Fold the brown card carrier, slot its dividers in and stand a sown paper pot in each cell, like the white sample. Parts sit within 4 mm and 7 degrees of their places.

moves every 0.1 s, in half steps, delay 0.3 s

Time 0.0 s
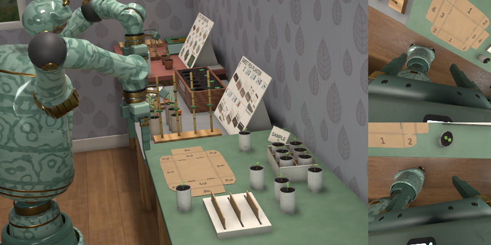C520 R459659646500600500541500409110e414576596 L454634730501600500541499409110e412579789

hold
R498494500 L498494500
R498482500e500492492 L496482499e494484497
R498466500500500498500e502480488 L496464499500500498500e491468494
R496454497e502468488 L496452497e487458491
R496446499e500464490 L496446497e486454489
R498448500e501464492 L500450500e488456490
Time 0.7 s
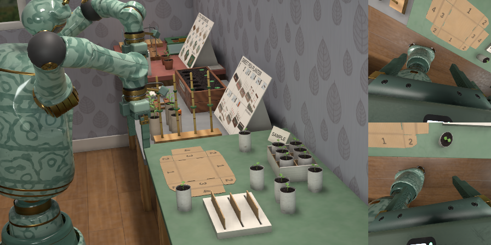C520 R459656646500600500541500409110e413576596 L454631730501600500541499409110e412578789

R500454500e503462494 L500454502e487458491
R500458500e505464495 L500458502e489460492
R500458500e505464495 L500458500e491460492
R500456500e505462497 L500458500e492460490
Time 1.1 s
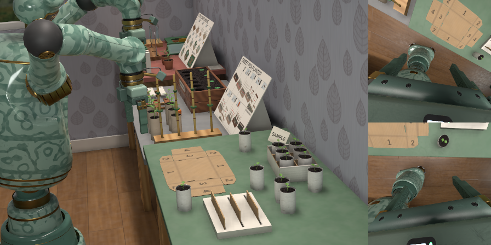C520 R459645646501600500541499409110e413568593 L454620730502600500541499409110e409568787

R500460500e507462497 L500460500e491462492
R500462502e509462498 L500462500e493462493
R500470502e513464496 L500472500e495466495
R500484500500500502500 L502486502500500502500e498480498
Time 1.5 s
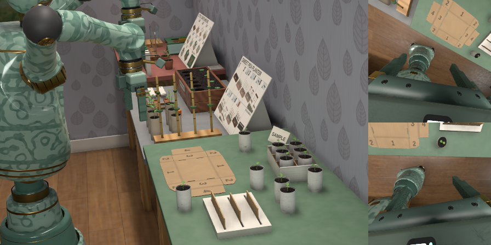C520 R459637646501600500541499409110e414560592 L454612730501600500541499409110e406559785

R502496500
R502500500500500500500
hold
hold
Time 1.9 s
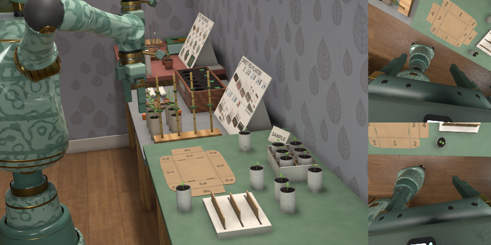C520 R459631646500600500541500409110e416553592 L454606730501600500541500409110e406552784

hold
B501499499
L500500500 B504497496
B509494492
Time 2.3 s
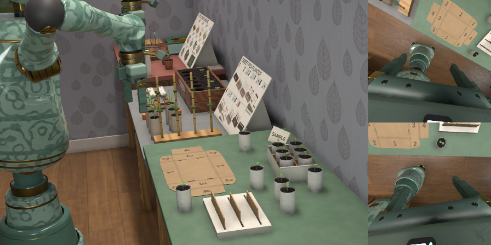C520 R459631646500600500541500409110e416553592 L454606730500600500541500409110e406552784

B513492488
B517489485
B521486482
B524484479
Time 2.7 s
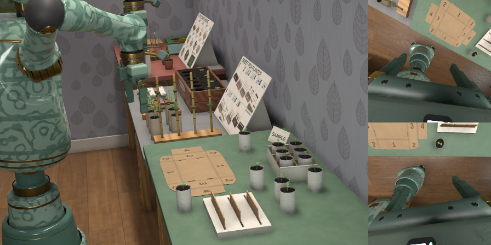C520 R461630644500600500539499408110e417553591 L458606728501600500540499408110e409552783

B526483477
B527482476
B528481475
L498498500 B529480474
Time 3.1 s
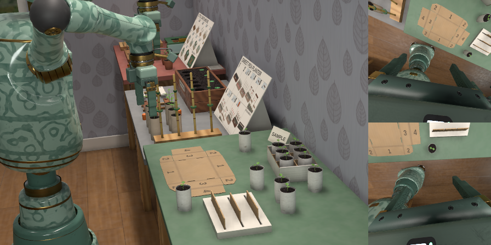C520 R469631636500600500534500406110e421553586 L470606720501600500534499406110e423552778

B528481474
B527482475
B525483478
B523484480
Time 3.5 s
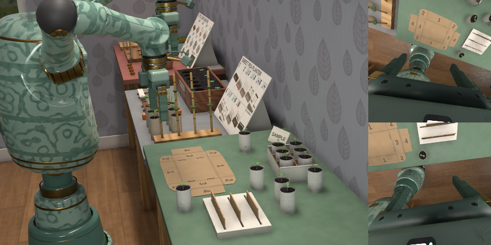C520 R478631624500600500527500404110e427553579 L486606709500600500527500404110e443552770

B520486482
B517489485
B513492489
B509495492
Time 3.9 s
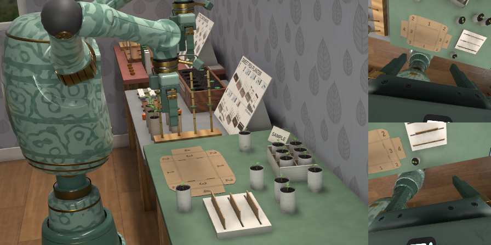C520 R485631614500600500520500402110e431553571 L499606697500600500521500402110e460552761

B504497496
hold
hold
hold
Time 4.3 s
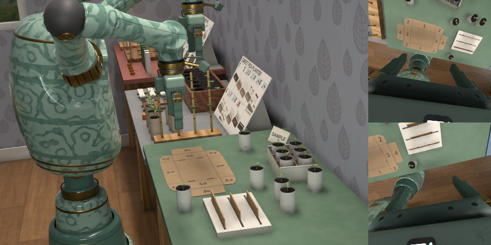C520 R488631609500600500517500402110e433553568 L504606692500600500518500402110e470552756

hold
hold
hold
hold
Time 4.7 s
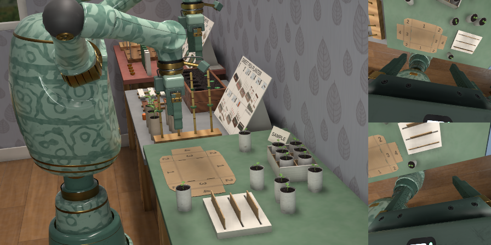C520 R488631609500600500517500402110e433553567 L504606692500600500518500402110e470552756

L498500500
L496502497498500502500
L496502491493500503500e500500502
L493504484489502504500e499500504
L490506480485502505500e501500504
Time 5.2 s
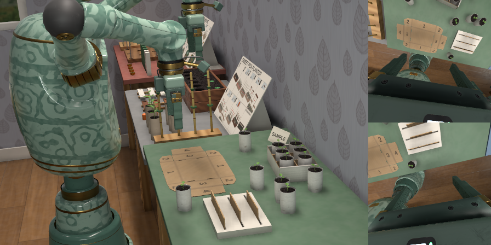C520 R488631609500600500517500402110e433553567 L504606692500600499518499402110e470552756

L485508473482500507500e502504509
L482506466478500510500e502504509
L479504459471498511500e502504511
L478502453467494512500e501504515
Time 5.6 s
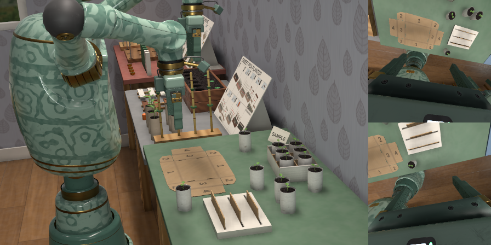C520 R488631609500600500517500402110e433553567 L503607689497600492517493402110e470552757

L477498449464492516500e501506515
L476490443460488519500e503508515
L479482439455482520500e503508519
L485476438455476522500e502508521
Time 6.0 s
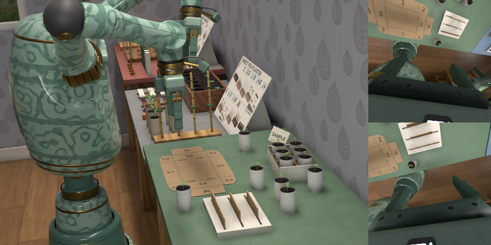C520 R488631609500600500517500402110e433553567 L498608679489595469521472406110e470553759

L495468440452470526500e504512521
L507460442452462529500e502510523
L520456451451456531500e502510523
L538454460453448534500e501510525
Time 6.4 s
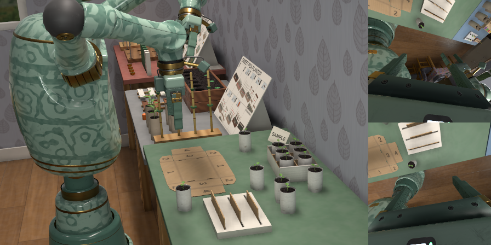C520 R488631609500600500517500402110e433553567 L495604665483577439539449424110e471555762

L555460476456440536500e501512525
L573468493460434539500e501514527
L585484512465430542500e501514525
L598502533471424545500
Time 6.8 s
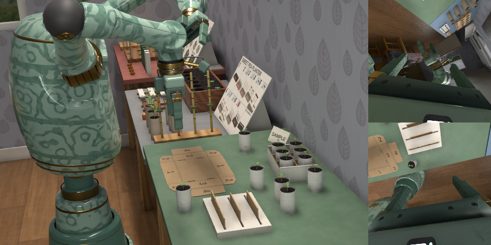C520 R488631609500600500517500402110e433553567 L499596656491552415569441457110e471557766

L599526556479420545500
L595550579487416546500e499514526
L583572599495416548500e499514524
L563596618503418549500e497512524
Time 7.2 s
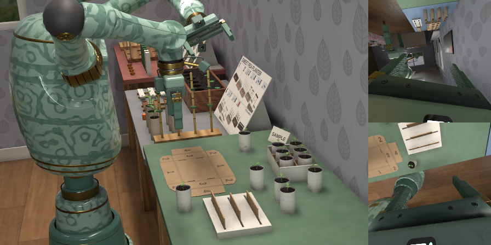C520 R488631609500600500517500402110e433553567 L520593660531530410592467521110e471559771

L538608629511420551500e498512520
L515618637514420554500e498512520
L494620629505418560500e504518511
L488614604485408566500e512528500
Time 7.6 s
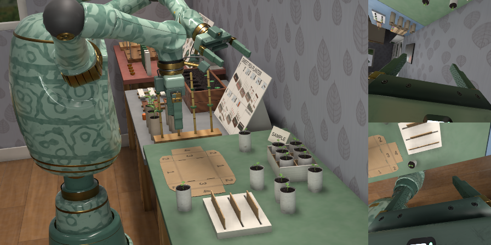C520 R488631609500600500517500402110e433553567 L536610682566545440568499573110e471562777

L489598569470406563500e518536489
L487586544465406556500e519538487
L482576531466410549500e519542485
L475568526471414543500e517540485
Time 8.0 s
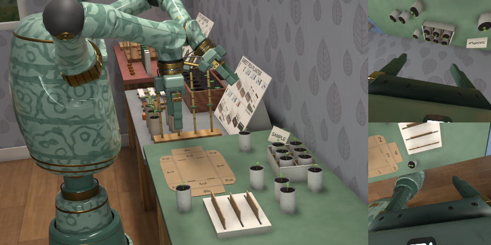C520 R488631609500600500517500402110e433553567 L535635707563575479507522597110e472567780

L470564521476418540500e515538487
L468556516481424537500e513534486
L467550514485430536500e510532488
L466544510490436533500e509526487
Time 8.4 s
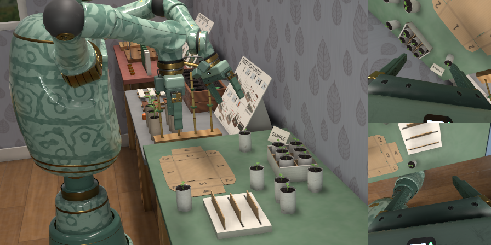C520 R488631609500600500517500402110e433553567 L531651714542591493438534570110e476576778

L466538506493442527500e509528487
L469532504496448524500e505524493
L473526503496456522500e506522491
L475522503499464518500e503518496
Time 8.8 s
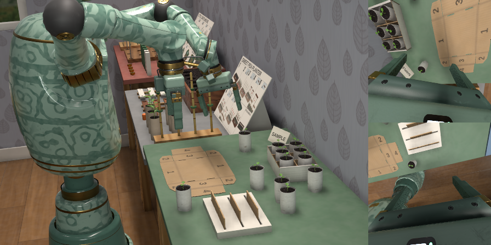C520 R488631609500600500517500402110e433553567 L524662716520598499405519526110e478583775

L480516500499470514500e503514494
L484510499500478512500e500510498
L490506500500486508500
L494504501
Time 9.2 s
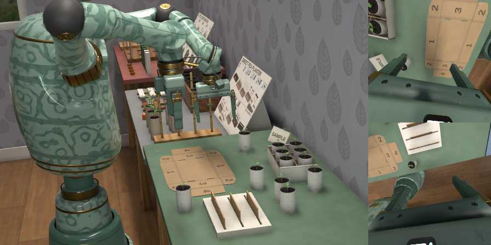C520 R488631609500600500517500402110e433553567 L518668717505600500400505494110e479588774

L496502499500498500500
hold
hold
hold
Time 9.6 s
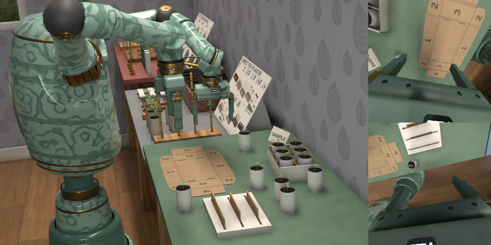C520 R488631609500600500517500402110e433553567 L516670716500600500401500485110e479589773

hold
R500500502
R499500506504504501500
R500502512510510500500
R500504520515518499500e495512493
R501504529520524502500e495512493
R501502537528530503500e494518489
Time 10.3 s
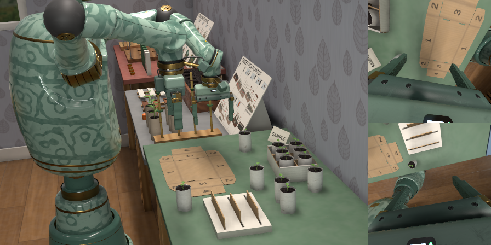C520 R488631609500600501516501401110e433553567 L516669716500600500401500484110e479589773

R504502545534538504500e493526484
R506498552537544507500e495530483
R511492559543550510500e497536483
R516486564548554515500e497540481
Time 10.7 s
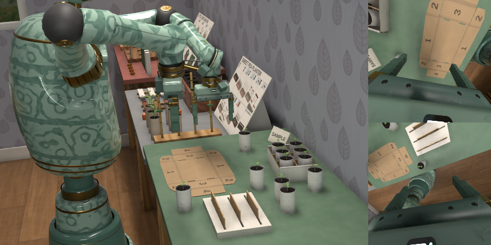C520 R489632615500599516499516401110e432556565 L516669717500600500401500484110e479589773

R519480569555560523500e499544482
R525470570559564530500e501548482
R534460570562566536500e505552483
R540454567567568545500e511554486
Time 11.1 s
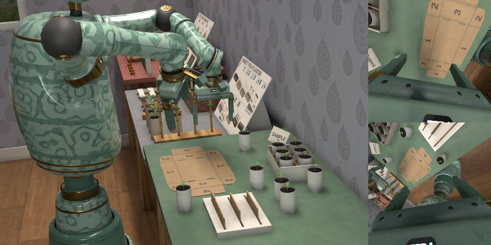C520 R491630628504589545462543418110e432564561 L516669716500600500401500484110e479589773

R548448560571568554500e511556486
R555444551573568565500e516556489
R563446545575566575500e526558493
R566452537578560582500e529558495
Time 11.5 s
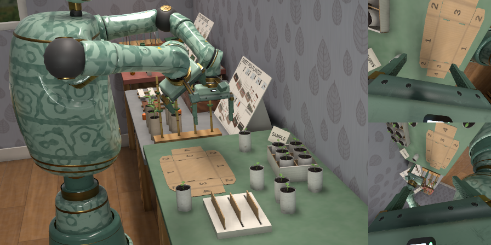C520 R498623643514563577419552472110e433575558 L516669716500600500401500484110e479589773

R570460528578556590500e533556498
R575472522579552599500
R575488521578548604500
R571510522575544610500
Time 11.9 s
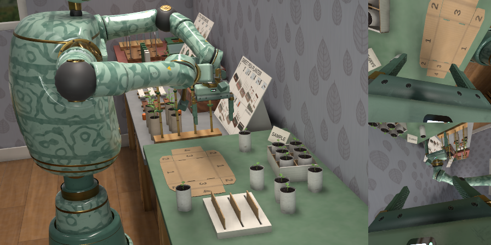C520 R511612652531527591406499533110e438587556 L516669716500600500401500484110e479589773

R565528525570542611500
R558542527566538612500
R545558533560536613500
R530576536554536614500e559518530
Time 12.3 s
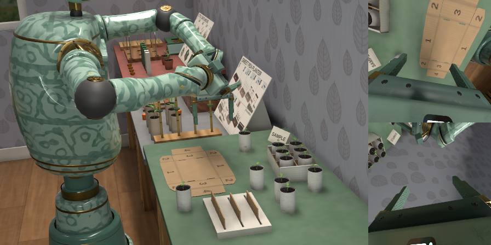C520 R527610657552508585455418535110e448598558 L516669716500600500401500484110e479589773

R513588539544536612500e559510532
R497590538534538608500e559500534
R481594537527540605500e556496535
R470594531518542599500e554492537
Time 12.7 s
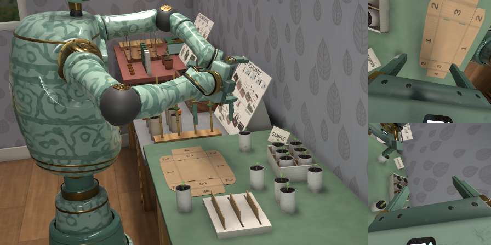C520 R537622664563521575540409492110e461603564 L516669716500600500401500484110e479589773

R459588523507542591500e552486538
R449582513500544586500e548482538
R445574502491544578500e544478537
R443564491485544568500e540474536
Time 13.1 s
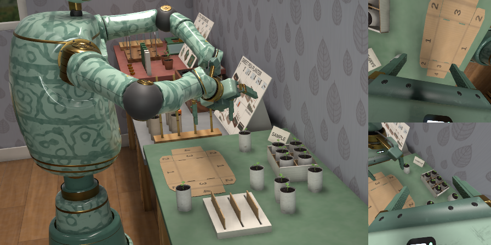C520 R534642671555553565584467457110e473603571 L516669716500600500401500484110e479589773

R442554483481544559500e536472535
R445544477476542550500e534472537
R450534472476538542500e527472532
R455526467475536536500e523474531
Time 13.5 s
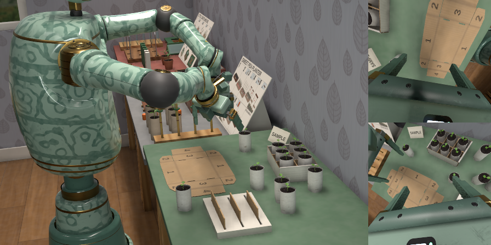C520 R523659672533582547571511430110e482599579 L516670716500600500401500484110e479589773

R460518466474534530500e521476530
R467512469475530524500
R473506472478524518500
R476502475481520513500
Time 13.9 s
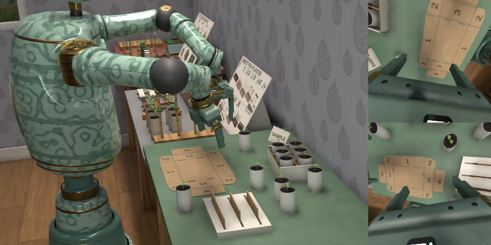C520 R512667667514596524542516411110e488593586 L516669717500600500401500484110e479589773

R481502480484516509500
R488500486489512506500
R494500491493506505500
hold
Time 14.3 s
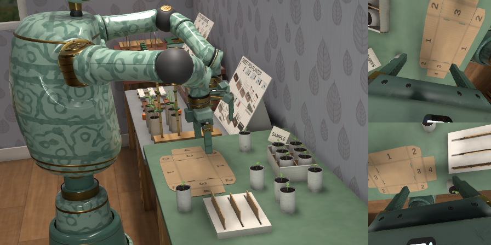C520 R505669660503600506522505403110e491589590 L516669716500600500401500484110e479589773

hold
R498498500
hold
R499502504 L504502501500500500476
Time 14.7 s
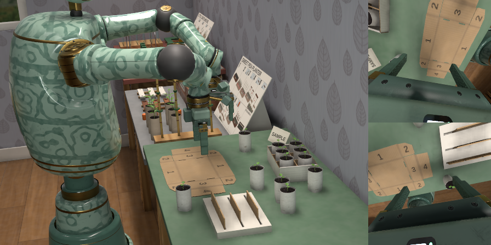C520 R504669658500600500516500401110e491587592 L516669716500600500401500484110e479589773

R501510518 L514510503
R500518535498500500500 L526522505500498500460
R500530553 L541536508500498498460
R504540566 L549546507501498496460
R502550564500498498500 L546554507499498496460
R500558553 L536558505498498498475
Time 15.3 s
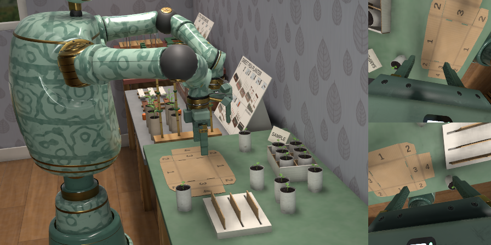C520 R504672662500600500516500401110e494588596 L519672717500600500401500484065e480592772

R500562535 L520560502
R501564518500500498500 L510560500500500498500
R501564506 L504560499
R500560502 L500558498
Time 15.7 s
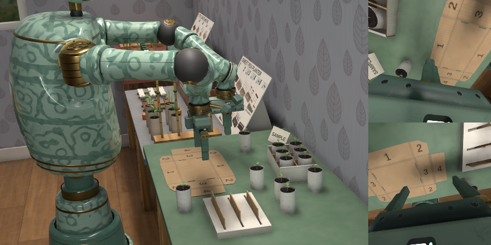C520 R504682675500600499517499401110e500595610 L529683719501600500402501482000e481602766

R498548500 L498546500
R498534500 L498530500
L500514500
R500504500
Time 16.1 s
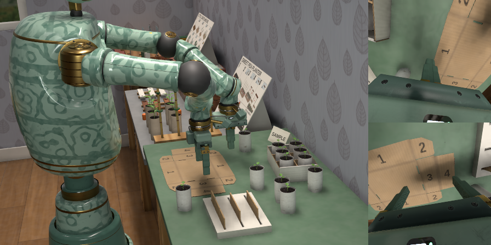C520 R504696678500600499517499401110e501605615 L530697719502600500402502483000e480612762

hold
hold
R498498500
hold
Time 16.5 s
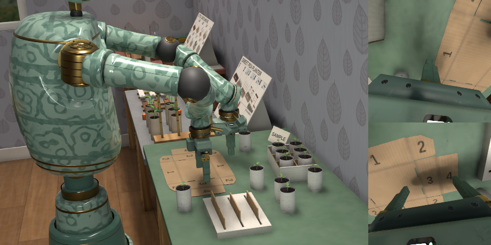C520 R504701678501600499517499401110e500608616 L530701719502600500402502483000e479615761

L498498500
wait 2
R497516495 L498512500
R494534491500502500500 L498526498
R494534491 L498528498e497514485
R499524496 L500520500
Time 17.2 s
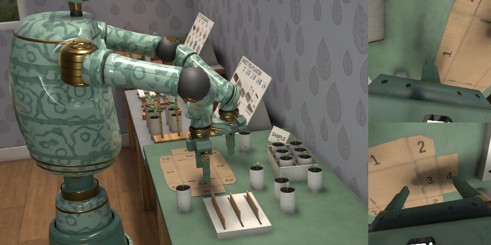C520 R504701677501600499517499401110e500608616 L530701719502600500402502482000e479615761

R500516500 L498514500
R500516502 L498512500
R500516502 L500510500
R498520500 L500510500
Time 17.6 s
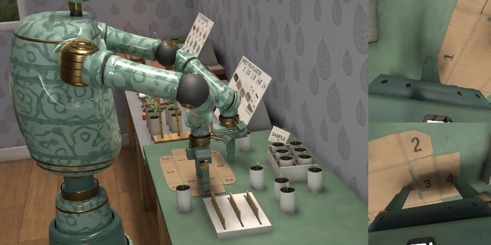C520 R503708676501600499516499401110e500612616 L530706719502600500402502482000e479618758

R498520498
R498520498
hold
hold
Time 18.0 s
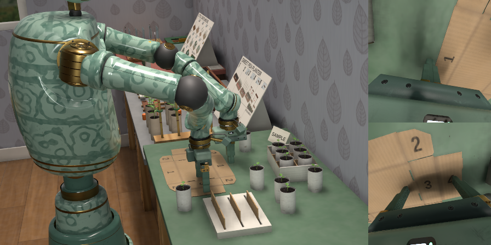C520 R503709676501600501516500401109e499614615 L530708718502600500402502483000e478620757

L494502501
L486500499
L482500499
L486500499
L488500498
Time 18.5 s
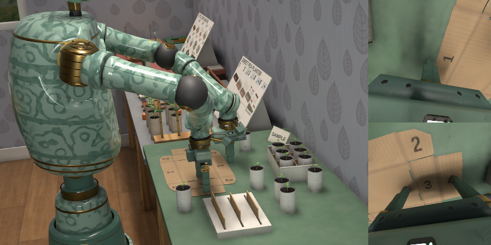C520 R503709676501600501516500401109e499614615 L529708718502600500402502483000e478619757

L491498496
L493492495
R500520498 L493486495499500506500
L493482495498500512500
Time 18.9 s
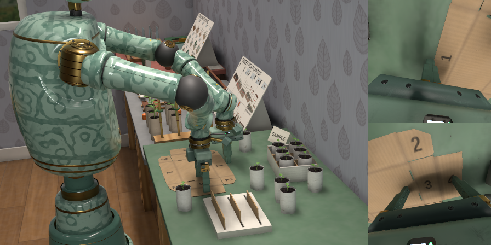C520 R503709676500600501517500402109e499614615 L527708719503600501402503482000e478618760

L493480495497500518500
L489478494496500524500
L485478493495502528500
L481478492492502529500
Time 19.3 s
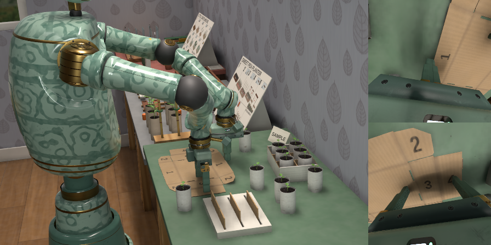C520 R503709676500600501518500402109e499614616 L527705719499600500402499482000e479617760

L477482494492500529500
L471492492496500520500
L467500492499500506500
L459504490501500496500e501480547
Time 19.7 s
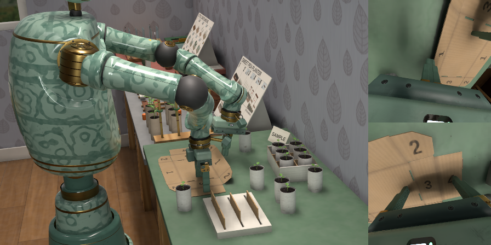C520 R503709676500600501518500402109e499614616 L524700718480598496404480483000e479618756

L456500494503500486500e504468556
L454500493503500484500
L456502494501500484500
L462510495501500486500
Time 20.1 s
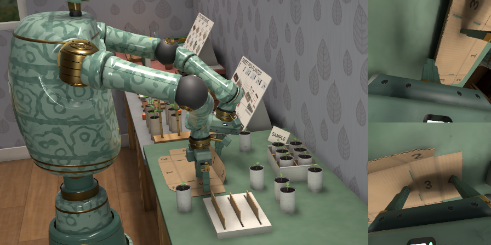C520 R503709676501600501518500402109e499614616 L517699716479598496404478483000e479616759

L469514494502502488500
L482510497501502494500
L494504499
hold
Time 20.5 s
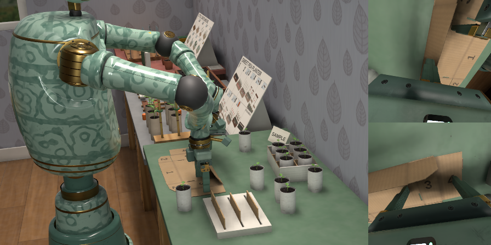C520 R503709676501600501518500402109e499614616 L508701715491600498402491482000e479611768

hold
hold
L494484499
L482466497
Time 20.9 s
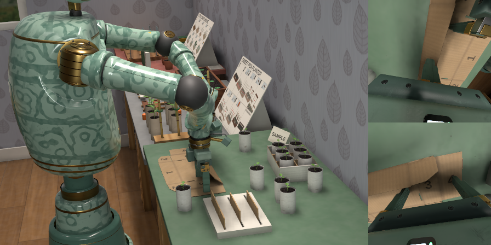C520 R503709676500600501518500402109e499614616 L507702715494600498402493483000e479611769

L458462494502500500500
L433468489502498500500
L408486482500498498500e503472507
L394506480500498498500
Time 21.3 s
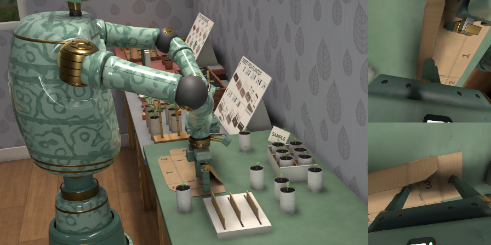C520 R503709676501600501518500402109e499614616 L504697714494600498402493483000e479608771

L386516480500498498500
L390518479500498498500
L410530483
L437544488
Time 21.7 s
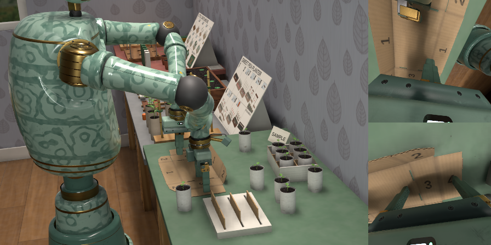C520 R503709676501600501518500402109e499614616 L483695710496600499402496481000e479603772

L469546494500500500500
L492538499
L500528500
L502522500
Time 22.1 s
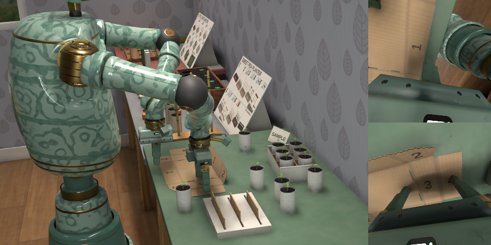C520 R503709676501600501518500402109e499614616 L465703707497600499402497481000e480608767

L502512500
hold
hold
hold
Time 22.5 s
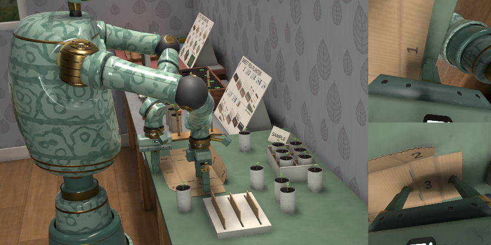C520 R503709676501600501518500402109e499614616 L465709707497600499402497481000e479614766

hold
L504500501
L504502501
L504502501
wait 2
L502502500
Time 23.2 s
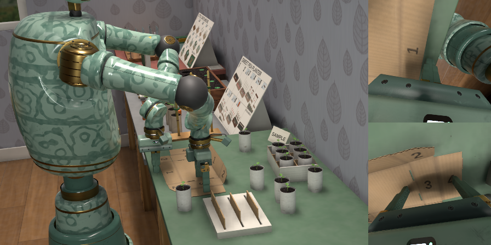C520 R503709676501600501518500402109e499614616 L465709707497600499402497481000e479614766

L502504500
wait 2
L512504502
L520502502500498500500
L526502503
L518502501
L516500503
hold
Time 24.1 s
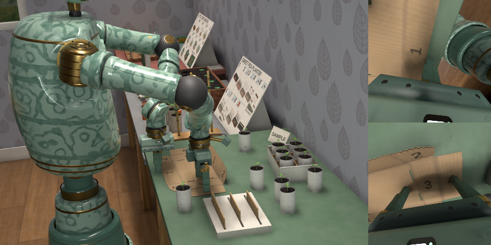C520 R503709676501600501518500402109e499614616 L467709707497600500402497480000e479614766

L510494500
L508486500499500496500
L510480500502500488500
L512478500503500482500
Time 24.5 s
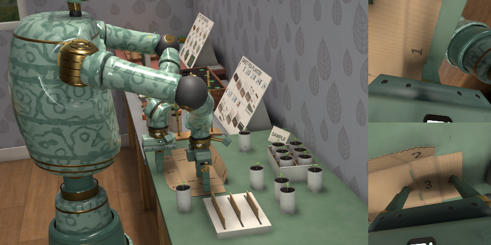C520 R504709676501600501516501401109e499614616 L468709707496600500402496480000e479614767

L515478499503500476500
L518476499503500472500
L522478500506500471500
L526482501505502472500
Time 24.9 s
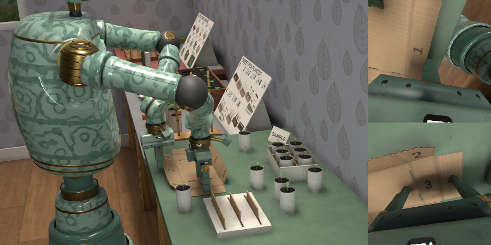C520 R504709677501600501516500401109e499614616 L469705707505600501402505480000e480611766

L532490504503502482500
L540498506
L549502507499500504500
L555504509496500511500
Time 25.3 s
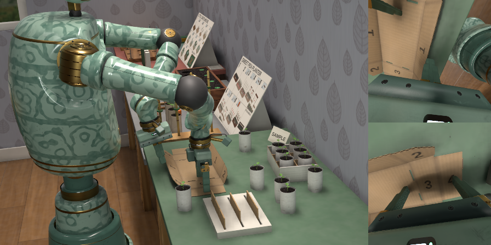C520 R504709677501600501516500401109e499614616 L472700708523597505405524481000e481607761

L549502509495500517500
L545502509497500518500
L541510508497500516500
L535516507498498512500
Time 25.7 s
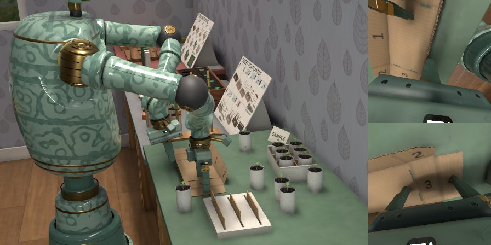C520 R504709677501600501515500401109e499614616 L481700709518598503404518481000e481605765

L522512504499498506500
L510504502500500502500
hold
hold
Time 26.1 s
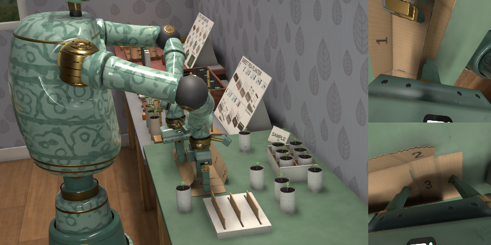C520 R504709677501600501515500401109e499614616 L488702711507600501402507480000e480606769

L489496504501500494500
L469490510501502492500
L448490525502504490500
L441492542503504486510e492500533
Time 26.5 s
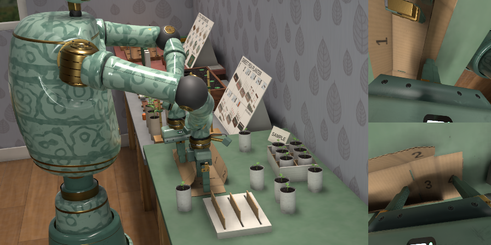C520 R504709677501600501515500401109e499614616 L488702711506600501402507480000e480606769

L442500560503502486507e478524561
L449508576502500488509e458548592
L460512582502498490500e439558606
L473512578501500494510e435546597
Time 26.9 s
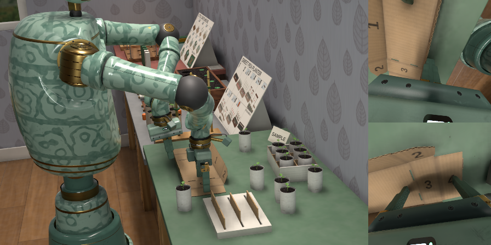C520 R504709677501600501515501401109e499614616 L477700718516599502403516483009e479605773

L503510560e453516566
L534508535500500500527
L549506507501500504500
L548506485500500510511
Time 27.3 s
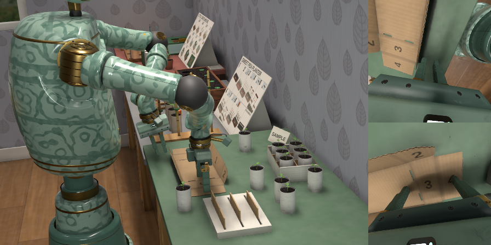C520 R504709677501600501515500401109e499614616 L469703734521598503404522483018e467615794

L539500465497500518500
L529496453496500524495
L522496447496500524500
L516496446497500518462
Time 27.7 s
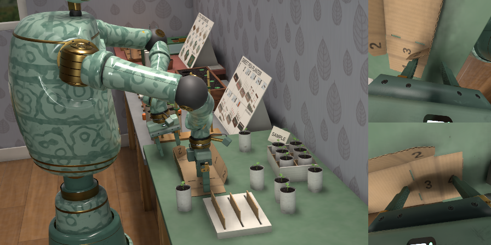C520 R504709677501600501515500401109e499614616 L478704735516599503403517483055e466613796

L513496456498500512500
L508498467
L505500483
hold
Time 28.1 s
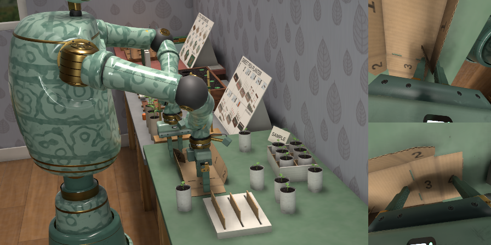C520 R504709677501600501515500401109e499614616 L483703724501600500402501482012e473611786

hold
hold
L502480502500500502504
L504456503500500502508
L520440512500500502500
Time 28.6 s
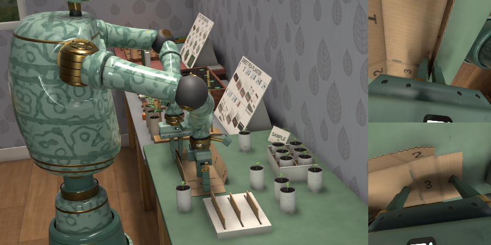C520 R504709677501600501515500401109e499614616 L483703721500600500402500482012e474612782

L540436524499500506495
L567458543498500512496
L591486558499500516500
L602502564499500518500
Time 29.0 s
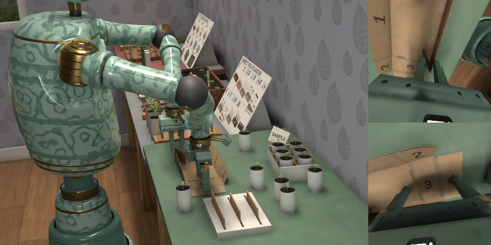C520 R504709677501600501515500401109e499614616 L484696721499600500402499482021e475606784

L602504564497502516494
L600506564497502516500
L593512558497502514500
L564540541500500510500
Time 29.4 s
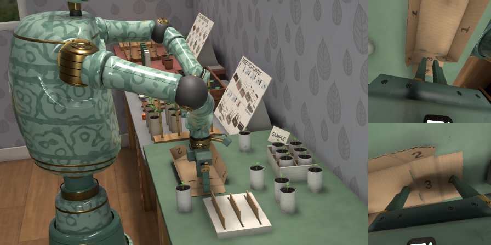C520 R504709677501600501515500401109e499614616 L502689733488599498402488482017e473603788

L529568520501500504503
L493566505
L466546496500500498529
L454526485501500496500
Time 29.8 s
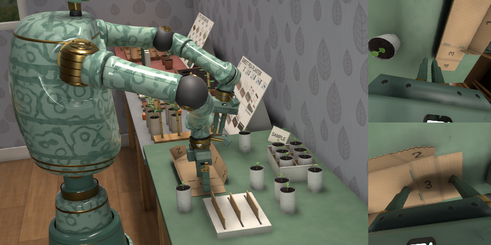C520 R504709677501600501515500401109e499614616 L519691744478598495404478484011e475611780

L454512473501500492515e493488527
L467504457503500484500
L484500446504500476495
L497496440504500476500
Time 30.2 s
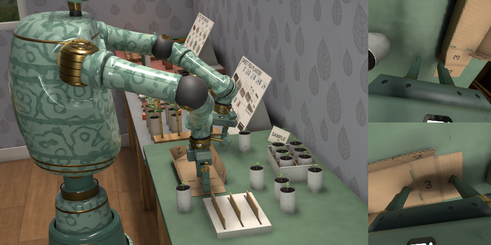C520 R504709677501600501515500401109e499614616 L516702745477597496404477484040e474616781

L503496442502500480462
L505496450501500486500
L503500464
L502500480500500498500
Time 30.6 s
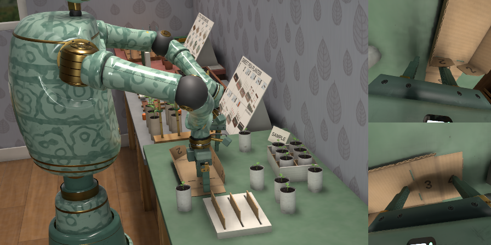C520 R504709677501600501515500401109e499614616 L511703734493600499402493483050e474613782

hold
L502500500
hold
hold
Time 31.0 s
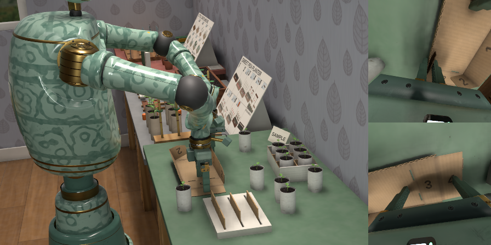C520 R504709677501600501515500401109e499614616 L511703726500600500401500483012e476612777

hold
L500480500500500500506
L498458502500500500533
L484446507
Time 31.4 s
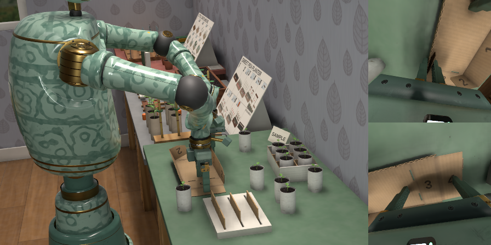C520 R504709677501600501515500401109e499614616 L511702726500600500401500483012e476612777

R497518495 L468448516500500500540e496452532
R497502495 L446468526500500500540
R497480495 L433490530500500502522
R496442497 L446508524
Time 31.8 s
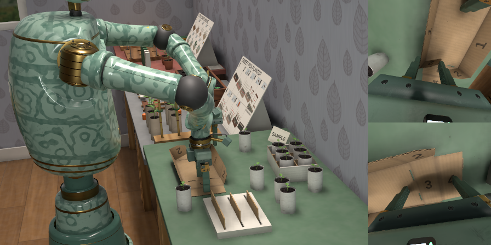C520 R504709677501600501515500401109e499614616 L509693727500600500401500483059e476607781

R496414499498498500492 L469518514
R489422496496486499500e506440489 L485520505
R481442492496470497484e503452493 L494516499
R473466491495454495500 L499512496
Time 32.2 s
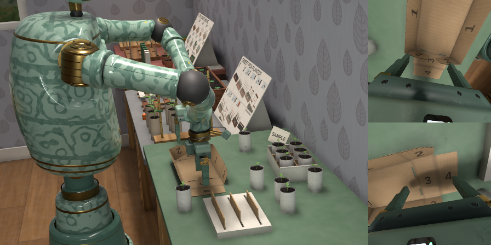C520 R503701676501600499516499401110e500610614 L498692732500600499401500483097e473602790

R467486490493442493484 L497512493500500500478
R465498489493438493500 L495518493
R465500489493438493485 L497518493500500498474
R463500489493438495500 L497520495
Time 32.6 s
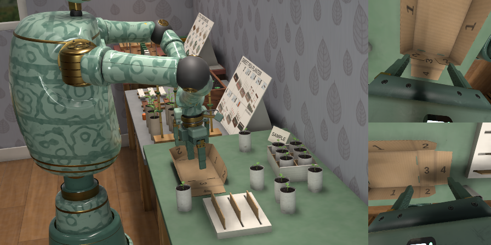C520 R499690675505600497541496409074e501600612 L497694732499600499401499483094e472604790

R463500491495438495485 L496516497
R463502489495438493500 L496518497
R465502489493438493485 L496522497
R465502491493438493500
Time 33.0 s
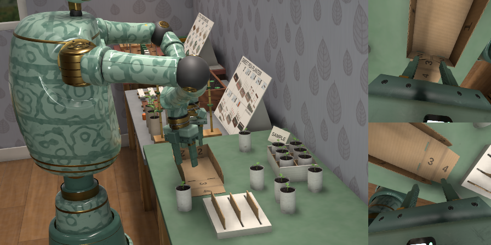C520 R491690673512599497578489438043e501600613 L496696731500600500401500483052e473605789

R467502492495438493485
R469506492495438493500e497518495
R472514495495442495500e492536486
R480536496496462497500e483564481
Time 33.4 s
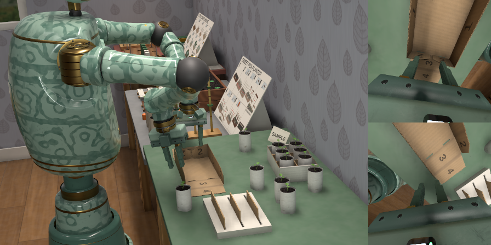C520 R483690671519598500596481481013e501601613 L497697731501600500401501483051e473605788

R488558498498486498500e481572484
R494558497
R498544500500500500503
R500524500
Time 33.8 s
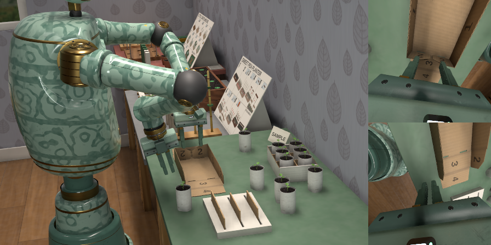C520 R478696669522597504596478515011e499609610 L497697731502600500401502483051e473605788

R502506500500500500496
hold
R502500500
hold
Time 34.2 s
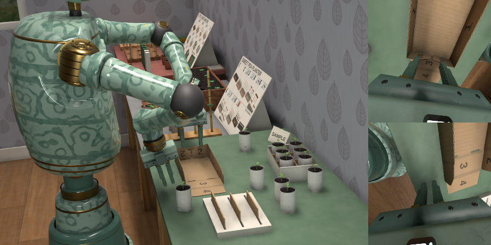C520 R477704669522597504596477516014e496618610 L497697731502600500401502483051e473605788

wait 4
R504500499
hold
hold
hold
R520500502500500500504
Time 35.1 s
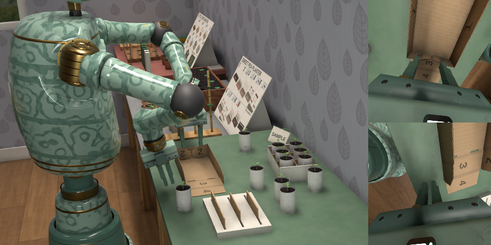C520 R477703669523597504596477515010e496617610 L497697731502600500401502483051e473605788

R540502506500502502532
R548504515499502504500
R544504527499500508514
R533500543499500516500
R516498554497500524495
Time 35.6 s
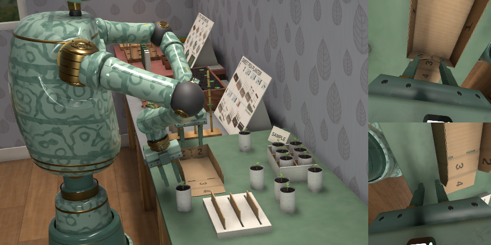C520 R480703669523597504596477515028e497616610 L497697731502600500401502483051e473605788

R505496560497500524500
R499494557498500520460
R499496547497500514462
R498500534
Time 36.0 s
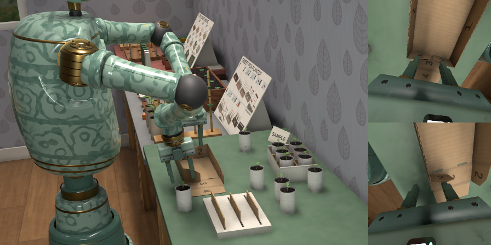C520 R488704678511599502598489515054e499613616 L497697731502600500401502483051e473605788

R499500518500500502500
R501500506
hold
hold
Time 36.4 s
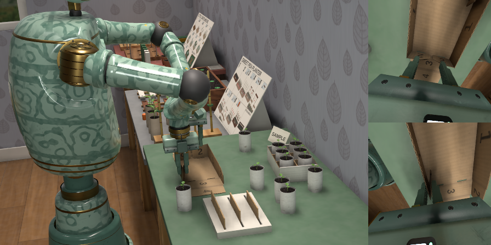C520 R487703688501600500599499515012e501613626 L497697731502600500401501483051e473605788

R500480498500500500504
R505458497500500500508
R522440494499500504500
R545436490499500508497
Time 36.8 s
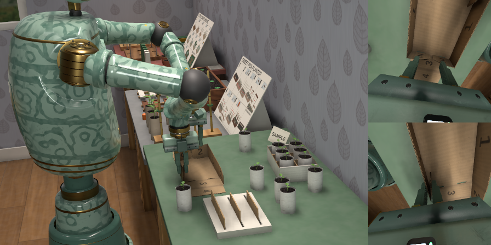C520 R487703689500600500599500515012e501613627 L497697731502600500401501483051e473605788

R577458482498500512500
R603486475497500516493
R613500473499500518500
R615502473499500516497
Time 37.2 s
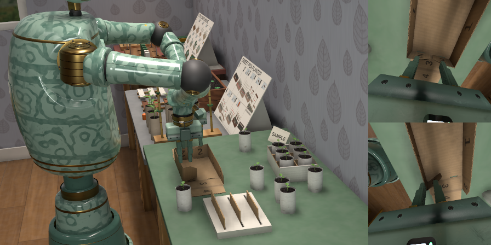C520 R492691688498600500599502515020e502604624 L497697731502600500401502483051e473605788

R615504473497500516500
R606512476497500514500
R574540484498498510500
R534566490499498504503
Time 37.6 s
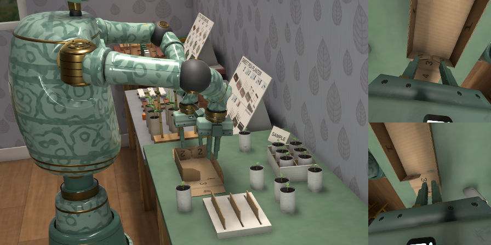C520 R512690683487599498598513515010e502605621 L497697731502600500401502483051e473605788

R494564491
R467546492499500496527
R451528499e499498475
R449514513501500494515
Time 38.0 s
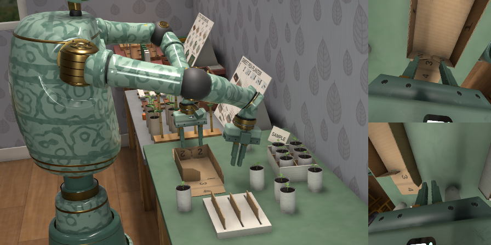C520 R531697678477597497596523515014e501613630 L497697731502600500401502483051e473605788

R458504531503500484500
R469500545504500476495
R478496553504500476500
R483498558504500480460
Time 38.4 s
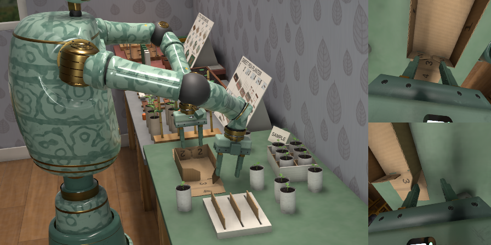C520 R523704678479598497597521515053e501614625 L497697731502600500401502483051e473605788

R488500553503500486460
R493500537501500492460
R499500518500500498468
R501500506
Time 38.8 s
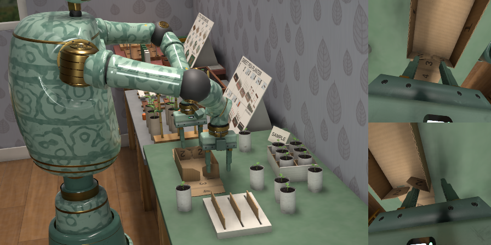C520 R517703687495600500599505516055e501612628 L497696731502600500401502483051e473605788

hold
hold
hold
hold
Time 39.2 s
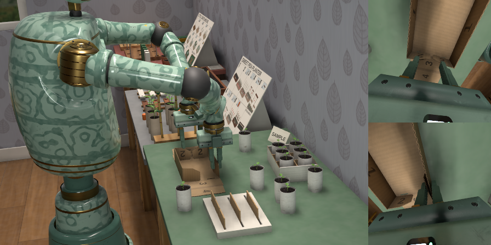C520 R515703694500600500599500516012e502612632 L497697731502600500401502483051e473606788

R502482498500500500504
R500460498500502500509
R500440492500508500500
R497432483500518500496
R495454462498540500500
R490484445498562500496
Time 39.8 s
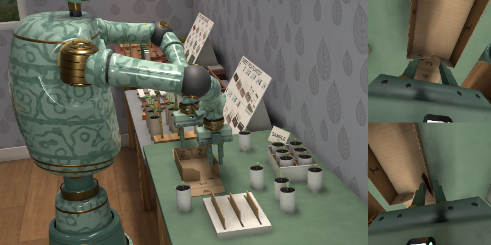C520 R515699694500600500599500515021e502610631 L497697731502600500401502483051e473606788

R488498435500574500500e495474450
R486500432500576500496
R486502432498574500500
R488502435498574500500
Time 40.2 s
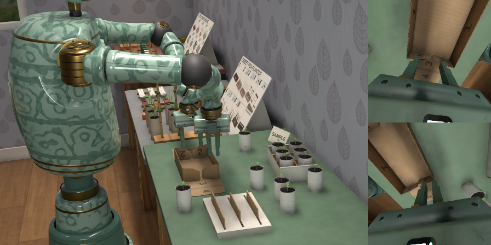C520 R514689688501600500600499493013e503601623 L497697731502600500401502483051e473606788

R488500435500576500500
R486502434500576500491
R488504435498574500500
R489510441498572500500
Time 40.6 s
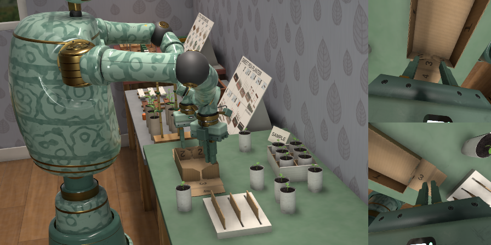C520 R511689672502600499577498436009e500596611 L497697731502600500401502483051e473606788

R491532453498554500500e482522464
R494556466498534500500e488542479
R497568483500516500500e490558490
R501568494e493562503
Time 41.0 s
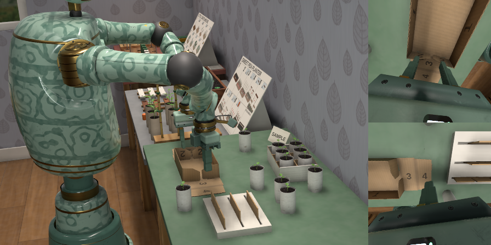C520 R508690658501600498531498405000e496595599 L497697731502600500401502483051e473606788

R502554498
R502536500500500500500
R502524502
R502518502
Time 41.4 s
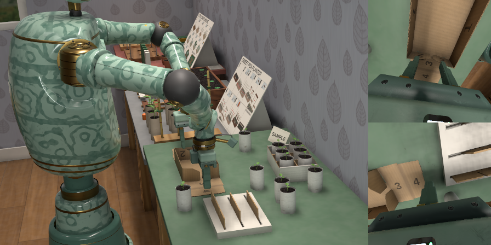C520 R507703653501600497515497401000e494606597 L497697731502600500401502483052e473605788

R502510500
hold
hold
R503504507
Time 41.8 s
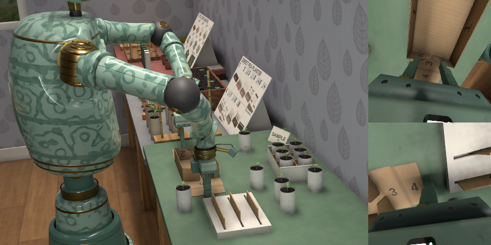C520 R507709653500600497515497401000e494610599 L497697731502600500401502483051e473605788

R504502513500498500500
R504502519
R503502517
R501500515
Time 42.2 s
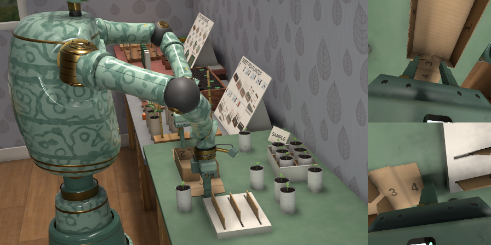C520 R507709653501600497515497401000e494610599 L497697731502600500401502483052e473606788

R501498515
R501494515
R500486512506500501500
R499480514514500503500
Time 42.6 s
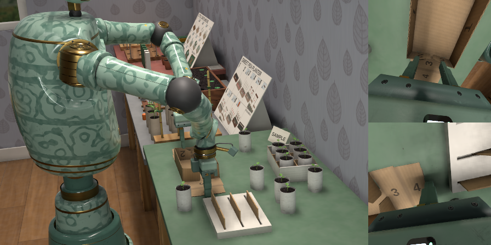C520 R507709655501600496516496401000e495610600 L497697731502600500401502483052e473605788

R499476516520500504500
R498474520526500503500
R497476524530500504500
R497480528531500506500
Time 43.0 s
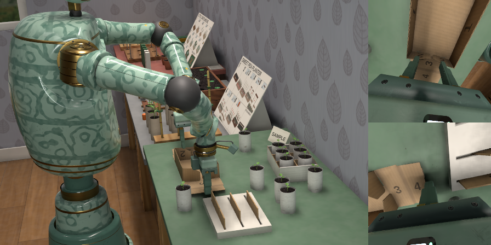C520 R507707655500600500516500401000e494609599 L497697731502600500401502483051e473605788

R496484532529500506500
R495494538522500504500
R497502536512500502500
R497508536504500501500
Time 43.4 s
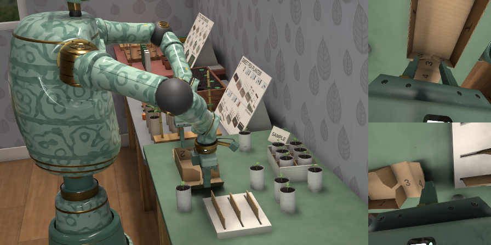C520 R507702657498599517515517403000e490608590 L497697731502600500401502483052e473605788

R496516532498500500500
R497530518
R499538504
R502526500
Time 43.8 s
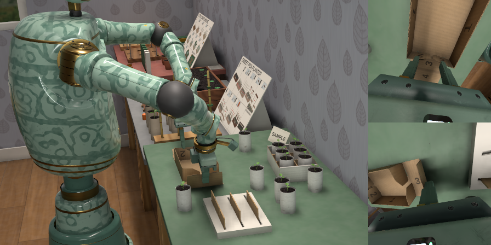C520 R506702666496596526515527405000e490610592 L497697731502600500401502483052e473606788

R502512500
hold
hold
hold
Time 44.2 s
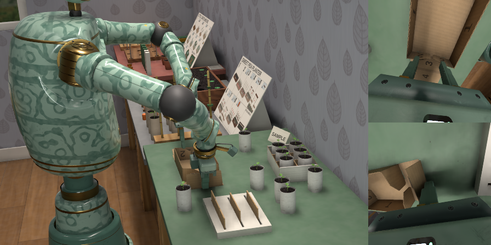C520 R505707667496597525515526405000e491614595 L497697731502600500401502483052e473605788

R501488504
R500472508
R499464514
R499464518500500500500e511476508
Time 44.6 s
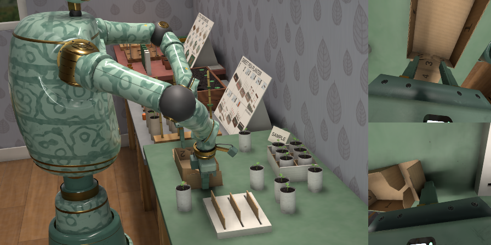C520 R505707667496597525515526405000e491614595 L497697731502600500401502483051e473605788

R497466528498500500500
R497468536496500499500
R496474544496500499500
R495482546496500499500
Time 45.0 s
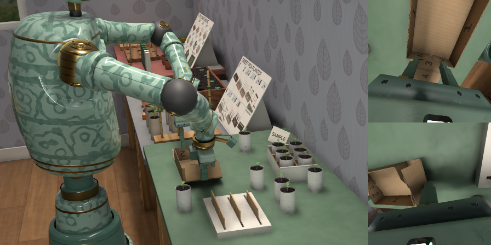C520 R505700670496597525515525404000e492610595 L497696731501600500401501483052e473605788

R495490546496500499500
R496494542494500499500
R498496530492500499500
R500496520492500499500
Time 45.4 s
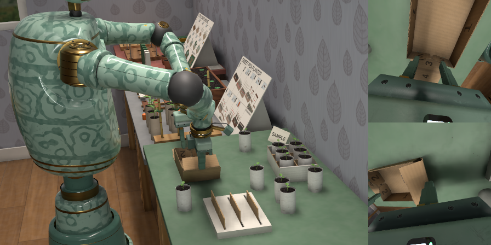C520 R503695679496598522515522404000e496607602 L497697731502600500401502483052e473606788

R498496520494500499500
R498498522496500499500
R499504518496500499500
R500508512496500499500
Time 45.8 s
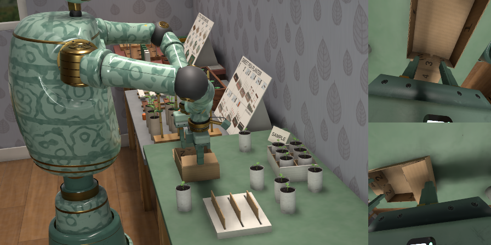C520 R502694685497599517515517403000e500606611 L497697731502600500401502483052e473606788

R500512508494500499500
R500516508492498499500
R500522508490500498500
R501522506492500499500
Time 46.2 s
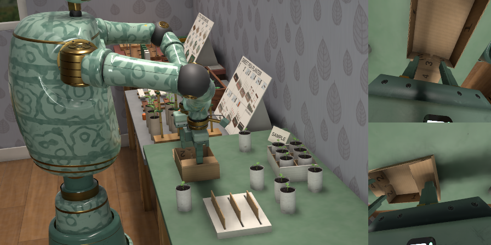C520 R502694688498599513515513402000e501606616 L497697731502600500401502483052e473606788

R502516502
R502508500498500500500
hold
hold
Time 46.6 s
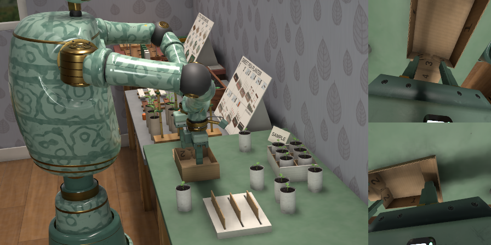C520 R502698690499600507516507402000e502607622 L497697731502600500401502483052e473606788

hold
R501514504496500501500
R500524508492500500500
R500530510494500499500
R500530508496500499500
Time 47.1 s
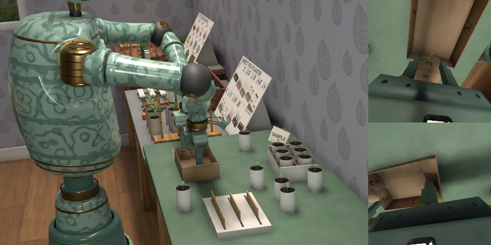C520 R502698690500600507516507402000e502608623 L497697731502600500401502483052e473606788

R502524502496500499500
R502518498494500499500
R504512489490500498500
R506508481486500497500
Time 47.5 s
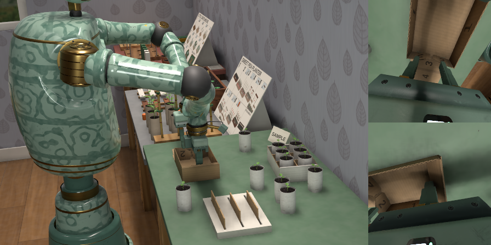C520 R501704692500600502516502401000e502611629 L497697731502600500401502483052e473606788

R506502479480500496500
R506498477478500496500
R506496479482500497500
R505494483
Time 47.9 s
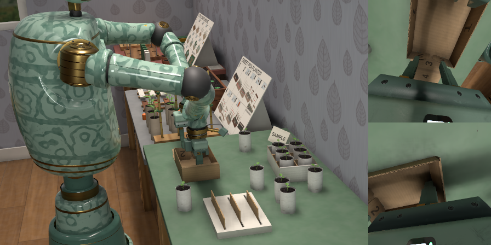C520 R502706690501600495516495401000e502612632 L497697731502600500401502483052e473606788

R502490498506500501500
R499486514518500503500
R498480512524500503500
R500478502524500503500
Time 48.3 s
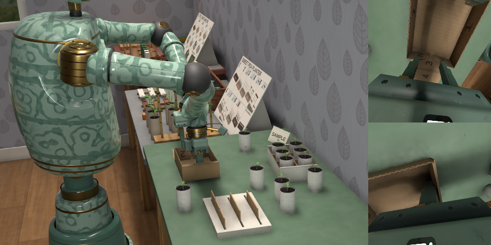C520 R502706687503599484516484403000e502610636 L497696730502600499401502483052e473606788

R502486490514500503500
R503496482
R503508482
R505516485
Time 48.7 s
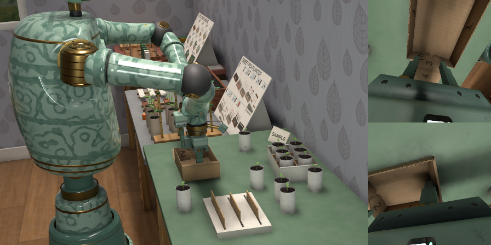C520 R502702688501600500516500401000e502609627 L497696730502600499401502483052e473606788

R504520489
R502520490
R502518490 L494522509503498505500
hold
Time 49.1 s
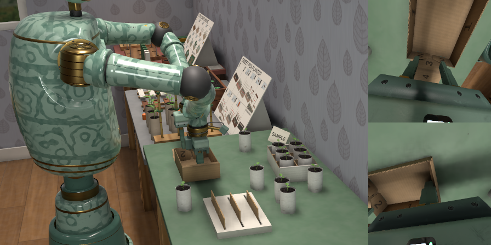C520 R502703687500600502516502401000e502610624 L497696730502600498401501484052e473606788

hold
hold
hold
R500502498
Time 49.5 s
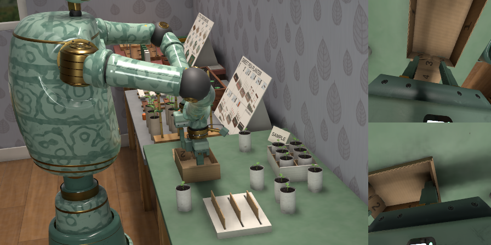C520 R502704687501600502516502401000e501611624 L497697730502600499401502484052e473606788

R499496504
R499494514
R499496518
R499500514
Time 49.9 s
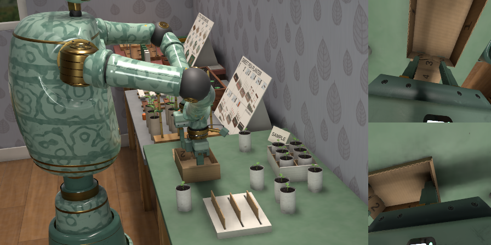C520 R502705687501600501516501401000e501611625 L497697730502600499401502484052e473606788

hold
hold
hold
hold
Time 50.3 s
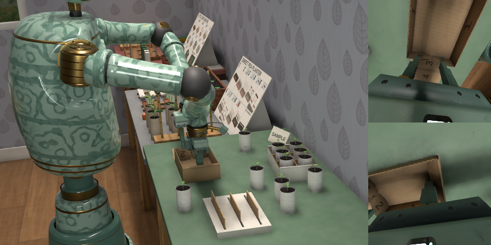C520 R502704690500600501516501401000e502611627 L497697730502600499401502484052e473606788

hold
R500502502
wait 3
R501504504500498500500
R501508506
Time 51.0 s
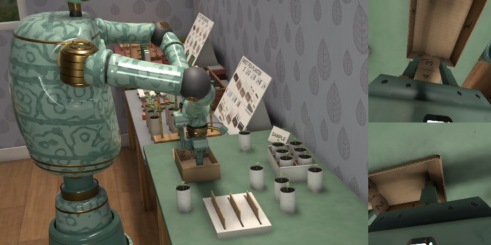C520 R502704690500600501516501401000e502611627 L497697730502600499401502484052e473606788

R501512504
R502514500496500499500
R504510491490500498500
R505504483484500497500
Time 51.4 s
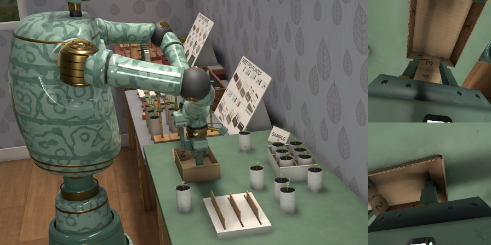C520 R501705691500600501517501401000e502612628 L497697730502600499401502484052e473606788

R506500479480500496500
R506498479480500496500
R506498481484500497500
R505498485490500498500
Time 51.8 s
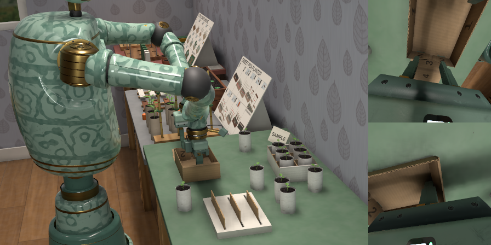C520 R502707688502600493516493402000e502612631 L497697730502600499401502484052e473606788

R502492498504500501500
R500486510518500503500
R500480508524500504500
R502478500524500504500
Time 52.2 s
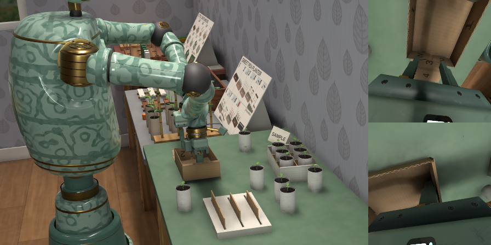C520 R502706686503599485517484403000e502610635 L497697730502600499401502484052e473606788

R502484488e498488457
R504496478506500501500e499490473
R504508480e497500483
R503516482
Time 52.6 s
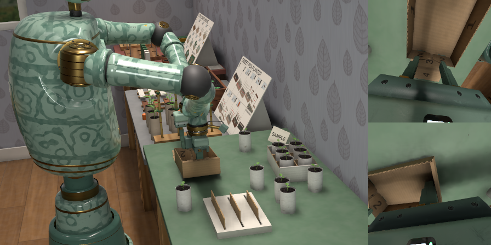C520 R502702688501600501517501401000e502609626 L497697730502600499401502483052e473606788

R503520486
R502520488
R501512492
hold
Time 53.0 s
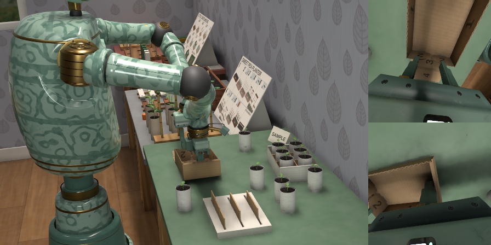C520 R502704686500600502517502401000e501609623 L497696729502600498401502484052e473606788

hold
hold
R502500498498500502500
R501492504496498501500
R501478506496500499500
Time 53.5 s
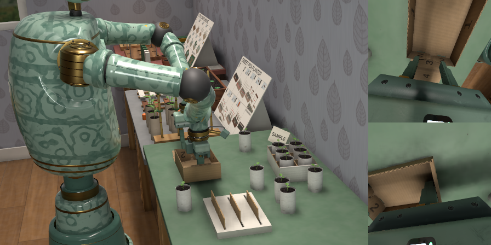C520 R503705685500600502517502401000e501611623 L497696728502600497401501485052e473606788

R501466506
R502456502500500500500
R503452496500500500520
R503462482500500500500
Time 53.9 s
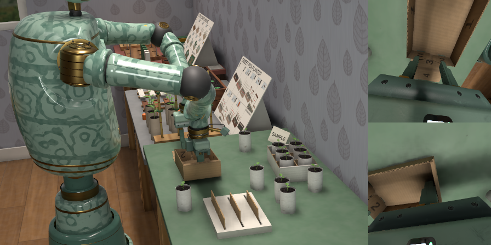C520 R503703686500600500517500402000e502609625 L497697729502600498401502484052e473606788

R505476472500500500532
R506490469
R504500476
R501516484
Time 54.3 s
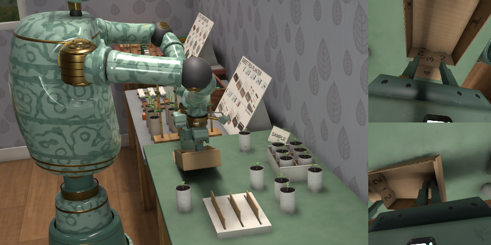C520 R503694687501600499518499402020e503603624 L496697730502600498401501484053e473606788

R499524494
R500518498
hold
hold
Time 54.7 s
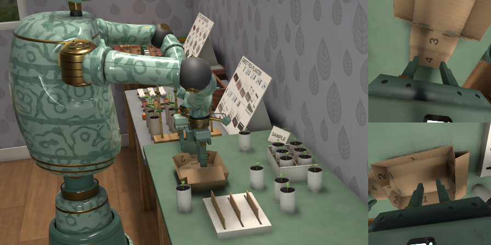C520 R504694681501600500517500402032e502603619 L496699731500600500401500483053e473607788

hold
hold
hold
R496498499
hold
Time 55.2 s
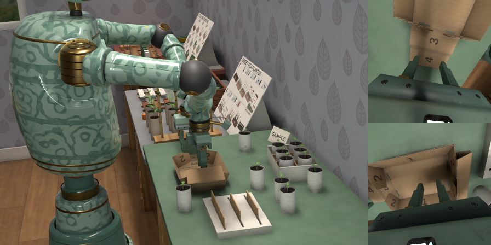C520 R504697681500600500517500402032e502604619 L496699731500600500401500483053e473607788

hold
hold
R499480496502502500487 L499482494500500500516
R496458487506504501468 L501466486500500500534
R496442467512504502500 L506458467
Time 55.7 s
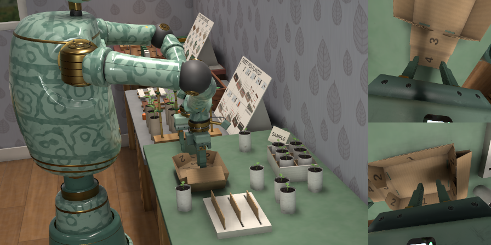C520 R504697681500600500517500402032e502604619 L496699731500600500401500483053e473607788

R498440445516504503500 L508462449500502500500
R506458414520504504500 L510476435
R512482394522502504500 L508496434500502500500
R513502388524500504500 L505512452
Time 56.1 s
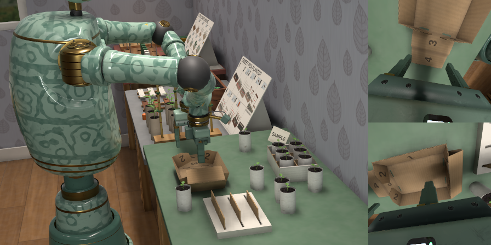C520 R503689678500600504515504401000e500599611 L497694727500600500401500483087e474604786

R511520400522500504500 L503522476
R508552438512500502500 L500520492
R504578476 L500516500
R503574496 L500512500
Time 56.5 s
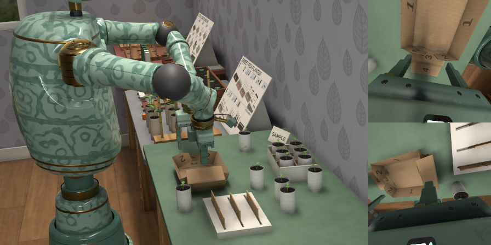C520 R506684656498598520514520403000e486598583 L499692714500600500401500485087e478604775

R500552502 L501516496500500502483
R500528502 L499520494
L499522494500500502478
L498522498
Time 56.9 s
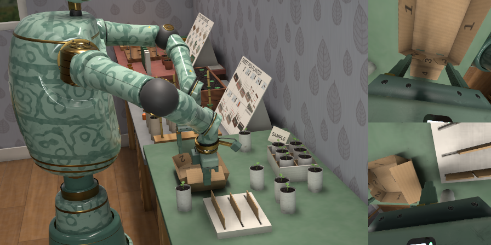C520 R507697648496597525513526404000e481605579 L499694713501600500401501485087e478606774

L500518500
L500522502
L500524502
L499524504
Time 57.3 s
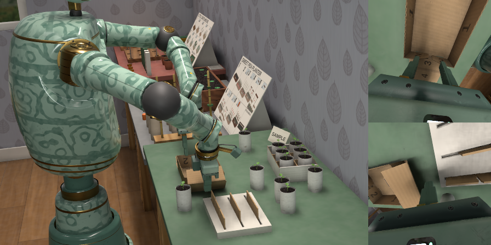C520 R507701648497597525513525404000e482607580 L499696712500600499401500485051e479607772

hold
hold
hold
hold
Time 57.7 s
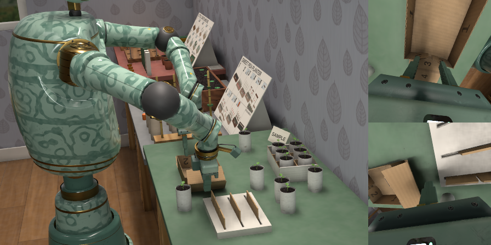C520 R507700648497597525513525404000e482607580 L499696711500600499401500485050e479608772

R504500499
hold
R504500501
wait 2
R502514509
R503524517e517508519
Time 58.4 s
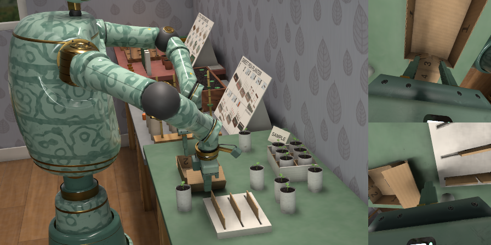C520 R507700648497597525513525404000e482607580 L499696711500600499401500485050e479608772

R503506519
R500478520
R497466526498498500500 L499524506
R498468534496498499500
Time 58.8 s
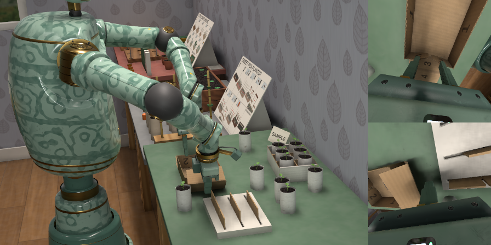C520 R507703650496597525513525404000e483608582 L499696711500600499401500485050e479608772

R496476542496500499500
R496482544496500499500
R496488544496500501500
R496494542496500501500
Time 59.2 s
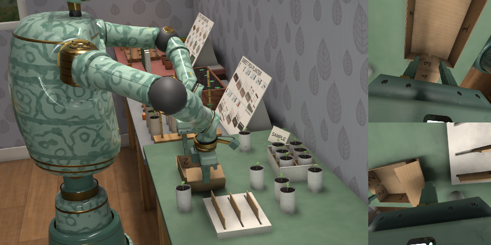C520 R506697656497597523514524404000e486606585 L499696711500600499401500485050e479608772

R498498530494500499500
R500498520492500499500
R499498518492500499500
R498500522494500499500
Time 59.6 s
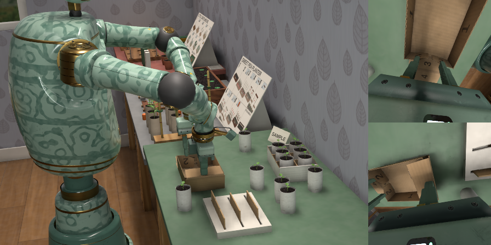C520 R505694665497598520514520403000e491605592 L499696711500600499401500485050e479608772

R499504518496500499500
R502508513496500501500
R500514508494500501500
R501516506492500499500
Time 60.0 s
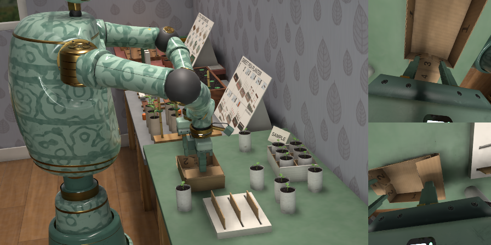C520 R504694670498599515514515402000e495604598 L499696711500600499401500485050e479608772

R501518506490500498500
R501518506490500498500
R501516504
hold
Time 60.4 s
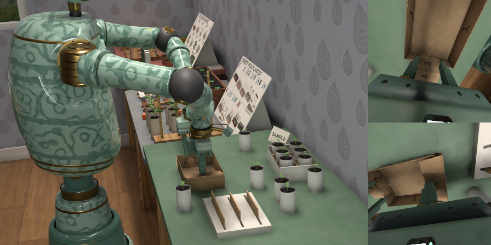C520 R504697671499599510514510402000e497605603 L499696711500600499401500485050e479608772

hold
R502492500502500502500
R502472502504500503500
R502454502510500502500
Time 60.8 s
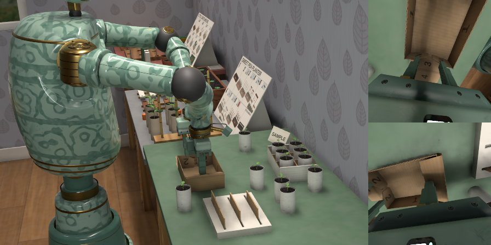C520 R504698673500600507514507401000e498606607 L499696711501600499401501485049e479608772

R503450493516500501540
R506462469524500504540
R510482447528500505540
R510500447526500505540
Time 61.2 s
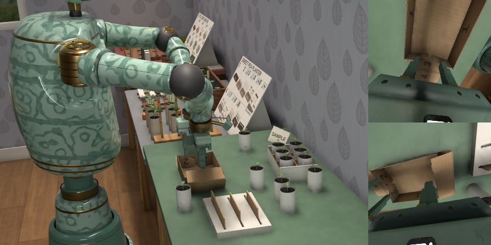C520 R504690673499599512514512402000e497603604 L499696711500600499401500485050e479608772

R508516459522498504500
R506538479514500503500e480516478
R503556496e501524506
R500554508500500500500
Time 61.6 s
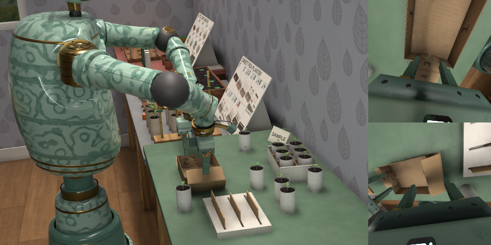C520 R505687662496595530514530406070e488603586 L499696711500600499401500485050e479608772

R500538512
R500520508
hold
hold
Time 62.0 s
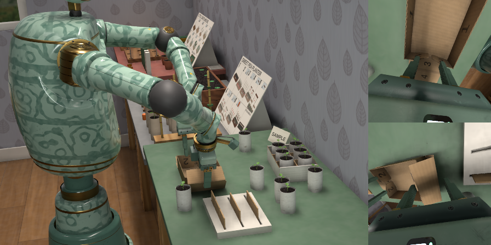C520 R505698662495594534513534407070e486608585 L499696711500600499401500485050e479608772

hold
R502494513
R499488524
R498484530
R496484530500500500494
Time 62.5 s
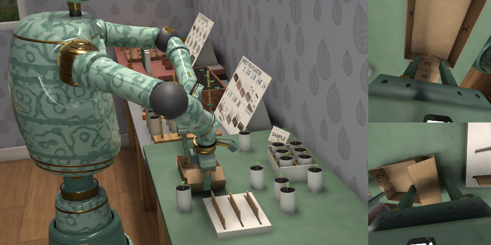C520 R505699662495594534514534407070e486609586 L499696711500600499401500485050e479608772

R497490526
R500494520500500500475
R502500509498500500500
R502504502496500499500
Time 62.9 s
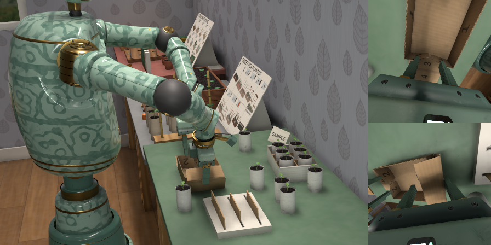C520 R504696668495594534514534407067e489608589 L499696711500600499401500485050e479608772

R502508502486500499500
R502510502474500497500
R502514502468500496500
R504516503468500496500
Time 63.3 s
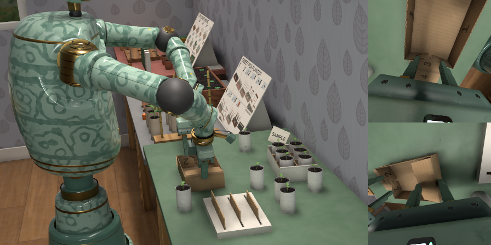C520 R504696670496595532514532406042e490608591 L499696711500600499401500485050e479608772

R504518503474500495500
R504520503480500496500
R502514502490500498500
R502506502
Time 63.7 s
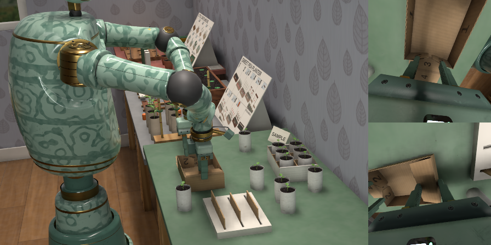C520 R504698670498599511514511402042e496606602 L499696711500600499401500485050e479608772

R502504500500500500500
hold
hold
hold
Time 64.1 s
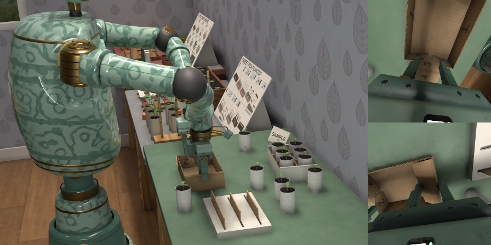C520 R504700670500600501514501401042e499606608 L499696711500600499401500485050e479608772

R502510498498500500493
R503518494498500500486
R503522496
R502526498500500500490
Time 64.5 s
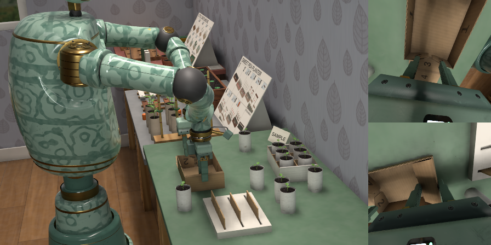C520 R504700670500600501514501401042e499607608 L499696711500600499401500485050e479608772

R501524496500500500494
R500522498500500500496
R503516496
R503508494500500500481
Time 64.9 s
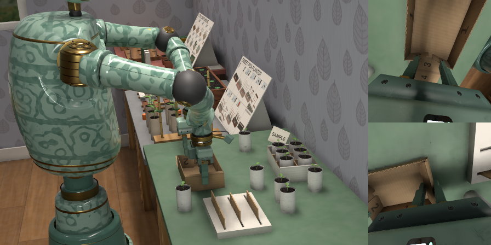C520 R505704668501600499514499401020e498609609 L499696711500600499401500485051e479608772

R503504494
R501504496
hold
hold
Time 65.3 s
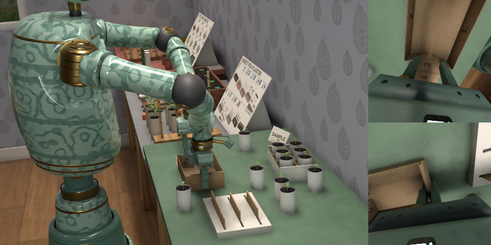C520 R505707667501600500515500401006e498611608 L499696711500600499401500485051e479608772

R501504496
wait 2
R500502498500500502512
R502496500
R502478502
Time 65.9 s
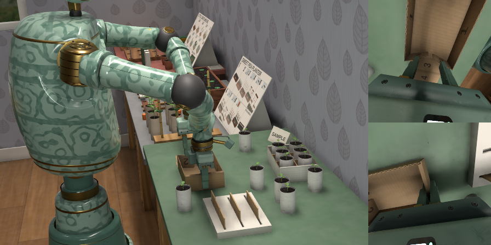C520 R505707667501600500515500401005e498611608 L499696711500600499401500485051e479608772

R502458502
R502444500e503458493
R502442502500500500482
R500460510
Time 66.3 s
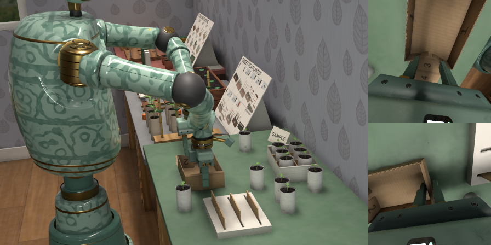C520 R505704667500600500515500401018e498609607 L499696711500600499401500485050e479608772

R498482520
R498502522
R498512520502500500500
R500530512
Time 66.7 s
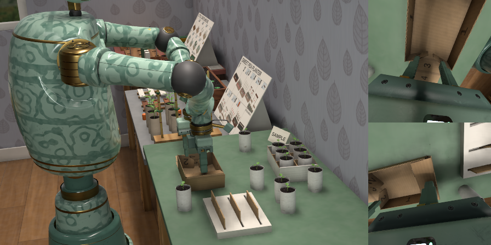C520 R505694668500600500515500401000e498602606 L499696711500600499401500485051e479608772

R501542504502500500500
R500536502
hold
R500536500
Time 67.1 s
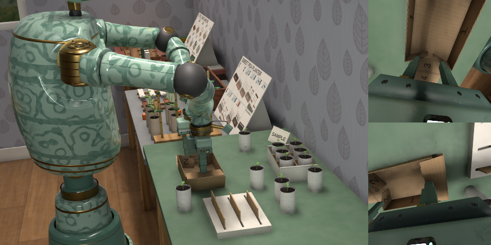C520 R504696672500600501515501401000e499604609 L499696711501600499401500485051e479608772

hold
hold
R499514504506500503500
R499490506510500502500
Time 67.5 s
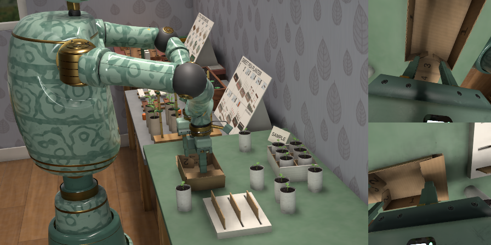C520 R504696672501600501515501401000e499604609 L499696711501600499401501485051e479608772

R498462510520500504500
R501444504526500503540
R504456476528500505540
R509478451528500505540
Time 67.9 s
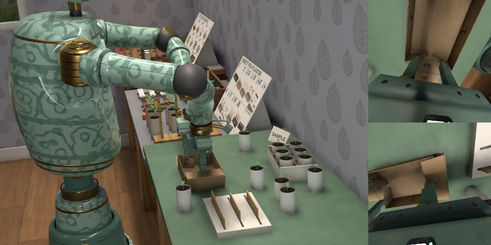C520 R504695672499600506515506401000e499604608 L499697711501600499401500485050e479608772

R508500447528500505534
R506516458524500504500
R504538480514500503500
R503556496
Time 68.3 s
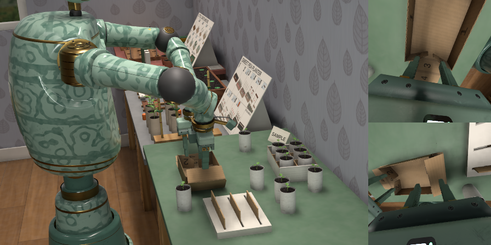C520 R506687666496597526514526404060e491601591 L499696711500600499401500485051e479608772

R500552508
R500538512
R500520510
hold
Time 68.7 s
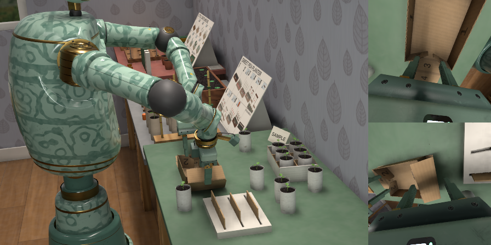C520 R506696662495594534514534407070e485607584 L499696711500600499401500485051e479608772

hold
R500500500
hold
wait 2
R500502500
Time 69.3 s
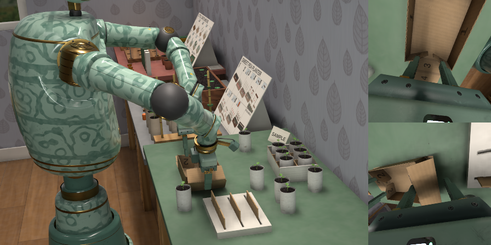C520 R506699663495594534514534407070e486610587 L499696711500600499401500485051e479608772

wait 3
R499494514
R497488526
R496484532e517490519
R496484530500500500494
R499488526
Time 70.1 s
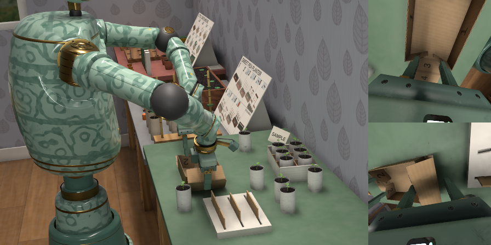C520 R505699664495594534514534407070e487610587 L499696711500600499401500485051e479608772

R499494518500500500478
R500500508498500500500
R502504500494500499500
R502508500484500499500
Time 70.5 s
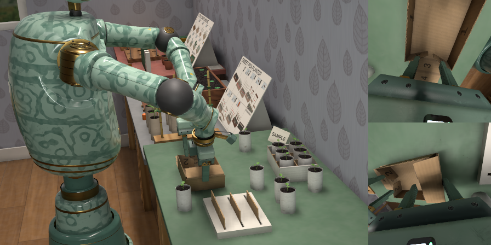C520 R504696670495594534514534407065e490608591 L499697711500600499401500485051e479608772

R502510500474500497500
R502512502469500494500
R502514502469500494500
R502518500474500497500
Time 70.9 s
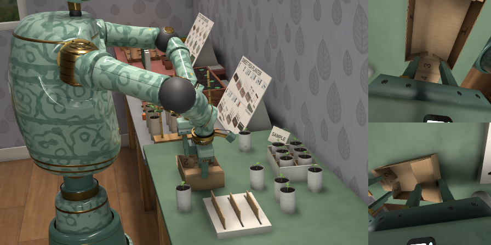C520 R504696671496596528514528405043e492608594 L499697711500600499401500485051e479608772

R502520498480500498492
R503520496486500497500
R501520494492500499487
R501522494
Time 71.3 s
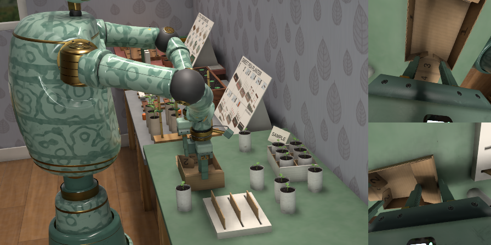C520 R504699671499600507515507401043e498607606 L499697711500600499401500485051e479608772

R501524496500500500490
R501520494500500500493
R501516496502500500495
R503510494
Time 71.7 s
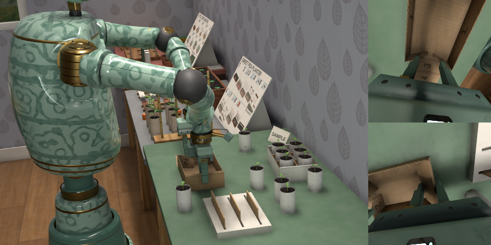C520 R505703670500600499515499401029e499608610 L499697711500600499401500485051e479608772

R503506494500500500492
R503504493500500500485
R501502494
R501502494
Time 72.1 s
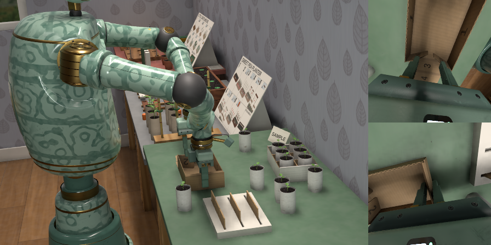C520 R505706668500600500515500401015e498610609 L499697711501600499401501485051e479608772

hold
hold
hold
hold
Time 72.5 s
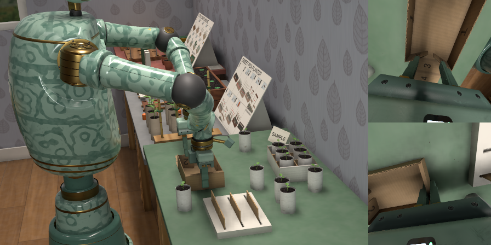C520 R505707667500600500515500401005e498610608 L500697711501600499401501485051e479608772

R501508494
R501512494
R501518492
R501522492
R501526492
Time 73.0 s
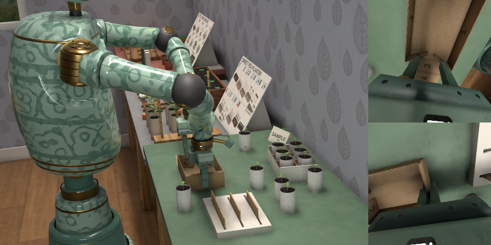C520 R505707667500600500515500401005e498610608 L500697711501600499401501485051e479608772

R502530490
R502530490
hold
hold
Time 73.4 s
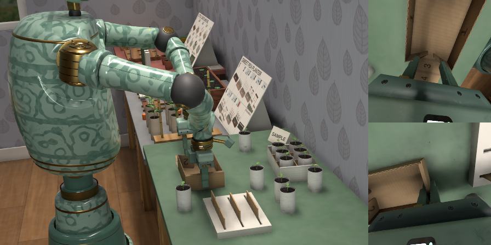C520 R505707667501600500515500401006e498610608 L500697711501600499401501485051e479608772

R502526488
R503528486
R503530484
R503530484
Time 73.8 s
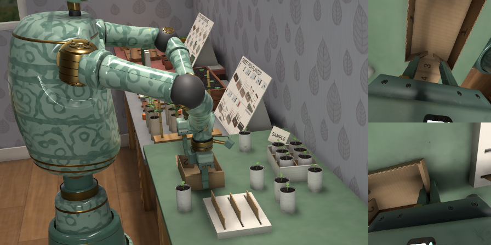C520 R505707667501600501515500401005e498611608 L500697711501600499401501485051e479608772

R503530484
R503530484
hold
hold
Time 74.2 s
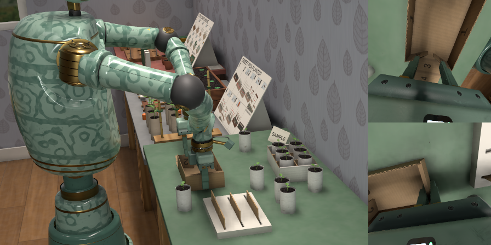C520 R505708667501600501515500401006e497611608 L500697711501600498401501485051e479608772

hold
R502520490
R501512494
R500506498
R500502498
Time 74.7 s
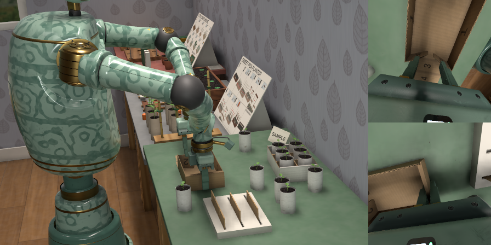C520 R505708667501600500515500401006e497612608 L500697711501600498401501485051e479608772

R500500500
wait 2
R500500500500500502510
R500500500500500502508
hold
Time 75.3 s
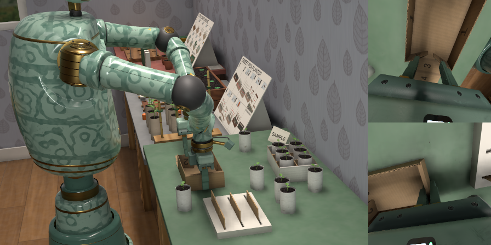C520 R505708667501600500515500401005e498612608 L500697711501600499401501485051e479608772

hold
hold
hold
R502500500500500500510
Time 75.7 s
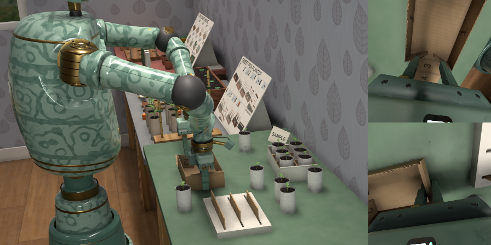C520 R505708667500600500515500401014e498611608 L500697711501600499401501485051e479608772

hold
hold
hold
hold
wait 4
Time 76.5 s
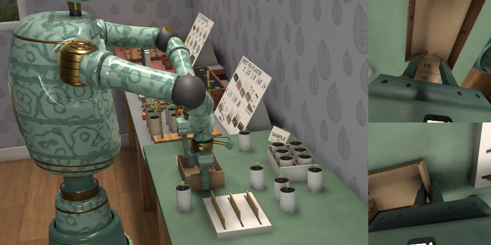C520 R505708667500600500515500401024e498611608 L500697711501600499401501485051e479608772

hold
R503498496496486499508
R503494494492472499516
R505492495492466499500
R507492497492466499508e508484514
R509490496491466496500
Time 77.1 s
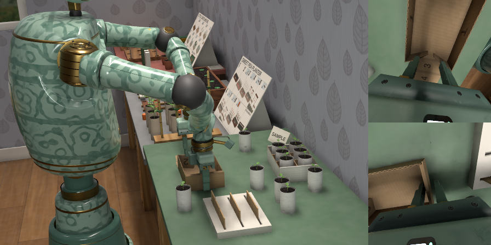C520 R505708667501600499519499402024e498611609 L500697711501600499401501485051e479608772

R509490496491468496508
R509488498489466496500
R509488498489466494508
R511488498489468492500
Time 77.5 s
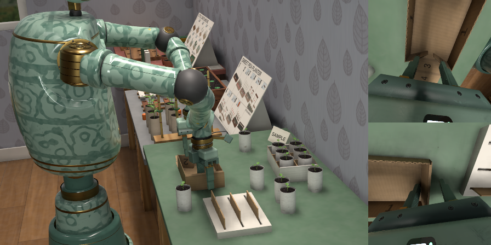C520 R507706666505600493546491411056e499608611 L500697711501600499401501485051e479608772

R512488500490468490507
R510486502490466490500
R510486502490466490500e502500509
R507486503490466488500e500510502
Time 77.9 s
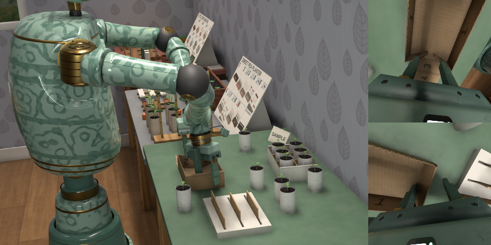C520 R508703666513598487565482427071e500606614 L500697711501600499401501485051e479608772

R505488507490468486500e501508506
R502488511489468484500e503500515
R500490510489466484500e503500517
R498494512491466484500e498518502
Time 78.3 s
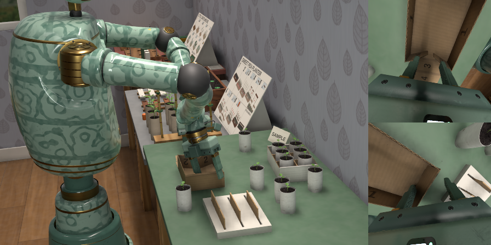C520 R510700666525596485580471447071e501606615 L500697711501600499401501485051e479608772

R498500510495466485500e493528493
R500502510496466487500
R498504510498466491500
R498504510499468494500e493514482
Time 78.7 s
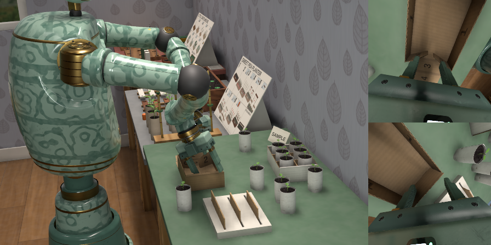C520 R509698669540591486586457470071e501607617 L500697711501600499401501485051e479608772

R499504508499470494500e489524473
R499502506499480496500e492518480
hold
hold
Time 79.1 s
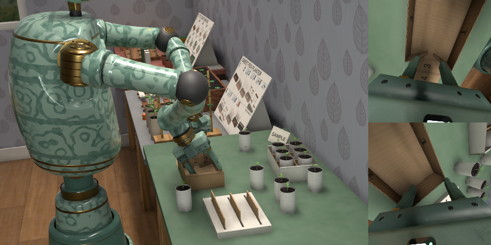C520 R509698671549587496587451493071e500610615 L500697711501600499401501485051e479608772

hold
hold
hold
R501504496
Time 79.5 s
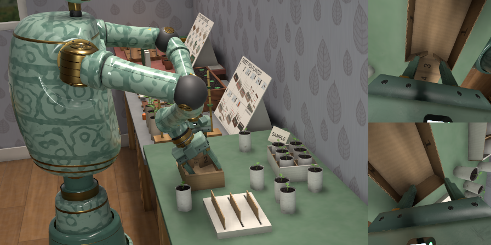C520 R509698671550587499587450498071e499613612 L500697711501600499401501485051e479608772

R501506492
R504506491
R504502491500500500500
R503502493
R501500492
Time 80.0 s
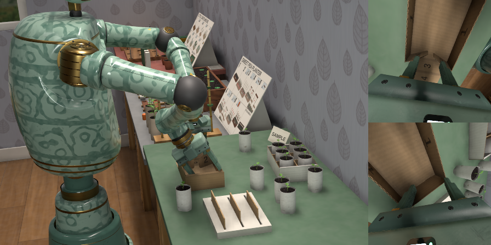C520 R509699670550587499586450498071e498613612 L500697711501600499401501485051e479608772

hold
hold
R501502492
R502504490
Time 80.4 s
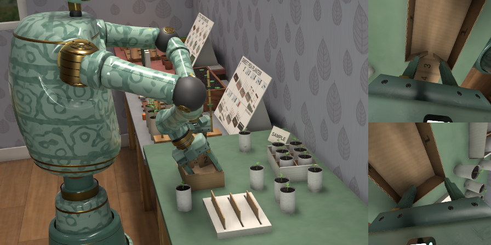C520 R509699670550586500586450497072e498613610 L500697711501600499401501485051e479608772

R504508491
R504514491
R504518491
R504522491e493520497
R504524491e489526492
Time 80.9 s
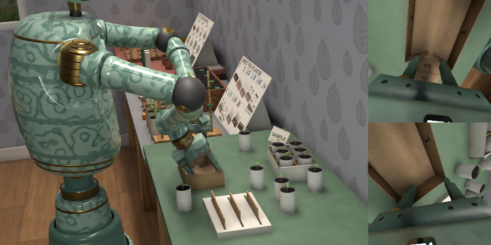C520 R509699670550586501586450497071e498613610 L500697711501600498401501485051e479608772

R504524491e491522492
hold
hold
R502526490
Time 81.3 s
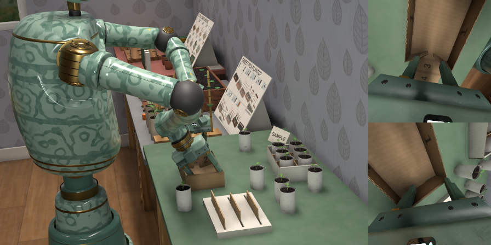C520 R509700670552585500585448497072e496616609 L500697711501600499401501485052e479608772

R502530490
R502532490
R502534488
R502536488
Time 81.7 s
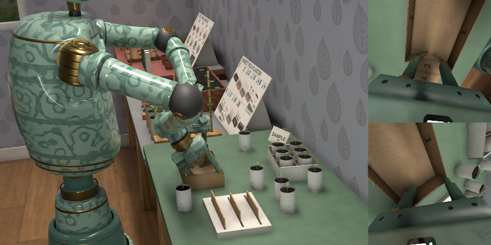C520 R509701670553585500585447497073e496617608 L500697711501600498401501485052e479608772

hold
hold
R502524490
R502512490
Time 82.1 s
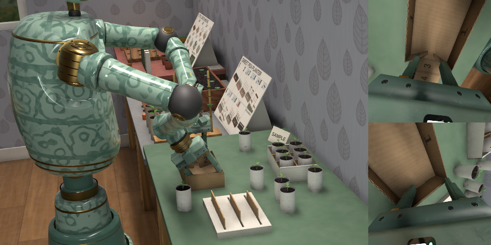C520 R509701670555583501583445497073e496618609 L499697711501600498401501485052e479608772

R502502490
R502496488
R503494486
R503494486
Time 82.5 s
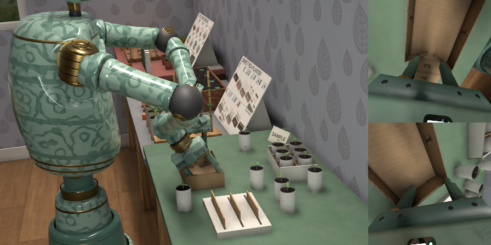C520 R509701670555584500584445497073e496618608 L499697711501600498401501485052e479608772

R503498484
hold
hold
hold
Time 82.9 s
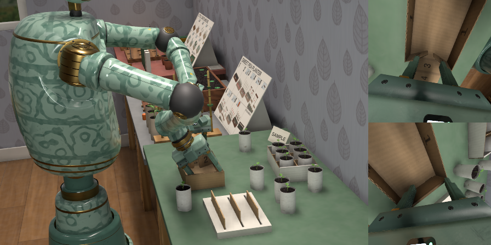C520 R509699669551586501586449497072e496616607 L500696711501600498401500484052e479608772

R501500496
R501498506495498503488
R495496517496500509500
R492494523497504518460
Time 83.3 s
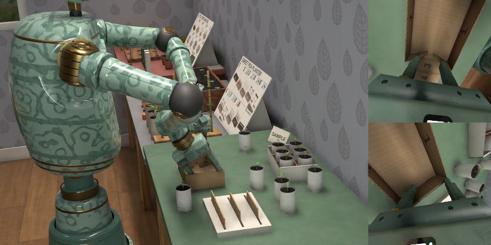C520 R509699669551586501586449496072e496616606 L500696711501600498401500485051e479608772

R488500518500512533500
R480514508503520547467
R489514504507534548500
R489508502511550547500
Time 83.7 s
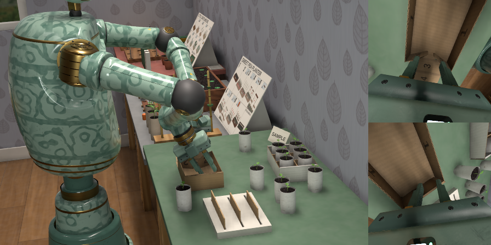C520 R509697672544590498590456495026e497615609 L499696711501600499401500485052e479608772

R492506500513562537500
R494508499512570525500e496500489
R496508497508574514500
R500506500501574504500
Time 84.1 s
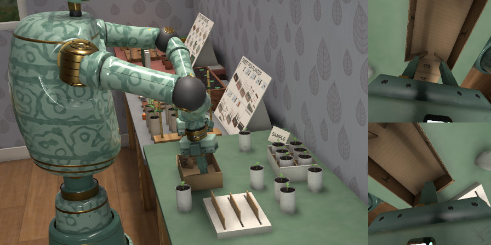C520 R505700672509600497593491465000e498613610 L499697711501600499401501485052e479608772

R502506502500574500500
R502506502500572498500
R502504502500570500500
R501504504500562500500
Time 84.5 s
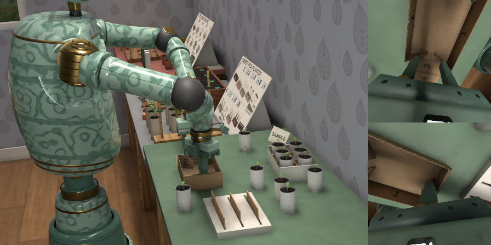C520 R504702672500600500561500421000e497613608 L499697711501600499401501485052e479608772

R501504504500538500500
hold
hold
hold
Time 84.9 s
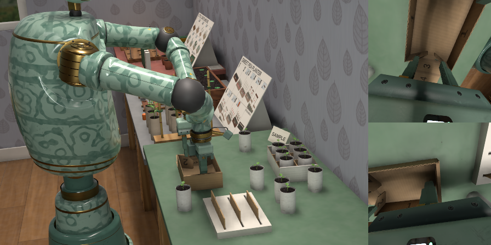C520 R504702673500600500518500402000e497614609 L499697711501600499401501485052e479608772

R495512505500504500500
R489524506500510500500
R491528504
R498528502 L499518508
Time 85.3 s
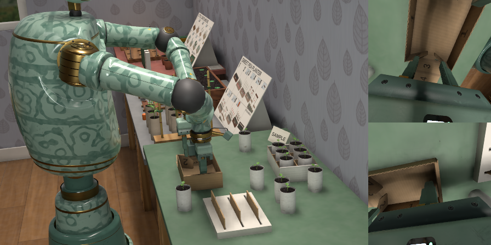C520 R504703673500600500515500401000e497614609 L499697711501600499401501485052e479608772

R502530500 L499502508
R500530500 L498484510504498503497
R500526500 L497464516502486502500
L499454524500470500490
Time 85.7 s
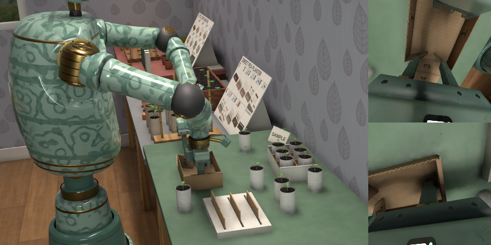C520 R503708674500600500511500401000e497618611 L499697711501600499401501485052e479608772

L499470536502452500500
L499490549502436502491
L498500555502430502500
L498500555502428500491
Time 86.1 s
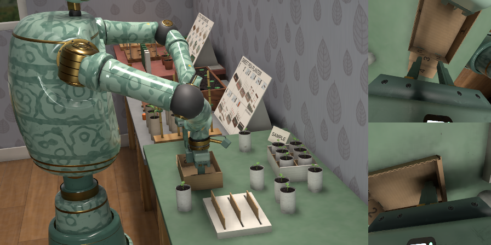C520 R503709674500600500511500401000e496618611 L498689715501600500405501470039e478603776

R500526502500500500500 L498500555502428500500
L496502554502428500490e485478534
L497502557502428500500
L498502555502428500495
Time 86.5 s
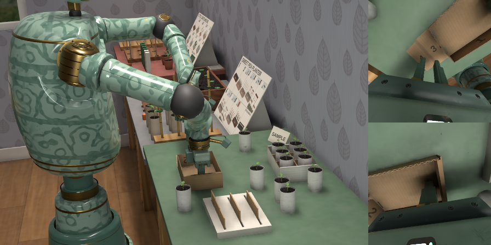C520 R503709674500600500511500401000e496618611 L497688727500600501433501426021e476598784

L497504550502428500500
L495514546502432500495
L499536536500452500500
L501560525500472500500e487554516
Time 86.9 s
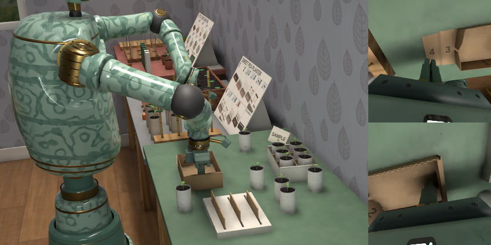C520 R503709674500600499511499401000e497618611 L496689738500600502481502402003e472594791

L502570513e491566506
L501566504
L502550500
L502534500
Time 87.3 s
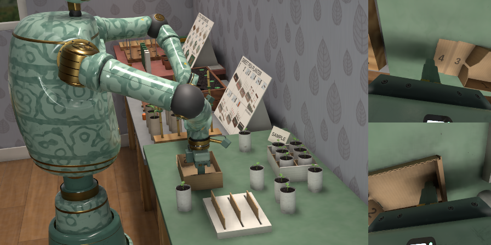C520 R503709674500600499511499401000e497618611 L495698745500600502513502401000e469599796

L502524500
L502518500
L502510498
hold
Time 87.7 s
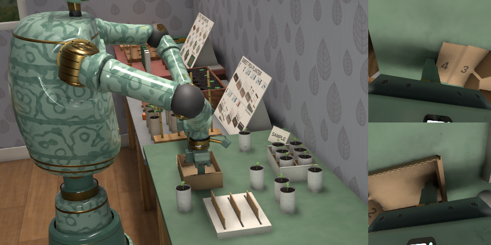C520 R503709674500600499511499401000e497618611 L495707746500600502513502401000e469608795

hold
L504504491
L503502482500502500500
L504502480
L505502485
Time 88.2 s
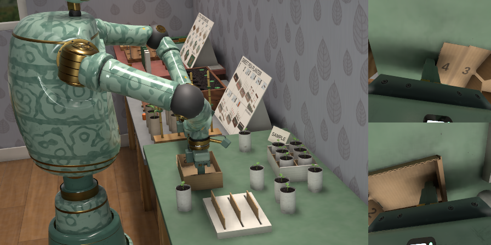C520 R503709674501600499511499401000e497618611 L495708746500600502513502401000e469609794

L505500487
R500526502 L505498487
L505494487
L505486487492500500500
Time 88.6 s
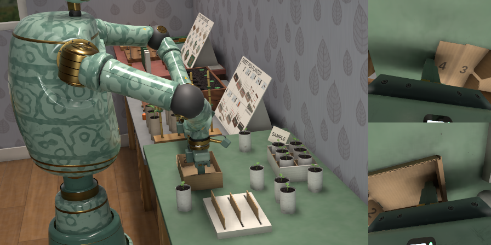C520 R503709674501600499511499401000e497618611 L495708744500600503512503401000e470610792

L505480487486500499500
L505478487480500498500
L505476485476500497500
L506476481472500497500
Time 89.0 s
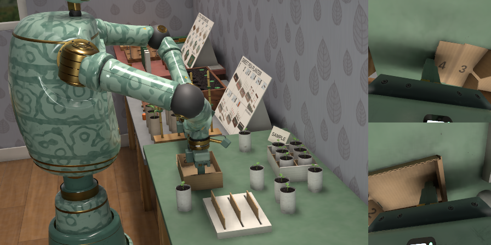C520 R503709674501600499511499401000e497618611 L495707743500600503512503401000e470609792

L506480479470500496500
L507484475470500496500
L506492471480500498500
L506502469490500500500
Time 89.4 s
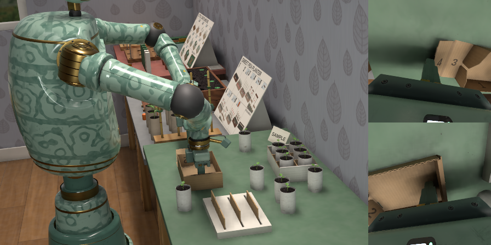C520 R503709674501600499511499401000e497618611 L495702741502599488512487402000e465608799

L507510465
L506518467502500500500
L504530480
L501538494
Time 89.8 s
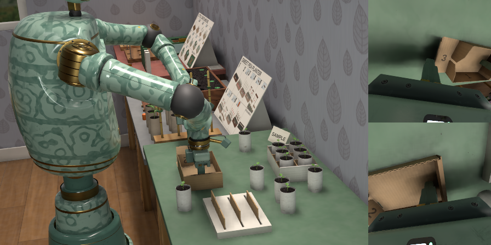C520 R503709674501600499511499401000e497618611 L496700735503596473512473404000e462610802

L502528502
hold
hold
hold
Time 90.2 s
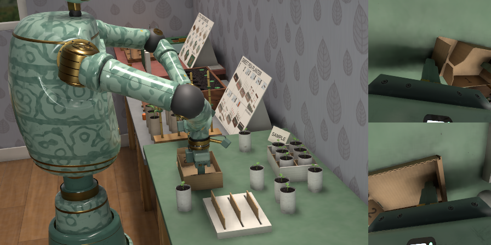C520 R503709674501600499511499401000e497618611 L497706731503597474512474404000e465614798

L503488496
L501472492
L503464486
L504466480e511474494
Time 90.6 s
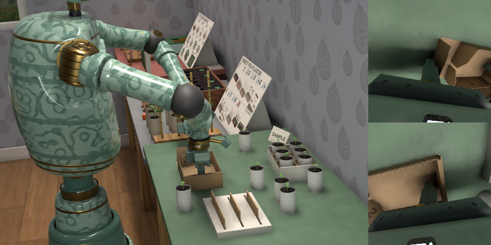C520 R503709674501600499511499401000e497618611 L496707731504597474512474404000e465615798

L505466472502500500500
L505468464504500501500
L506474456504500501500
L507482452504500501500
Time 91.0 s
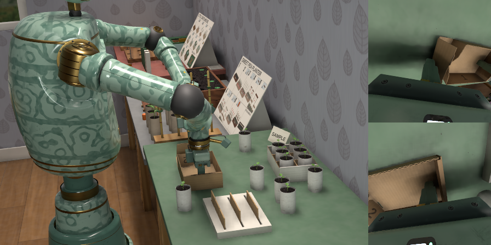C520 R503709674501600499511499401000e497618611 L497700729504597474512474404000e466610797

L507490454504500501500
L506496458504500501500
L506496471506500501500
L504496480508502501500
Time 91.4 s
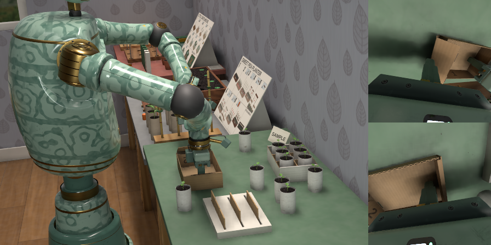C520 R503709674501600499511499401000e497618611 L498694720504597477512477403000e471607791

L504498480508502501500
L504500478506500501500
L505504483504500501500
L504508489504500501500
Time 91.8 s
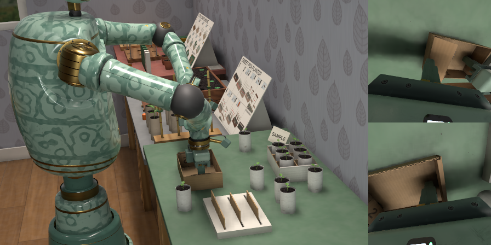C520 R503709674501600499511499401000e497618611 L498693713503598482512481402000e475605783

L503514493506500501500
L503518493508500501500
L503520493508500501500
L503522494508500501500
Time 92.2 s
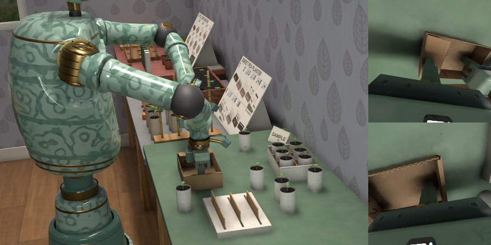C520 R503709674501600499511499401000e497618611 L499693710502599485512485402000e478605777

hold
L502508500
hold
hold
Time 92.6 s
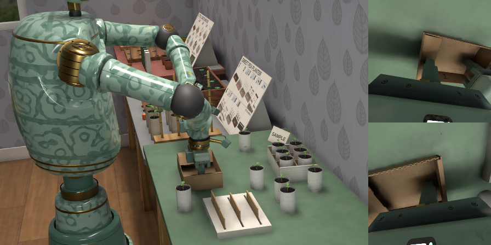C520 R503709674501600499511499401000e497618611 L499697708502600492512492401000e479606772

L503516496504500501500
L504526491508500501500
L504530491508500501500
L503530493506500501500
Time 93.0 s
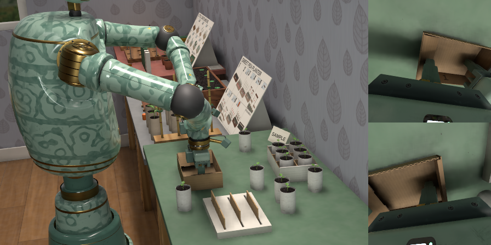C520 R503709674501600499511499401000e497618611 L499697708502600493512492401000e479607771

L503526496504500501500
L502520502504500501500
R500526500 L500512512510500502500
L500504520514500503500
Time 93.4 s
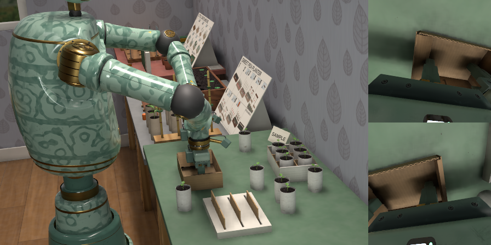C520 R503709674501600499511499401000e497618611 L499703706501600498512498401000e480610765

R500526498 L502500523518500501500
R501526496 L502500523520500502500
L502498521518500501500
L501494516
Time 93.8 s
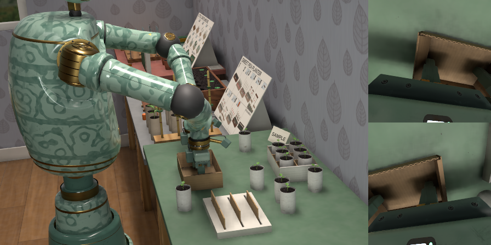C520 R503709674500600500511500401000e497618611 L499706708499600504512504401000e480611762

L504488503498500500500
L505482493486500499500
L505476493480500498500
R501526494 L502478500478500498500
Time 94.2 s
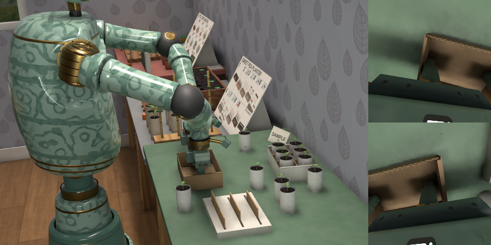C520 R503709674500600500511500401000e496618611 L499705711499599515512515402000e481610759

L500486510484500499500
L501496516492500500500
R501526492 L501500518
L501500516
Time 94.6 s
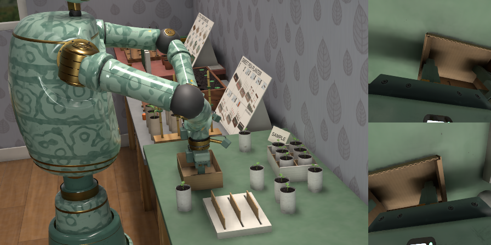C520 R503709674500600500511500401000e496618611 L499701710500600502512502401000e480608767

R502526490
L501498515
Le502488500
R502500502500500500510 L502500498500500500500
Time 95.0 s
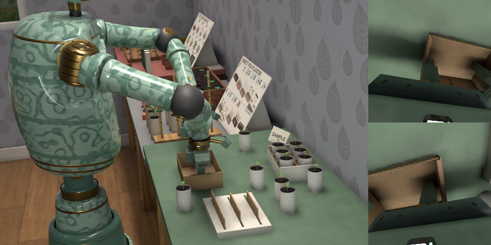C520 R503709674500600501511501401000e496618610 L499701711501600497512496401000e479608771

R502500500500500500505
hold
hold
hold
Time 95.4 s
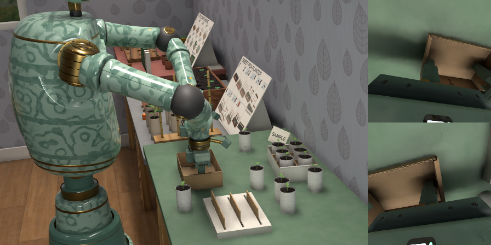C520 R503709674500600501511501401002e496618610 L499701712501600496512496401000e479608771

R498506500498500500500 L500500500502500500500
R498510502 L500500502504498501500
R498514502 L501500506
R498516502 L500500508
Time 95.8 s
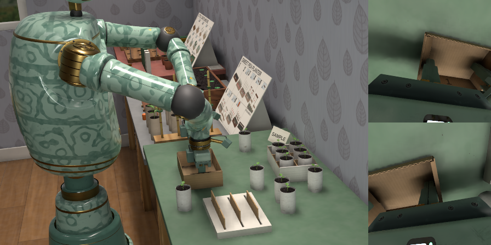C520 R503709674500600501511501401000e496618610 L499701711501600497512496401000e479608771

L500500510
R498518500 L500500512
L500500512
L500500512
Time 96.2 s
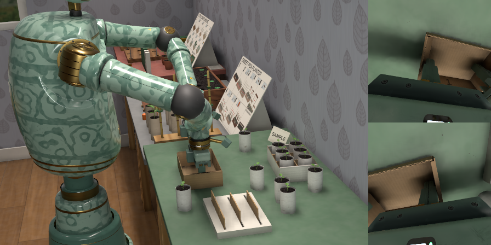C520 R503709674500600500511500401000e497618611 L499701712500600498513498401000e479607770

hold
hold
hold
hold
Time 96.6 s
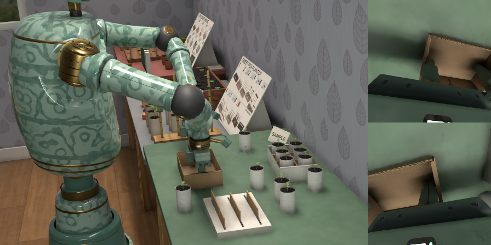C520 R503709674500600501511501401000e497618611 L499701713500600497513497401000e479607772

hold
hold
hold
hold
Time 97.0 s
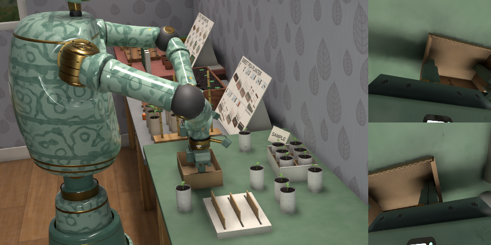C520 R503709674500600501511501401000e497618611 L499701713500600497513497401000e479607772

hold
L500498508
L500498510
L500498512
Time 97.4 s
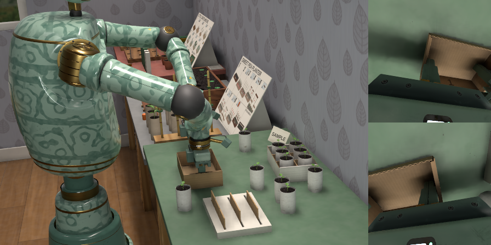C520 R503709674500600501511501401000e497618611 L499701713500600497513497401000e479607772

hold
L502498511
L502498511
hold
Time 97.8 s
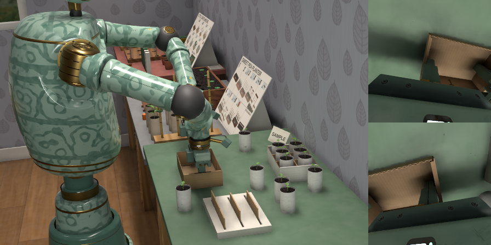C520 R503709675500600501512501401000e497618611 L498701714501600497513497401000e479607773

hold
L500498512
L499498514
L501498516
L501500516
L501506515
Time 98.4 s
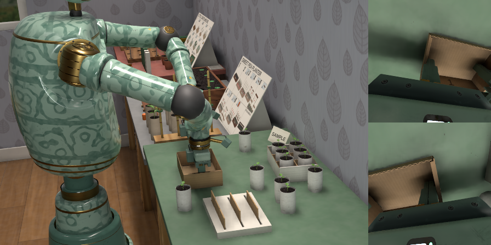C520 R503709675500600501511501401000e497619611 L498701714501600497513497401000e479607773

L499512514
L499518514
L500524512
L500528512
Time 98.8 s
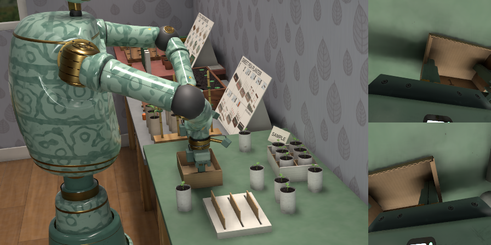C520 R503709675500600502511502401000e497619611 L498701715501600497513497401000e478607774

L499526514
L499524514
hold
hold
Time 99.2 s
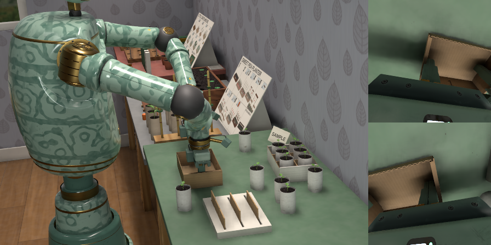C520 R503709675500600502511502401000e497619611 L498702714501600497513497401000e478608773

L499518516
L499512518
L501510518
L500510520
L500514520
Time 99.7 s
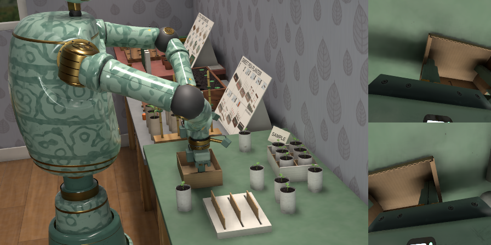C520 R503709675500600502511502401000e497619611 L498703714501600498513498401000e478608773

L500518520
L499524518
L499528518
hold
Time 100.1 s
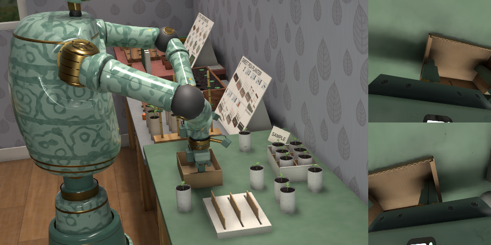C520 R503709675500600502511502401000e497619611 L498702715501600497513497401000e478608773

hold
L499522516504500503500
L499516516506500503500
L499510516507500503500
L499504514510500502500
L499500514
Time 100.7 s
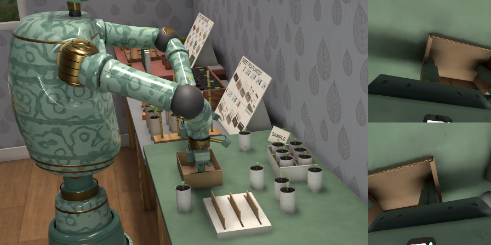C520 R503709675500600502511502401000e497619611 L498702715501600498513498401000e478608773

L499498514506500503500
hold
hold
hold
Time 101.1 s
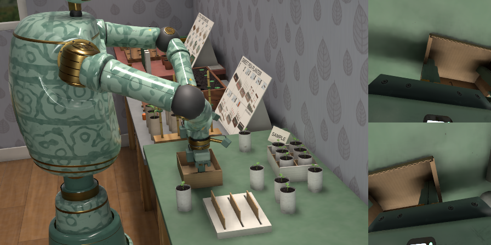C520 R503709675500600502511502401000e497619611 L498703715500600501513501401000e479608771

L501506515
L501512515
L499518514
L499522514
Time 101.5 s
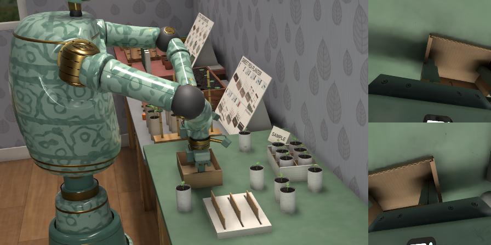C520 R503709675500600502511502401000e497619611 L498702715500600502513502401000e479608771

L500526512
L500526512
hold
L500526512
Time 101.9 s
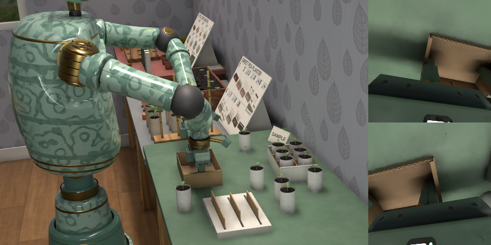C520 R503709675500600502511502401000e497619611 L498703715500600502513502401000e479608771

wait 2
L500528512
L500530510
L500532510
L500534510
hold
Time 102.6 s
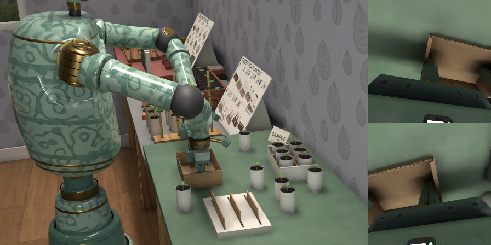C520 R503709675501600502511502401000e497619611 L498703715500600503513503401000e479608770

hold
R499516494496498501500 L500522508500500500500
R496516497 L499512504498498500500
R496512499 L500500498496498501500
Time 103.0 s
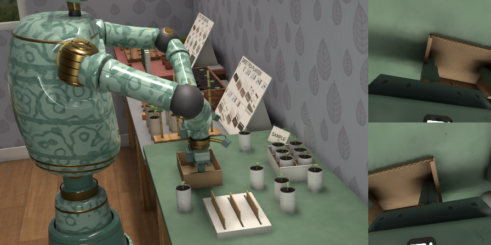C520 R503709675501600502511502401000e497619611 L498703715500600503513503401000e479608770

R495504503 L501490494496500501500
R495492507 L502486488
R494476509 L501482484
R499462506 L500470488
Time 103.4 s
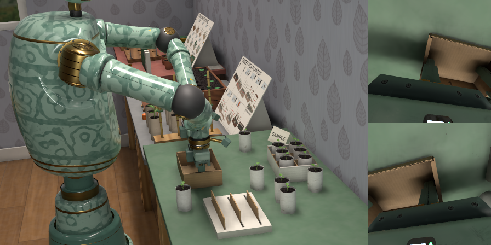C520 R503709675501600500512500401000e497619612 L498702715500600501514501401000e479608771

R498452502 L499454496
R500430498 L500430502
R501412492500496500506 L498410510500500500510
R503418474500482500500 L493406539500500500509
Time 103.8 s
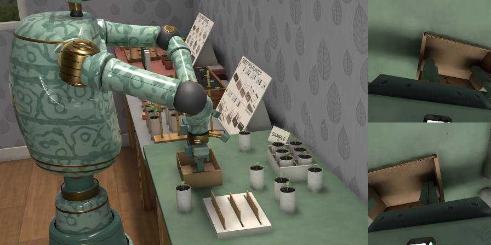C520 R502704677500600500512500401000e498616612 L499698712500600500513500401000e480605770

R505438454500466502506 L487420577500500500518
R508466436500450502500 L484450605
R510488425500440500505 L483478619502500502508
R512498417498434500500 L484490617
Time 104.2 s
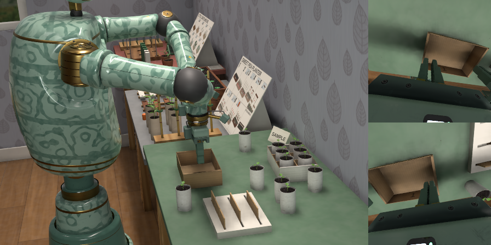C520 R503688674501600500518500402002e498605607 L498680716500600500514500401008e478592777

R512502415498434502504 L484494605502500500504
R514502415500434502500 L487496581
R514502415500434500504 L490498555
R512504415500434500500 L495500526
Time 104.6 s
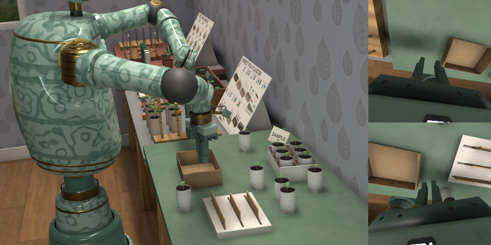C520 R505683659501600501557500418011e491602592 L495673739500600500514500401026e467586798

R513504413500432500504 L499500508
R515502413500432500500
R514502417500434500503
R513508423498438500500
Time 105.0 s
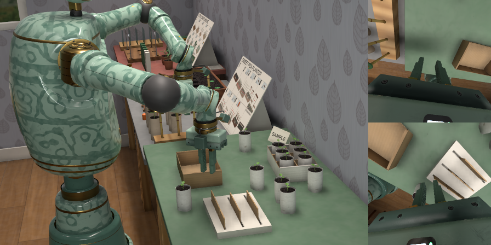C520 R508683640500600501589500455019e480602578 L493672752500600500513500401030e459586807

R511516431498446498500
R506526458500468498500
R503532486500488500500
R500524498
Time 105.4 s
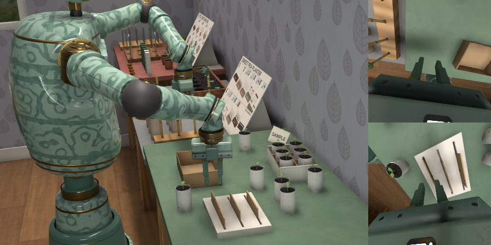C520 R512684622500600501600500502026e470602569 L493672752500600500514500401030e459586807

hold
hold
hold
hold
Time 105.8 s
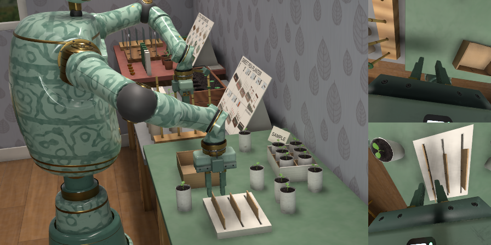C520 R513690616500600500599500517026e468604568 L493672752500600500514500401030e459586807

hold
L498500500
R498498500
hold
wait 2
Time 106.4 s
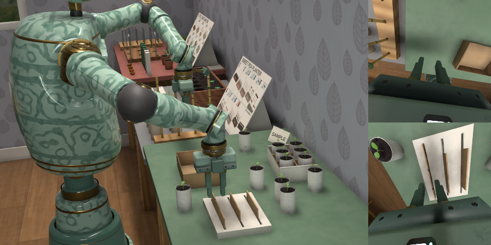C520 R512690616500600500599500516026e468604568 L493672752500600500514500401030e459586807

R502514502500502500500
R504530503e514506511
R504542501
R502542500500500500488
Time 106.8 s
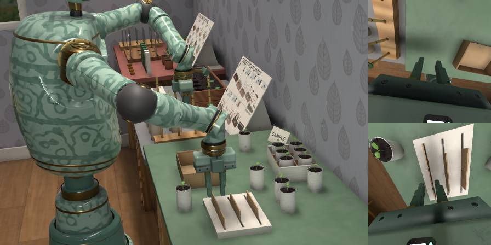C520 R512690616500600500599500516026e468604568 L493672752500600500514500401030e459586807

R498538500
R498530500
R500518500
hold
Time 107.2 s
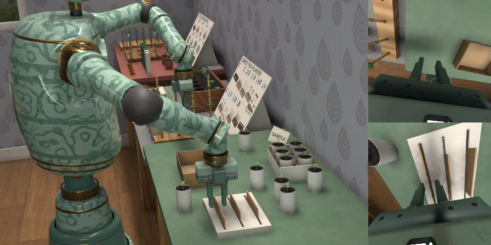C520 R513699616499600500599501515015e471606570 L493672752500600500514500401030e459586807

hold
hold
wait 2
R498498500500500498496
hold
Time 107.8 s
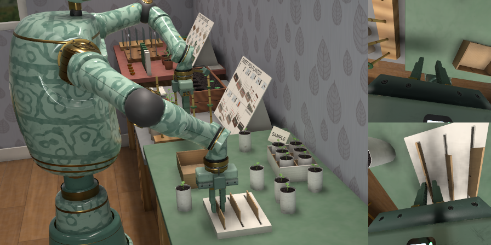C520 R513702616500600500599500515014e472608572 L493672752500600500514500401030e459586807

R498500500500500500497
R500500500
R500500500500500500497
hold
hold
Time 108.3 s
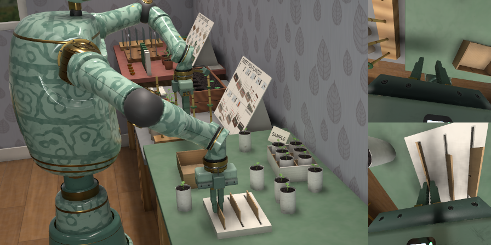C520 R513702616500600500599500515006e471608571 L493672752500600500514500401030e459586807

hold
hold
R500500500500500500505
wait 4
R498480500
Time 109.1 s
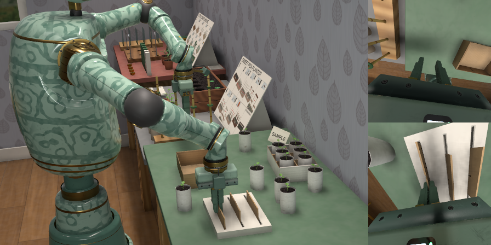C520 R513702616500600500599500515002e471608571 L493672752500600500514500401030e459586807

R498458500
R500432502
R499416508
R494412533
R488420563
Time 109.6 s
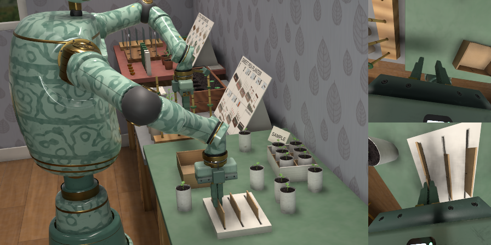C520 R513696616500600500599500515002e470606570 L493672752500600500514500401030e459586807

R484450593e549484534
R483482611
R481496619
R479500620500502500500
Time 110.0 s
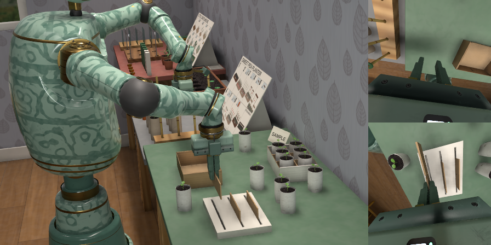C520 R512680623501600501599499515003e470601569 L493672752500600500514500401030e459586807

R479500620
R479500620
R481500621
R481500619
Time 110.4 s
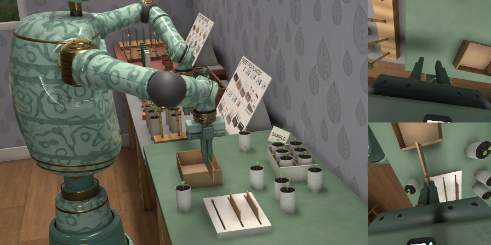C520 R507678651500600500599500514002e485601583 L493672752500600500514500401030e459586807

R482500615
R484504607
R487522581
R492538551
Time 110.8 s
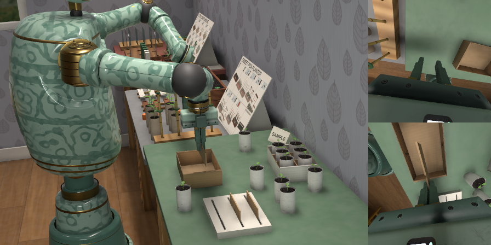C520 R503678678500600500599500514002e498602605 L493672752500600500514500401030e459586807

R497544524
R501540506
R500522498
R498506498
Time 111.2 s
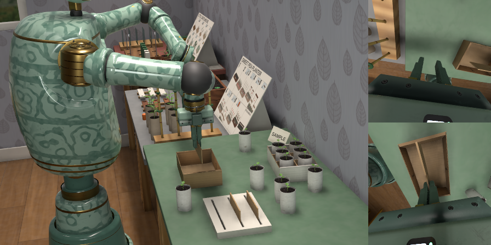C520 R501684694500600500599500514002e502606623 L493672752500600500514500401030e459586807

hold
hold
R499502506504502501500
R498504510510504502500
R499508508510502500500
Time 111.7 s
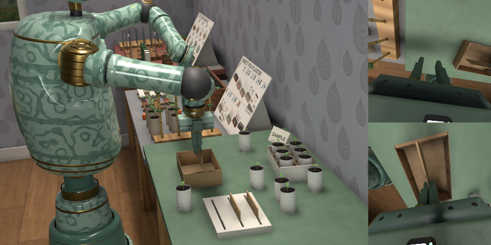C520 R501688694500600501599500514002e502610624 L493672752500600500514500401030e459586807

R498510502508500500500
R499508494
R500506488500500500500
R500508492496500501500
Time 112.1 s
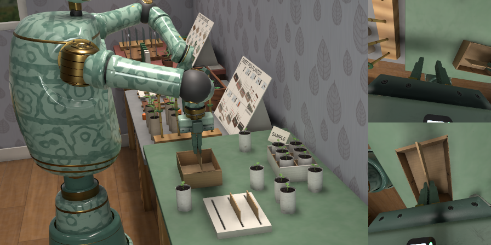C520 R500689695499600506599500513002e501612623 L493672752500600500514500401030e459586807

R500516498492500500500
R500528502490500498500
R499536504492500499500
R500538502494500499500
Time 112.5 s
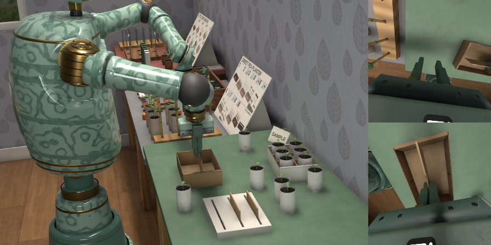C520 R501691694499600507599500513002e500613621 L493672752500600500514500401030e459586807

R500538500
R498530500
R500518500
R498508500
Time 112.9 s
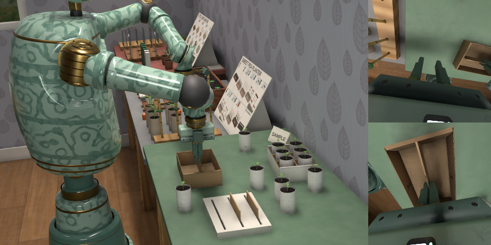C520 R501699694500600500599500513002e500617627 L493672752500600500514500401030e459586807

hold
hold
R500502498500500500514
hold
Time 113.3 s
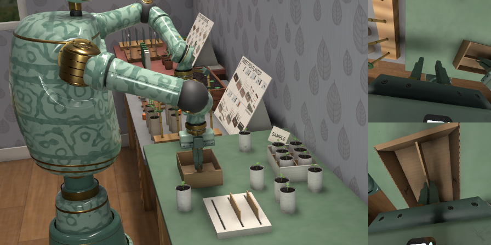C520 R500703694500600500599500513002e499620627 L493672752500600500514500401030e459586807

hold
hold
hold
hold
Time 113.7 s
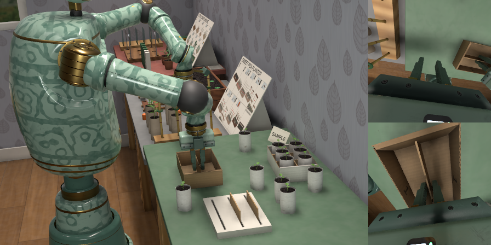C520 R500704694500600501599500513016e499620627 L493672752500600500514500401030e459586807

R498480500
R498458500
R500432498
R502416488
R515422454
R526444417500498500503
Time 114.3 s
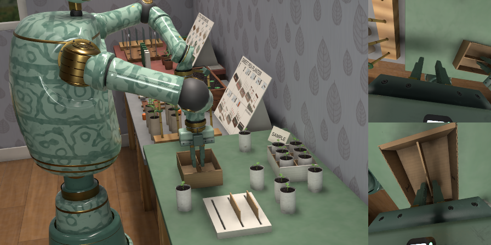C520 R500699694500600500599500513016e500617626 L493672752500600500514500401030e459586807

R532472394
R536492387500498502505
R538502385
R539502383
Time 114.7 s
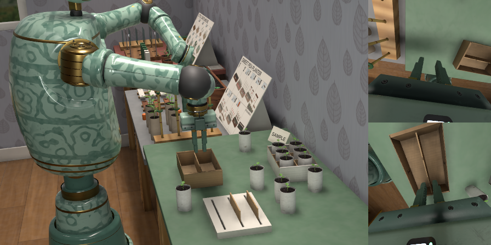C520 R504684685500600501599499513016e500607615 L493672752500600500514500401030e459586807

R536502385
R537502383498500500504e451490427
R539502383498498500500e451488436
R537502389e453494446
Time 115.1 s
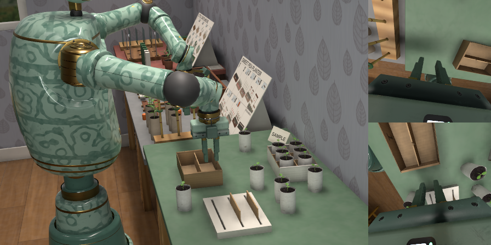C520 R512683660500600501599500514021e492605594 L493672752500600500514500401030e459586807

R533508400e459500458
R528514420e471500472
R515526454
R505532485
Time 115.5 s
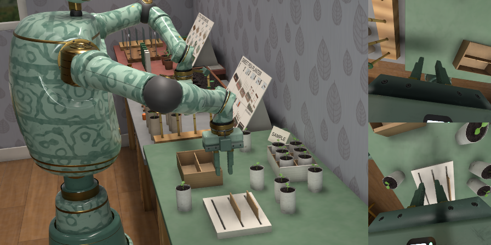C520 R520684637500600500599500515025e481603579 L493672752500600500514500401030e459586807

R500522498
hold
hold
hold
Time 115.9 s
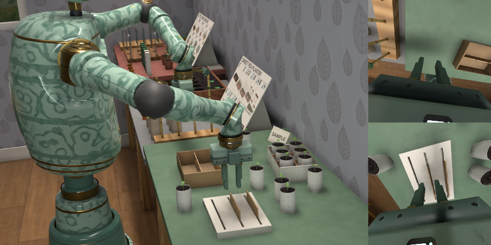C520 R524689623500600500599500515025e478605576 L493672752500600500514500401030e459586807

R502514502
R501530504
R502540502
R500544502502500500489
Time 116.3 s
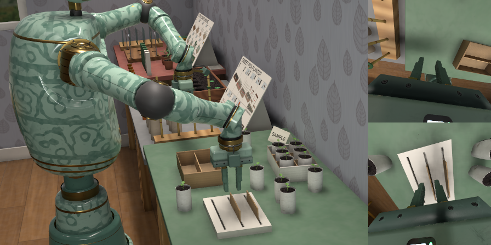C520 R524690623500600500599500515025e478605576 L493672752500600500514500401030e459586807

R500540500
R500530500
R498516500
hold
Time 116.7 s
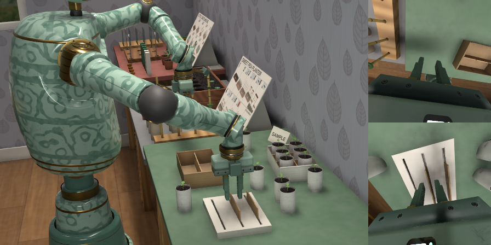C520 R525698624500600500599500515025e479609578 L493672752500600500514500401030e459586807

hold
R500500500
hold
hold
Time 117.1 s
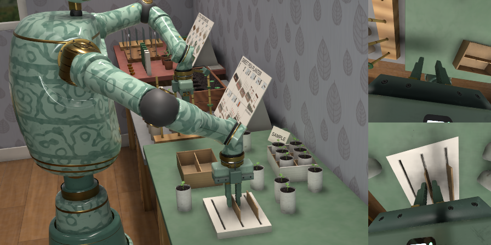C520 R525702624500600501599500515014e480611579 L493672752500600500514500401030e459586807

hold
R498498500500500500496
hold
R500498500500500500497
hold
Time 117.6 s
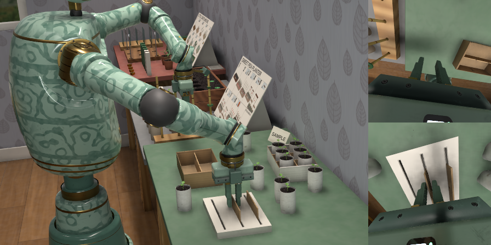C520 R525703624500600501599500515014e480611579 L493672752500600500514500401030e459586807

R500500502500500500497
hold
hold
hold
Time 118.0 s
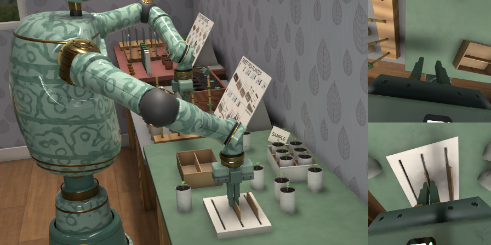C520 R525702624500600501599500515003e480611579 L493672752500600500514500401030e459586807

R498478500
R498454500500500498505
R498424500
R497406507500496500500
R487410526498484502500e500460492
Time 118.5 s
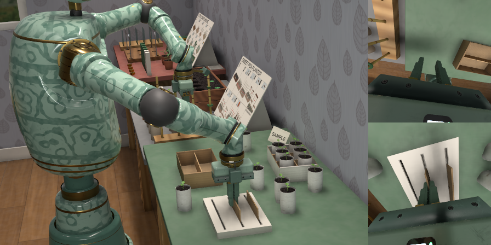C520 R525701624500600501599500515002e480610579 L493672752500600500514500401030e459586807

R477430546498468502500e513466507
R466458569500450502500e521486518
R460482582500438502500e531500530
R456496589500432500500
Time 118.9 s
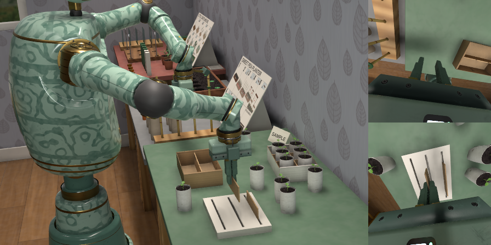C520 R524685625501600501598499518002e478603575 L493672752500600500514500401030e459586807

R456500593500432500500
R455500595500432500500
R455500595500432500500
R455500595502432500500
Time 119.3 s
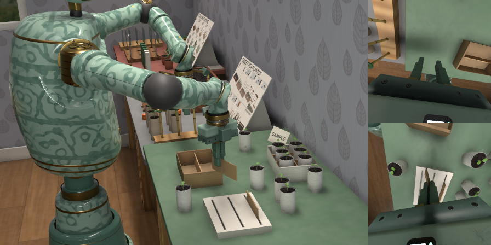C520 R515678643500600500580500559003e484601581 L493672752500600500514500401030e459586807

R455502595502432502500
R454502593500432500500
R456504591500436500500
R466518573500450500500
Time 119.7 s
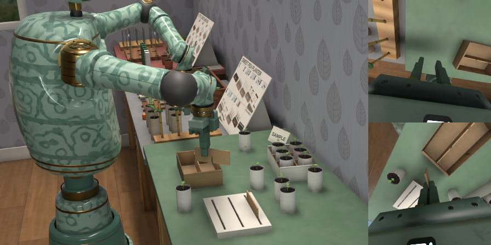C520 R506678664500600500541500591003e493604595 L493672752500600500514500401030e459586807

R476536550502464500500
R487544524502482500500
R497542506
R500524500
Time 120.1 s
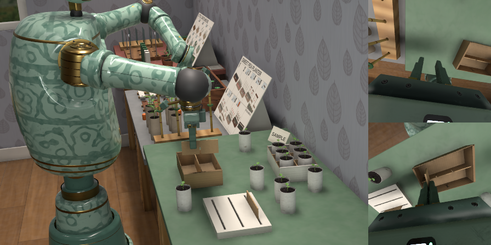C520 R497680683500600499496501600003e500608613 L493672752500600500514500401030e459586807

hold
R500500500
hold
hold
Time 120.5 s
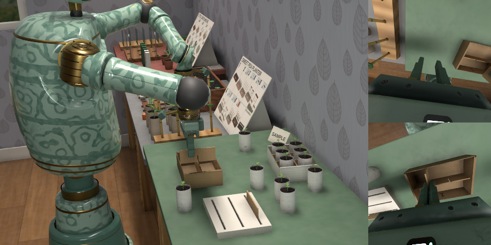C520 R495688686499600500488500599003e499614616 L493672752500600500514500401030e459586807

R498498498500498500500
R500498498500498502500
R502500498499498508500
R502504498498500512500
R500506500498500510500
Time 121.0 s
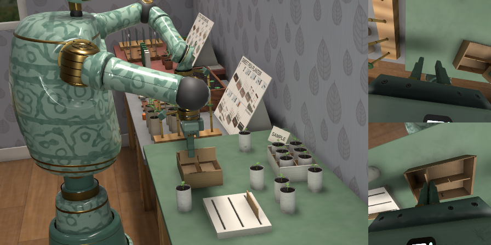C520 R495688686499600500487500599003e499614616 L493672752500600500514500401030e459586807

R502506500501500506500
R504504501
R502504500500500500500
R500506500
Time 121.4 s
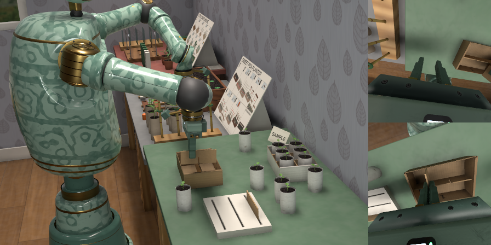C520 R496689686492600499487500599003e499615617 L493672752500600500514500401030e459586807

R498508500501500496500
R496508499502500490500
R494508499502500488500
R496508499501500492500
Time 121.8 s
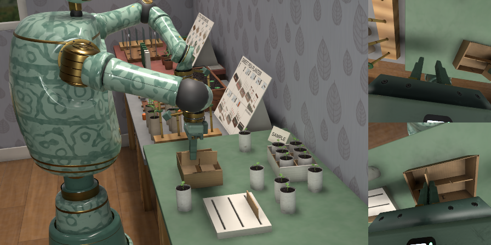C520 R496691686492600499487500599003e499616617 L493672752500600500514500401030e459586807

R498508500501500494500
R498506500
R498512500
R500522500
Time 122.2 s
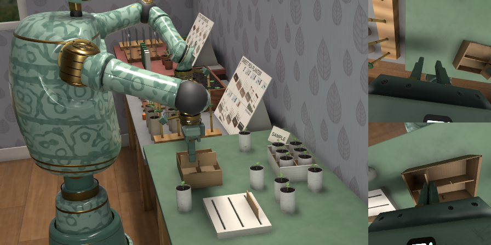C520 R496692686498600500487500599003e498617616 L493672752500600500514500401030e459586807

R500530500
R500534500
R500532500
R498526500
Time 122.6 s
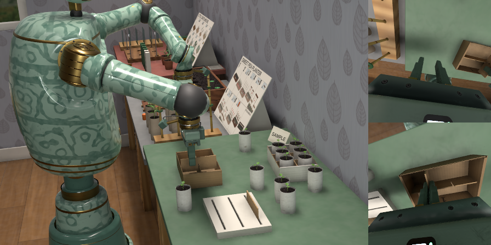C520 R496696686500600500487500599003e498619616 L493672752500600500514500401030e459586807

R498516500
hold
R500500500
hold
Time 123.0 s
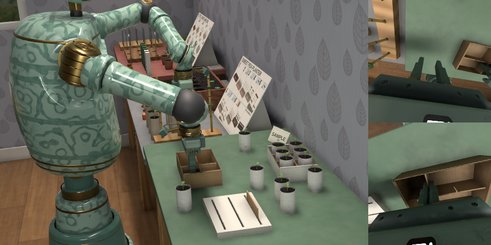C520 R496703686500600500487500599003e496624617 L493672752500600500514500401030e459586807

hold
R500498500500500500513
hold
hold
R498500500
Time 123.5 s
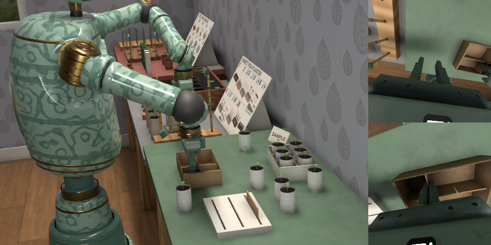C520 R496703686500600500487500599003e496624617 L493672752500600500514500401030e459586807

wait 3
R500480500
R500458498
R501432496
R503416493498502500500
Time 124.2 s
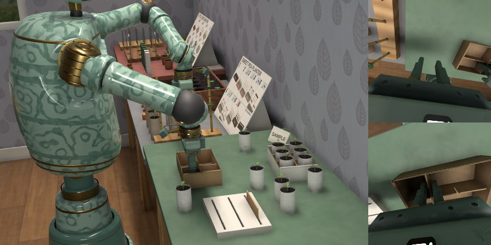C520 R496703686500600500487500599016e496624617 L493672752500600500514500401030e459586807

R517426473498518500500
R532446451500538502503
R543472433500552502500
R552490420500560500500
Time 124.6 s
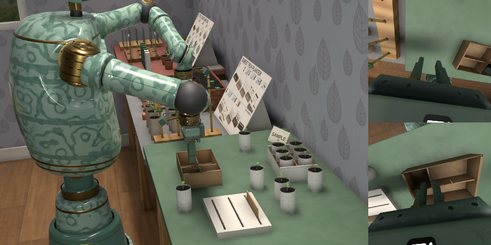C520 R496690685500600500487500599016e499616615 L493672752500600500514500401030e459586807

R557498415500564500500
R557500415500564500503
R557502415500564500500
R557502413500564500500
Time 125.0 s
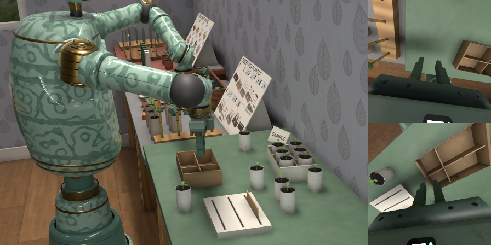C520 R505683672500600500523500597019e496609602 L493672752500600500514500401030e459586807

R557500413498562500500
R557500415498562500503
R557500415500564500500
R557502415500564498500
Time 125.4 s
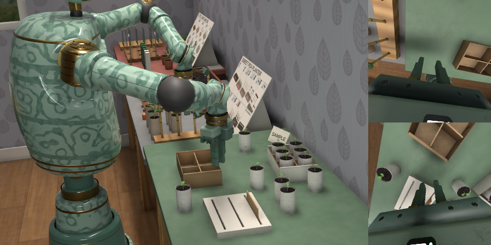C520 R518683653499600501566500575022e489606589 L493672752500600500514500401030e459586807

R551508424498556498500e490494488
R543516437498546500500e498498498
R525526464500526500500
R508534489
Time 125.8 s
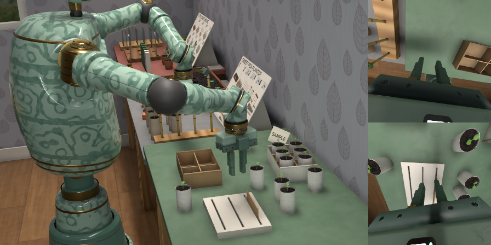C520 R531684634500600501593500537025e484605583 L493672752500600500514500401030e459586807

R500522500
R498508502498500498500
hold
R500498500500500500500
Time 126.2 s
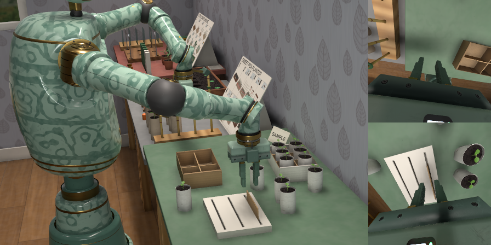C520 R537689625499600501599501515025e484606583 L493672752500600500514500401030e459586807

R500498500
hold
R498502500
R500514502
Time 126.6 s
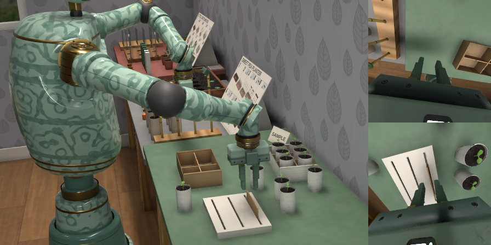C520 R537690625500600500599500515025e484607583 L493672752500600500514500401030e459586807

R502528502
R500540502
R500544500500500500489
R498540500
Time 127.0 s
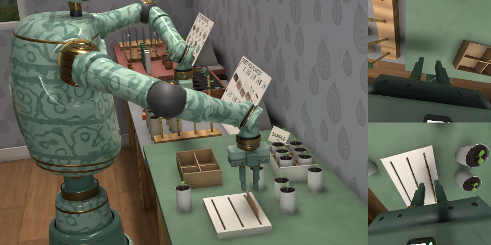C520 R537692626500600500599500515025e485608584 L493672752500600500514500401030e459586807

R500530500
R500516500
hold
hold
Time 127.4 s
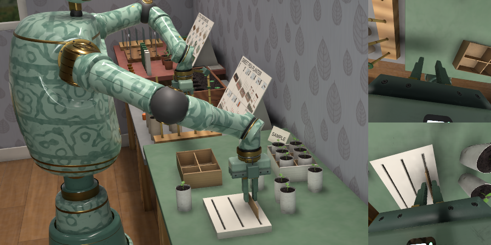C520 R537701626499600500599501515014e486612586 L493672752500600500514500401030e459586807

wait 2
R498500500500500500496
hold
R500498500500500500497
R500498500
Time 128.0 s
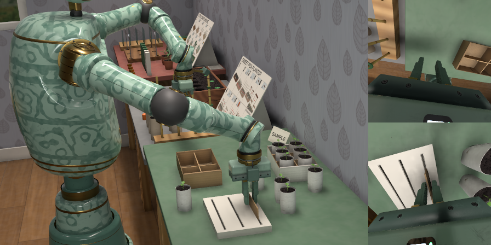C520 R537703626500600500599500515014e486613587 L493672752500600500514500401030e459586807

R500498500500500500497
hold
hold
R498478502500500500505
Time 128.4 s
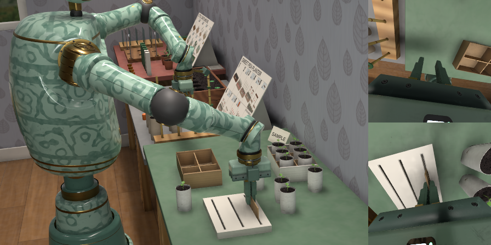C520 R537702626500600500599500515003e486613587 L493672752500600500514500401030e459586807

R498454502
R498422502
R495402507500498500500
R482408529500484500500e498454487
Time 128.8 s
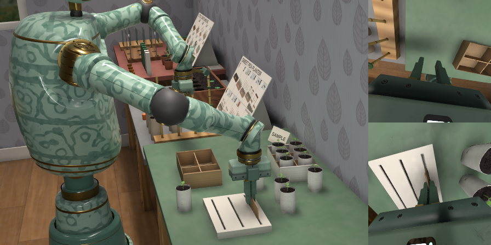C520 R537701626500600500599500515002e486613586 L493672752500600500514500401030e459586807

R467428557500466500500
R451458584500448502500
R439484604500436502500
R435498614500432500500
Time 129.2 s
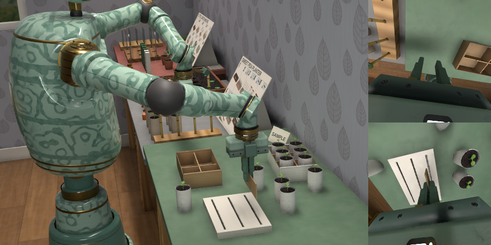C520 R535683628501600500598499520003e484604582 L493672752500600500514500401030e459586807

R434502614500432500500
R434500614500432502500
R433500616500432502500
R435502614502432500500e538508587
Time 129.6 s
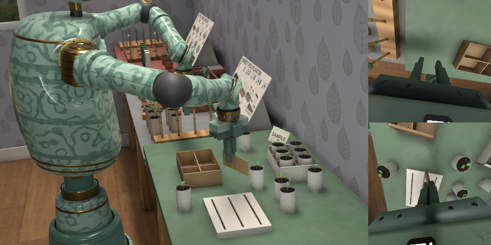C520 R523677650500600500580500560003e489603588 L493672752500600500514500401030e459586807

R435502614502432500500e535508596
R436500612500432500500e527512603
R439502608500436500500
R451518586502450500500
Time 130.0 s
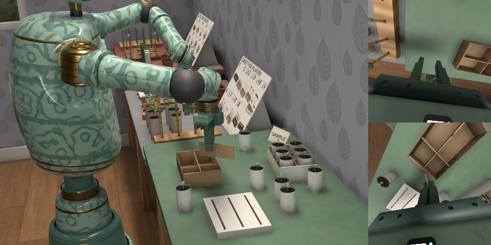C520 R509678675500600500540500592003e498605605 L493672752500600500514500401030e459586807

R466536559502466500500
R482544529502482500500
R494542509
R500526500
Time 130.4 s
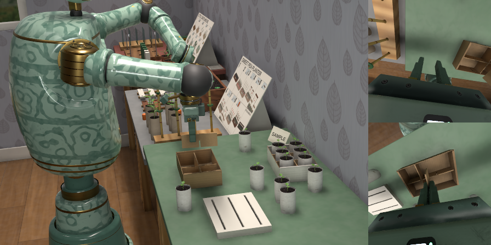C520 R496680697500600499495501600003e502609627 L493672752500600500514500401030e459586807

hold
hold
hold
R496500499499500506500
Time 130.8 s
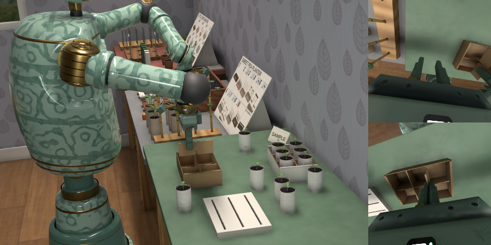C520 R494688701500600500487500599003e501615631 L493672752500600500514500401030e459586807

R494502499498500510500
R496506499498500510500
R500508500499500508500
R504506501
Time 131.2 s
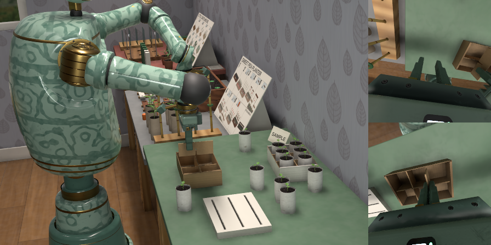C520 R494688701497600500487500599003e501615631 L493672752500600500514500401030e459586807

R504504501
R502504500
R500508498500500498500
R496512497501500492500
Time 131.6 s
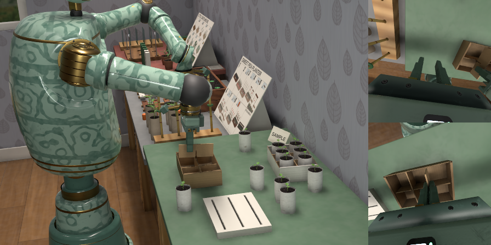C520 R494690701492600499487500599003e500617632 L493672752500600500514500401030e459586807

R494516499503500486500
R496524499502500490500
R496534499501500496500
R498538500
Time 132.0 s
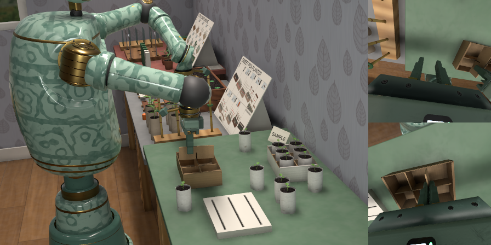C520 R494692701496600499487500599003e500618631 L493672752500600500514500401030e459586807

R500536500
R500528500
R498520500
R500510500
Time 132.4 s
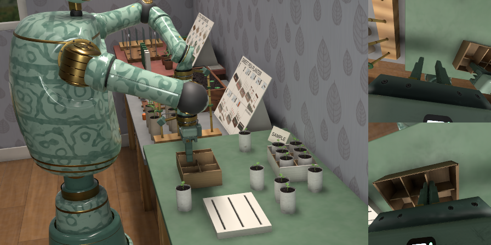C520 R493698701499600500487500599003e499622632 L493672752500600500514500401030e459586807

hold
hold
R498500500500500500513
hold
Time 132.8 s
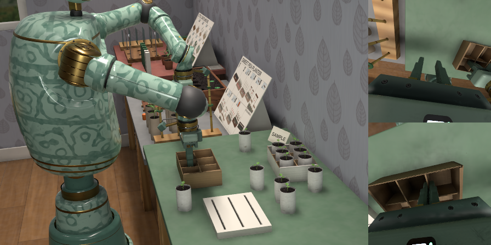C520 R493703701499600500487500599003e497625632 L493672752500600500514500401030e459586807

hold
R500498500
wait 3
R500480500
R500458500
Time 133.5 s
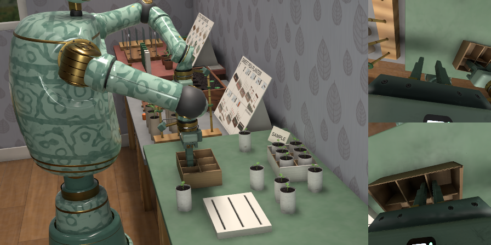C520 R493703701499600500487500599016e497625632 L493672752500600500514500401030e459586807

R500432498
R505414493500498500509
R534416474500486500500
R564432453500472500510
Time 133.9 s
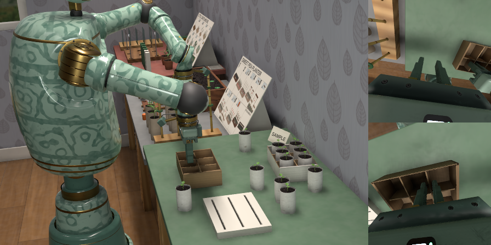C520 R493697701499600500487500599016e498622632 L493672752500600500514500401030e459586807

R585462439500462502500
R595488431498458500511
R599502427498458500500
R599502427500456500510
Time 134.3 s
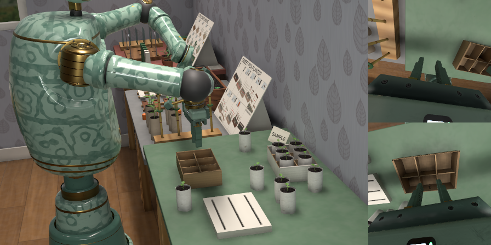C520 R503681694500600501473499596035e501611624 L493672752500600500514500401030e459586807

R599500427500456500500
R599500429500456500508
R592502436500460498500
R578504444500466498500
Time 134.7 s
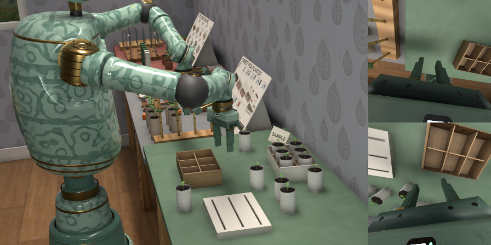C520 R525681678499600500444499583056e499612613 L493672752500600500514500401030e459586807

R552508461500476498500
R528514479500486498500
R511512494498494498500
R502504500498498498503
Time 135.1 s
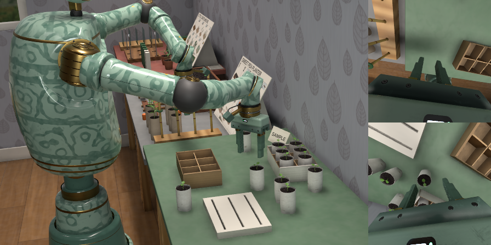C520 R543682665499600500424499565064e498613610 L493672752500600500514500401030e459586807

hold
R500498500500500500500
hold
hold
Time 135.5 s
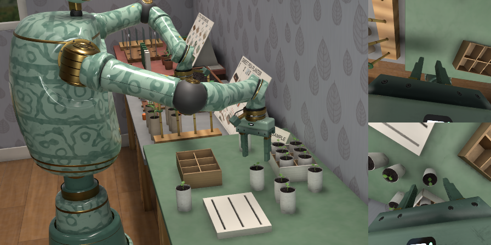C520 R545684663500600500421500561067e498615611 L493672752500600500514500401030e459586807

hold
R500512502500500500497
R499526504
R499536504500500500495
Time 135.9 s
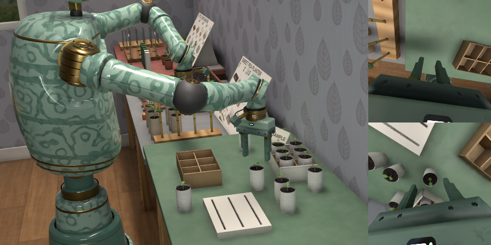C520 R546684663500600500421500561067e498615611 L493672752500600500514500401030e459586807

R500540502500500500490
R500536500
R500528500500500498500
R498514500
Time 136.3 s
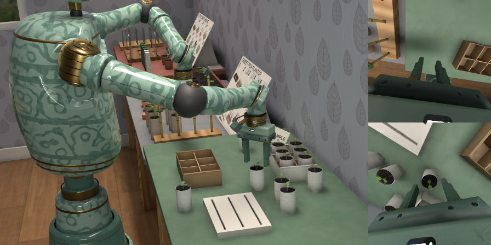C520 R546689664499600500421500561059e497617613 L493672752500600500514500401030e459586807

hold
R500500500
hold
hold
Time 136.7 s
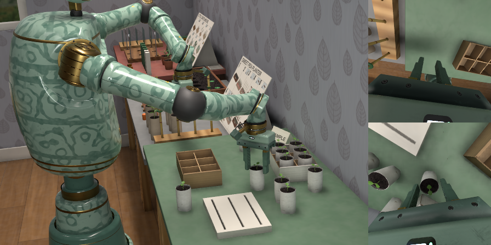C520 R546695664500600500421500561054e497621614 L493672752500600500514500401030e459586807

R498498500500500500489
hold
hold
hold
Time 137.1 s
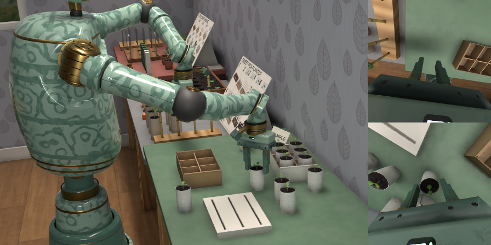C520 R546695664500600500421500561051e497621614 L493672752500600500514500401030e459586807

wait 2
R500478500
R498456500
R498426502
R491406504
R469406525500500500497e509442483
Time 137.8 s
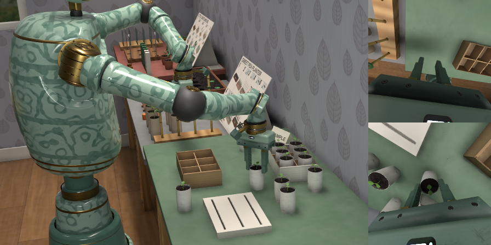C520 R546694664500600500421500561045e497620614 L493672752500600500514500401030e459586807

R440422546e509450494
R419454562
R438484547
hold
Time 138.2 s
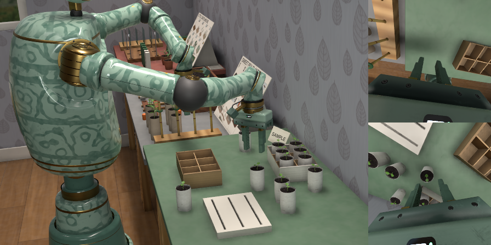C520 R543676666501600500421501561043e498610610 L493672752500600500514500401030e459586807

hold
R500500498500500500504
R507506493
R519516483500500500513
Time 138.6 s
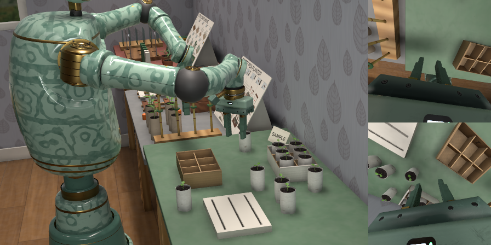C520 R532670675501600500421501561043e499607611 L493672752500600500514500401030e459586807

R536528472
R548536462500500500509
R550538461
R546538464502500500500
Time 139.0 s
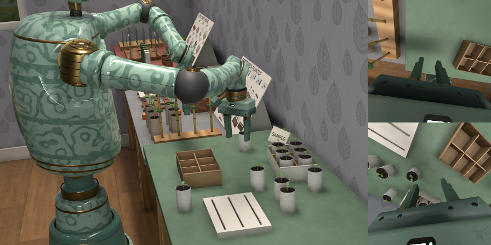C520 R534672673501600500421501561056e499608610 L493672752500600500514500401030e459586807

R532534473
R517526487
R505514495
R500504500
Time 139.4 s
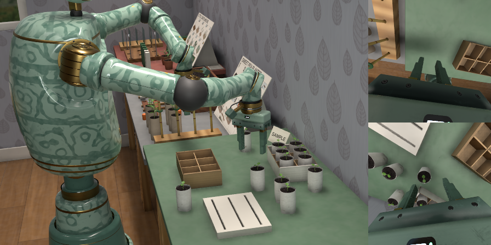C520 R544680665500600500421500561065e498613611 L493672752500600500514500401030e459586807

hold
hold
R500512498
R500526498500500500494
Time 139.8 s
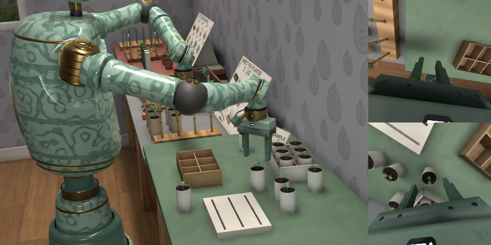C520 R546684664500600500421500561065e498615611 L493672752500600500514500401030e459586807

R500536498
R500540500500500500491
R500534500
R500528500
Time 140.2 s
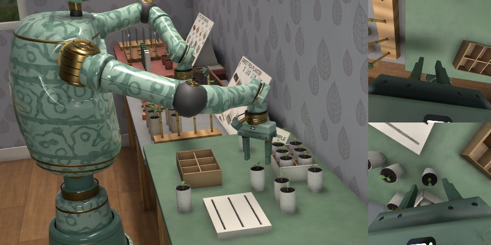C520 R546688663500600500421500561059e497617612 L493672752500600500514500401030e459586807

R500514500
R498504500
hold
hold
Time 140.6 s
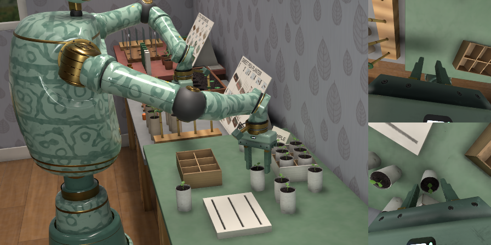C520 R547695663499600500421499561054e497621614 L493672752500600500514500401030e459586807

R500500500500500500488
hold
hold
hold
hold
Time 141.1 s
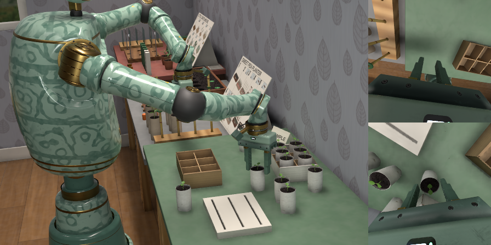C520 R546695663500600500421500561054e496621614 L493672752500600500514500401030e459586807

R498498500500500500497
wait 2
R500478500
R500454500
R498426502
R491406504e510446480
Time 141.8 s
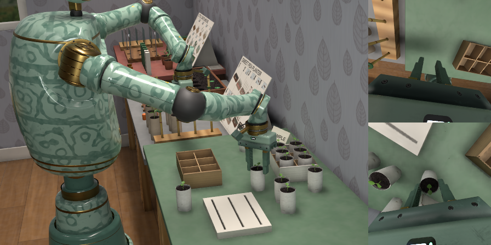C520 R546695663499600500421500561045e496621614 L493672752500600500514500401030e459586807

R467406524
R440420546
R416454565
R402484577
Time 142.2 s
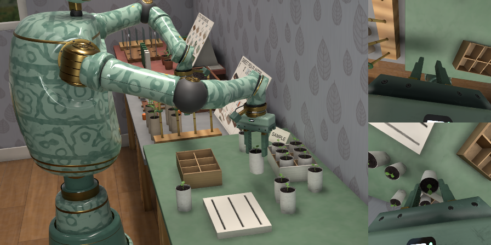C520 R545678664500600500421500561045e498614611 L493672752500600500514500401030e459586807

R397500582
R397502582
R397502582
R399502581500500500500
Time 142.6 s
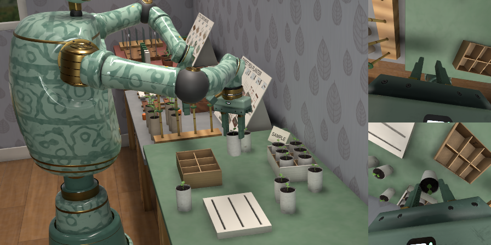C520 R527670679500600500421500561045e499607611 L493672752500600500514500401030e459586807

R401502579
R407504574
R426514559
R447528541
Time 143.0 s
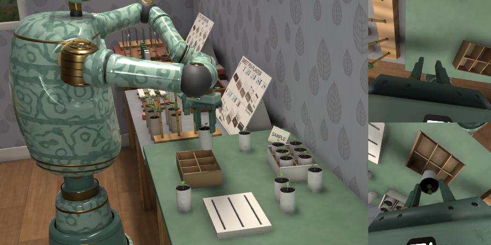C520 R506671697501600500421500561045e502607622 L493672752500600500514500401030e459586807

R474538519
R493538505
R500524500
R500506500500500500500
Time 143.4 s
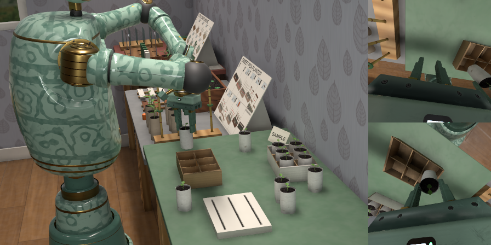C520 R491675708500600500421500561045e502609636 L493672752500600500514500401030e459586807

hold
hold
R496510499
R492524500
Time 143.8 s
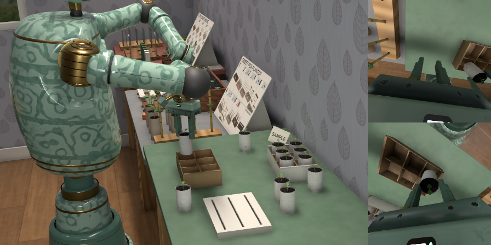C520 R491679708500600500421500561045e501613637 L493672752500600500514500401030e459586807

R494540501
R498550500
R498550500
R498542500
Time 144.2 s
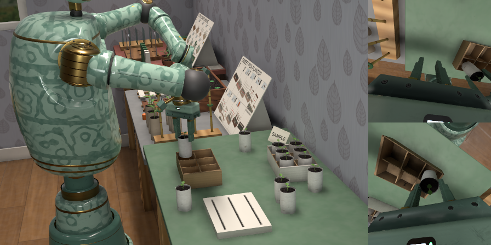C520 R490683708500600500421500561045e501615638 L493672752500600500514500401030e459586807

R500530500
R500520500
hold
hold
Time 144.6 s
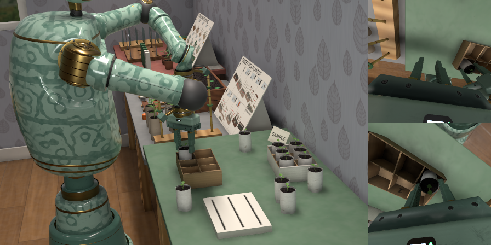C520 R490693708500600500421500561045e499622638 L493672752500600500514500401030e459586807

R498502500500500500510
hold
hold
hold
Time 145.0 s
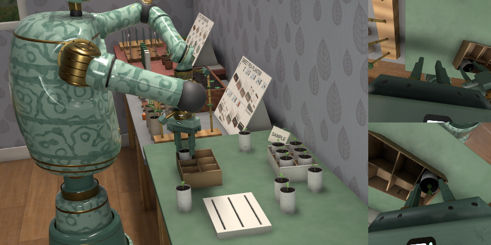C520 R490694708500600500421500561045e498623638 L493672752500600500514500401030e459586807

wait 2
R500480500
R500460498
R510440488
R528432473
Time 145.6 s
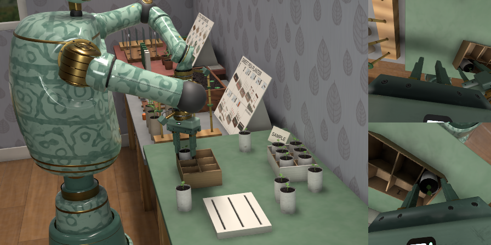C520 R490695708500600500421500561055e498623638 L493672752500600500514500401030e459586807

R555454447500502500500
R575484425500504502503
R588496415500504502500
R590500411500504500500
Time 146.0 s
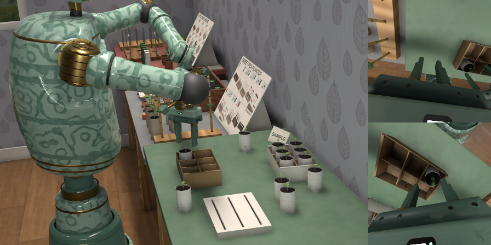C520 R493683706500600500421500561055e501615634 L493672752500600500514500401030e459586807

R588500413
R590500413500504500503
R589498415
R590500413498504500500
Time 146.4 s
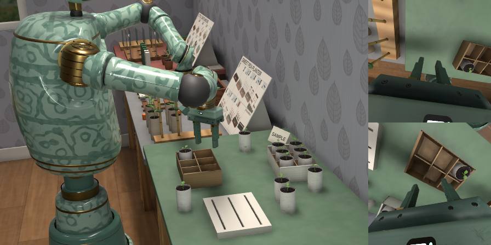C520 R509681691500600500422499563058e500613618 L493672752500600500514500401030e459586807

R588500413498504498500
R590498413500504498504
R589498415
R587498417498502498500
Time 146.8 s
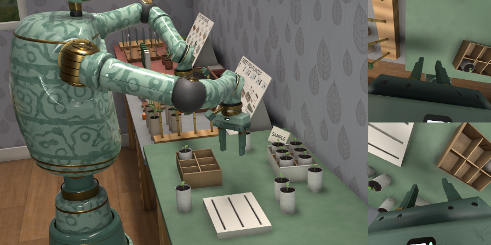C520 R531682669499600500424499565061e497613607 L493672752500600500514500401030e459586807

R580498422498504498500
R570500434
R549508456
R527514477
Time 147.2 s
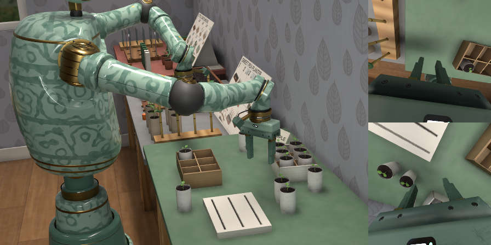C520 R550682650499600500426499567065e496613604 L493672752500600500514500401030e459586807

R512512492
hold
R500498502
hold
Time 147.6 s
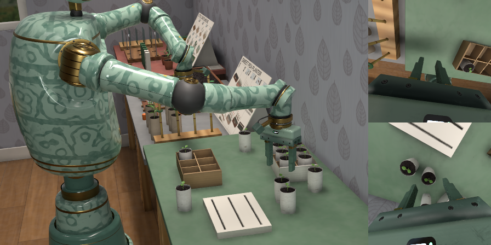C520 R561683640499600500426499568065e497614609 L493672752500600500514500401030e459586807

hold
hold
R500512500
R502526502500500500494
R502536502
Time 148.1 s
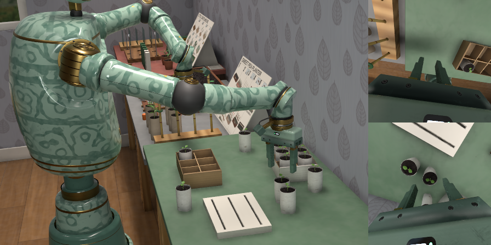C520 R561684639500600500426500568065e497614609 L493672752500600500514500401030e459586807

R500538502500500500495
R501534504500500498500e495528515
R502526502500500498500e491536517
R498516498e492528511
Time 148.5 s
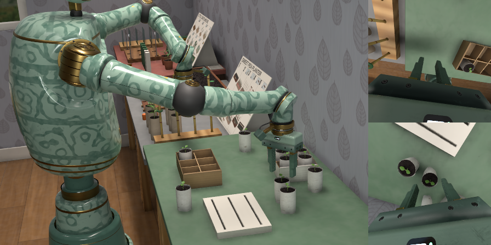C520 R562689640500600500426500568059e497617612 L493672752500600500514500401030e459586807

Re498510502
hold
hold
R500498500500500500489
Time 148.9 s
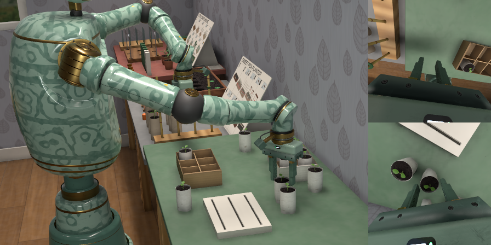C520 R562695640500600500427500568054e496623615 L493672752500600500514500401030e459586807

hold
hold
hold
R500500500500500500497
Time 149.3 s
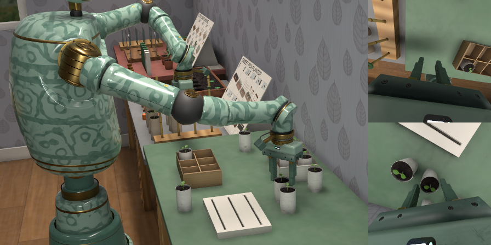C520 R562695640500600500427500568045e496623615 L493672752500600500514500401030e459586807

hold
hold
R498480500
R498458500
R498430500
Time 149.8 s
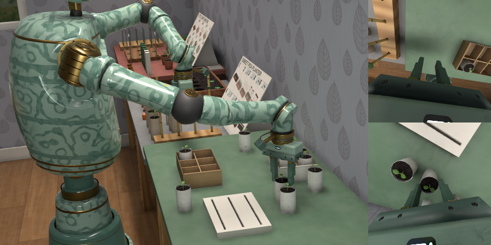C520 R562695640500600500427500568045e496623615 L493672752500600500514500401030e459586807

R491412504
R472408521
R446418539500498502500
R422448558500496502500
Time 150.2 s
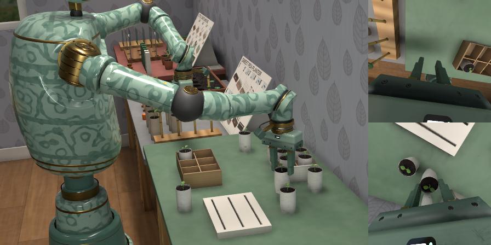C520 R562684640500600500427500568045e496620611 L493672752500600500514500401030e459586807

R407482570500496502500
R400500575500496502500
R398502576500494502500
R398502576
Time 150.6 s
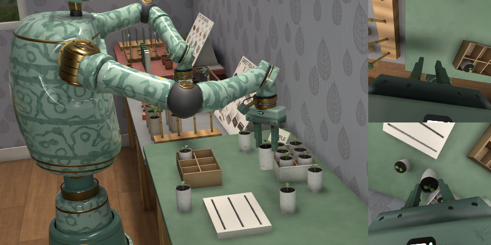C520 R549670650501600500425501567044e495614603 L493672752500600500514500401030e459586807

R398502576502496502500
R400502575502494502500
R407506570
R428518556500496502500
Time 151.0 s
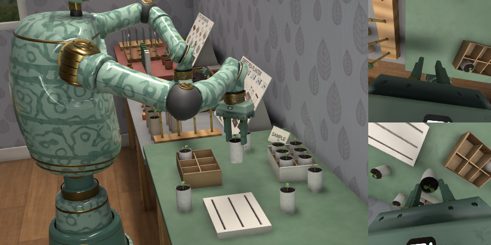C520 R528670666501600500423501564044e494615602 L493672752500600500514500401030e459586807

R452530538
R474538517
R491538504
R498522502
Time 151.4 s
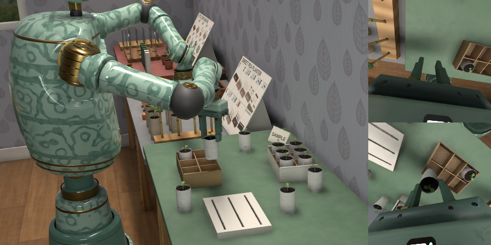C520 R511673679500600500421501561044e496617608 L493672752500600500514500401030e459586807

hold
R500500500
hold
hold
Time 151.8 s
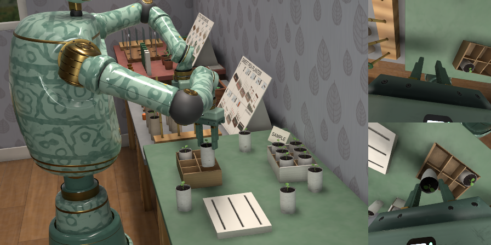C520 R509679681500600500421500561044e495621610 L493672752500600500514500401030e459586807

R502510498
R502524498
R500540498
R500550500
R500550500
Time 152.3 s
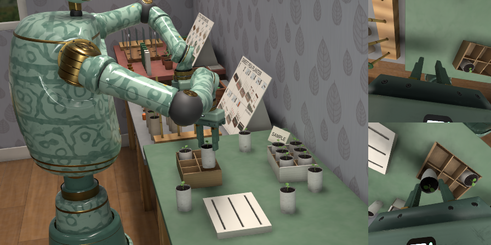C520 R510681680500600500421500561044e495622610 L493672752500600500514500401030e459586807

R500540500
R500528500
R498518500
R498508500
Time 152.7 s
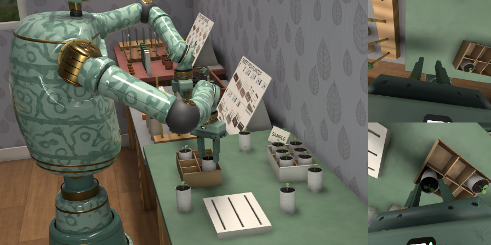C520 R510691680500600500421500561044e492628611 L493672752500600500514500401030e459586807

hold
hold
R500500500
hold
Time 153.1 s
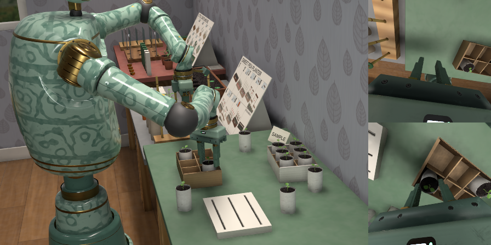C520 R510694680500600500421500561044e491630611 L493672752500600500514500401030e459586807

hold
hold
R500500500500500500510
hold
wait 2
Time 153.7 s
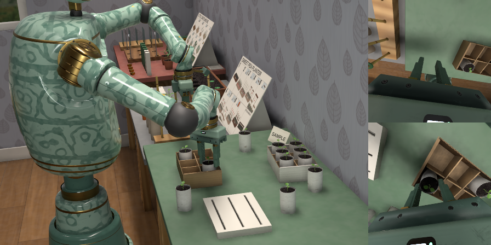C520 R510694680500600500421500561045e491630611 L493672752500600500514500401030e459586807

R498480500
R500458498
R515440485500502498500
R533436464500506500503
R557458436500508500500
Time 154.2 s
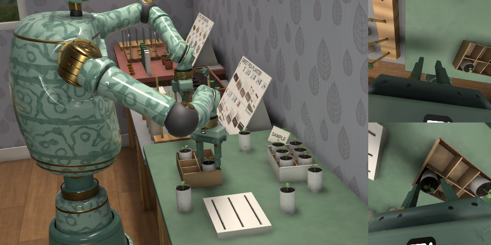C520 R510693680500600500421500561054e492630611 L493672752500600500514500401030e459586807

R580484413500512500500
R590498403500514500500
R590500403500512500504
R590500403500512500500
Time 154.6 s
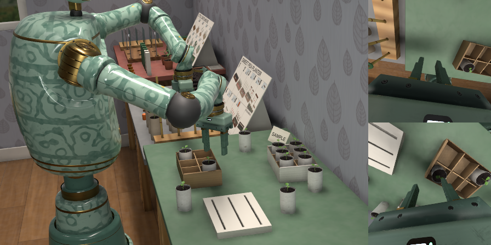C520 R517681673500600500423500564057e493622604 L493672752500600500514500401030e459586807

R590500403500512500500
R590500401500514498500
R590500403498514498504
R584498410498512498500
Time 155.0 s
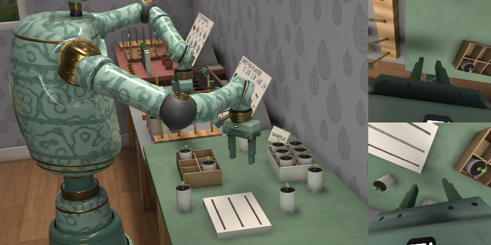C520 R537681651500600500430499571061e490620597 L493672752500600500514500401030e459586807

R576498421498510498500
R551508445498506498500
R528514471498504498500
R512510488
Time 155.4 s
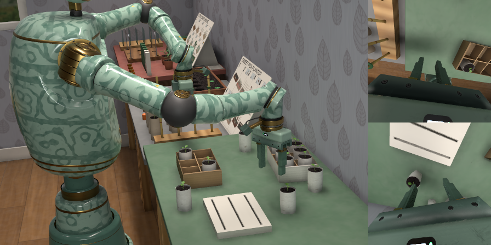C520 R555682631499600501437499578065e491618598 L493672752500600500514500401030e459586807

hold
R500500500
hold
R500502500
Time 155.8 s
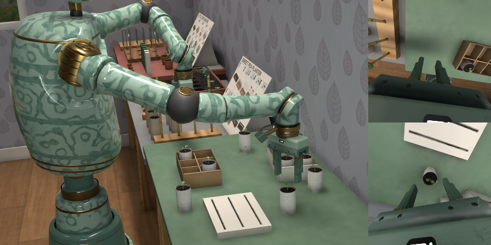C520 R563684622500600500440500580065e494618604 L493672752500600500514500401030e459586807

R502512502
R501524504500500500494
R499534504
R500540502500500500495
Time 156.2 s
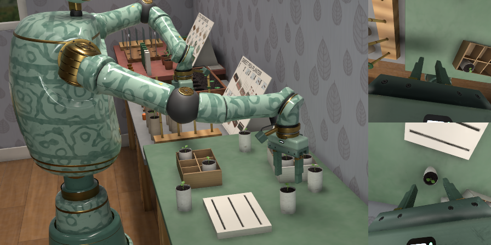C520 R563684622500600500440500580065e494618604 L493672752500600500514500401030e459586807

R500536500
R500528502
R500516500
hold
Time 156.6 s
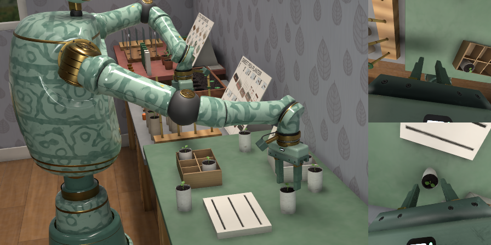C520 R563691623500600500440500580054e494621607 L493672752500600500514500401030e459586807

hold
hold
hold
R498498500500500500488
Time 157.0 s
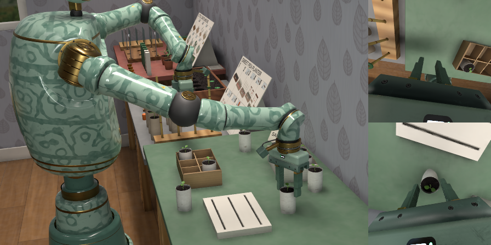C520 R563695623500600500440500580054e494623610 L493672752500600500514500401030e459586807

hold
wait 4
R500478502
R500454502
R496424501
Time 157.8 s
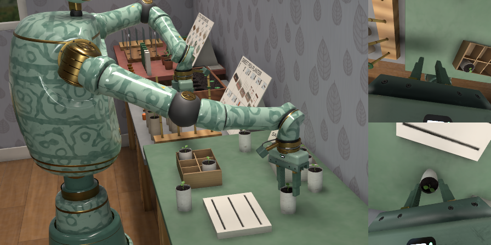C520 R563695623500600500440500580044e494623609 L493672752500600500514500401030e459586807

R489404504e496460458
R465406526500496500500e488460447
R436424549500492500500
R412458567500490502500
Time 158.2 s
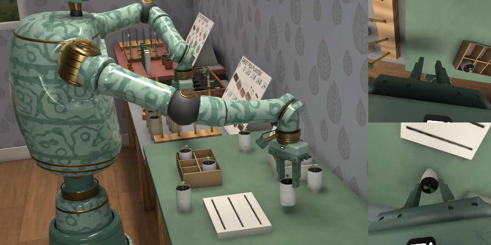C520 R563686623500600500440500580044e494619605 L493672752500600500514500401030e459586807

R398486578502490502500
R392502583502490502500
R394502584502488502500
R394502584499488504500
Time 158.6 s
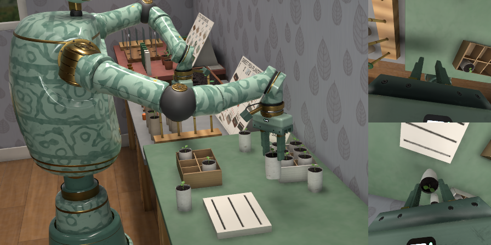C520 R554670631502600500437501578044e490613594 L493672752500600500514500401030e459586807

R395502582499488504500
R395502582502488502500
R392502583502488502500
R395502582500490502500
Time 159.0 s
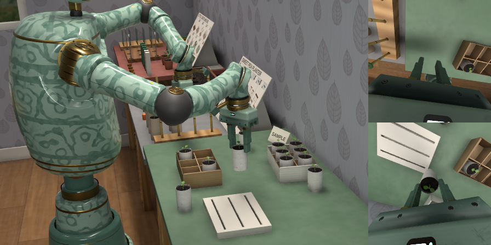C520 R532670648501600500431501572044e488614591 L493672752500600500514500401030e459586807

R404504577500490502500
R423516563500492502500
R445528544502494500500
R469538523502496500500
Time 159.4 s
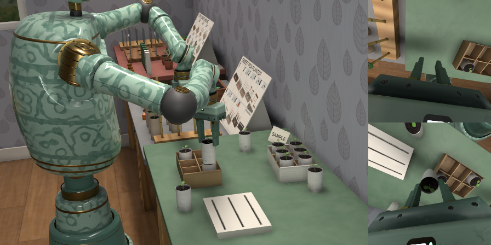C520 R510670666501600500425500566044e492616597 L493672752500600500514500401030e459586807

R488538508
R498524502
hold
R500500500
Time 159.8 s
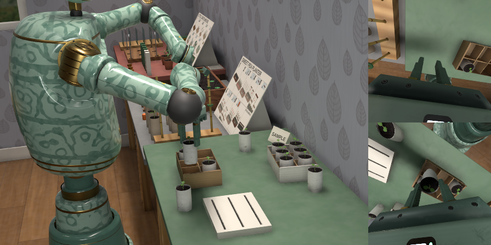C520 R495676678501600500421500562044e494620606 L493672752500600500514500401030e459586807

hold
R500502500
R500512500
R498524502
R498540502
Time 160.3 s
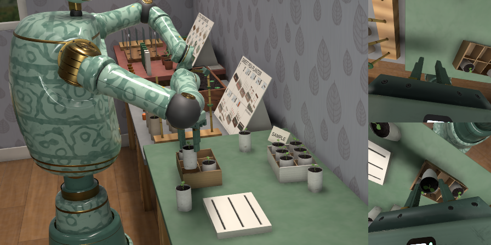C520 R495679678500600500421500562044e493623606 L493672752500600500514500401030e459586807

R500550500
R500548500
R498538500
R498528502
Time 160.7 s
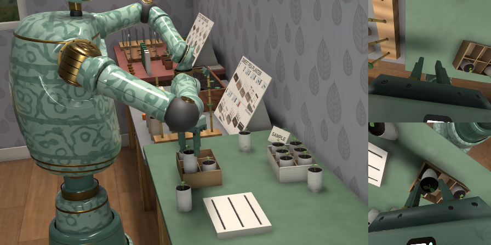C520 R495685678500600500421500562044e492626606 L493672752500600500514500401030e459586807

R498518500
R500508500
R500504498
hold
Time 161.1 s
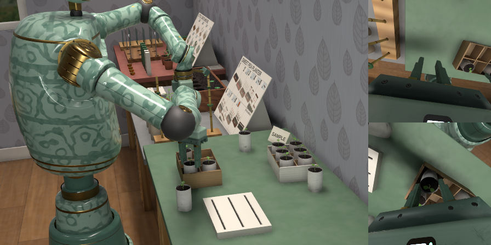C520 R495694678500600500421500562044e489631607 L493672752500600500514500401030e459586807

hold
R500500500500500500500
hold
hold
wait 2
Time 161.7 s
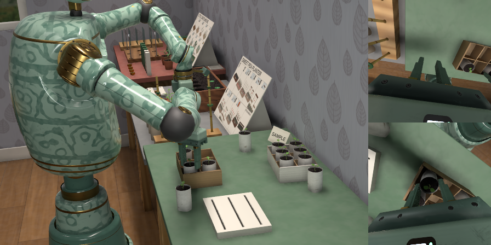C520 R495694679500600500421500561044e489632607 L493672752500600500514500401030e459586807

hold
hold
hold
R500500500500500500510
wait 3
R498498500
hold
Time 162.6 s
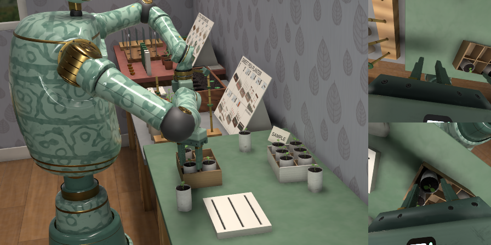C520 R495694679500600500421500561054e489632607 L493672752500600500514500401030e459586807

hold
R500496500
R500482498
R499466494
R497446483
R494434466500500500504
R489454431
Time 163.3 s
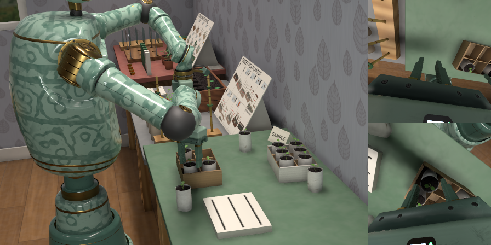C520 R495692678500600500421500562054e489631607 L493672752500600500514500401030e459586807

R483484397500500502504
R480498378
R480500378500500500503
R480502390
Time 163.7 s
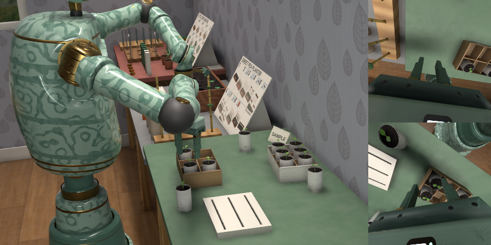C520 R493681668500600501421500561062e489623598 L493672752500600500514500401030e459586807

R483502407
R490508437
R494514466
R497512485
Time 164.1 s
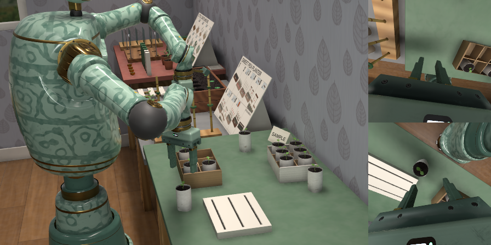C520 R490682643501600501421500561065e473617575 L493672752500600500514500401030e459586807

hold
hold
hold
R502512502
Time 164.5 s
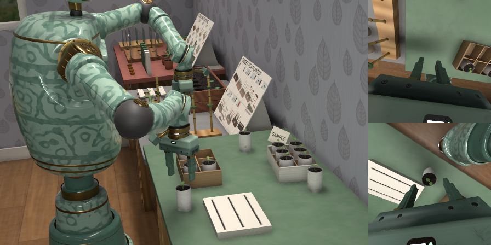C520 R489684636500600501421500561065e465614569 L493672752500600500514500401030e459586807

R504526503500500500494
R504536501
R504540501500500500495
R502536500
R500528500
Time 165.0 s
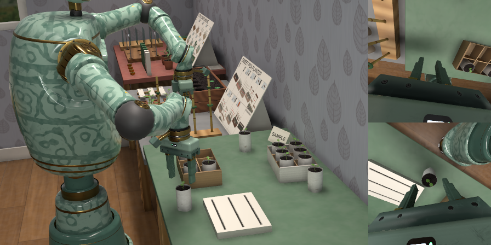C520 R489687636500600500421500561059e466615569 L493672752500600500514500401030e459586807

R498516502
hold
hold
hold
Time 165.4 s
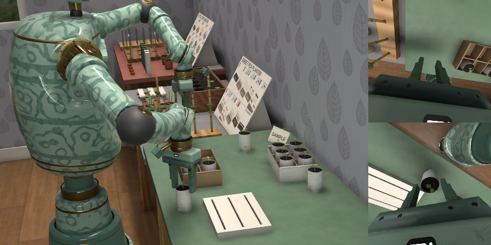C520 R489695636500600500421500561054e466619571 L493672752500600500514500401030e459586807

R500498498500500500488
hold
R500500500
hold
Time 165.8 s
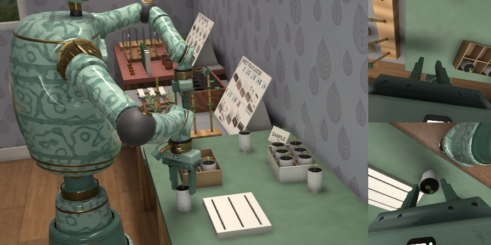C520 R489695636500600500421500561052e466619571 L493672752500600500514500401030e459586807

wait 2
R498480500
R498456500
R500426502
R500408508
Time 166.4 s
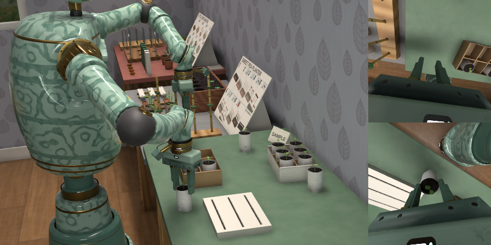C520 R489695636500600500421500561045e466619571 L493672752500600500514500401030e459586807

R503406539
R505422572
R507454603
R509484622
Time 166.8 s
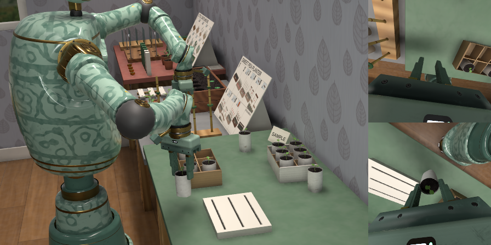C520 R489681637500600500421500561045e466613569 L493672752500600500514500401030e459586807

R511498626498500500500
R509500626
R507502625
R506504617
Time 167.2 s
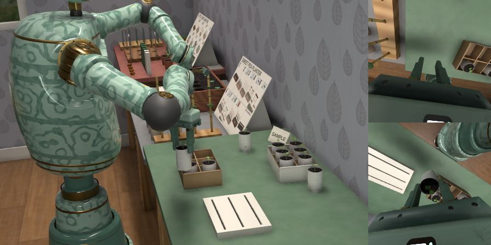C520 R491670657500600500421500561045e484615585 L493672752500600500514500401030e459586807

R506516595
R504528564
R502538531502500498500
R500538510
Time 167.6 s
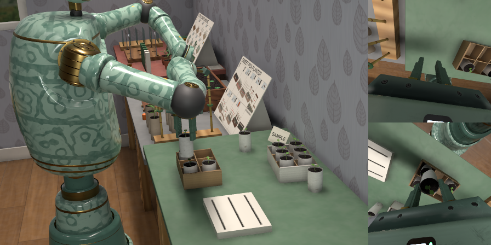C520 R492671684499600499421500561045e497617612 L493672752500600500514500401030e459586807

R500526500
hold
hold
hold
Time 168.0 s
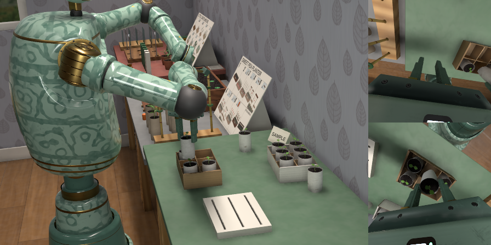C520 R493677693500600499421500561045e497622621 L493672752500600500514500401030e459586807

R496510501
R493524503
R495540503
R498550502
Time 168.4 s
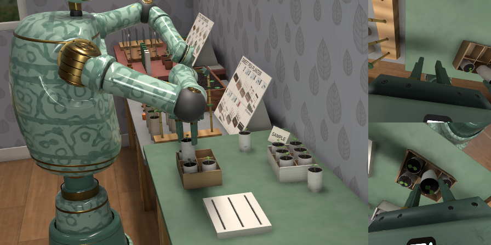C520 R493679693500600500421500562045e497623621 L493672752500600500514500401030e459586807

R498550500
R500540500
R500528500
R498518500
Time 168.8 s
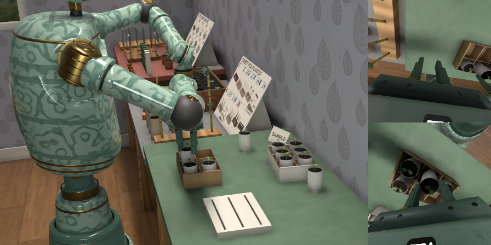C520 R492689693500600500421500562045e495629621 L493672752500600500514500401030e459586807

R498508500
hold
R500500498
hold
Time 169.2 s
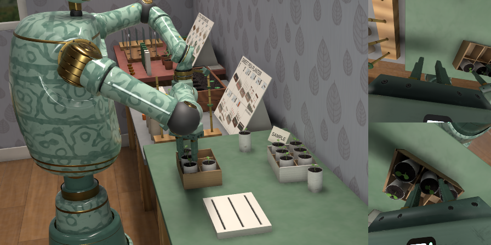C520 R492695693500600500421500561045e492633621 L493672752500600500514500401030e459586807

R500500500500500500509
R500500500
hold
hold
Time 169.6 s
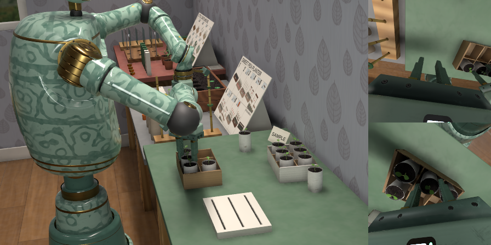C520 R492695693500600500421500561045e492633621 L493672752500600500514500401030e459586807

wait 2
R500478500 L517502497500492500503
R498454498 L538506493500484500510
R501426494 L561510489500474500500
R503410482500504500500e522444482 L582514485500464500509
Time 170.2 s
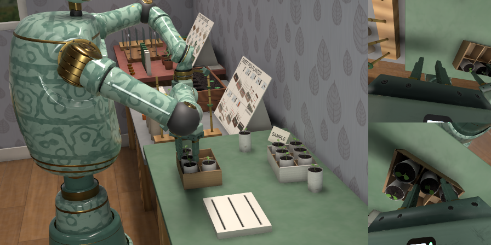C520 R492694693500600500421500561054e492633621 L493672752500600500514500401030e459586807

R512422445500522500500e510446445 L599518484500456500500
R524446405500540502500e491454407 L609520482500452498509
R531470382500550502500 L616520479500450498500
R532486376500550500500 L616518479500450498506
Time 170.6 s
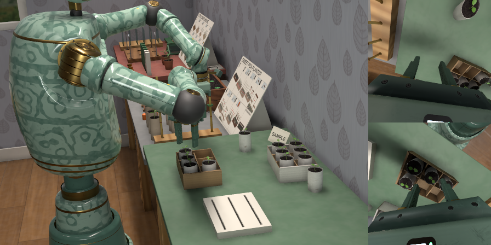C520 R493678690501600501423500564054e496624619 L508675750499600500536500407049e465588800

R532492376500550500500 L605518483500454498500
R531492378500550502500 L588516486500462498500
R530492384498548502500 L559518491500474498500
R525494399498540500500 L532520494500486498500
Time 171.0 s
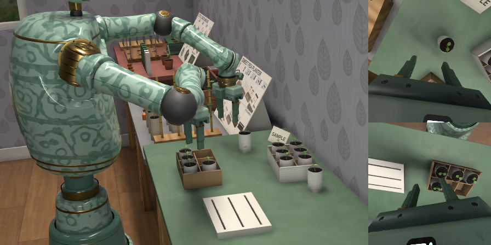C520 R500672665501600501450500587054e491616596 L533679746499600500567501426064e476595783

R519494424500530500500 L515514499
R512496449500520500500 L504504501500498498503
R507496475498512500500 L500500502500500498500
R501498492
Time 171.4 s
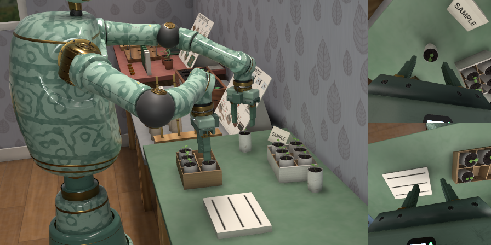C520 R507671642500600500481500598054e478610577 L544683744499600500579501438064e480603768

R500500500
hold
hold
hold
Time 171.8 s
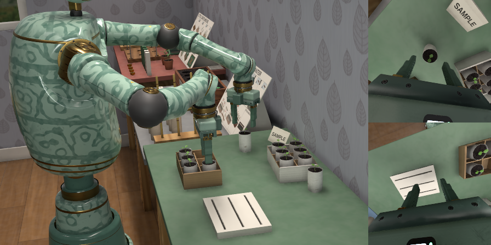C520 R508671637500600500488500599054e474609573 L544683744500600500579500438067e480604768

L500510500500500500497
L502526500
L502536500500500500495
L500540500500500500490
L498536500
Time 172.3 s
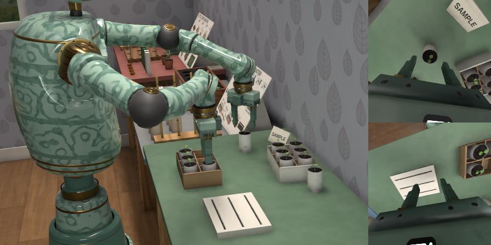C520 R508671637500600500488500599054e474609573 L544685744500600500579500438064e480605767

L498528500
L500516500500500498500
hold
hold
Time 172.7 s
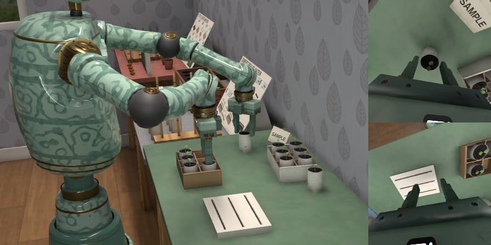C520 R508671637500600500488500599054e474609573 L544692744499600500579500439054e480611763

hold
hold
L498498500500500500488
hold
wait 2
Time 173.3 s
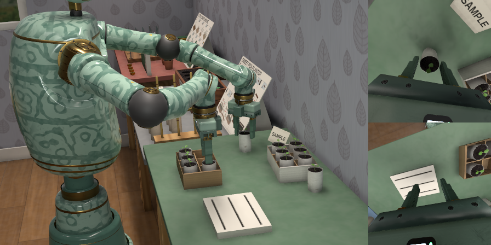C520 R508671637500600500488500599054e474609573 L544694744500600500579500439054e480613762

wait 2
L500480500
L500460500
L500432502e507448528
L496414497e504432531
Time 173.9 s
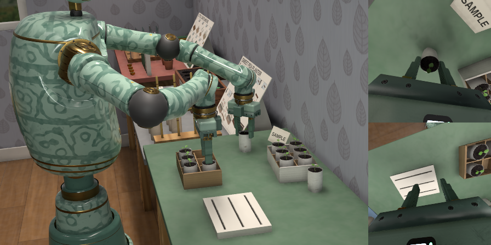C520 R508671637500600500488500599054e474609573 L544694744500600500579500439045e480613763

L477406481
L453412460
L430444442
L414478429
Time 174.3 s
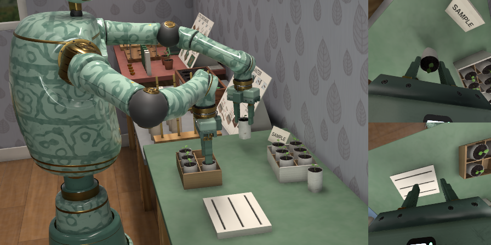C520 R508671637500600500488500599054e474609573 L544679743500600500579500439045e480602768

L405496421
L405500421
L407502423e503468474
L414504429
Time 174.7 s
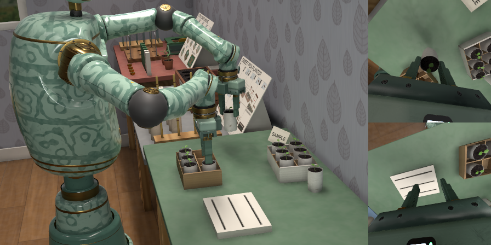C520 R508671637500600500488500599054e474609573 L528669730501600500579499439045e479588775

L433518444
L456532463
L477538481
L493536497
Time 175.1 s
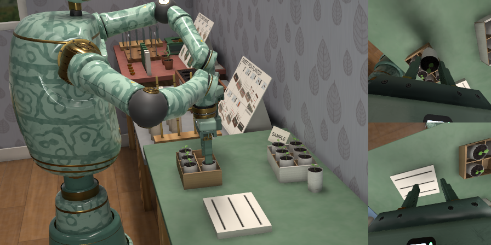C520 R508671637500600500488500599054e474609573 L510670714501600500579499439045e479581771

L498522500
hold
hold
hold
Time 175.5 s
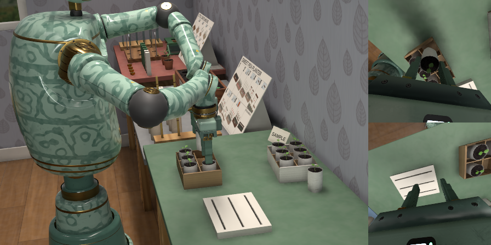C520 R508671637500600500488500599054e474609573 L506678711500600500579500439045e480585767

hold
L500512500
L500526498
L500540498
L500548500
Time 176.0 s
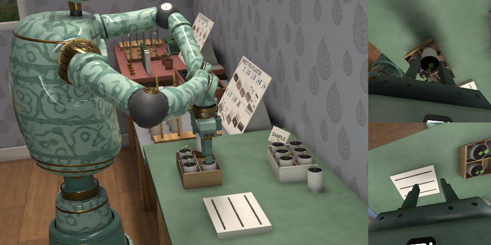C520 R508671637500600500488500599054e474609573 L506679711500600500579500439045e481586767

L498550500
L498540500
L500528500
L500518500
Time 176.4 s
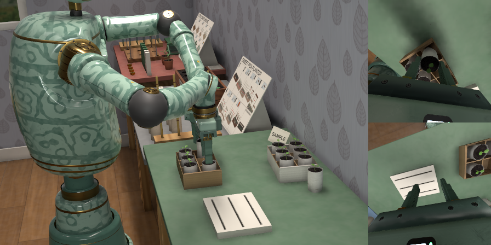C520 R508671637500600500488500599054e474609573 L506688711500600500579500439045e481592765

L500508500
hold
hold
hold
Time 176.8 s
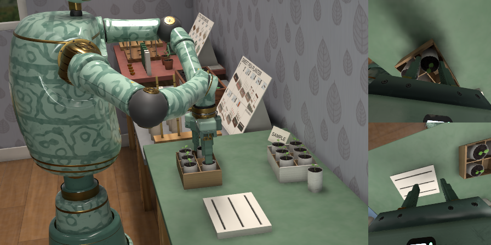C520 R508671637500600500488500599054e474609573 L506694710500600500579500438045e482597764

hold
L498500500500500500509
hold
hold
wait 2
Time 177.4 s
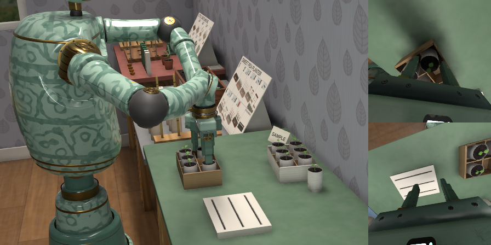C520 R508671637500600500488500599054e474609573 L506694710500600500579500439054e481597764

hold
L500480502
L500458502
L500434500
L500424500
L500438500
L498464500
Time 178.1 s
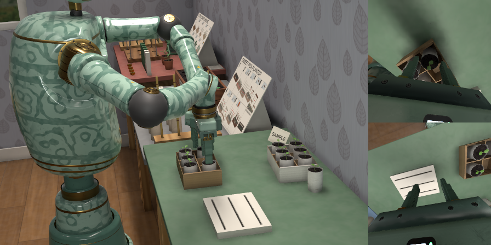C520 R508671637500600500488500599054e474609573 L506690711500600500579500439054e481594765

L498484500
hold
L500498500
hold
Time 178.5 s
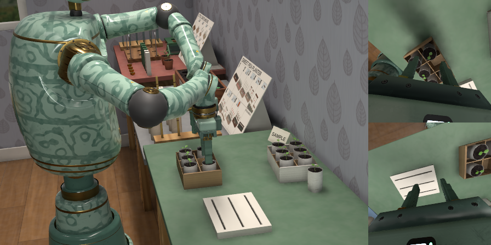C520 R508671637500600500488500599054e474609573 L506677710500600500579500439054e480585767

B500500501
B500498509
B501495523
B502491539
B504488553
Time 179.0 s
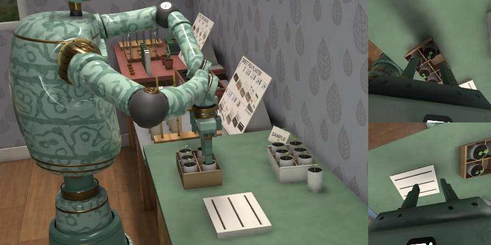C520 R508671637500600500488500599054e474609573 L506677711500600500579500439054e480585767

B504485564
B504485568
B504485568
B504486563
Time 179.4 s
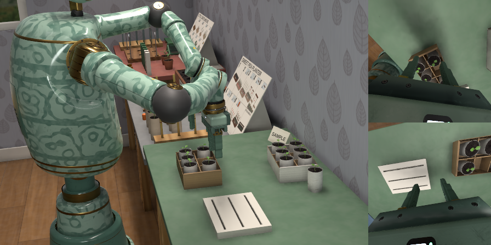C520 R514671645500600500477500597054e488609579 L505677719500600500585500447054e473585772

B503487555
B502490542
B502494527
hold
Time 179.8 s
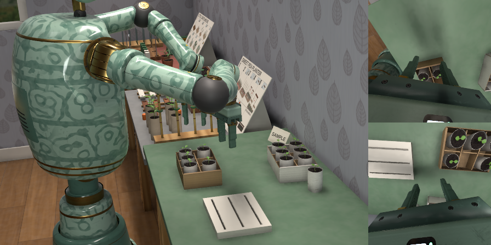C520 R524671663500600500458500591054e511609592 L500677733500600500594500466054e458585779

hold
hold
hold
hold
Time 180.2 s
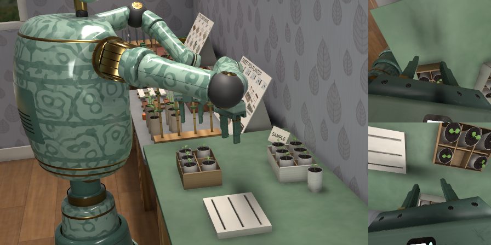C520 R527671672500600500451500587054e521609600 L497677739500600500597500474054e452585781

hold
R517502495500510500500 L497498506500512500500
R536506491500522500503 L494494511500528500500
R561510487500536500500 L492492519500542500500
R583514483500548500506 L491490525500554500500
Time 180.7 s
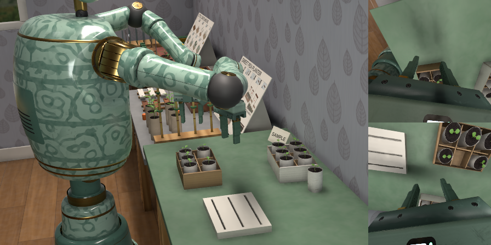C520 R527671671500600500451500587054e520609600 L498677739500600500596500474054e452585781

R598516478500556500500 L489490526500562500500
R606516476500560498508 L487490526500564500500
R608516476500562498500 L488490528500564500500
R610516476500564498500 L488490528500564500500
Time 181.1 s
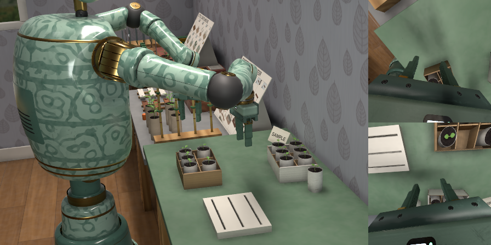C520 R540673669500600500474500597054e520609600 L496675743500600500584500446054e449586785

R610518476500564498500 L489490526500562500500
R610518476500562498504 L489490524500558500500
R602514477498558498500 L490492520500546500500
R589514480498552498500 L493494515500532500500
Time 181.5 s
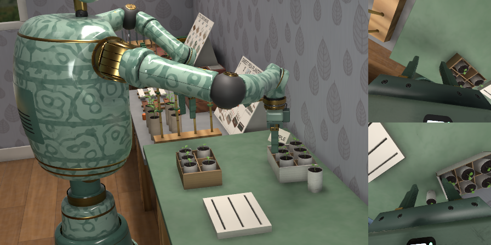C520 R563677663499600500520500598062e523610605 L494673749500600500550500413054e444588791

R561516487501536496500 L497498507500516500500
R534518494501518496500
R515512497498508498500
hold
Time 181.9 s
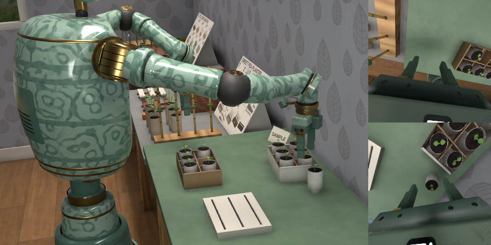C520 R585681658498600500559501580066e527613618 L492671753500600500517500401054e440590795

L500498500
hold
hold
hold
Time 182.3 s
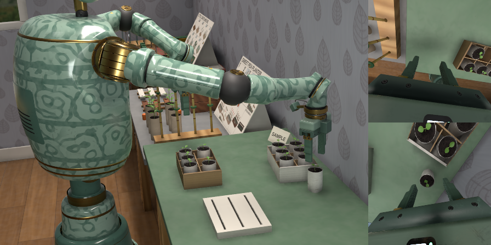C520 R589684657499600500566501575066e527614624 L492672753500600500515500401054e440590796

R499512494
R499524485500500500494
R497534483
R498540487500500500494
R499538494
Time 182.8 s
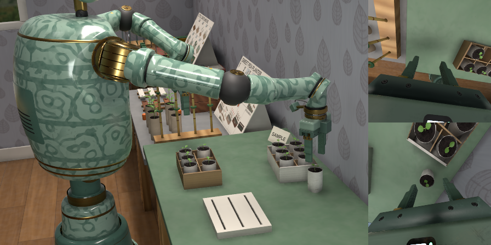C520 R589685657500600499566500575066e527614623 L492671753500600500515500401054e440590796

R500530500
R500516500
hold
hold
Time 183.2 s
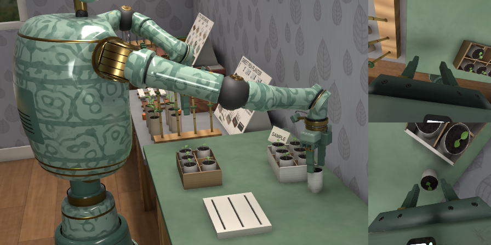C520 R589693654499600499566501575054e526618625 L492671753500600500515500401054e440590796

hold
R498498500500500500488
hold
hold
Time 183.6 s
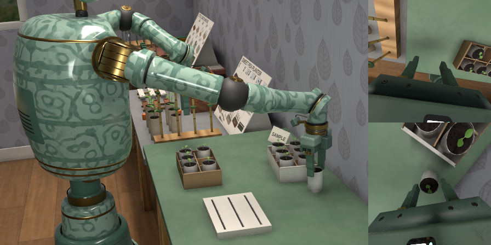C520 R589695654500600500566501575054e526619626 L492671753500600500515500401054e440590796

hold
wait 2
R500480500
R500458500
R498432500e504464468
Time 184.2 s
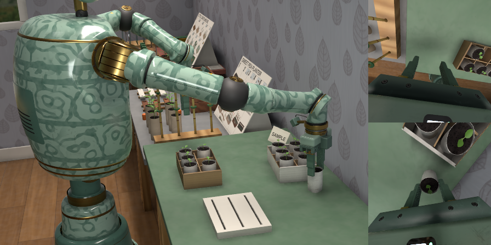C520 R589695654500600500566501575045e526619626 L492671753500600500515500401054e440590796

R491414502e503456462
R469408512e497454451
R442414528500498500500e492462446
R415448541e489476451
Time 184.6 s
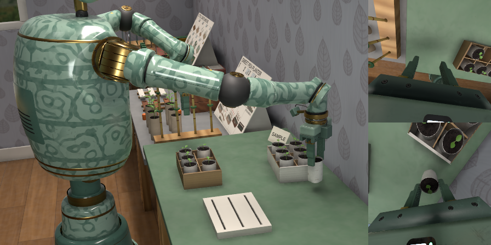C520 R589685654500600499566500575045e527615622 L492672753500600500515500401054e440590796

R398478552502496502500
R389498556
R386502556500496502500
R388502556500496502500
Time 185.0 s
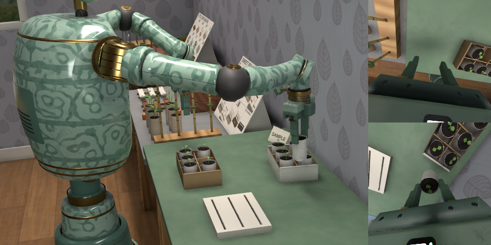C520 R576670661501600500565500576045e526607611 L492671753500600500515500401054e440590795

R387500558500496502500
R387502558
R389502556502496502500
R388502556
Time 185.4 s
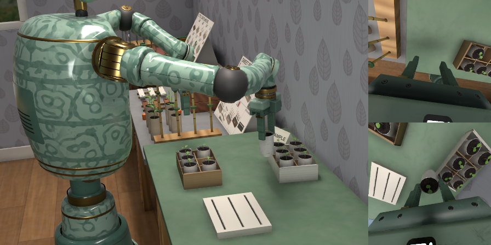C520 R552670673501600500563500578045e524607607 L492671753500600500515500401054e440590795

R388500556500496502500
R392500555
R401504550500496502500
R423516540
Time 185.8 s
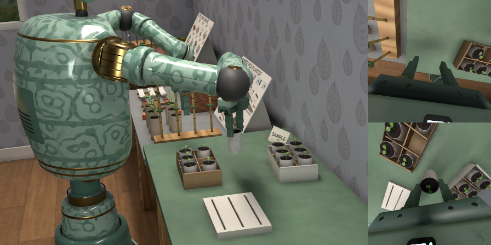C520 R529670686501600500561499579045e526608612 L492671753500600500515500401054e440590795

R448530525
R473538511
R491538504
R500522502
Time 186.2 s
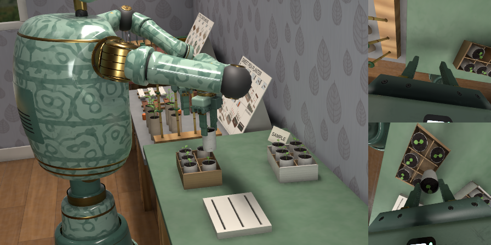C520 R511672695500600500560500580045e528611625 L492671753500600500515500401054e440590795

hold
hold
hold
hold
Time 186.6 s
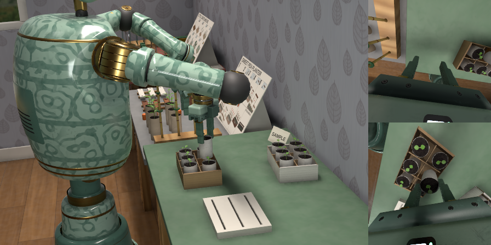C520 R508679696500600500560500580045e527615627 L492671753500600500515500401054e440590795

R497510495
R495524493
R495540495
R498550498
R498548500
R498540500
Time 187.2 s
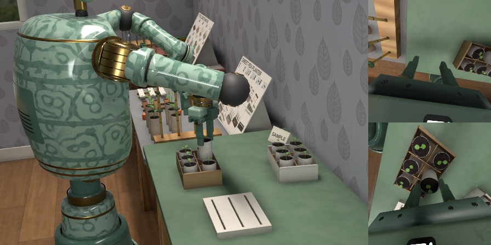C520 R508682696500600500560500580045e527617627 L492671753500600500515500401054e440590796

R500530500
R500520498
hold
R498502500
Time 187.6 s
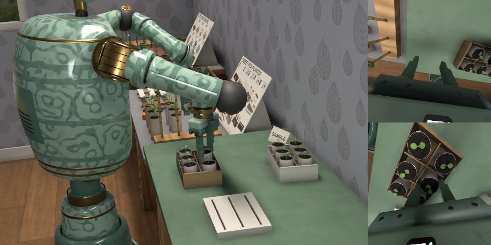C520 R507692695500600499560501580045e525623627 L492671753500600500515500401054e440590796

hold
hold
R500500500
hold
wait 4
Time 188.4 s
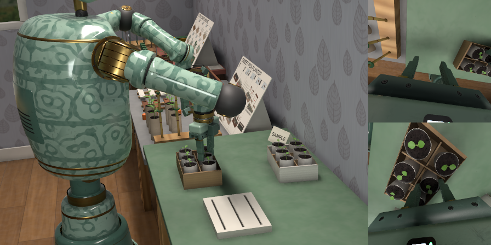C520 R507694695500600500560501580045e524624627 L492671753500600500515500401054e440590795

hold
hold
R500500500500500500509
hold
hold
R498498500
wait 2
R500496500
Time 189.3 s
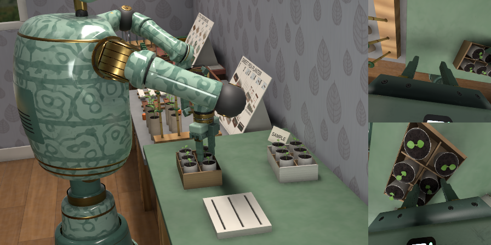C520 R508695695500600499560501580054e524624627 L492671753500600500515500401054e440590795

R500480500
R498458498
R500430492
R504410478500496500500
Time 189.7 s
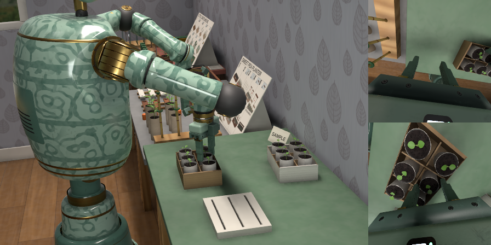C520 R507694695500600499560501580054e524624627 L492671753500600500515500401054e440590795

R515424442500478500500
R525452403500460500500
R529474379500452502500
R530486373500452502500
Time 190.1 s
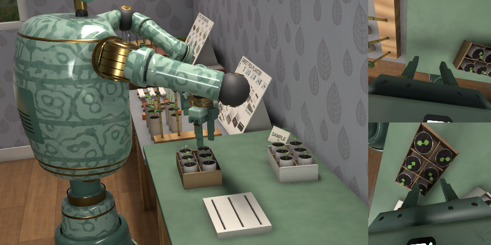C520 R508678692500600500557500582054e527616624 L492671753500600500515500401054e440590795

R530492373500452500500
R532494376500452500500
R528494383498456500500
R524494397498460500500
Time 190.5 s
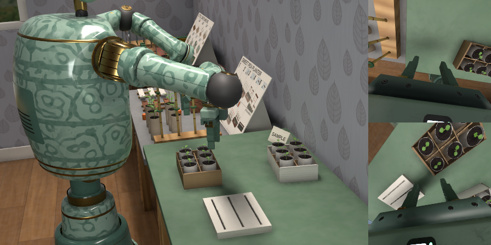C520 R515673667500600501526499597054e520608598 L492671753500600500515500401054e440590796

R519494424500470500500
R514496450500480500500
R507498475498490500500
R501500492498496500500
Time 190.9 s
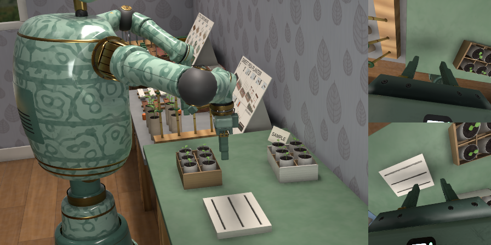C520 R521672643500600500494500600054e503599577 L492671753500600500515500401054e440590796

hold
hold
hold
hold
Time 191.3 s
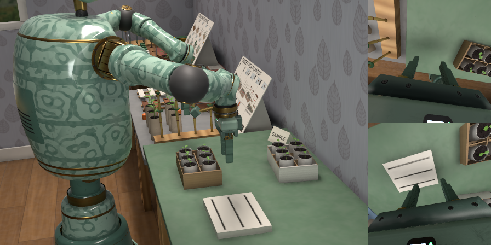C520 R523671638500600500487500599054e499596573 L492671753500600500515500401054e440590796

hold
hold
hold
hold
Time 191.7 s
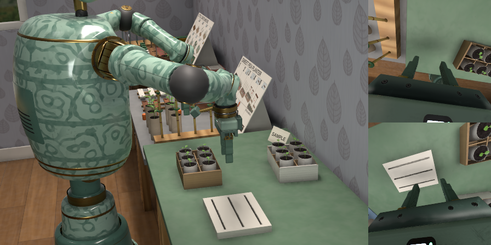C520 R523671638500600500487500599054e499596573 L492671753500600500515500401054e440590795

hold
hold
hold
hold
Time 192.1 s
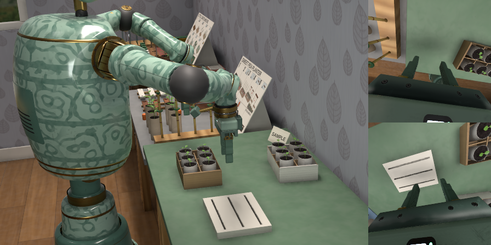C520 R523671638500600500488500599054e499596573 L492671753500600500515500401054e440590795

done
